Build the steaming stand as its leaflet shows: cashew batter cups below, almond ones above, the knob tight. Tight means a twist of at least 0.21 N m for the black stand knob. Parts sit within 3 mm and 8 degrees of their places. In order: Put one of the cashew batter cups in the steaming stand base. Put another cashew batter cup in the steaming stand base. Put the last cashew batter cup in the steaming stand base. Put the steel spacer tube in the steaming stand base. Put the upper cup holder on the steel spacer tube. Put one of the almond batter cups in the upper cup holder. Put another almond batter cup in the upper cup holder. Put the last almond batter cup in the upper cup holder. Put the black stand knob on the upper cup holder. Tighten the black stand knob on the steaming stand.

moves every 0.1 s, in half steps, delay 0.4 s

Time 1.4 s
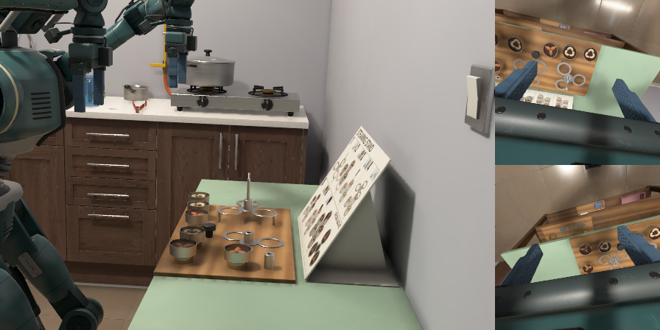C513 R421544567500600499507501600110e360491524 L459537642500600499507501600110e424496707

hold
B501499500
B502496499
B504492498
B506487498
B508483497
B509479496
B511476496
B512473495
B514470494
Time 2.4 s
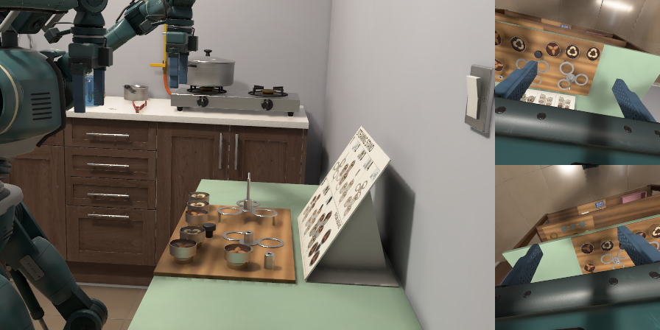C513 R422544563500600499507501600110e361491519 L461537637500600499507501600110e427496702

B515468494
B516465494
B517463493
B518462493
B518461493
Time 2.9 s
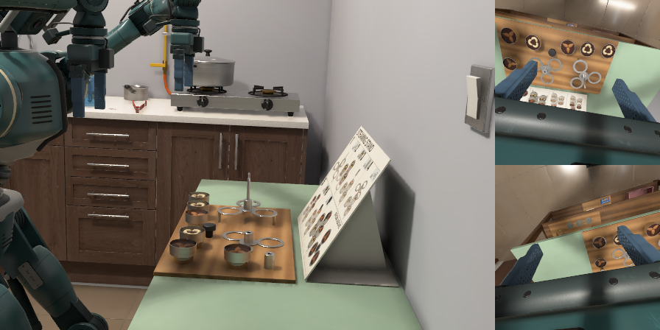C513 R427544545500600499509501600110e364491503 L467537619500600499509501600110e434496685

B518461493
B518461493
B518461493
B517462493
B516464493
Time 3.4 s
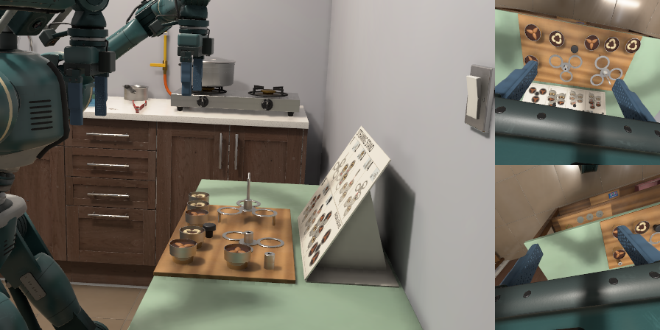C513 R432544524500600499511501599110e368491482 L473537597500600499511501599110e442496662

B516465493
B515468494
B514470495
B512473495
B511476496
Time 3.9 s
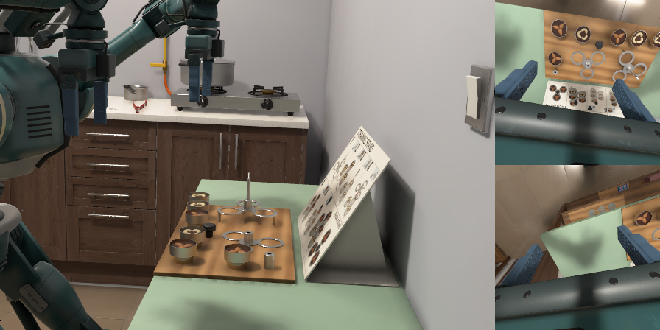C513 R436544502500600499514501599110e372491461 L479537573500600499514501599110e450496639

B509481496
B508485497
B506488498
B504492499
hold
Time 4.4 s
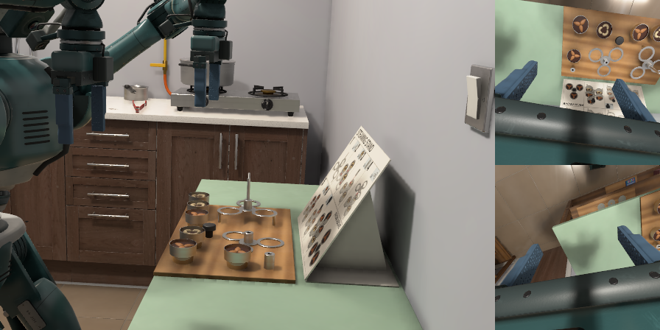C513 R439544485500600500516500599110e374491447 L484537556500600500516500599110e456496623

hold
hold
hold
hold
L497514511500500500460
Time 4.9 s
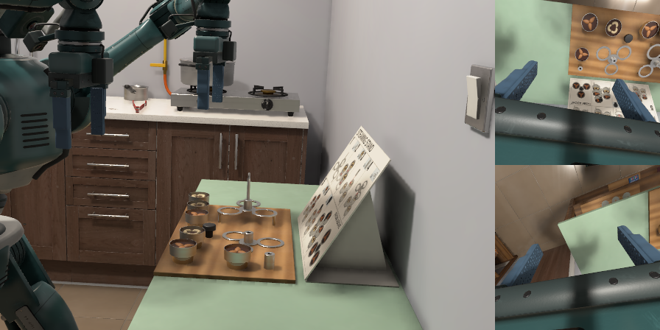C513 R440544480500600500516500599110e374491443 L485537550500600500516500599110e457496619

L493532525500498500500
L491560538
L488580543500496500500
L488592546e506530557
L488594546500496500500e504530553
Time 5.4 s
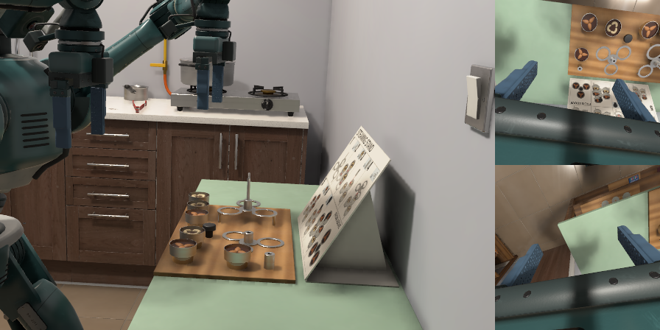C513 R440544480500600499516501599110e374491443 L484540553500600499516501599099e457497622

L486596545e506534548
L488596543501498501500e505536544
L488596543501496501500e505538538
L488594540e504538537
L488596540500496500500e504538534
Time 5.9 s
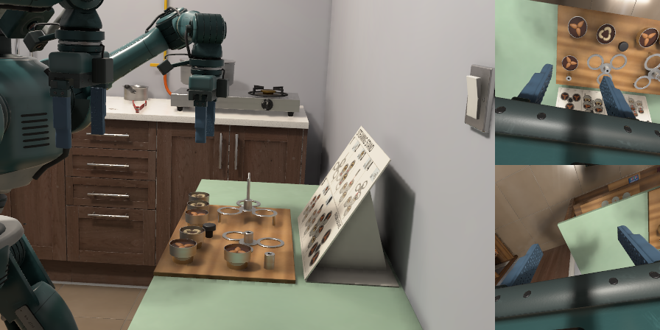C513 R440544480500600499516501599110e374491443 L482561563501600499513500599070e459505637

L490598539e504540531
L490598536500496500500e506542524
L490594533e506542519
L492582526500498500500e506536513
L495564518e505528506
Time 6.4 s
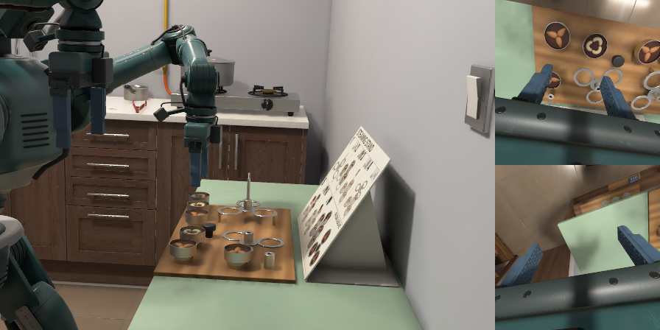C513 R440544480500600499516501599110e374491443 L478590576500600500510500600070e460516646

L497536508500498500500
L499512501
hold
hold
L496516504
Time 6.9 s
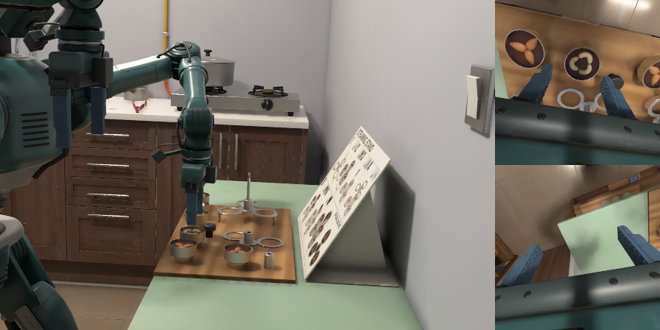C513 R440544480500600499516501599110e374491443 L477609582500600500508500600070e462524649

L494530508
L495536507
L499532501
L500520500
L500506500
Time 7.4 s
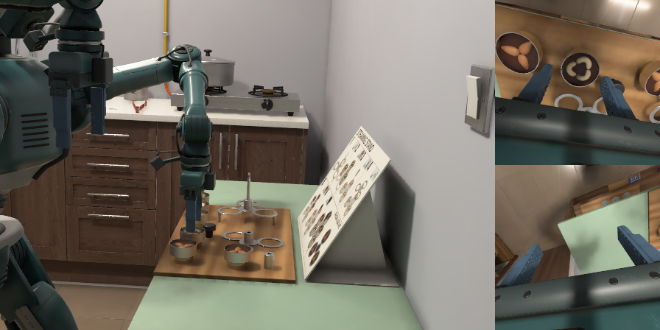C513 R440544480500600499516501599110e374491443 L476612582500600501508499600070e462526649

hold
L500500500500500500478
hold
hold
hold
hold
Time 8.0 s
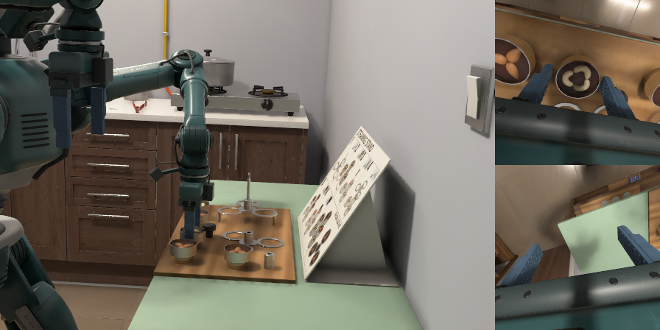C513 R440544480500600499516501599110e374491443 L475617583500600500507500600070e463528648

hold
L501476504500494500500
L504450513500484500500
L515438535500474500500
L525442558500466500500e457476557
L532454574500462500500e453486561
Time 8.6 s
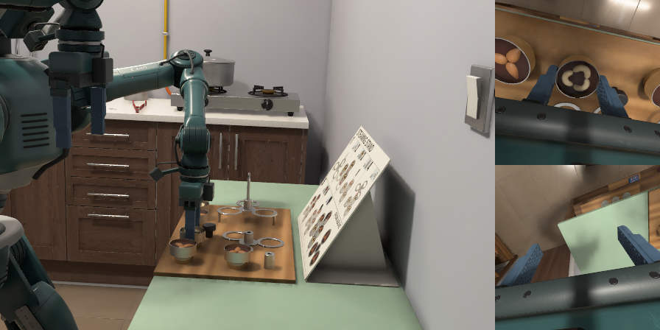C513 R440544480500600499516501599110e374491443 L476615583500600501506499600056e463527649

L536466581500462500500e452496560
L538478584500462500500e453516559
L538484587500462500500e456530553
L537492588501460501500
L538498587501462499500
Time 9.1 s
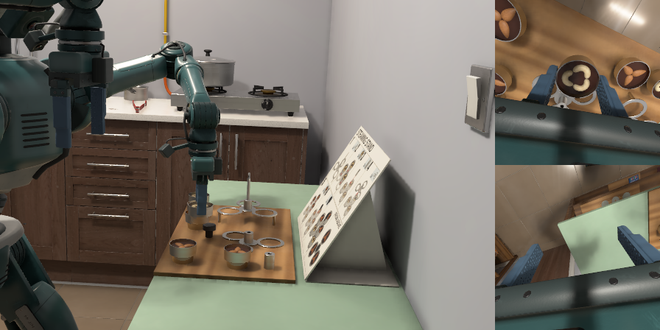C513 R440544480500600499516501599110e374491443 L482602598500600500476500597056e452523663

L538506587501462499500
L537514583500462500500
L528526567501468501500
L520532546501474499500
L510522523501486499500e498520504
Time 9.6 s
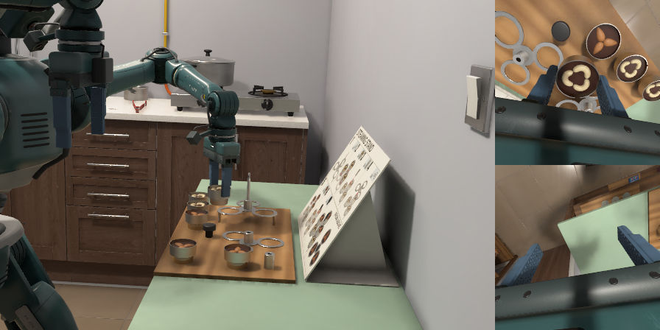C513 R440544480500600499516501599110e374491443 L491600619500600500447500585056e441529675

Le498514504
L500500500
hold
L500502500
L496510501500498500500
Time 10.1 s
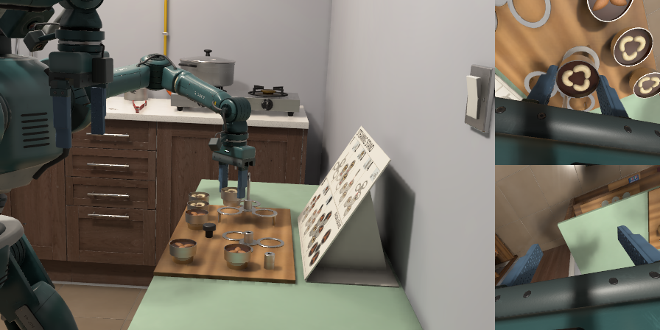C513 R440544480500600499516501599110e374491443 L496606632500600500429500571056e439534677

L493518504
L494526503
L499528501
L500528500
L500524500500500500513
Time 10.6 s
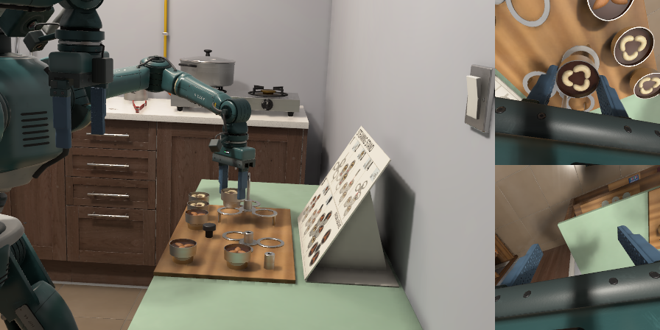C513 R440544480500600499516501599110e375491443 L496607632500600500429500570056e438535678

L500514500
L500504500
hold
hold
hold
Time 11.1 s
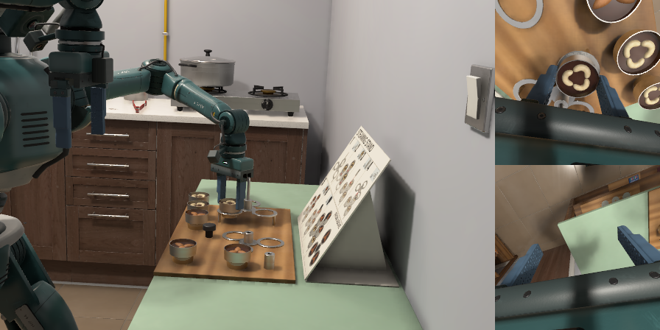C513 R440544480500600499516501599110e375491443 L495614633500600500429499570066e439536677

L497478500500498500500
L489458502
L457452506500494500500
L424462515500490500500
L410482517500490500500
L416504514500492500500
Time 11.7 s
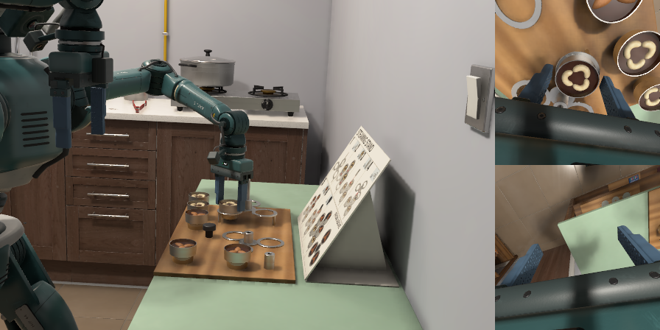C513 R440544480500600499516501599110e375491443 L495611633500600500428500570069e438536678

L446526509500494500500
L477538504
L494528503
hold
L500500500
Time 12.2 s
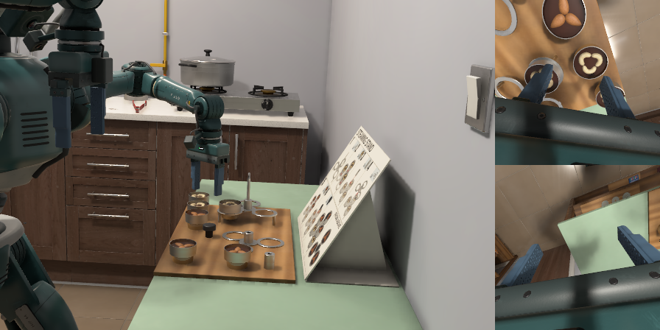C513 R440544480500600499516501599110e375491443 L476606636500600500423500564069e421541687

hold
L500502500
L499514501
L499524501500498500500
L499528501
L499526501
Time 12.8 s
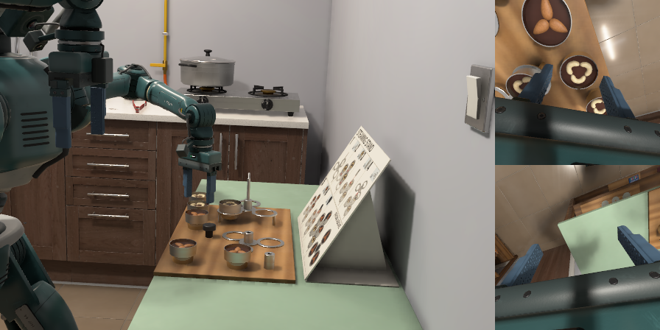C513 R440544480500600499516501599110e375491443 L475611636500600500423500564069e421541687

L500516500
L500506500
hold
L500500500500500500479
hold
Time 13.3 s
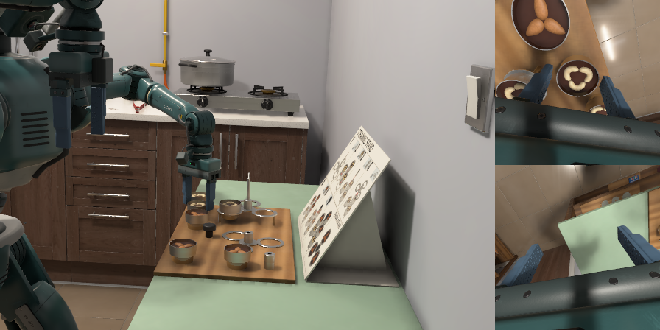C513 R440544480500600499516501599110e374491443 L474617637500600500422500563069e422542686

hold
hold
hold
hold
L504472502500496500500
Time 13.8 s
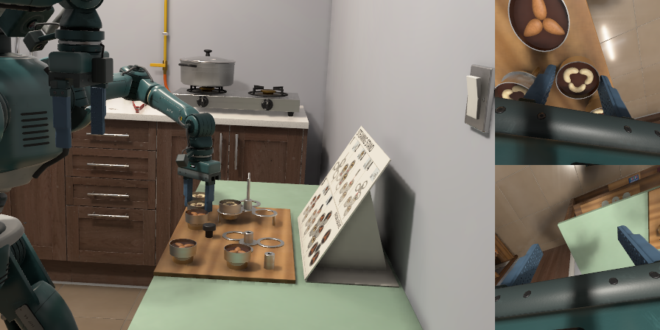C513 R440544480500600499516501599110e375491443 L474617637500600500422500563058e422542686

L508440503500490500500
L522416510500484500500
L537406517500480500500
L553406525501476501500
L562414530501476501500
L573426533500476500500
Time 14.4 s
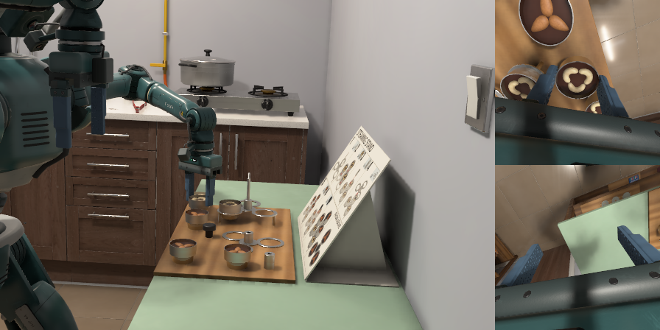C513 R440544480500600499516501599110e375491443 L476606638500600500418500558058e421541687

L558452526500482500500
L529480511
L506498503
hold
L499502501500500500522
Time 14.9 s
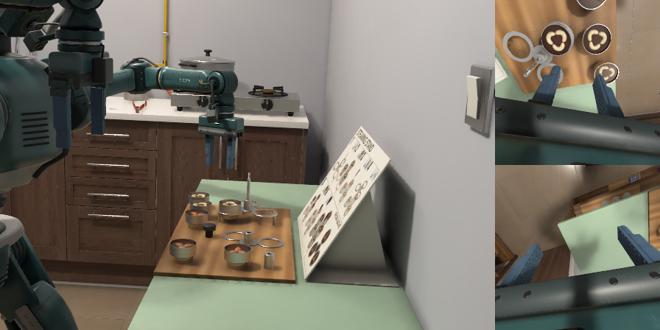C513 R440544480500600499516501599110e374491443 L491586644500600499409500541048e428536684

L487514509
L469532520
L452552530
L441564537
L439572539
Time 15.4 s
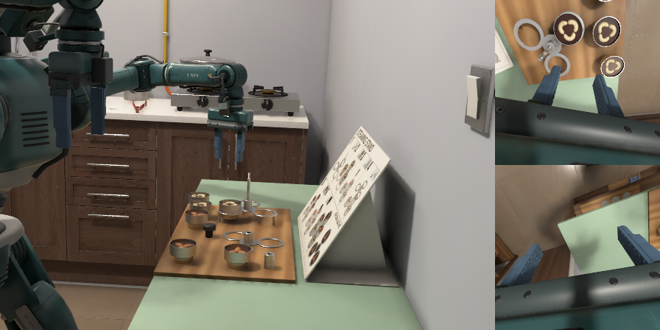C513 R440544480500600499516501599110e374491443 L493586645500600500408500539056e427536684

L443574538
L452568530
L468554521
L482532510
hold
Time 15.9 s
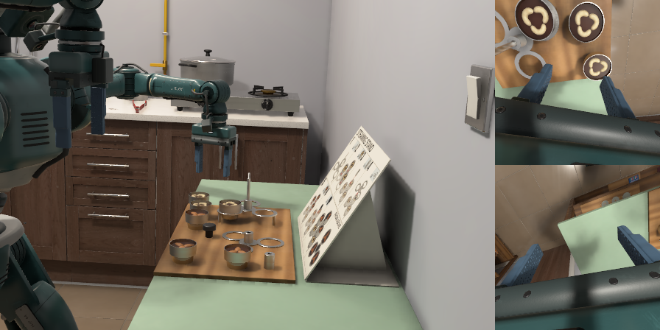C513 R440544480500600499516501599110e375491443 L477603655500600500408500539070e411544689

L500502500
L500500500
L500502500
L500510500
L501522501
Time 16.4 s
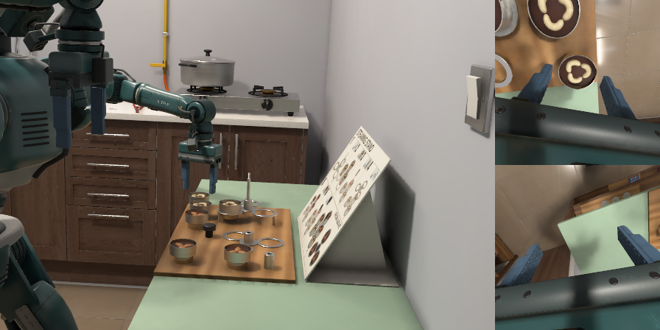C513 R440544480500600499516501599110e375491443 L473611658500600500408500539070e406545690

L501528501
L499528501
L500516500
L500506500
hold
L499500501500500500478
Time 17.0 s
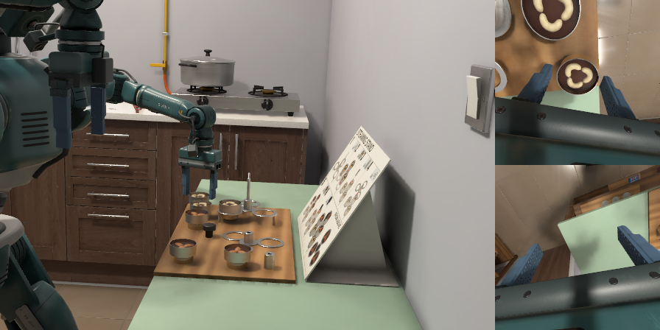C513 R440544480500600499516501599110e375491443 L473616658499600500408500539070e407545690

hold
L500500500
hold
hold
hold
hold
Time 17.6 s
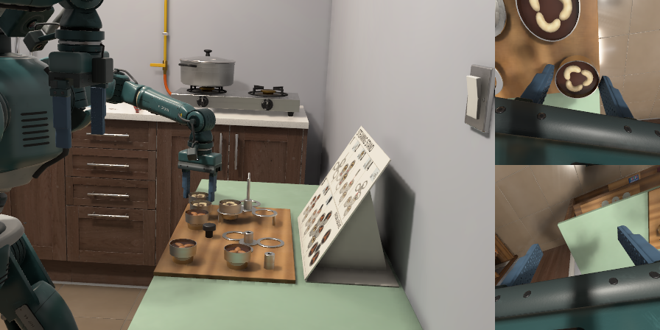C513 R440544480500600499516501599110e375491443 L473617658500600500408500539058e407545690

hold
L504474499500494500500
L511448498500486500500
L536432495501476499500
L561432490500468500500
L583446484500464500500
L596466481500464500500e589470471
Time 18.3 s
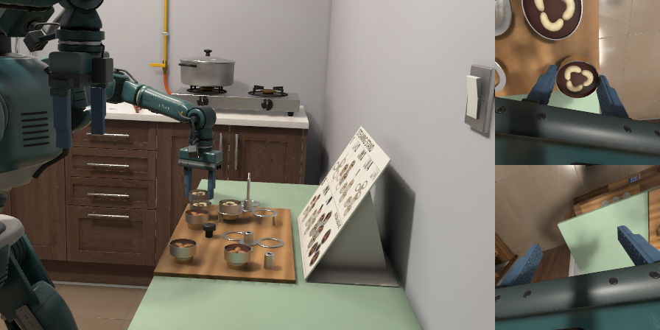C513 R440544480500600499516501599110e375491443 L474612658500600500406500535057e407545690

L602488481500464500500e595468462
L597504482501464499500e587476459
L576524485501470499500e567488464
L550536490500476497500e544496474
L524528497500486497500
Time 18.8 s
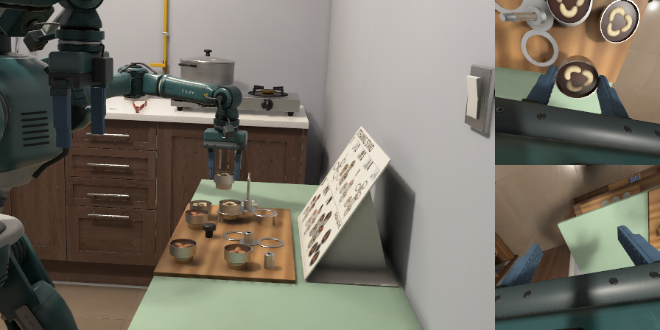C513 R440544480500600499516501599110e375490443 L498600654499600500400499501057e427539684

hold
hold
hold
L500512500
L500524500
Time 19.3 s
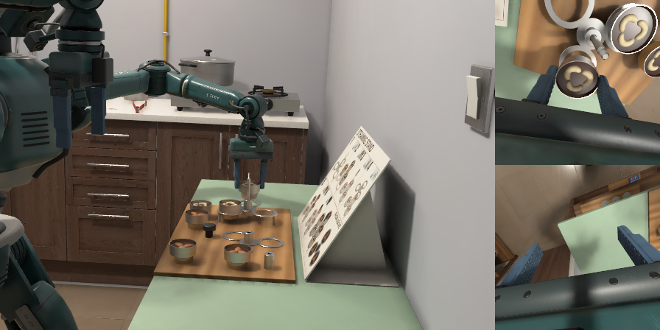C513 R440544480500600499516501599110e375491443 L507606652500600500401500486057e438537678

L500530500
L500528500
L500524500
L500522500500500500512
hold
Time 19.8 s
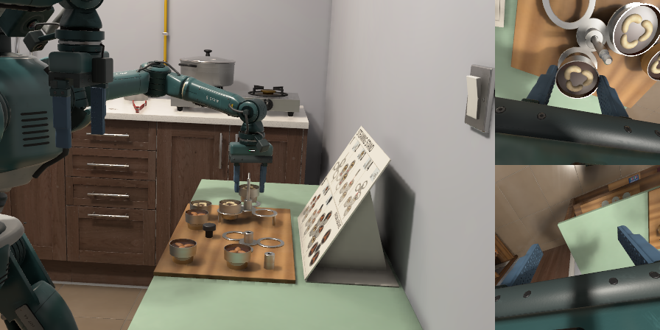C513 R440544480500600499516501599110e375491443 L507610652500600500401500486057e438538678

L500504500
hold
hold
hold
L496480498
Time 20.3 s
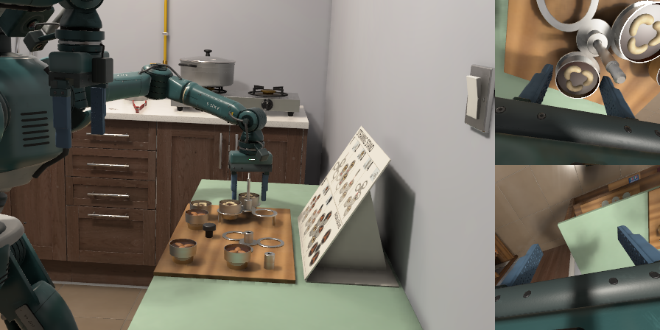C513 R440544480500600499516501599110e375491443 L507614652500600500401500486069e439539677

L489460494500496500500
L464450484500490500500
L435454473500484500500
L414464462500482500500
L406478458500482500500
L404500457499480501500
L410520460499480501500
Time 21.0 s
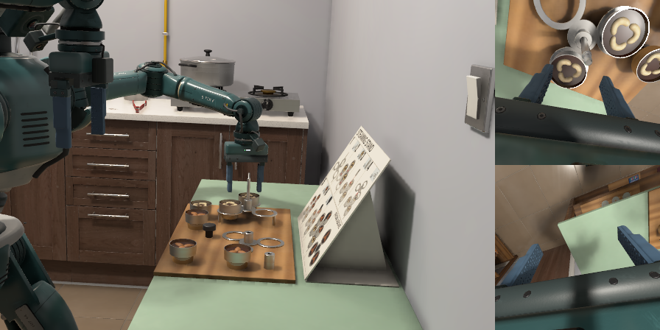C513 R440544480500600499516501599110e375491443 L500605649500600500402500480069e433538681

L434540471500484503500
L463548483500488503500
L483534493
hold
hold
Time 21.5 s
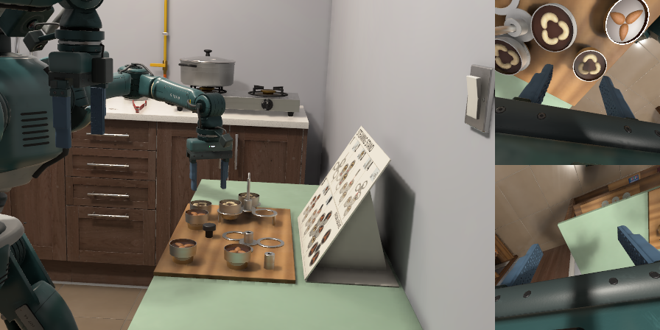C513 R440544480500600499516501599110e375491443 L478606639501600500407501464069e421541687

L501500499
L501502499
L501514499
L501524499500498500500
L501528499
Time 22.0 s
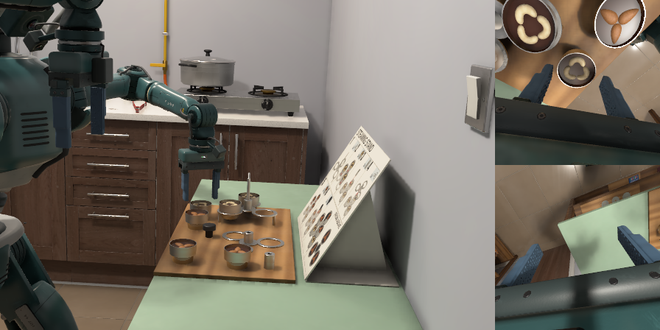C513 R440544480500600499516501599110e375491443 L476611638500600500408500462069e421542687

L500526500
L500516500
hold
hold
L500500500500500500479
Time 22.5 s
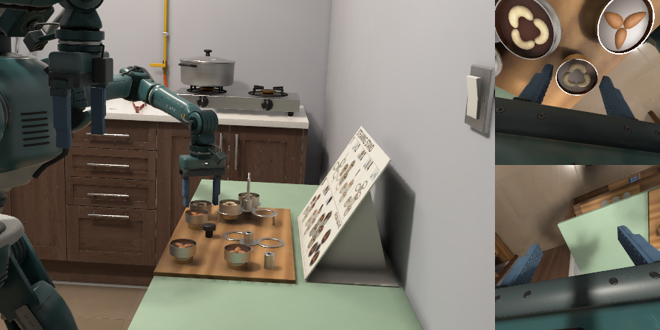C513 R440544480500600499516501599110e375491443 L476617638500600500408500461069e422542686

hold
hold
hold
hold
hold
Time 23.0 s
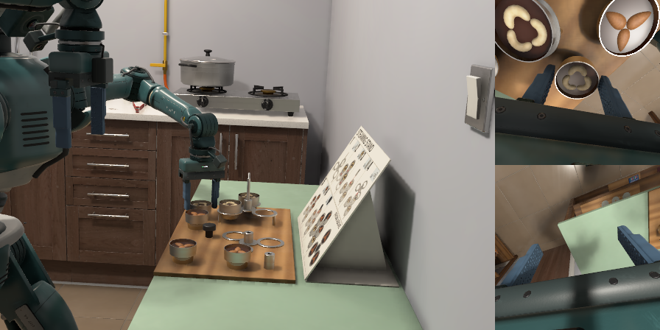C513 R440544480500600499516501599110e375491443 L476617637500600500408500461057e422543686

L501468501500496500500
L506436500500492500500
L517410498500486500500
L530400497500480500500
L547398495500478500500e532470485
L560404492500478500500e551462476
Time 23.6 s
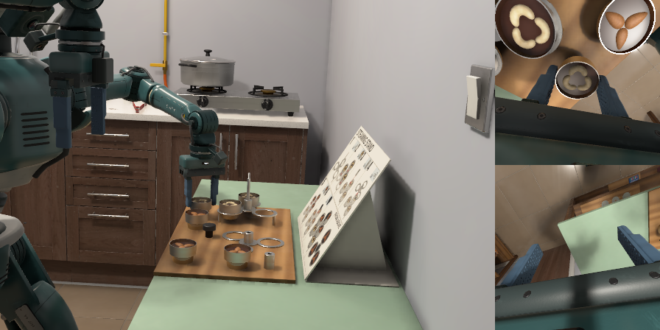C513 R440544480500600499516501599110e375491443 L476610638500600500409500458057e421542687

L577416490500478500500e560456468
L590432486500480500500
L601454487501480499500
L606478486501478499500
L598518487501478499500
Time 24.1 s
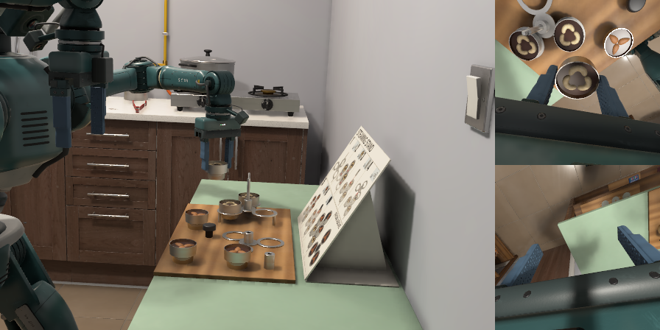C513 R440544480500600499516501599110e375491443 L492584636500600499420499440057e431534682

L584556489501480499500
L553590493500484497500
L523606498499488499500
L504602502e510532496
L499582501e506522497
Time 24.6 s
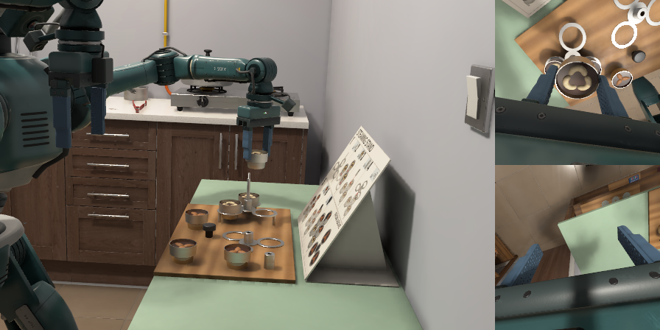C513 R440544480500600499516501599110e374491443 L515584632499600500431499427057e449530668

L499546501
hold
L500500500
hold
L500502500
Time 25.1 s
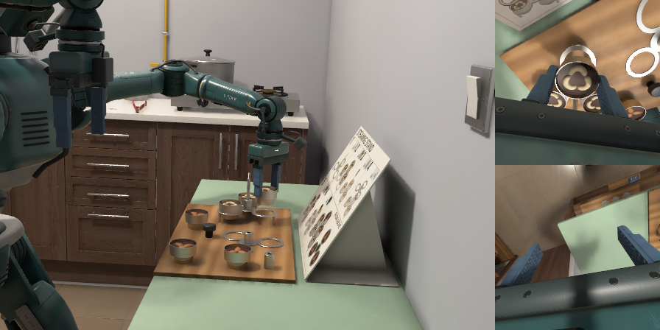C513 R440545480500600499516501599110e374491443 L518606632500600500435500424057e452536666

L499512499
L500522497
L500528497
L500528500
L499524501
L499522501500500500512
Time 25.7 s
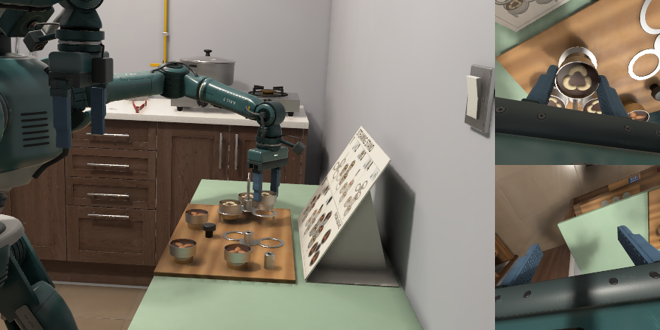C513 R440544480500600499516501599110e374491443 L518608632500600500435500424057e453537666

L500512500
hold
L500500500
hold
hold
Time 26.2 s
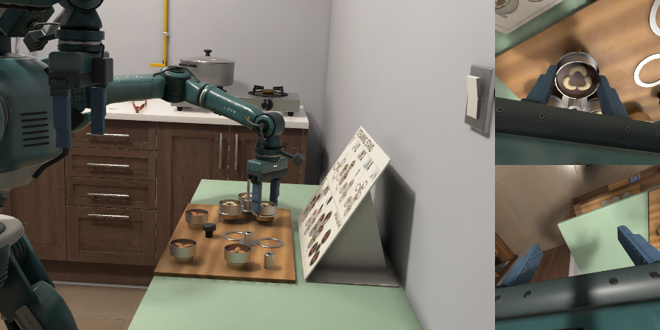C513 R440544480500600499516501599110e374491443 L518614632500600500435500424067e453540665

L500476497500496500500
L499454490500490500471
L500444465500480500500
L500452435500470500500
L502464412500466500500
L501478405501464501500e534478451
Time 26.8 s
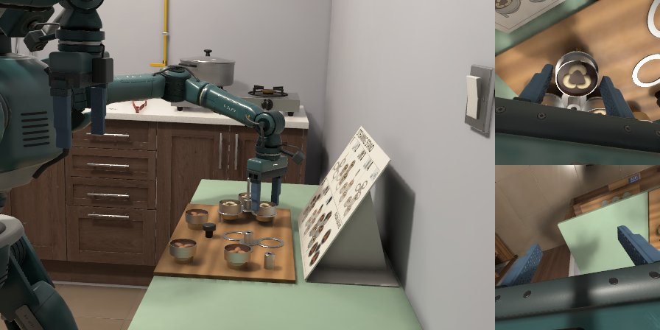C513 R440544480500600499516501599110e375491443 L518609631500600500438500422066e453538665

L499488401501464501500e535480444
L501496400500464500500e536488441
L501502400500464500500e534498439
L501506400500464500500
L499510401500464500500
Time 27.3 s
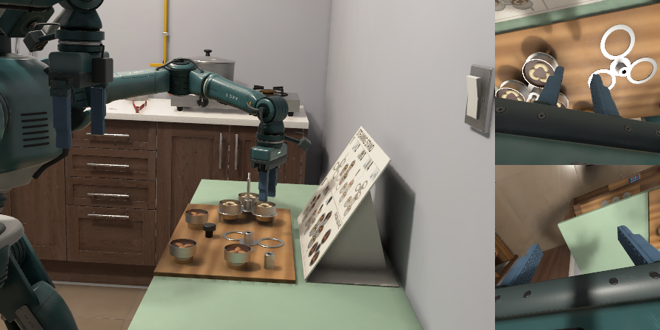C513 R440544480500600499516501599110e375491443 L518601609500600500464500407040e460533655

L499512401500462500500
L499516401500462500500
L501520402500464500500
L501524402499464499500
L500530408499464499500
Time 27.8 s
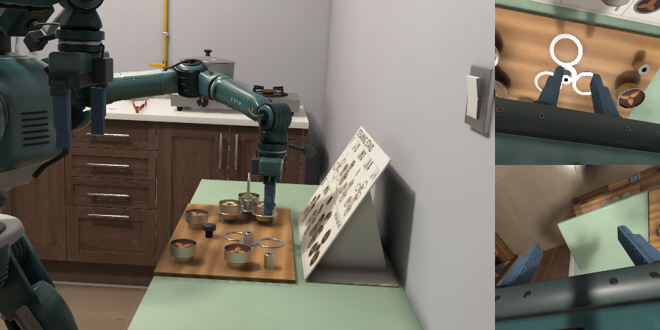C513 R440544480500600499516501599110e375491443 L518603583500600500497500400040e469533637

L501534426500470500500
L501536450500478500500
L501524475499488499500
hold
hold
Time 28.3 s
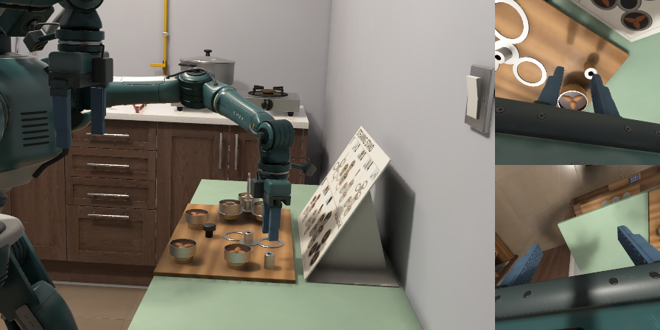C513 R440544480500600499516501599110e375491443 L518610559499600500529500404040e473538616

L499498501500500500500
hold
L501502501
L501516501
L500530503
L499534501
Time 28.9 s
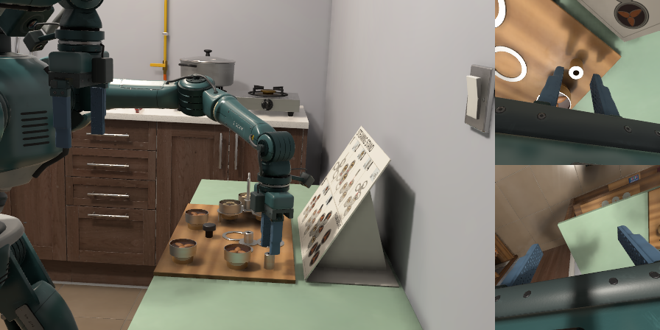C513 R440544480500600499516501599110e375491443 L518613555500600500534500406040e473540613

L499530501
L500518500
L500508500
hold
L500500500500500500472
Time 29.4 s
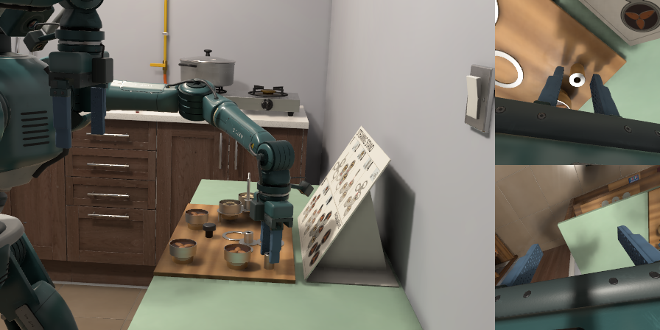C513 R440544480500600499516501599110e375491443 L518619556500600500534500406040e473544612

hold
hold
hold
hold
hold
hold
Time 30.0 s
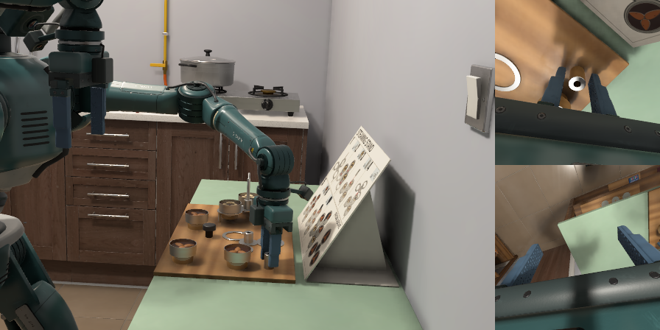C513 R440544480500600499516501599110e375491443 L518620556500600500534500406022e473544612

hold
L498478510
L496454522
L495440551
L489440577e492452577
L487444593
L486450598
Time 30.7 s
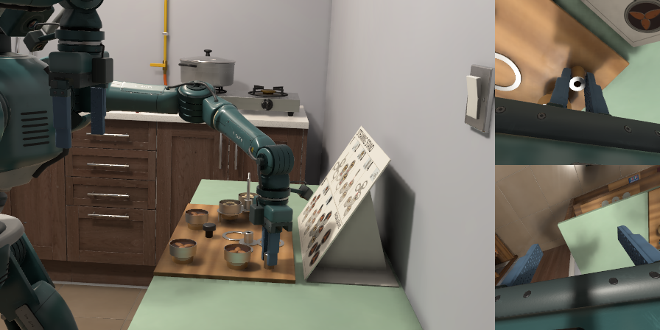C513 R440544480500600499516501599110e375491443 L518617557500600500534500406021e473541615

L486454601501500501500
L486456601
L486458601
L486460601
L485462603
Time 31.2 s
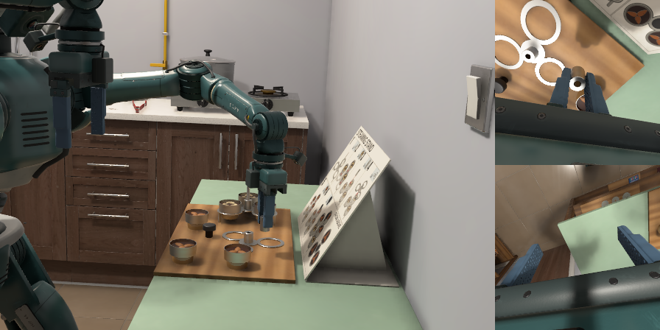C513 R440544480500600499516501599110e375491443 L515603579500600500534499406021e468531638

L486462601
L488462603e449492565
L488462603e447492558
L485464603e445496555
L485466600
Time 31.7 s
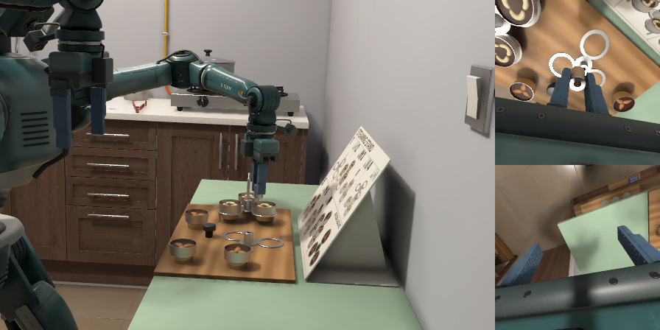C513 R440544480500600499516501599110e375491443 L511592605500600500534500406021e456528659

L487470587
L491478568
L497488538501500499500
hold
L500500500
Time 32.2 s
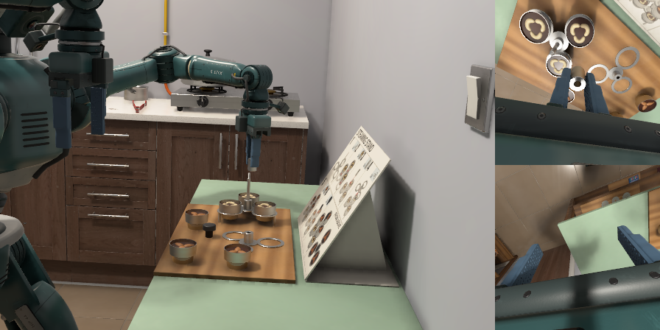C513 R440544480500600499516501599110e374491443 L507583632500600499534500406021e443528673

hold
L500502500
L500516500
L500532497
L500536497
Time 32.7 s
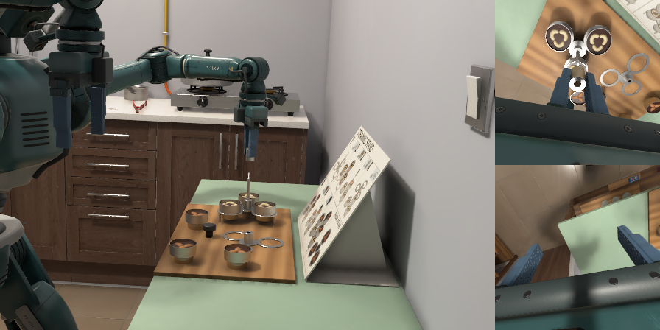C513 R440544480500600499516501599110e374491443 L507581639500600500534500406021e441528675

L500532500
L500528500
L500526500
L500524500
L499526501
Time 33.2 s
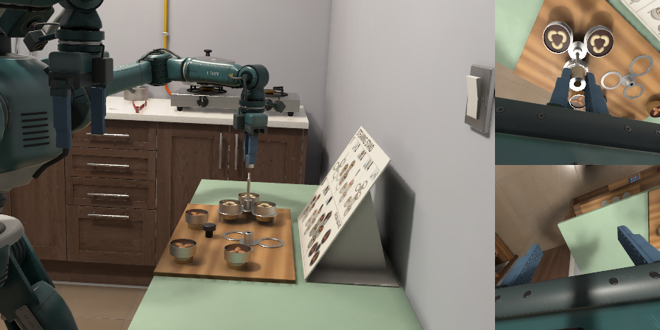C513 R440544480500600499516501599110e374491443 L507587639500600500534500406021e441530675

L500532500
L500542500
L500548500
L500548500
L500540500e509506495
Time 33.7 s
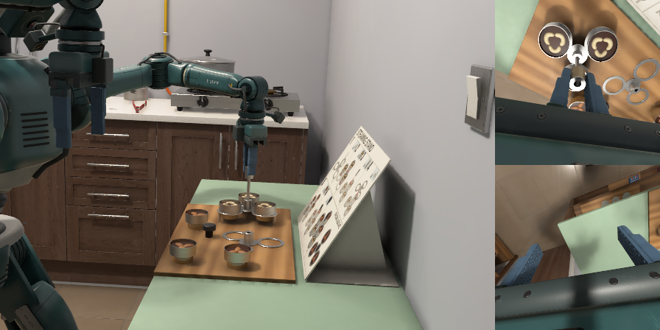C513 R440544480500600499516501599110e374491443 L507594639500600500534500406021e441533675

L500530500500500500512e503498497
L500516500e503498497
Le500502500
hold
hold
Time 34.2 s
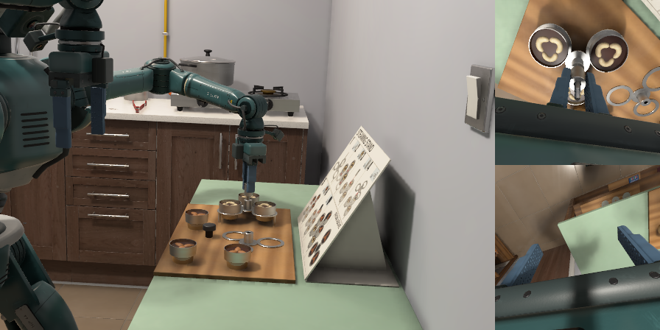C513 R440544480500600499516501599110e374491443 L507606639500600500534500406021e443535675

hold
L500470500
L500440497500500500507
L501418489500498500500
L501416475
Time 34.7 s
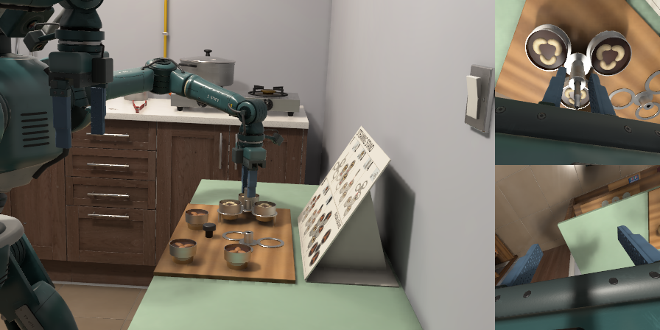C513 R440544480500600499516501599110e374491443 L507607639500600500534500406033e443535675

L502440442500496500500
L501476415500496500500
L501514400501496501500e548486454
L502536398501496501500e549492450
L502552401500496500500e551502446
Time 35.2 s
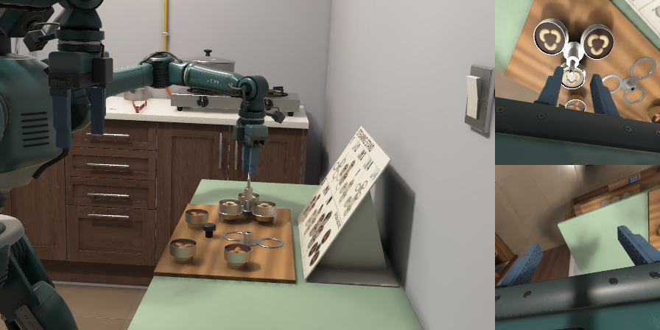C513 R440544480500600499516501599110e374491443 L507589633501600500536500407040e443530673

L501560405497496500500e548512446
L500568411497494500500e545516443
L503572419
L502570439500496500500
L501558459
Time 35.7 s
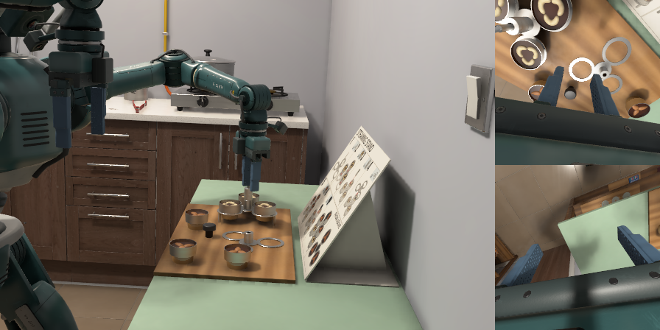C513 R440544480500600499516501599110e375491443 L507598607500600501539501408040e456529660

L501536480
hold
L500500500
hold
hold
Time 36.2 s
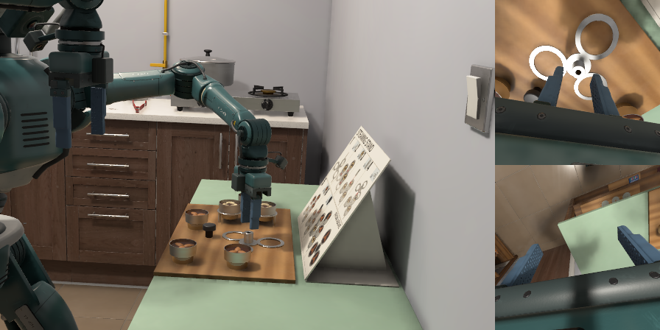C513 R440544480500600499516501599110e374491443 L508614592500600501542501409040e464535648

L500500500
L500508500
L499524501500498500500
L499534501
L500534503
L500524500
L500510500
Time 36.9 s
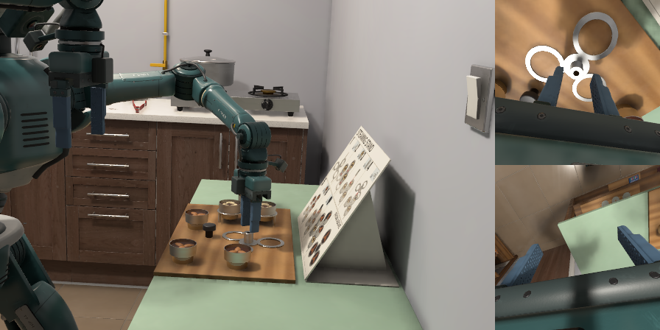C513 R440544480500600499516501599110e374491443 L508616592500600500542500409040e464536648

hold
L499500501500500500472
hold
L500500500
hold
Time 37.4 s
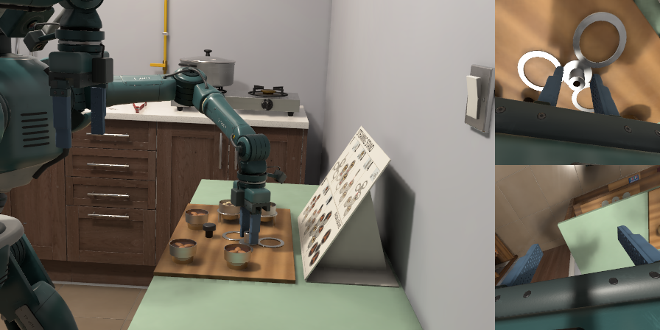C513 R440544480500600499516501599110e374491443 L508621593500600500543500409040e465539648

hold
hold
hold
hold
L500474500500506500500
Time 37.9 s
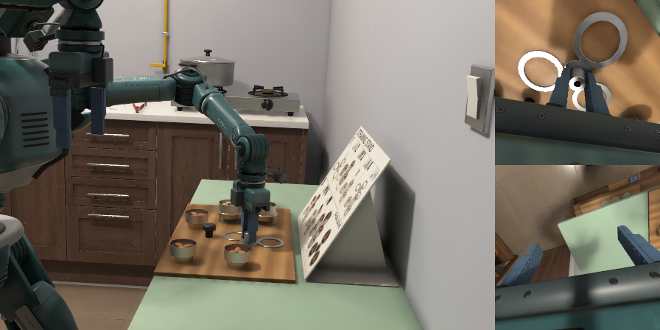C513 R440544480500600499516501599110e374491443 L508621593500600500542500409021e465539648

L501444504500512500500
L502416514500520500500
L500404530500526500500
L499402544500530500500
L498410558500530500500
L498422572500530500500e461470546
L500434584500528500500
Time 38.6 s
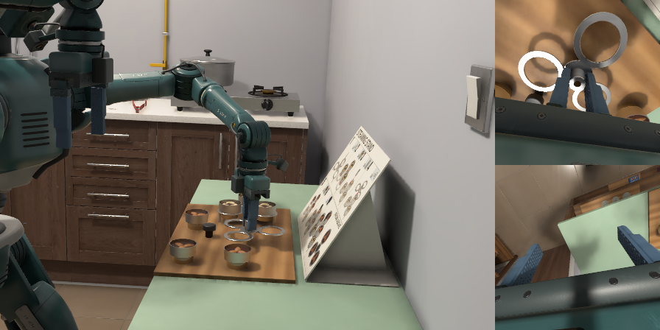C513 R440544480500600499516501599110e374491443 L508609595500600500532500405021e462532652

L498444591500528500500
L498456596500530500500
L499472600500530500500
L499486600501528501500
L500506581501524501500
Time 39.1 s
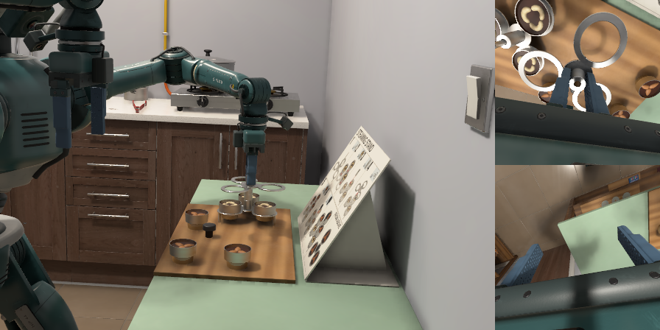C513 R440544480500600499516501599110e374491443 L507588613500600500506500400021e451527665

L499522555501520499500
L500520527501512499500
L500508508
hold
hold
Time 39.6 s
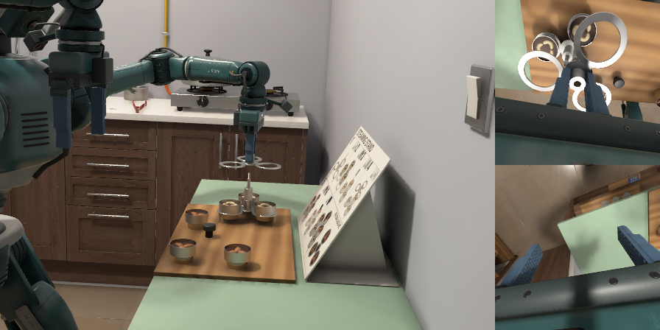C513 R440544480500600499516501599110e374491443 L507584637500600500481500402021e441530675

L500508500
L500518500
L500522500
L500518500
L499518499
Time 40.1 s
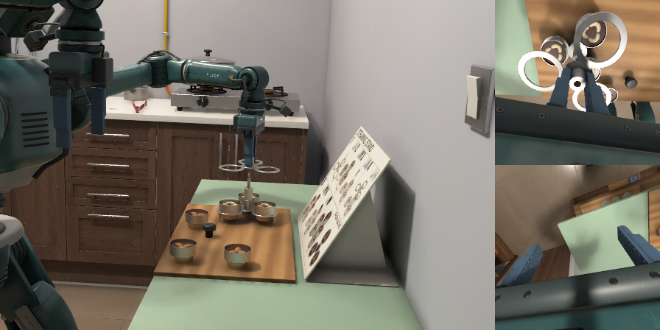C513 R440544480500600499516501599110e374491443 L507587639500600500477500403021e441531675

L499518499
L500520500
L500520500e501498499
L500522500
L500522500
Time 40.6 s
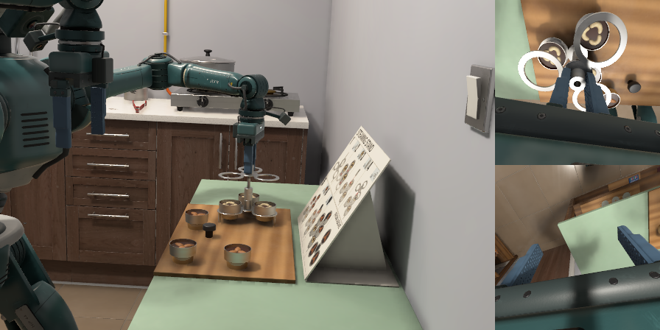C513 R440544480500600499516501599110e374491443 L507592639500600500478500403021e441533675

L500524500
L500522500500498500512
hold
L500502500
hold
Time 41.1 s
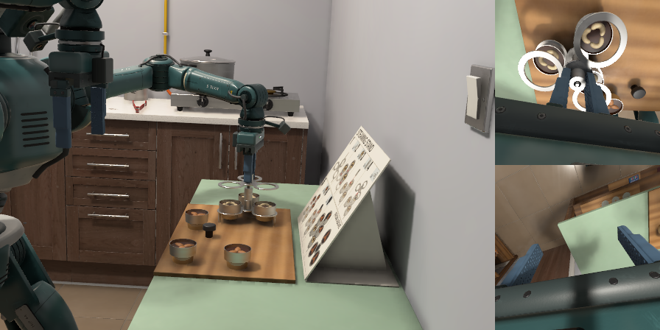C513 R440544480500600499516501599110e374491443 L507599639500600500478500403021e442534675

hold
hold
L499474499
L498448491
L498440462
L495452429500498500537
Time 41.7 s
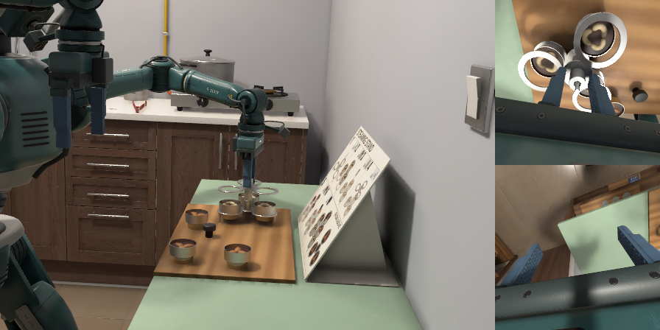C513 R440544480500600499516501599110e375491443 L507600639500600500478500402033e442534675

L496470404
L493488393500496500500e545476454
L492502386
L493508388499498501500
L493516388499498501500
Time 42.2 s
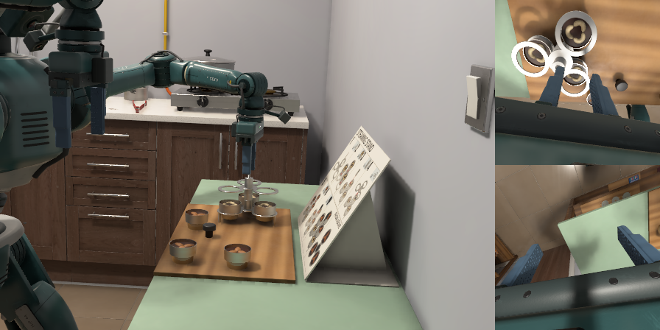C513 R440544480500600499516501599110e375491443 L506588626501600500479501402047e446530671

L491520389500496500500
L491524389500496500500e546496426
L493528391e544498420
L494534392497498500500
L493540393497496500500
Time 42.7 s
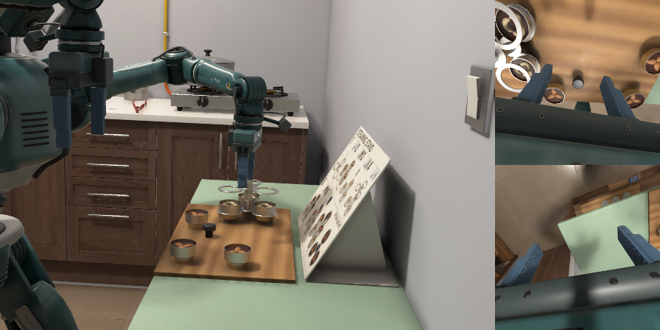C513 R440544480500600499516501599110e375491443 L504591596500600501482501402070e459527655

L494546398500496500500
L495552405
L495558426499498499500
L497556452
L498534480
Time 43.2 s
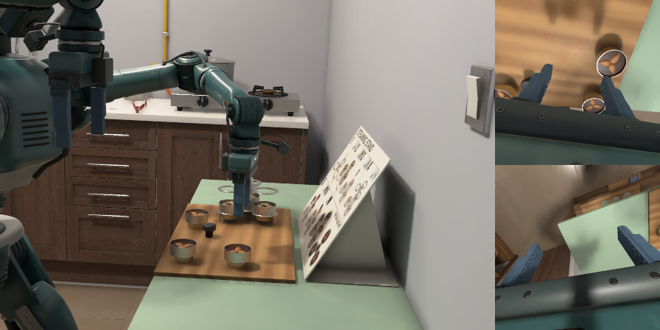C513 R440544480500600499516501599110e375491443 L502600568500600500485500401070e469529633

L500512494
L500500500500500500500
hold
L500502500
L500512500
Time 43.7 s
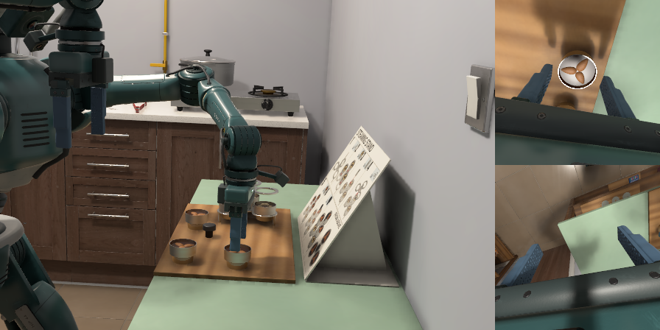C513 R440544480500600499516501599110e375491443 L502611556500600500486500401070e472535622

L500524500
L500528500
L500524500
L501514501
L501506501
hold
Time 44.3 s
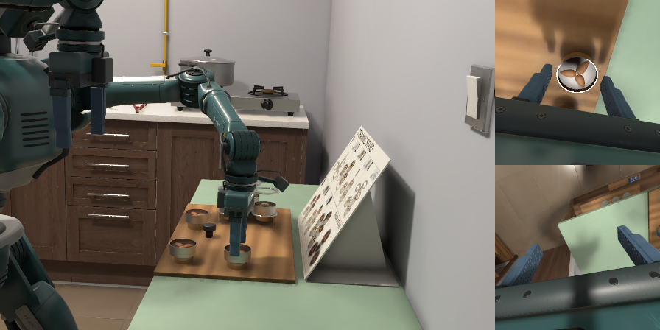C513 R440544480500600499516501599110e374491443 L502615556500600500486500401070e472537622

L500500500500500500478
hold
hold
hold
hold
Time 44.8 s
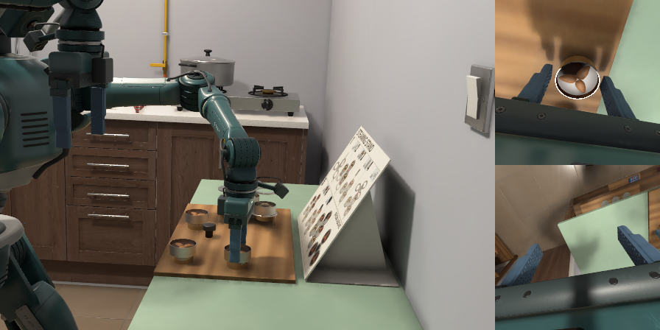C513 R440544480500600499516501599110e374491443 L502617556500600500486500401066e473539621

hold
L501472507
L505444520
L513432550
L517438579e482462567
L521446597e476466578
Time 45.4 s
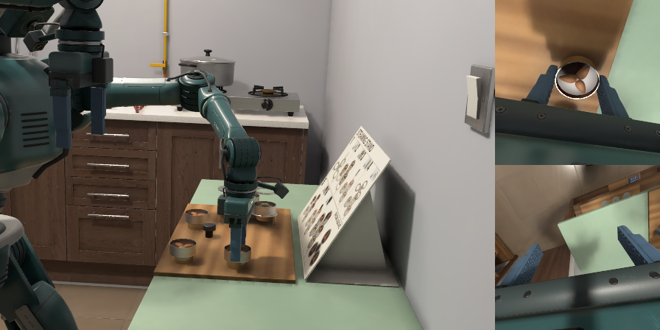C513 R440544480500600499516501599110e374491443 L502615557500600500486500401057e472538622

L522454602
L522464604
L523466606
L524472607
L526474609
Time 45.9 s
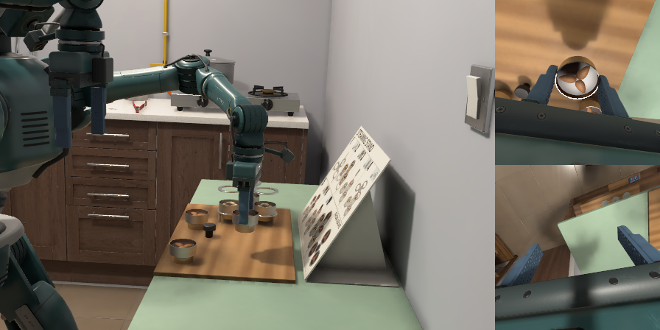C513 R440544480500600499516501599110e375491443 L506600577500600500486500401057e467529639

L524478610
L523480609500502500500
L524486610e467500544
L526490606e471498534
L521498589
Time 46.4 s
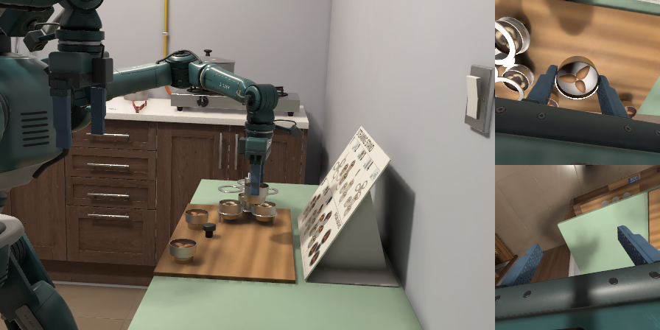C513 R440544480500600499516501599110e374491443 L512592605500600500486500401057e458529657

L515506567
L508508539
hold
hold
hold
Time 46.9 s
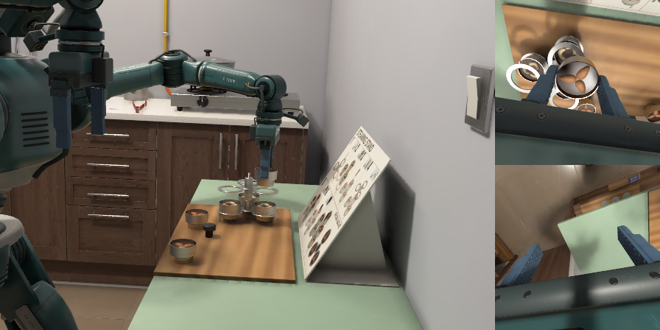C513 R440544480500600499516501599110e374491443 L518591630500600499485499401057e451530666

hold
L499510499
L499520499
L499528499
L499528499
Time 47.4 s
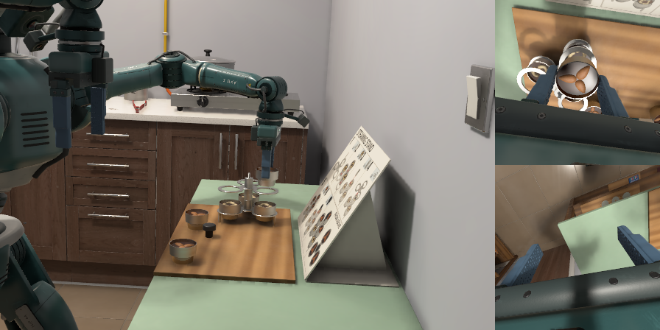C513 R440544480500600499516501599110e374491443 L518591632500600500485500401057e451530666

L499524499
L500518500
L500514500
L500510500500500500512
hold
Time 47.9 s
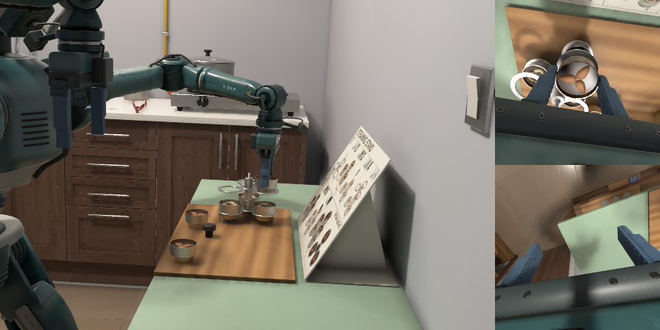C513 R440544480500600499516501599110e374491443 L518597632500600500485500401057e452532666

hold
hold
hold
hold
L499480499
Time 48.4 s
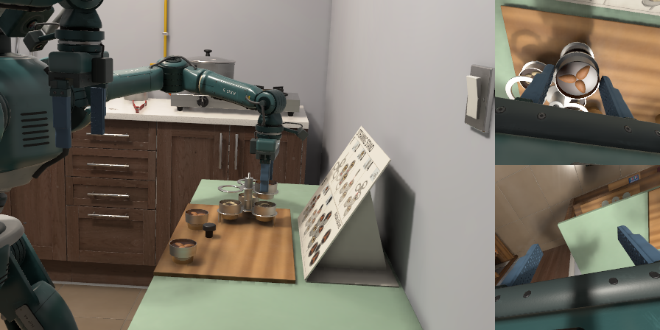C513 R440544480500600499516501599110e374491443 L518600632500600500485500401069e452533666

L495462491
L478460463501498499500
L458474436500496500500
L446488417500494500500
L441500411500494500500e508484488
L441508408500494500500
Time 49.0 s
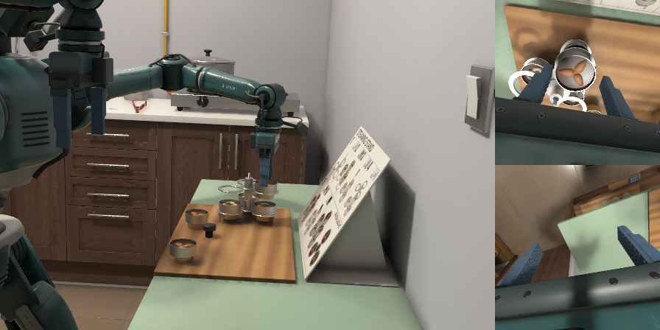C513 R440544480500600499516501599110e375491443 L514593627500600500486500401069e451531666

L441512408499494501500
L441516408499494501500
L439518409500494500500
L439522409500494500500
L442524409499494501500e534496448
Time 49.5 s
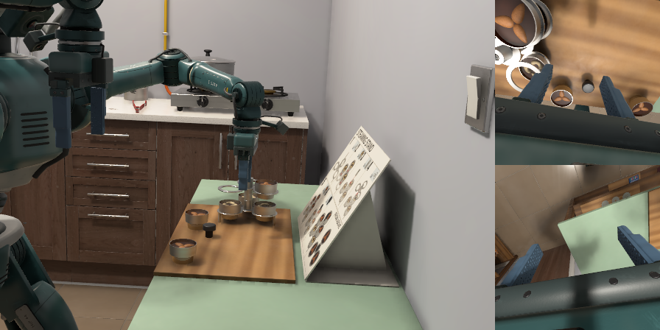C513 R440544480500600499516501599110e375491443 L501594605501600500491500400069e454528663

L444526411499494501500e536496438
L442528412500494500500e536500432
L442534412500494500500e535504428
L446536417499494501500
L457542434499494501500
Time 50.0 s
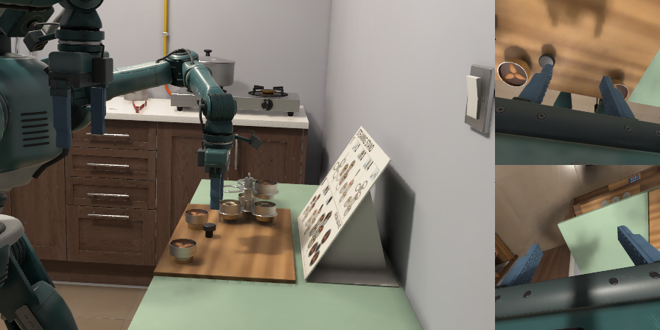C513 R440544480500600499516501599110e375491443 L486600581500600500497500400069e462527650

L470540452
L484526477500498500500
L495508491
hold
hold
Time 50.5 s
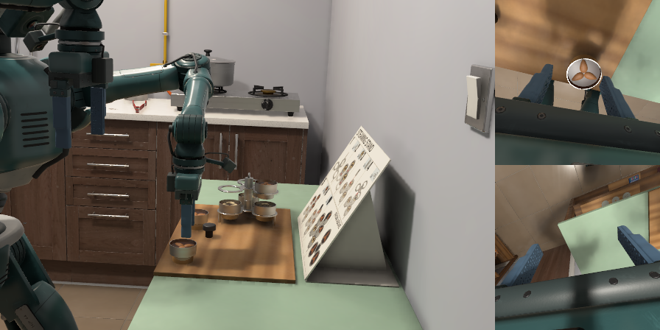C513 R440544480500600499516501599110e375491443 L473610562500600500502500400069e470530633

L500512500
L501526499
L501530499
L500524500
L500516500
L500506500
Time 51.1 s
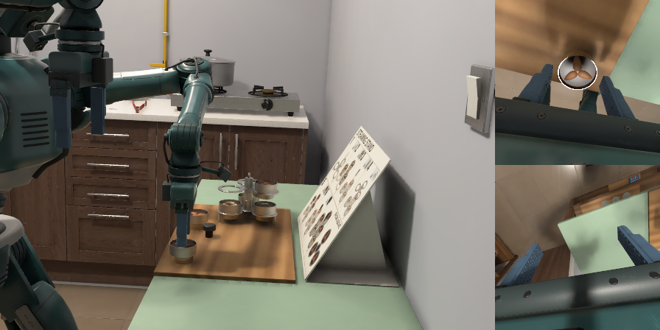C513 R440544480500600499516501599110e374491443 L473613560500600500502500400069e470532631

hold
L500500500500500500479
hold
hold
hold
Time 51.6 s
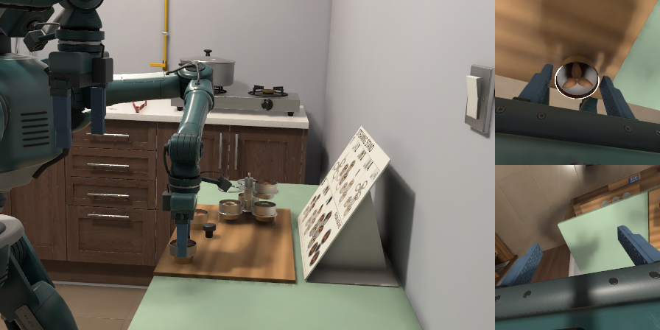C513 R440544480500600499516501599110e374491443 L473617560500600500502500400069e471534630

hold
hold
L501478504500492500490
L504454513500486500500
L510442532500476500500
L516444553500468500500
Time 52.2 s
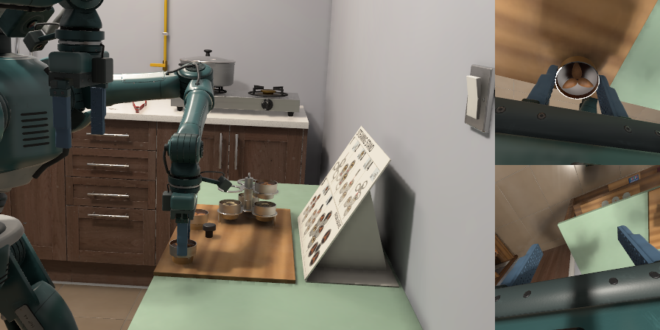C513 R440544480500600499516501599110e374491443 L473617561500600500503500400056e471534630

L522450566500464500500e471472566
L522458572500464500500e467476568
L523466576501462501500e464486568
L524470578501462501500e461492567
L526474579500464500500e457494566
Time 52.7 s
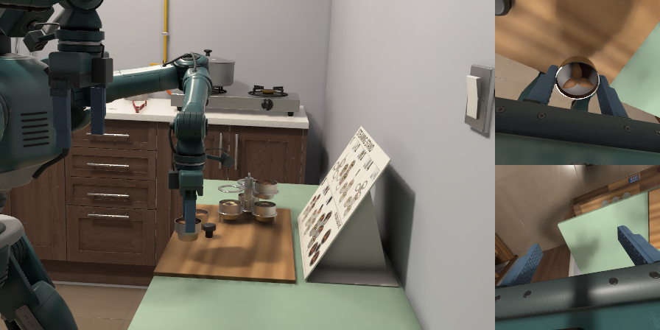C513 R440544480500600499516501599110e374491443 L476604571500600500525500403056e466528642

L526476579501464499500
L526478579500464500500
L526480579500464500500
L526482582500462500500
L526484582503464500500
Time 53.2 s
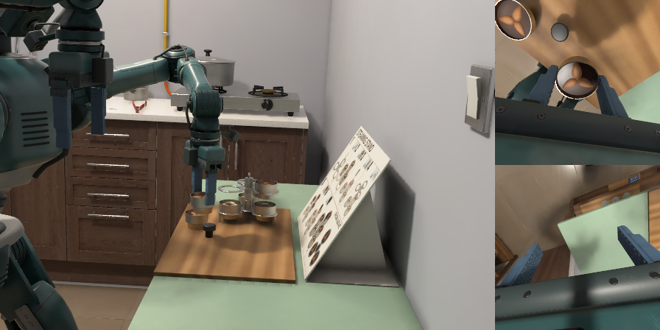C513 R440544480500600499516501599110e375491443 L482596591500600500556500417056e455525660

L526484582503464500500
L527488581500464500500
L526490582500462500500e463510531
L526494579500464500500e468506524
L522500566501470499500
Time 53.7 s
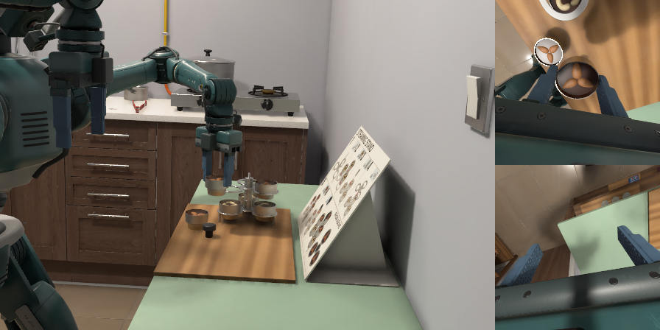C513 R440544480500600499516501599110e374491443 L489591613500600500580500440056e444528672

L516506550501476499500
L509506527
L504504510500496500500
hold
hold
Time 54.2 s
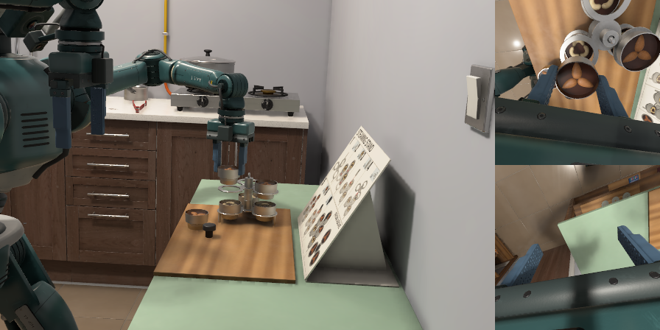C513 R440544480500600499516501599110e374491443 L495591632500600500595500468056e436531679

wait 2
L500510500
L501520501
L501528501
L500528500
L499524499
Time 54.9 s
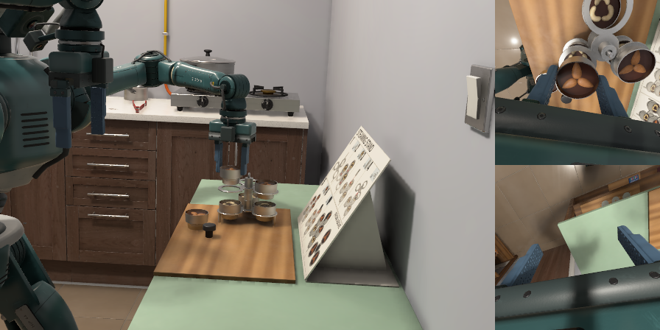C513 R440544480500600499516501599110e374491443 L495592633500600500595500468056e436531679

L500518500
L500512500
L500508500500500500513
hold
L500502500
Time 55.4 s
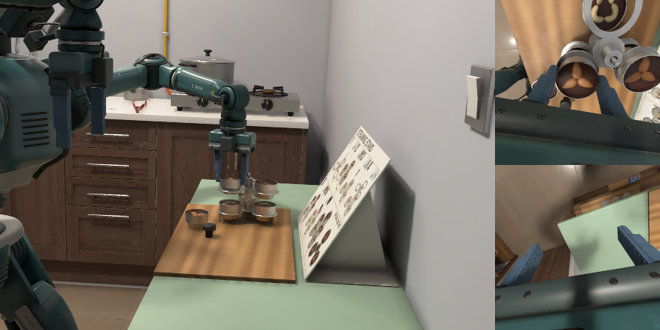C513 R440544480500600499516501599110e374491443 L495598633500600500595500468056e436533679

hold
hold
hold
L499480499
L492462494500498500500
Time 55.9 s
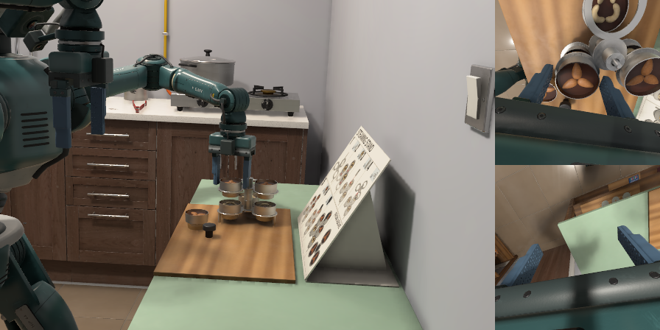C513 R440544480500600499516501599110e374491443 L495600633500600500595500468069e436533679

L470458476500496500500
L445470460500496500500
L432496448500494500500
L429524445500494500500e496500504
L439556453501494501500e507500496
L452576465500494503500
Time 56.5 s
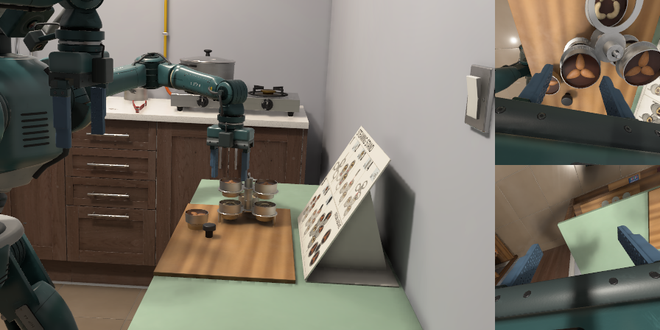C513 R440544480500600499516501599110e374491443 L491593630500600500595500470069e434532680

L473576479499494501500
L488562489
L496536496
L500512500500498500500
L501500501
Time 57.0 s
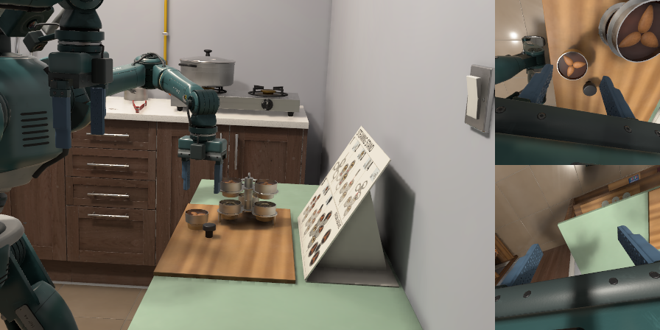C513 R440544480500600499516501599110e374491443 L476604618500600501597500475069e436534679

hold
L500502500
L500512500
L500524500
L500528500
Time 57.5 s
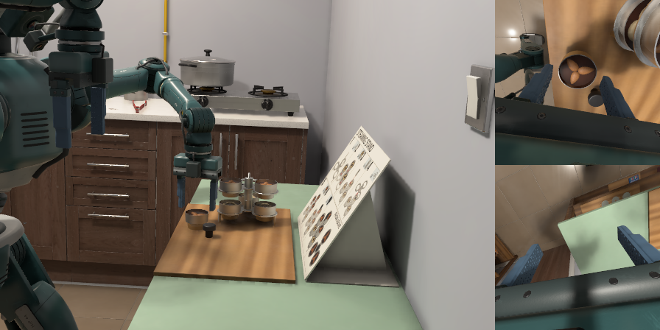C513 R440544480500600499516501599110e374491443 L475611617500600500597500477069e437535679

L500526500
L500516500
hold
hold
L500498500500502500479
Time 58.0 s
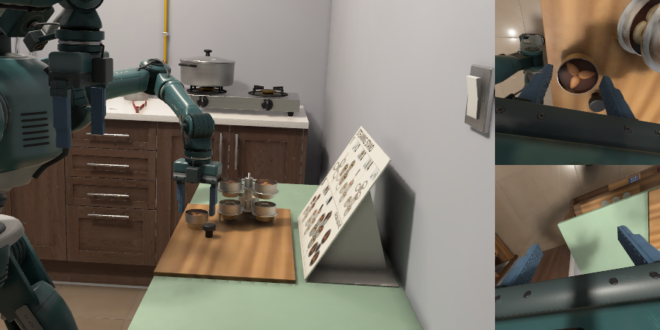C513 R440544480500600499516501599110e374491443 L475615617500600500597500477069e438537678

hold
hold
hold
hold
hold
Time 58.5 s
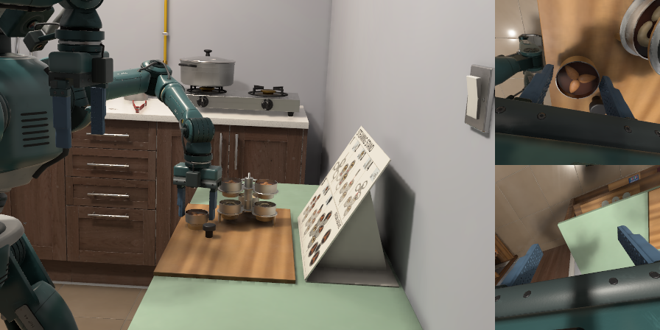C513 R440544480500600499516501599110e374491443 L475617617500600500597500476058e438537678

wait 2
L501474499500502500500
L501444501500506500500
L505416506500514500500
L511402512500524500500e478476512
L519398521500528500500e480472507
L528402531501530501500
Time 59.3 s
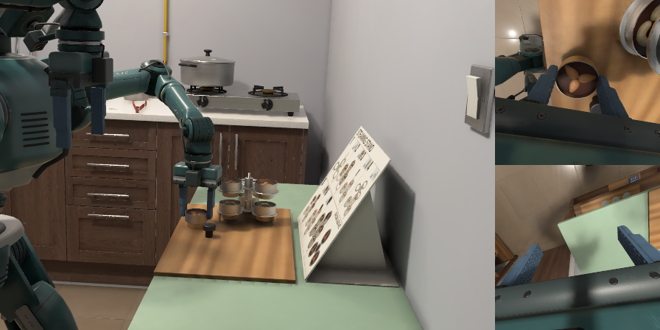C513 R440544480500600499516501599110e375491443 L475613617500600500597500475057e437536679

L539414543501530501500
L551428554500528500500
L562450565500528500500
L569468573500530500500
L573488577500530500500
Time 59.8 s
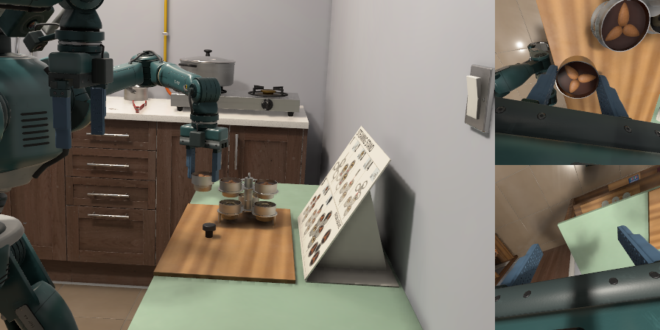C513 R440544480500600499516501599110e374491443 L480588623500600500589500453057e432530681

L573508577501528499500
L567530571501528499500
L559546562501528499500
L538556542501520499500e515504492
L516554518501510499500
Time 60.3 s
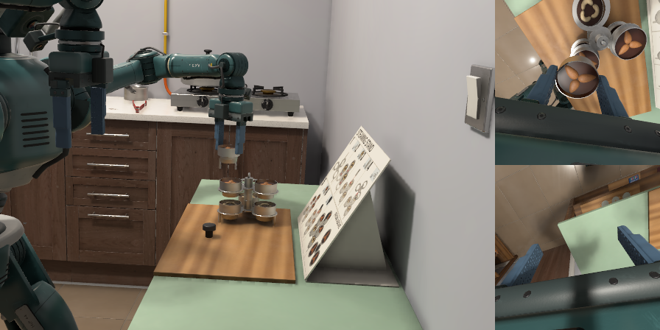C513 R440544480500600499516501599110e374491443 L499579643499600499572500430057e434530680

L503534503
L500514500
hold
hold
L501512499
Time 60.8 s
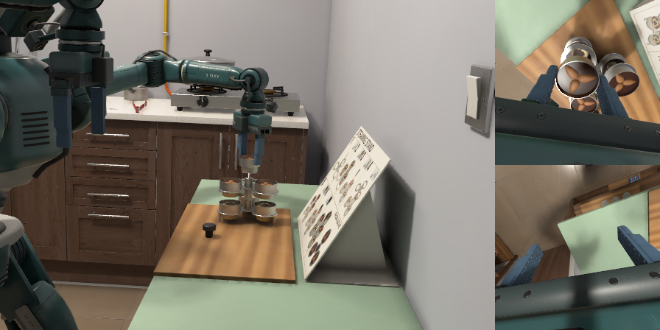C513 R440544480500600499516501599110e374491443 L507590652499600500561500421057e437532678

L501522499500502500500
L501528499
L501528499
L499524499
L500518500
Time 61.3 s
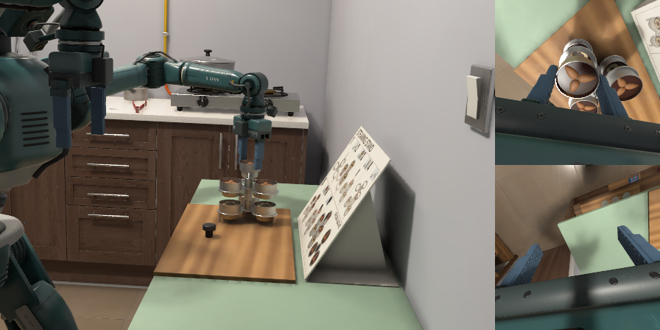C513 R440544480500600499516501599110e375491443 L507592652500600500561500421057e437532678

L500512500
L500508500500500500512
L500504500
L500502500
hold
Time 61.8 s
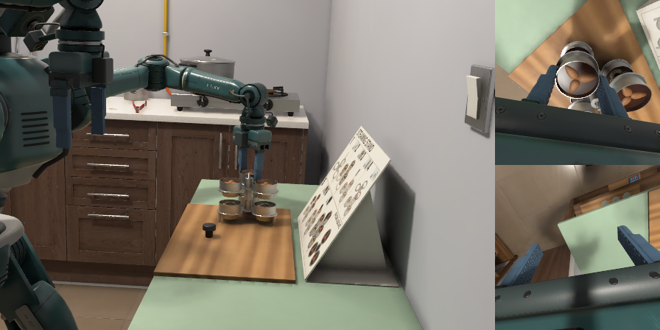C513 R440544480500600499516501599110e375491443 L507598652500600500560500420057e438534678

hold
hold
L500474500500498500500
L499448496500496500479
L490436477500488500500
L478440455500480500500
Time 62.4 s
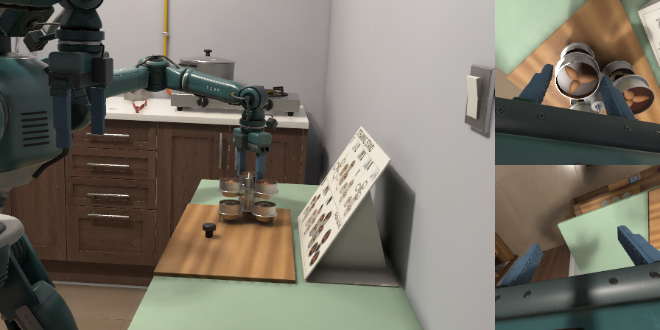C513 R440544480500600499516501599110e375491443 L507599652500600500560500420069e438534678

L467460430500474500500
L460482414500472500500e505482493
L458504406500472500500
L457516404500472500500
L457528407499470501500
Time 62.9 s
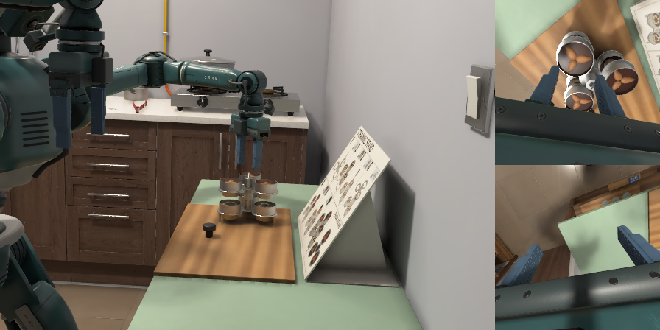C513 R440544480500600499516501599110e375491443 L504586645500600500568500427048e437531678

L459536410499470501500
L460546414499470501500
L462556419499472501500
L467568430499472501500e540502464
L473576441500472500500
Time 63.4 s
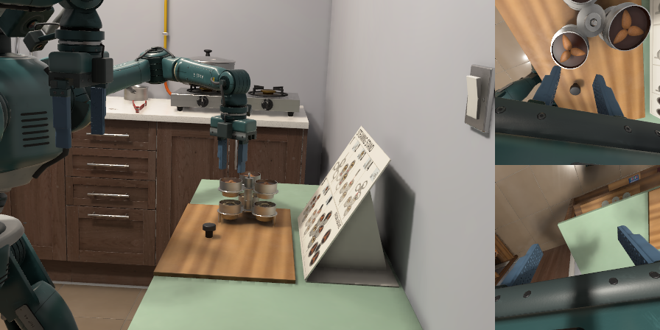C513 R440544480500600499516501599110e375491443 L493590621500600500585500447048e442528674

L484574461500474500500
L490564480497480500500
L496536493497490500500
L499512499500496500500
hold
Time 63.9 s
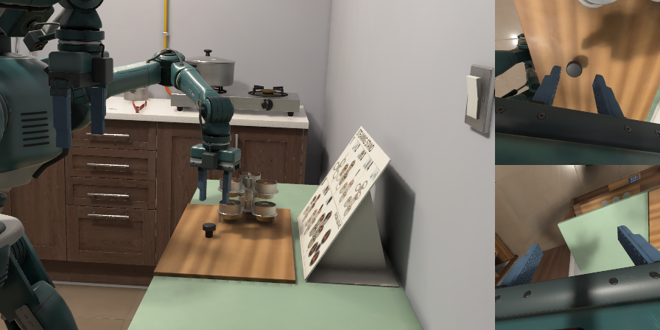C513 R440544480500600499516501599110e374491443 L485608601500600501596500473048e452530665

hold
L500512503
L498522504
L497528503
L500524500
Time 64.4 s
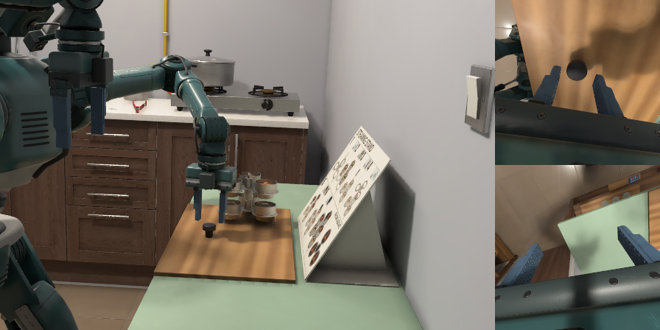C513 R440544480500600499516501599110e374491443 L484613601500600500598500478048e454532664

L500514500
L500504500
hold
L500500500500500500474
hold
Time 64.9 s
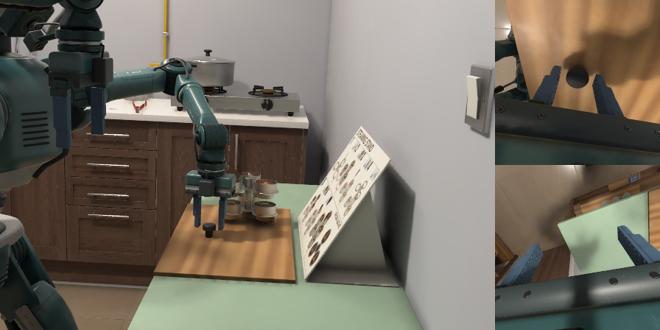C513 R440544480500600499516501599110e374491443 L484619601500600500598500478048e454535663

hold
hold
hold
hold
hold
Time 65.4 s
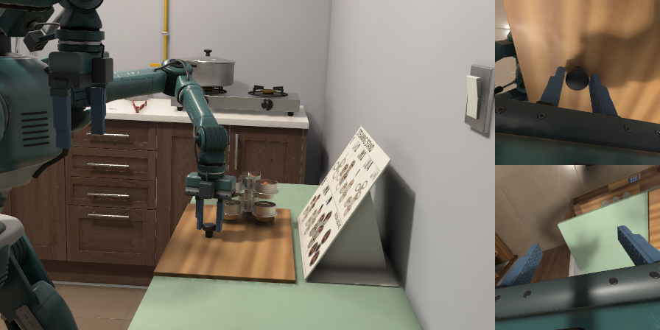C513 R440544480500600499516501599110e375491443 L484619601500600500598500478031e454535663

hold
L500476500
L503450503500496500500
L510428518500484500500
L518420532500474500500e470468524
L529420547500472500500
L534426556500470500500
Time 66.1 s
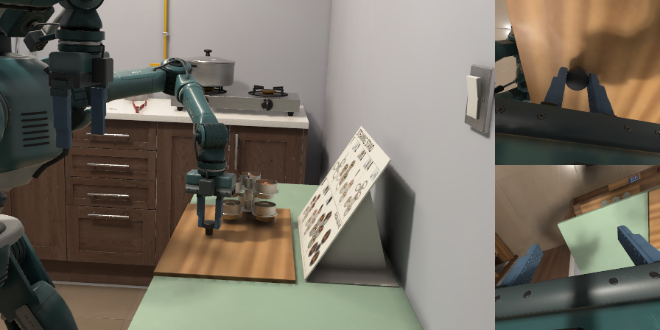C513 R440544480500600499516501599110e375491443 L484612602500600500598500480030e453533665

L538434563500470500500
L542440567501470501500
L545446570501472501500
L544448573501472499500
L546454575501470499500
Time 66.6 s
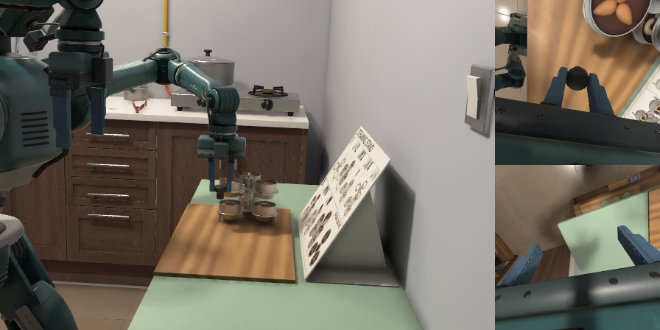C513 R440544480500600499516501599110e375491443 L493592616500600499600500507030e444528672

L544460573501472499500
L537478561500478500500
L526492544500484500500e499492499
L514500522e499492499
L505500506501496499500e501498499
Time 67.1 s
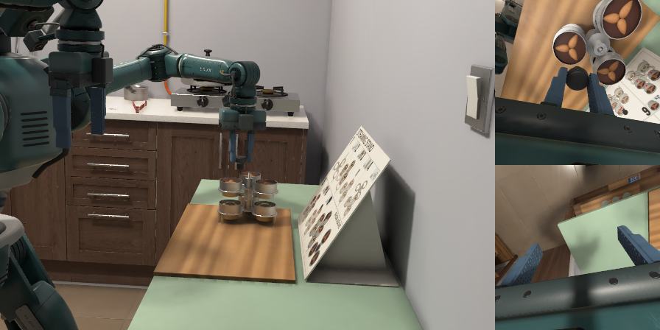C513 R440544480500600499516501599110e374491443 L503581633500600499595500530030e440527675

hold
hold
L500514500
L500528500
L500534500
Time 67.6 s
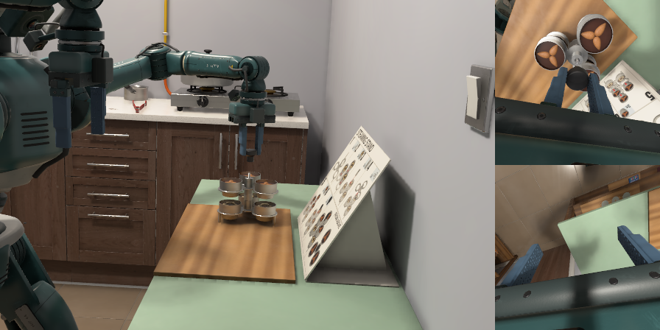C513 R440544480500600499516501599110e374491443 L507580639500600500593500538030e440526675

L500530500
L500524500
L500520500
L500516500
L500520500
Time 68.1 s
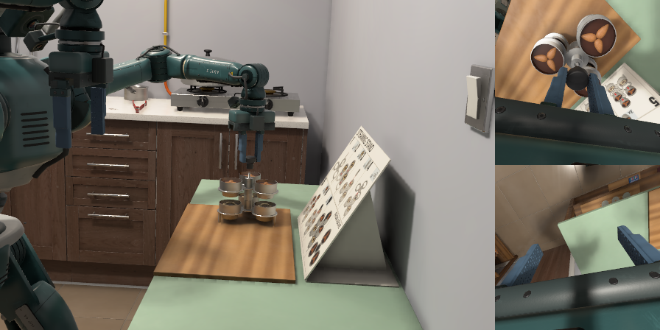C513 R440544480500600499516501599110e375491443 L507586639500600500593500538030e441528675

hold
hold
hold
L501504499500546500500
L501504499500592500500
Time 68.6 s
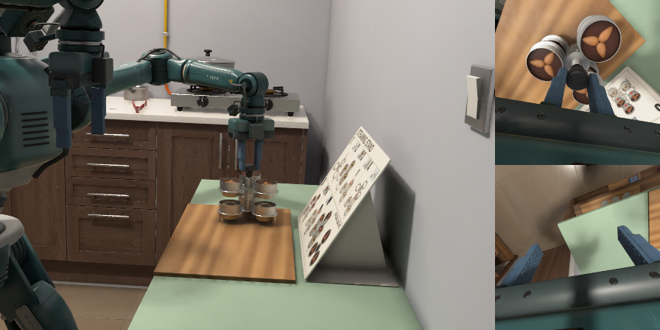C513 R440544480500600499516501599110e375491443 L506590639500600500593500538030e441529675

L501504499500614500500e500500500
L500504500500616500500
L500504500500616500500
L500504500500616500500
L500504500500614500500
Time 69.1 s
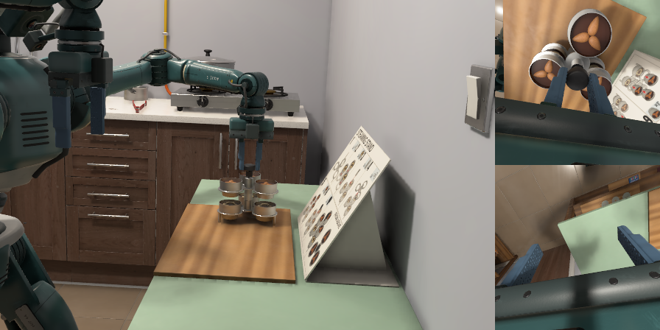C513 R440544480500600499516501599110e375491443 L507590639500600500599500487030e441530675

L499504499500614500500e500500500
L500504500500616500500
L500504500499616501500
L499504501499614501500
L499504501500614500500e499500501
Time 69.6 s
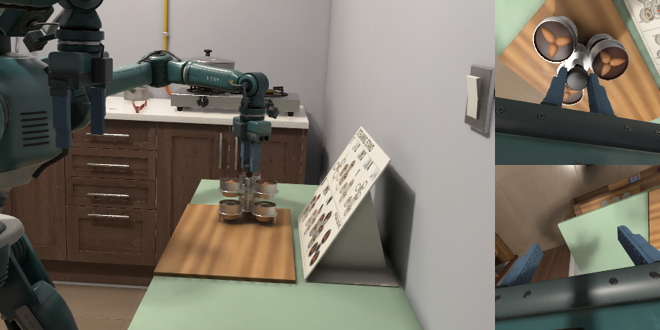C513 R440544480500600499516501599110e375491443 L507590639500600500539500408030e441530675

L499504501500616500500
L499504501499616501500
L499504501500614500500
L499504501500614500500
L500504503501616501500e501498499
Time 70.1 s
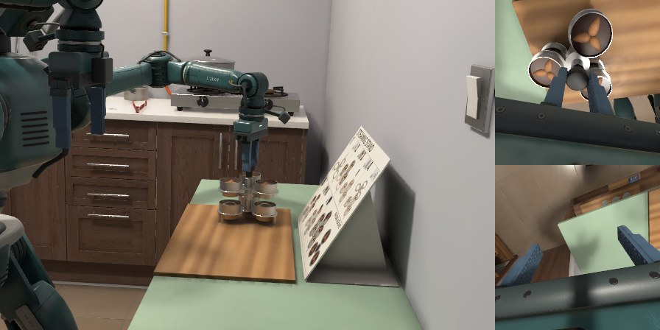C513 R440544480500600499516501599110e375491443 L507590639500600500441500419030e441531675

L500504503501616501500
L500504503500614500500
L500504503500614500500
L501504501501616501500
L501504501500616500500e501498499
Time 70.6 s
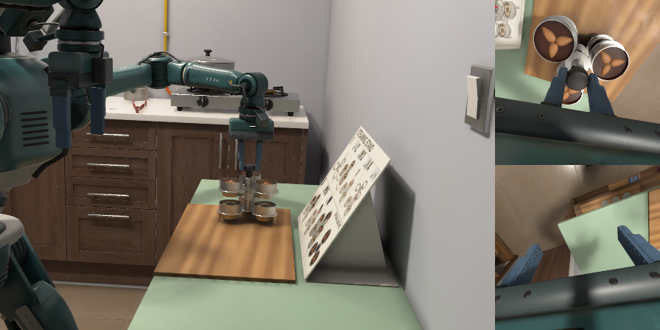C513 R440544480500600499516501599110e375491443 L507590639500600500401500510030e441532675

L501504501500614500500
L501504501501614501500
L501504501500616500500
L501504501500608500500
L503504500500568500500
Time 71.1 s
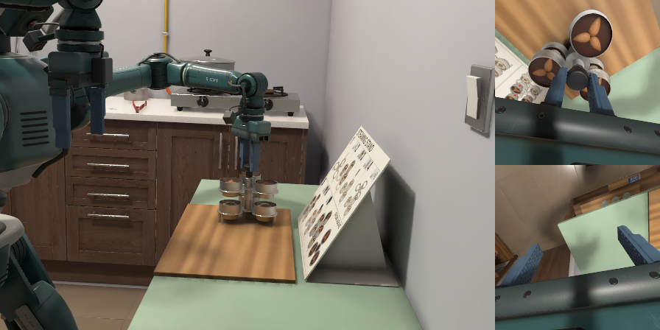C513 R440544480500600499516501599110e375491443 L506590639500600500467500594030e441532676

L503504500500526500500
hold
hold
L500500500
hold
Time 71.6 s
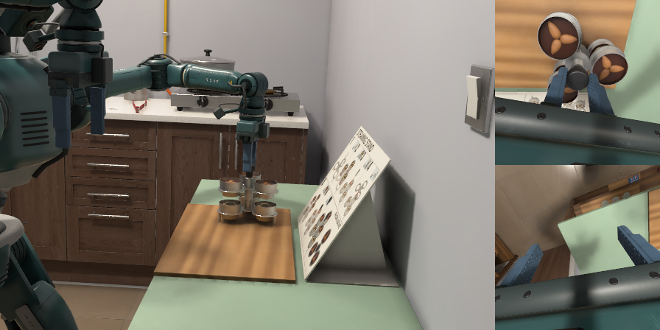C513 R440544480500600499516501599110e375491443 L506590639500600500527500596030e441534676

hold
hold
L503502500500500500510
hold
L500500500
hold
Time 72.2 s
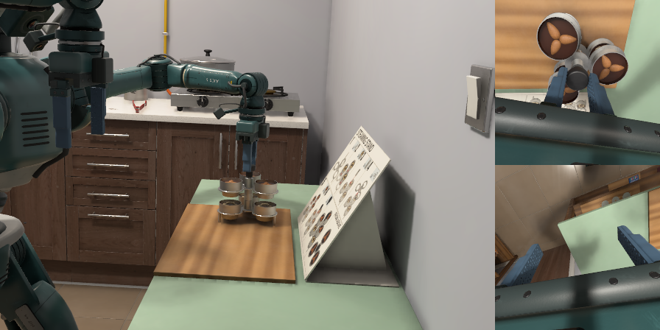C513 R440544480500600499516501599110e375491443 L506590639500600500528500596030e441534676

L500498500500498500500
L500500500500466500500
L500502500500424500500
L500504500500400500500
L500502500500394500500
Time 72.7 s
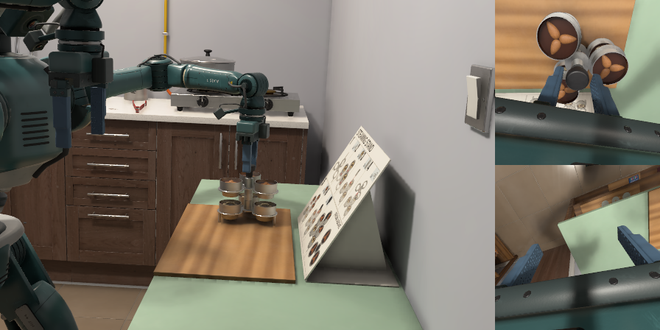C513 R440544480500600499516501599110e375491443 L506590639500600500527500596040e441534676

L500500500500394500500e501496499
L500500500500394500500
L500500500500394500500
L500500500500394500500
L500500500500394500500e503494497
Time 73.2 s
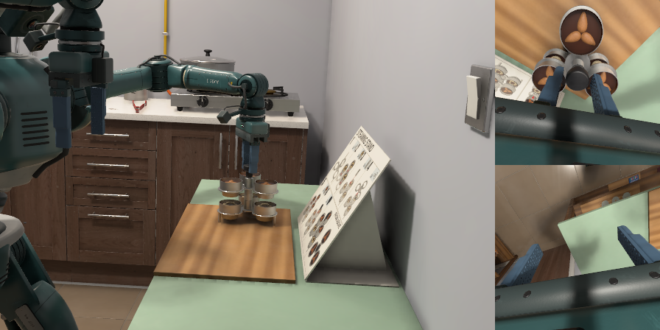C513 R440544480500600499516501599110e375491443 L507590639500600500447500585040e441534676

L500500500500394500500
L500500500500394500500
L500500500500394500500
L500500500500394500500e503494497
L500500500500394500500
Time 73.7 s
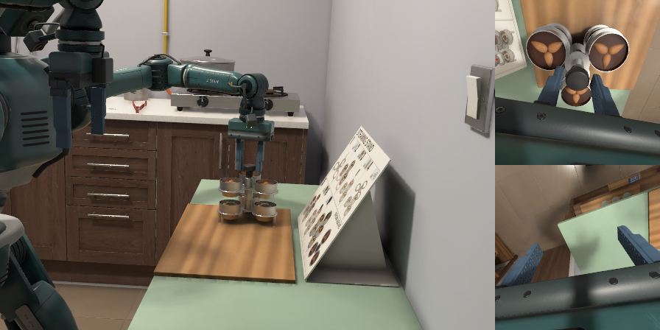C513 R440544480500600499516501599110e375491443 L507590639500600500400500505040e441533676

L500500500500394500500
L500500500500392500500
L500500500500392500500
L500500500500394500500e497492500
L500500500500394500500
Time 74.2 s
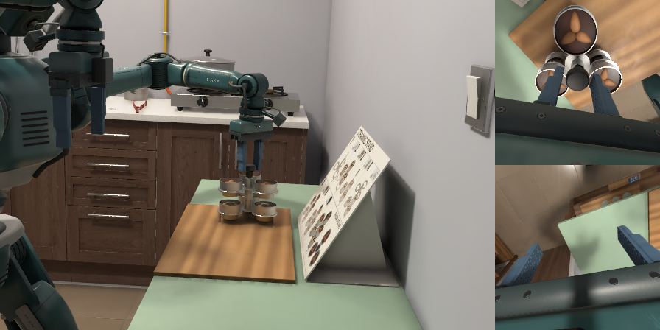C513 R440544480500600499516501599110e375491443 L507590639500600500439500420040e441532675

L500498500500394500500
L500500500500394500500
L500500500500394500500
L500500500501394501500e503494497
L500500500501394501500
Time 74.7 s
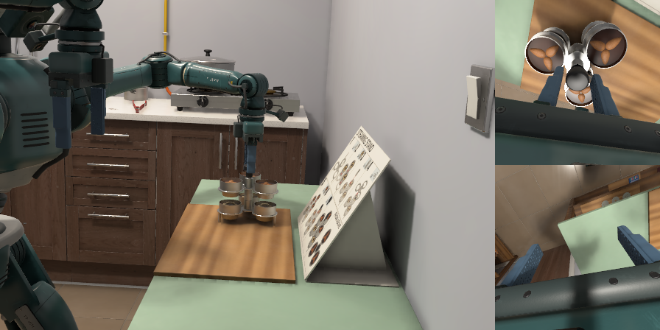C513 R440544480500600499516501599110e374491443 L507590639500600500532500405040e441532675

L500500500500394500500
L500500500500396500500
L500500500500428500500
L500500500500470500500
hold
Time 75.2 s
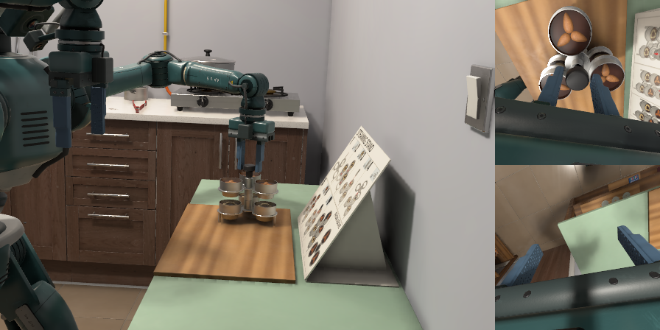C513 R440544480500600499516501599110e375491443 L507590639500600500596500473040e441531675

L500500500500500500485
hold
hold
hold
L500500500500504500500
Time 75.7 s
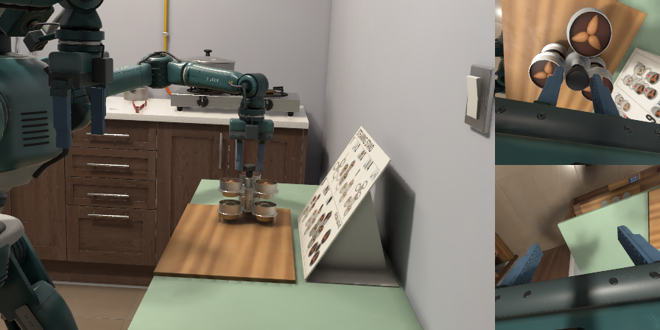C513 R440544480500600499516501599110e375491443 L507590639500600500600500505034e441531675

L500500500500536500500e501496499
L500500500500576500494
L500500500500600500500
L500500500500606500500
L500500500500606500500e501500499
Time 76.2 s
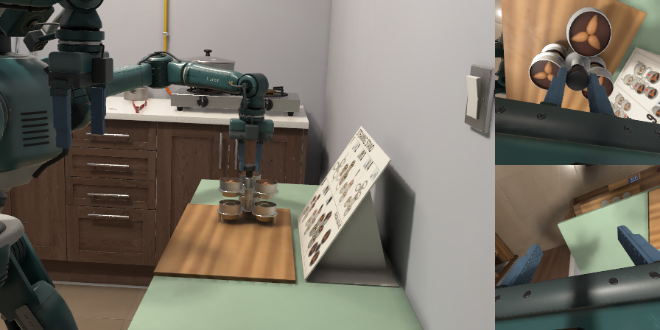C513 R440544480500600499516501599110e375491443 L507590639500600500600500495030e441531675

L500500500500606500500
L500500500500606500500
L500500500500606500500
L500500500500608500500e500500500
L500500500500608500500
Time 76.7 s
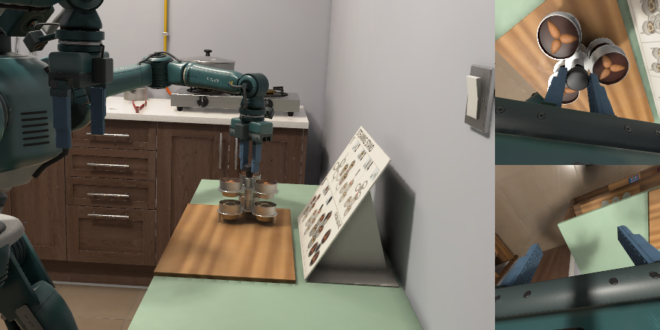C513 R440544480500600499516501599110e375491443 L507590639500600500555500416030e441532675

L500500500500608500500
L500500500500606500500
L500500500500606500500e500498500
L500500500500606500500
L500500500500608500500
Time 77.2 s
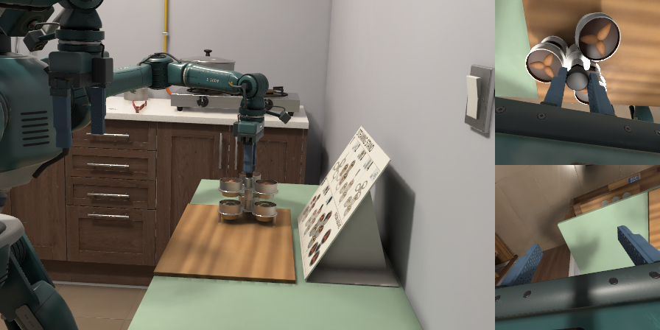C513 R440544480500600499516501599110e375491443 L507590639500600500452500412030e441533675

L500500500499608501500
L500500500500606500500
L500500500500606500500e501498499
L500500500500606500500
L500500500500608500500
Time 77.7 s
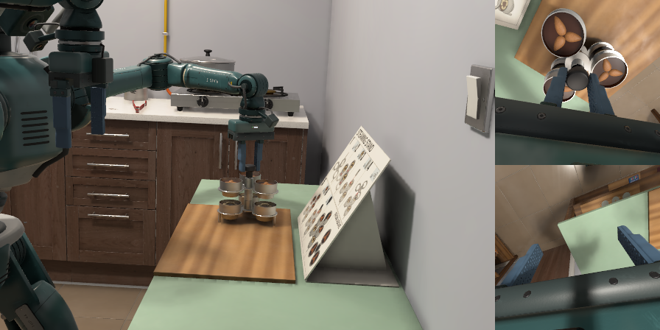C513 R440544480500600499516501599110e375490443 L507590639500600500402500480030e441533676

L500500500501608501500
L500500500500608500500e501498499
L500500500500606500500
L500500500501606501500
L500500500500608500500
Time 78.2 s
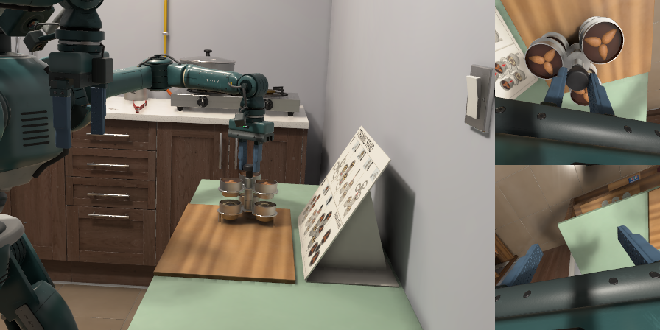C513 R440544480500600499516501599110e375491443 L507590639500600500428500569030e441534676

L500500500500604500500
L500500500500572500500
L500500500500532500500
hold
hold
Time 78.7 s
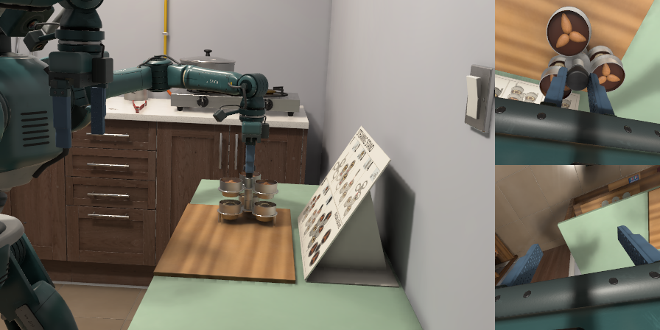C513 R440544480500600499516501599110e375491443 L507591639500600500516500599030e441534676

L500500500500498500510
hold
hold
hold
L500500500500498500500
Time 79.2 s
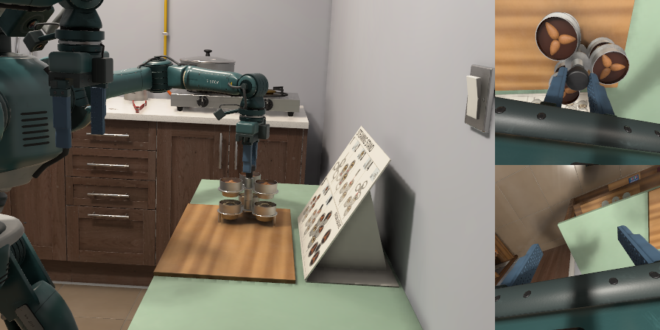C513 R440544480500600499516501599110e375491443 L507591639500600500529500596036e441535676

L500500500500466500500e503492497
L500500500500424500500
L500500500500400500500
L500502500500394500500
L501500501500392500500
L500500500500394500500e503494497
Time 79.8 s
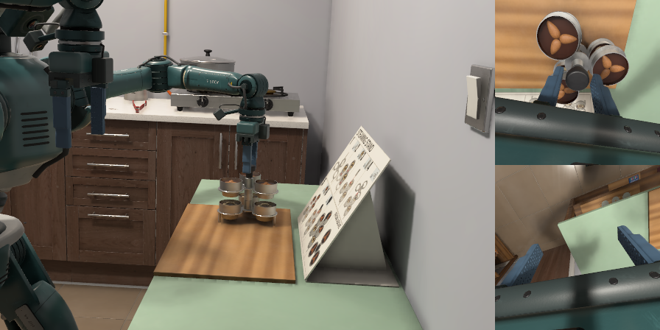C513 R440544480500600499516501599110e375490443 L507591639500600500513500599040e441534676

L500500500500394500500
L500498500500392500500
L499500501500392500500
L500500500500394500500e501496499
L500500500500394500500
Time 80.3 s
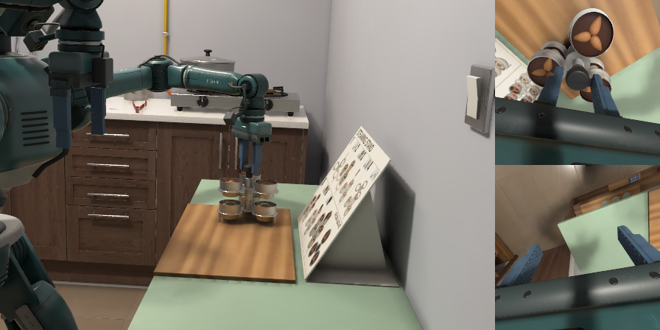C513 R440544480500600499516501599110e375491443 L507591639500600500420500559040e441533676

L500500500500394500500
L500500500500392500500
L500500500500392500500e497490500
L500500500500392500500
L500498500500394500500
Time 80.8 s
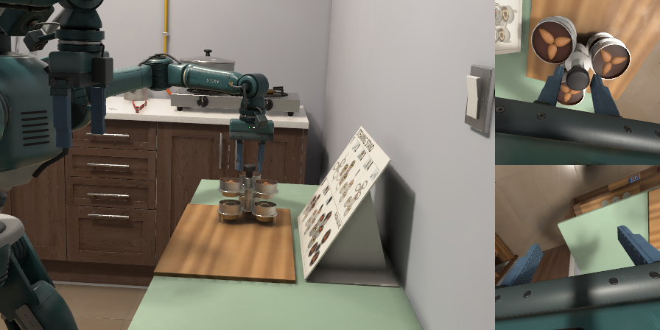C513 R440544480500600499516501599110e375490443 L507591639500600500403500476040e441533676

L500500500500394500500
L500502500500394500500
L500500500500394500500
L500500500500392500500e501496499
L500500500500392500500
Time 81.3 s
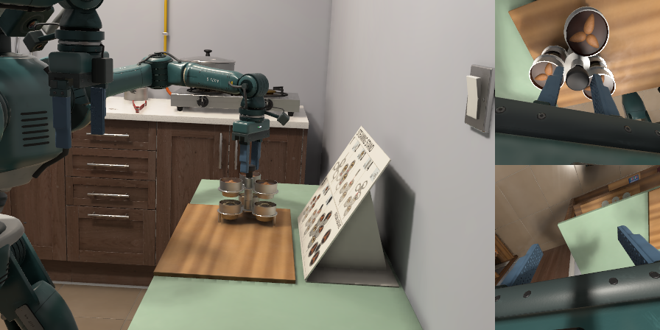C513 R440544480500600499516501599110e375491443 L507590639500600500465500406040e441532675

L500500500500394500500
L500500500501394501500
L500500500501392501500e499492499
L500500500500392500500
L500498500500396500500
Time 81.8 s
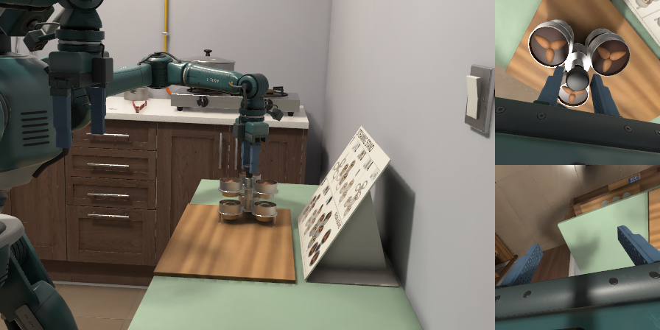C513 R440544480500600499516501599110e375491443 L507591639500600499558499419040e441532675

L500500500500428500500
L500500500500470500500
hold
L500500500500500500485
hold
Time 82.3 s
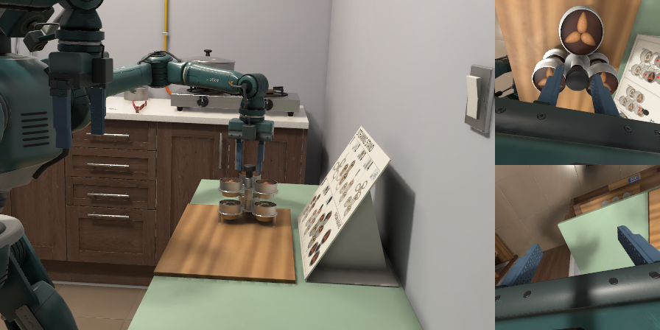C513 R440544480500600499516501599110e374491443 L507590639500600500600500499040e441531675

hold
hold
L500500500500504500500
L500500500500536500500
L500500500500576500494
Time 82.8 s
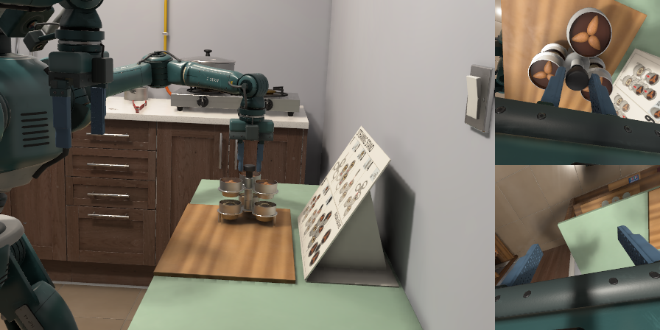C513 R440544480500600499516501599110e374491443 L507590639500600500600500506031e441531675

L500500500500600500500e500498500
L500500500500606500500
L500500500500606500500
L500500500500606500500
L500500500500608500500
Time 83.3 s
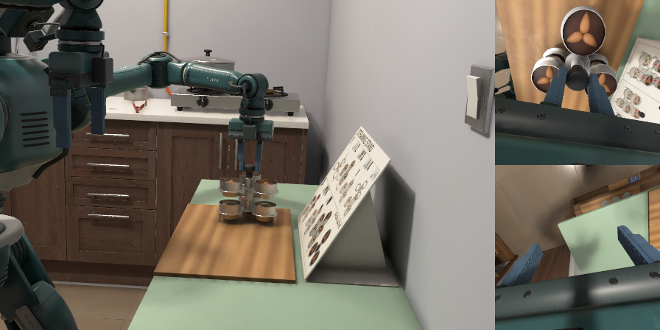C513 R440544480500600499516501599110e374491443 L507590639500600500595500470030e441531675

L500500500500608500500e500500500
L500500500500606500500
L500500500500606500500
L500500500500606500500
L500500500500608500500e501498499
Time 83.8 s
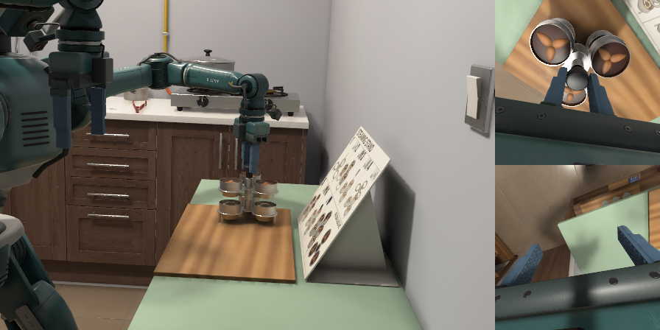C513 R440544480500600499516501599110e375491443 L507591639500600500529500404030e441532675

L500500500500608500500
L500500500500608500500
L500500500500606500500
L500500500500606500500e500500500
L500500500500606500500
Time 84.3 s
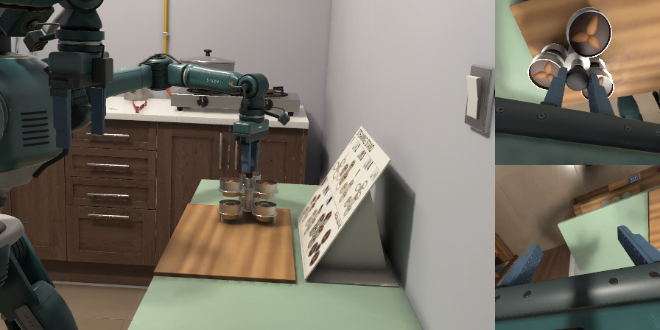C513 R440544480500600499516501599110e375491443 L507591639500600500437500422030e441532675

L500500500500608500500
L501500501500606500500
L501500501500606500500e500500500
L501500501500606500500
L501502501500608500500
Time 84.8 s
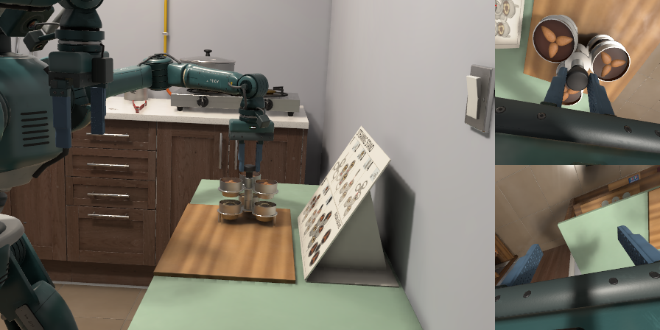C513 R440544480500600499516501599110e375491443 L507591639500600500400500508030e441533676

L501502501500608500500
L501502501500606500500e501498499
L501502501500606500500
L501502501500604500500
L501502501500572500500
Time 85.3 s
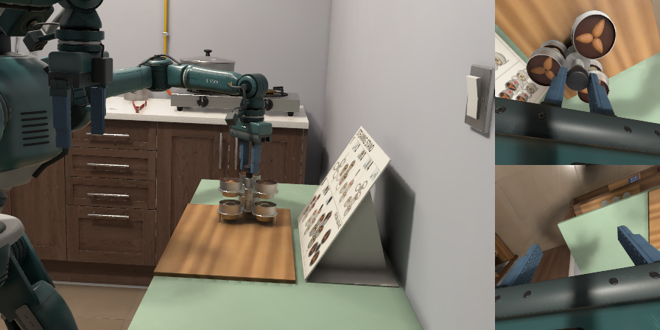C513 R440544480500600499516501599110e375490443 L506591639500600500450500587030e441534676

L500502500500532500500
hold
hold
L500500500500500500510
hold
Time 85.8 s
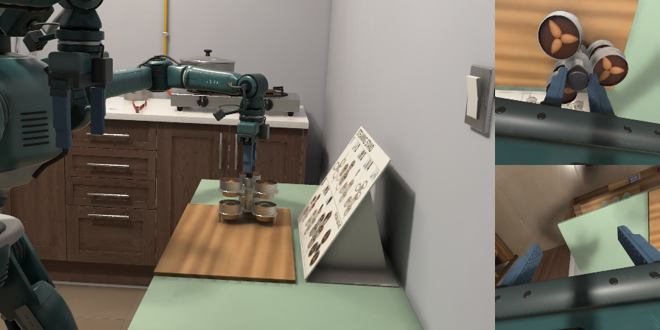C513 R440544480500600499516501599110e375491443 L506591639500600500528500596030e441534676

hold
L501500499
L501500499500496500500
L500500500500464500500
L500500500500424500500e501496499
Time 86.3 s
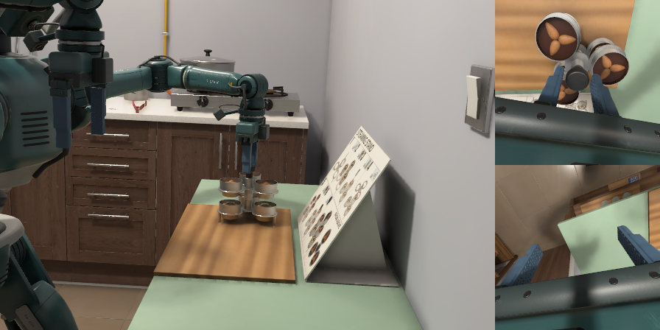C513 R440544480500600499516501599110e375491443 L506591639500600500529500596040e441534676

L500500500500400500500
L500500500500394500500
L499502501500394500500e501496499
L500500500500394500500
L500498500500394500500
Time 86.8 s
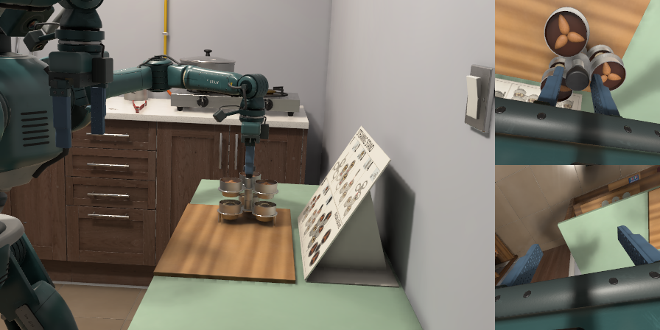C513 R440544480500600499516501599110e375491443 L507591639500600500484500599040e441534676

L500500500500392500500
L501502501500392500500
L500500500500394500500e501496499
L500500500500394500500
L500500500500394500500
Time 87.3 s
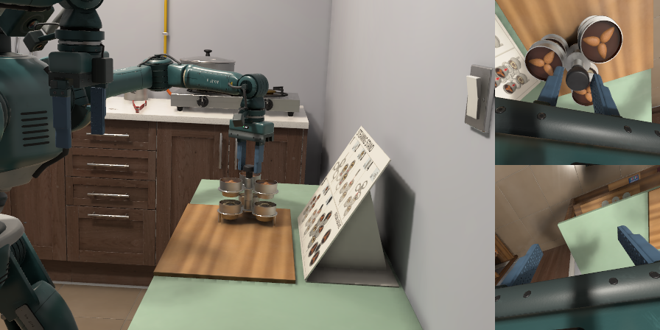C513 R440544480500600499516501599110e375491443 L507591639500600500406500533040e441534676

L500500500500394500500e501496499
L500500500500392500500
L500500500500394500500
L500500500500394500500
L500500500500394500500e497490500
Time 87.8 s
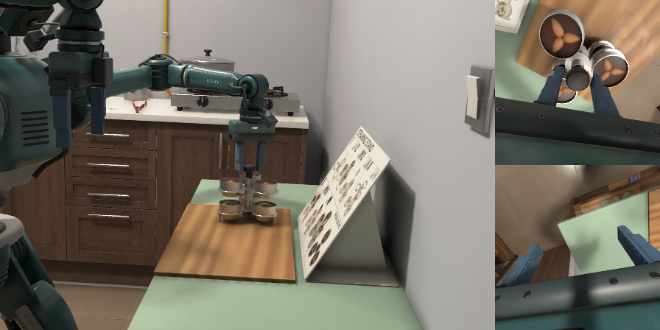C513 R440544480500600499516501599110e375490443 L507591639500600500414500449040e441533675

L500500500500392500500
L500498500500392500500
L500500500501394501500
L500502500501394501500
L500500500501394499500
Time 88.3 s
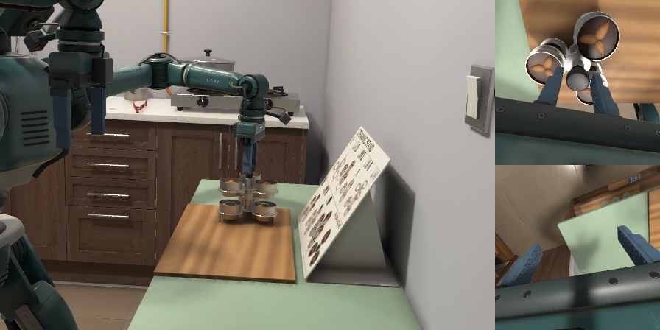C513 R440544480500600499516501599110e375491443 L507591639500600499494499400040e441532675

L500500500501394499500
L500500500500394500500e497490500
L500500500500394500500
L500498500500396500500
L499500499500428500500
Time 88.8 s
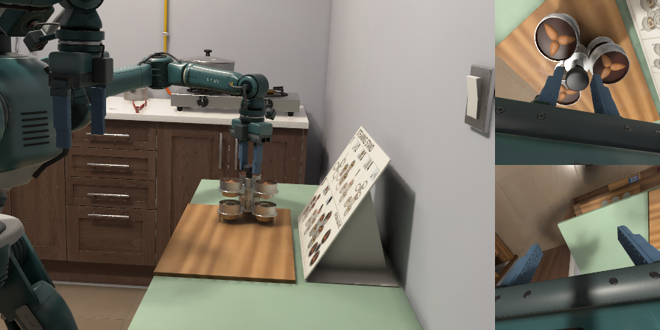C513 R440544480500600499516501599110e375491443 L507591639500600500579500439040e441532675

L500500500500468500500
hold
L500500500500500500485
hold
hold
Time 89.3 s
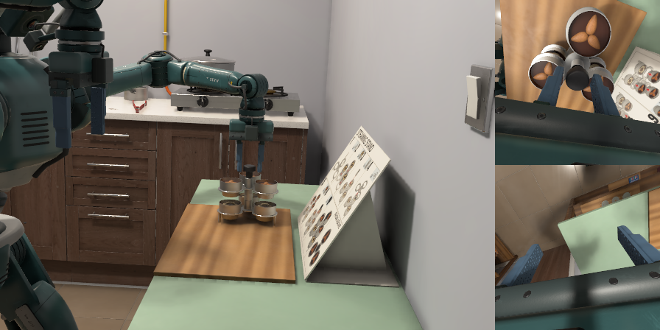C513 R440544480500600499516501599110e375491443 L507591639500600500600500505040e441531675

hold
hold
hold
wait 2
L500500500500504500494
L500500500500536500500
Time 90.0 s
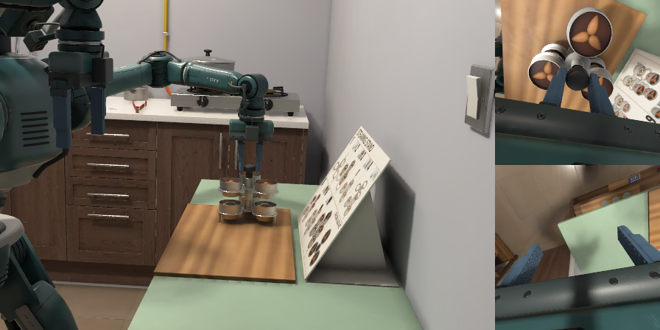C513 R440544480500600499516501599110e375491443 L507591639500600500600500505031e441531675

L500500500500576500500
L500500500500600500500
L500500500500606500500
L500500500500606500500e501498499
L500500500500606500500
L500500500500608500500
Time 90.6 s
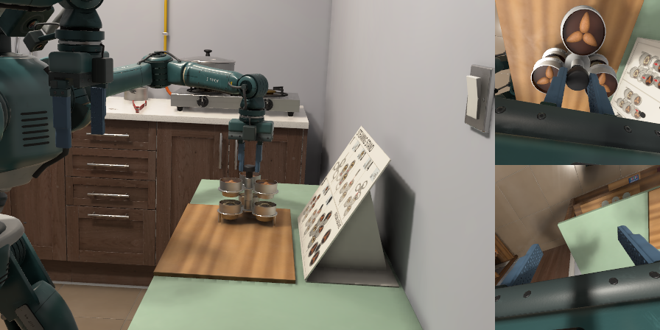C513 R440544480500600499516501599110e375491443 L507591639500600500595500470030e441532675

L500500500500608500500
L500500500500606500500
L500500500500606500500e501496499
L500500500500606500500
L500502500500608500500
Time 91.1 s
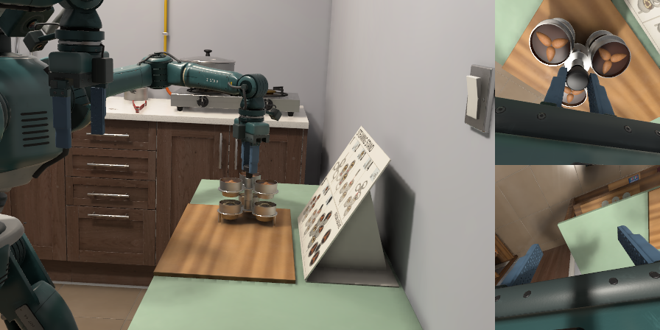C513 R440544480500600499516501599110e375491443 L507591639500600500529500404030e441532676

L500502500500608500500
L500502500500606500500
L500502500500606500500e501498499
L500502500500606500500
L500502500500608500500
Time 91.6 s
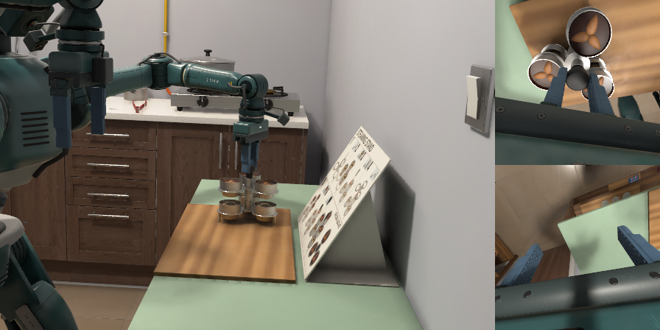C513 R440544480500600499516501599110e375491443 L507591639500600500437500422030e441533676

L500502500500608500500
L500502500500608500500
L500502500500606500500e501498499
L500502500500606500500
L500502500500608500500
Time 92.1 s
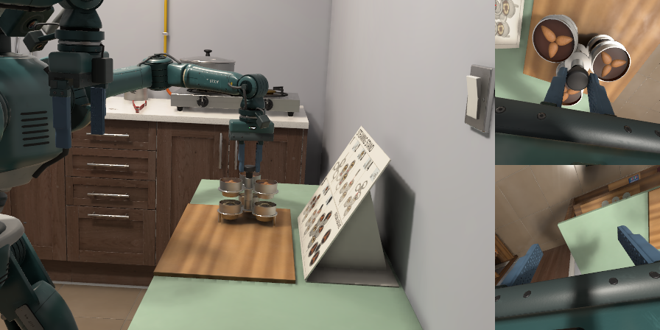C513 R440544480500600499516501599110e375491443 L507591639500600500400500508030e441533676

L500502500500606500500
L500502500500606500500
L500502500500606500500e500500500
L500502500500604500500
L500502500500574500500
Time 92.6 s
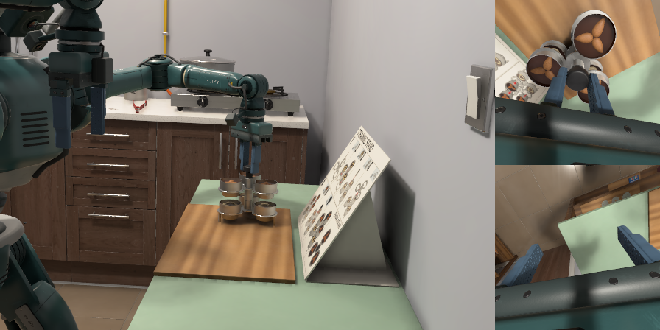C513 R440544480500600499516501599110e375491443 L507591639500600500451500587030e441534676

hold
L500502500500506500500
hold
L500502500500500500510
hold
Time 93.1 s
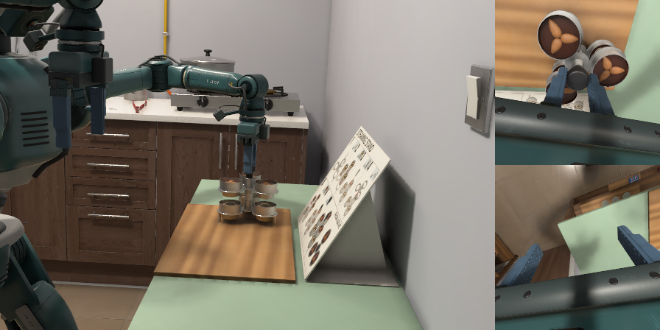C513 R440544480500600499516501599110e375491443 L507591639500600500529500596030e441534676

hold
hold
L500498500500496500500
L500498500500464500500
L500500500500424500500
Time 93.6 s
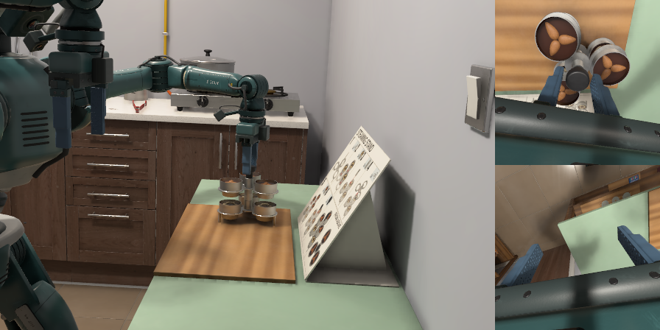C513 R440544480500600499516501599110e375491443 L507591639500600500529500596040e441534676

L500500500500400500500e501496499
L500500500500394500500
L500500500500394500500
L500500500500394500500e501496499
L501500501500394500500
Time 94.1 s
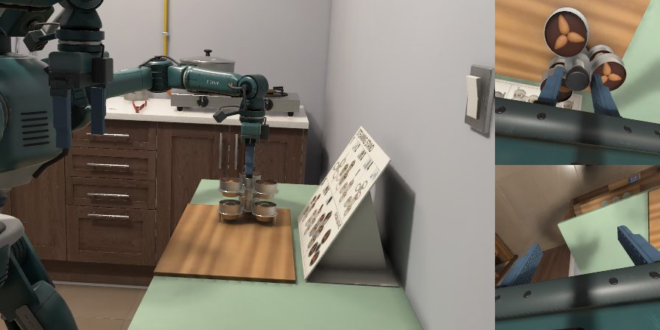C513 R440544480500600499516501599110e375491443 L507591639500600500474500597040e441534676

L500500500500392500500
L500502500500392500500
L500500500500394500500e501496499
L500498500500394500500
L500498500501394499500
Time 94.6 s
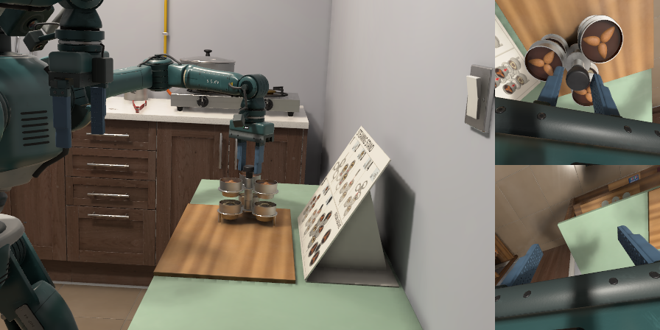C513 R440544480500600499516501599110e375490443 L507591639500600500409500542040e441534676

L500500500500394500500
L500502500500394500500e497492500
L500502500500394500500
L500498500500392500500
L500500500500392500500
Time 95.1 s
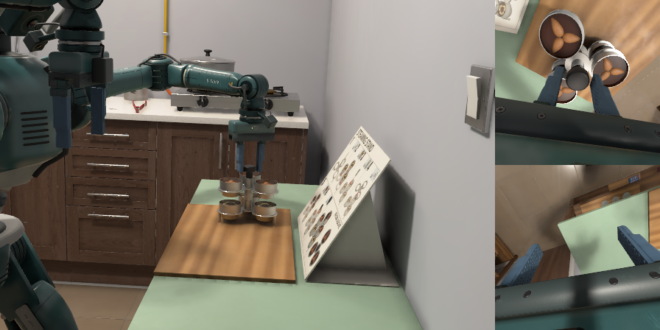C513 R440544480500600499516501599110e375490443 L507591639500600500414500449040e441533676

L500500500500394500500
L500500500500394500500
L500500500500394500500e501494499
L500500500500394500500
L500498500500394500500
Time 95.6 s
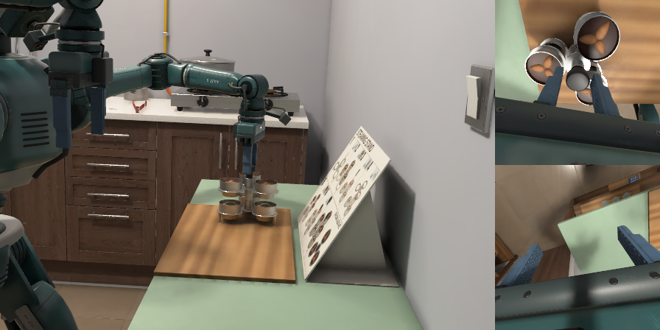C513 R440544480500600499516501599110e374491443 L507591639500600500493500400040e441533675

L500500500501392501500
L500500500501392501500e503496497
L500500500500394500500
L500500500500396500500
L500502500500428500500
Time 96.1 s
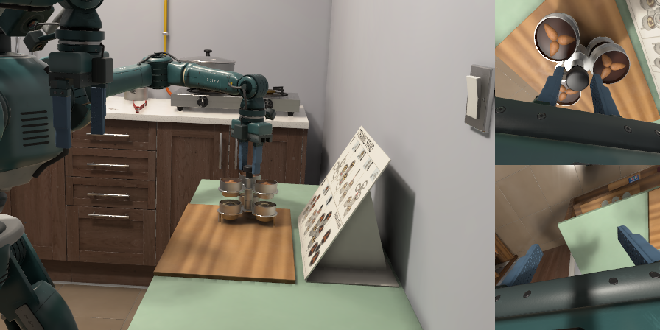C513 R440544480500600499516501599110e375491443 L507591639500600500579500438040e441532675

L500500500500470500500
hold
L500500500500500500460
hold
hold
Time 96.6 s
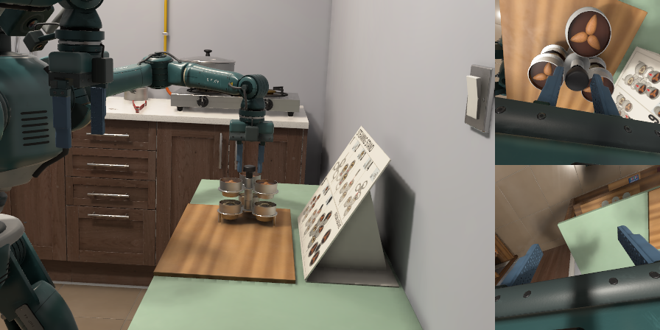C513 R440544480500600499516501599110e375490443 L507591639500600500600500505040e441532675

hold
L500500500500504500500
L500500500500536500500e497492500
L500500500500578500500
L500500500500604500500
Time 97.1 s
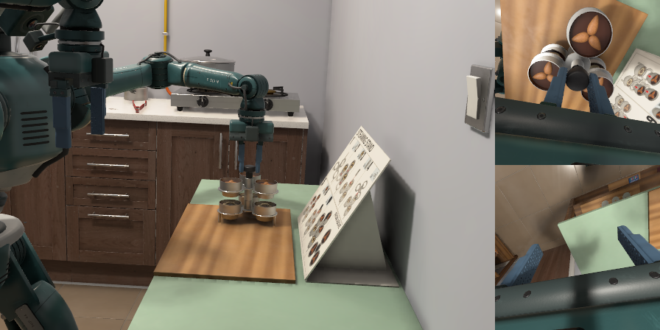C513 R440544480500600499516501599110e375490443 L507591639500600500600500505030e441532675

L500500500500608500500
L500500500500610500500
L500500500500610500500
L500500500500610500500e500500500
L500500500500610500500
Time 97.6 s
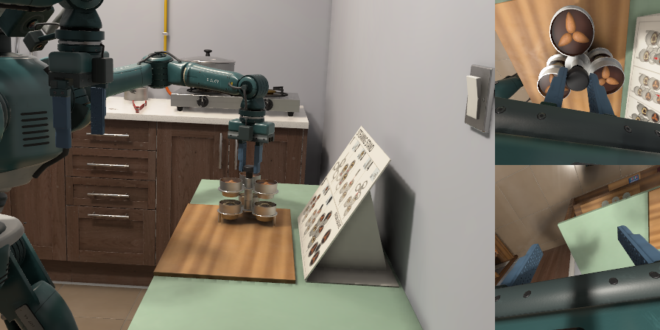C513 R440544480500600499516501599110e375491443 L507591639500600500581500442030e441532675

L500500500500610500500
L500500500500610500500
L500500500500610500500e500500500
L500500500500610500500
L500500500500610500500
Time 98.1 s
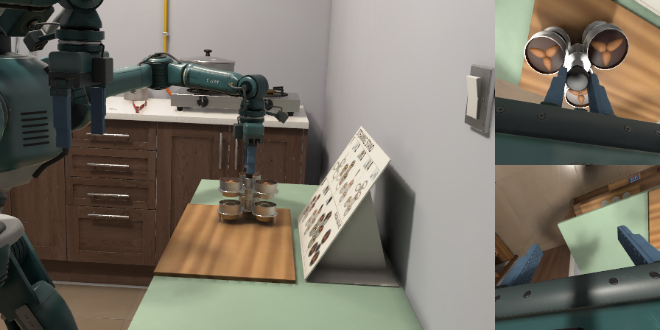C513 R440544480500600499516501599110e375491443 L507591639500600500495500400030e441533675

L500500500500610500500e500498500
L500500500500612500500
L500500500500612500500
L500500500500610500500
L500500500500610500500
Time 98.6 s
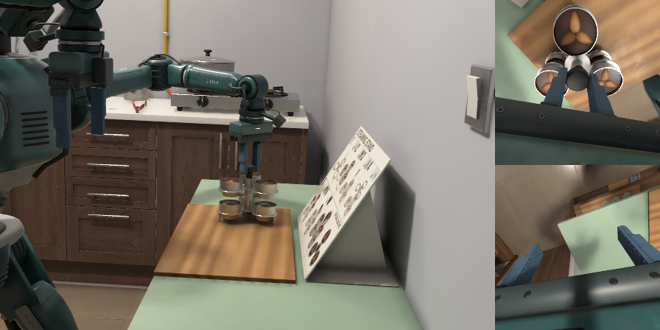C513 R440544480500600499516501599110e375491443 L507591639500600500413500450030e441533676

L500500500500610500500e501498499
L500500500500610500500
L500500500500610500500
L500500500501608501500
L500500500501598501500
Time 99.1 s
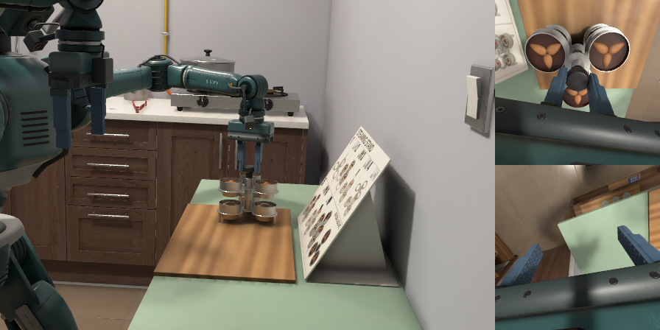C513 R440544480500600499516501599110e375491443 L507591639500600500412500547030e441534676

L500500500500584500500e501496499
L500502500500566500500
L500504500500550500500
L500506500500542500500
L500508500500540500500
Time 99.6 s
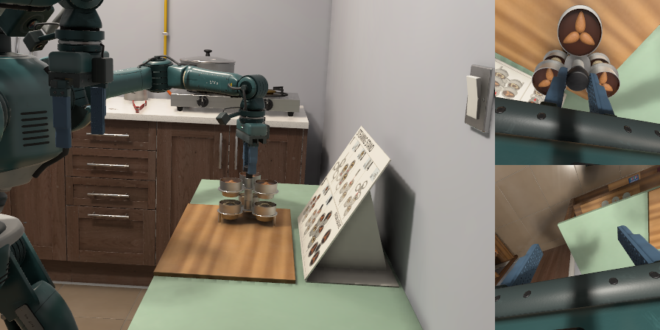C513 R440544480500600499516501599110e375491443 L507591639500600500482500598030e441534676

L500510500500536500500
L500510500500530500500
L500510500500520500500
hold
hold
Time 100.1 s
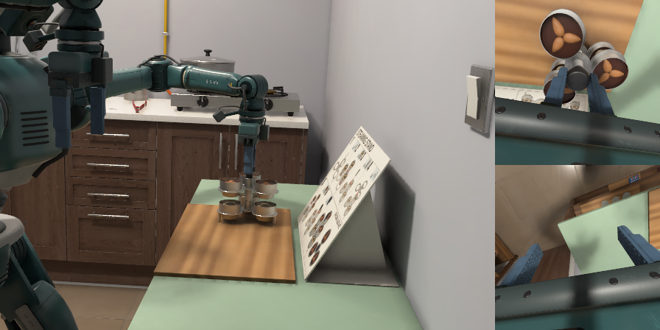C513 R440544480500600499516501599110e375490443 L507591639500600500521500598030e441534676

L501502501500500500500
hold
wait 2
L500500500
hold
hold
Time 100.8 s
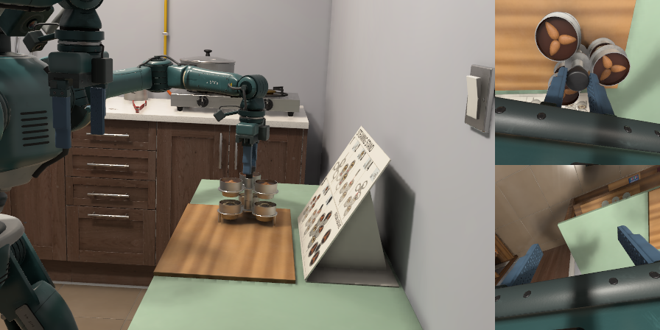C513 R440544480500600499516501599110e375491443 L507591639500600500529500596030e441534676

hold
hold
L500502500500500500516
L500506500
L500510500
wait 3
L500488500
L499462501
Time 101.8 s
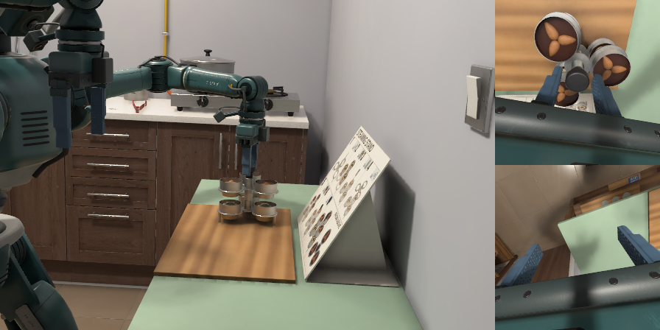C513 R440544480500600499516501599110e375490443 L507593639500600500529500596046e441535676

L487438498500500500534
L466422493
L443420487
L426426483501498501500
L416438482
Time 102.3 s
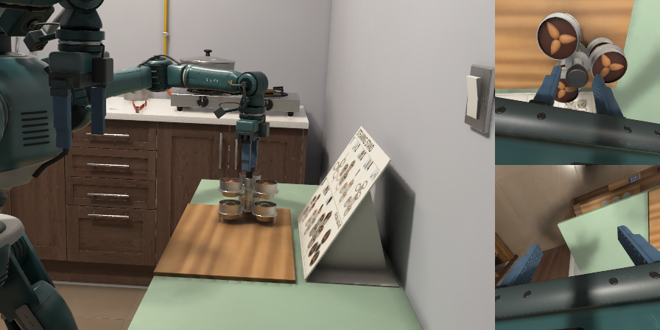C513 R440544480500600499516501599110e375490443 L505584639500600500529500596053e440533676

L409448480
L413458481500498500500
L424468485
L447480489
L473492494500500503500
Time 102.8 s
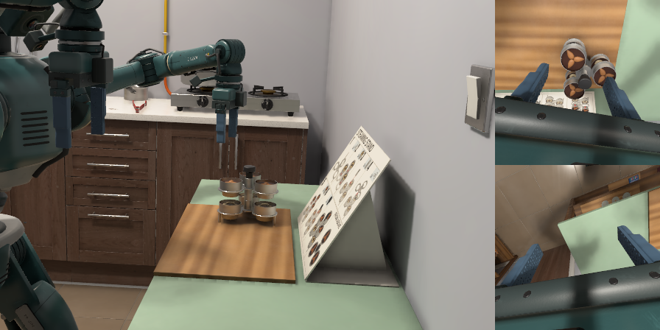C513 R440544480500600499516501599110e375490443 L486567634500600500528500596080e431532682

hold
hold
hold
hold
hold
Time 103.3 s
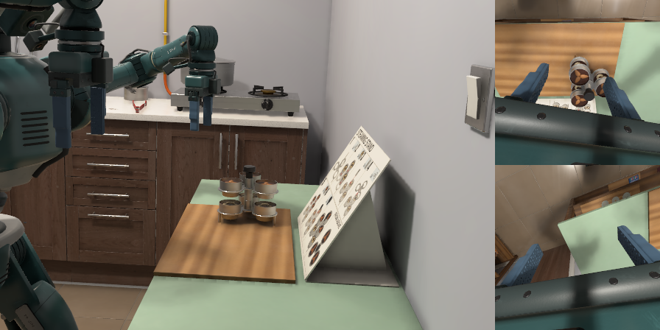C513 R440544480500600499516501599110e375490443 L475563632500600500527500596080e427532684

hold
hold
hold
hold
hold
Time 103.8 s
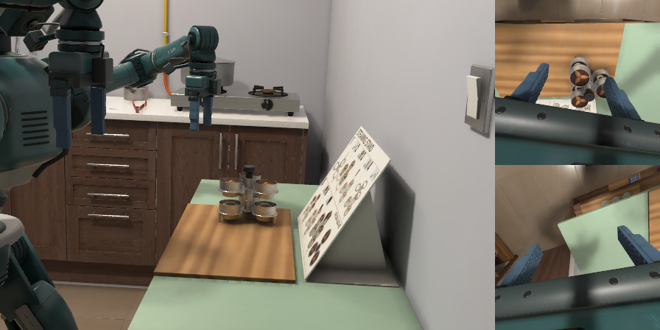C513 R440544480500600499516501599110e375490443 L475563632500600500528500596080e427532684

hold
hold
hold
hold
hold
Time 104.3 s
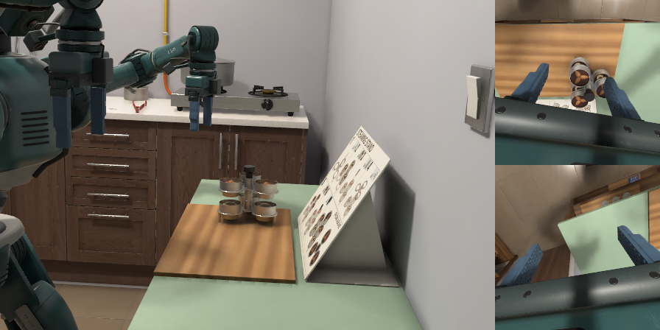C513 R440544480500600499516501599110e375490443 L475563632500600500528500596080e427532684

done
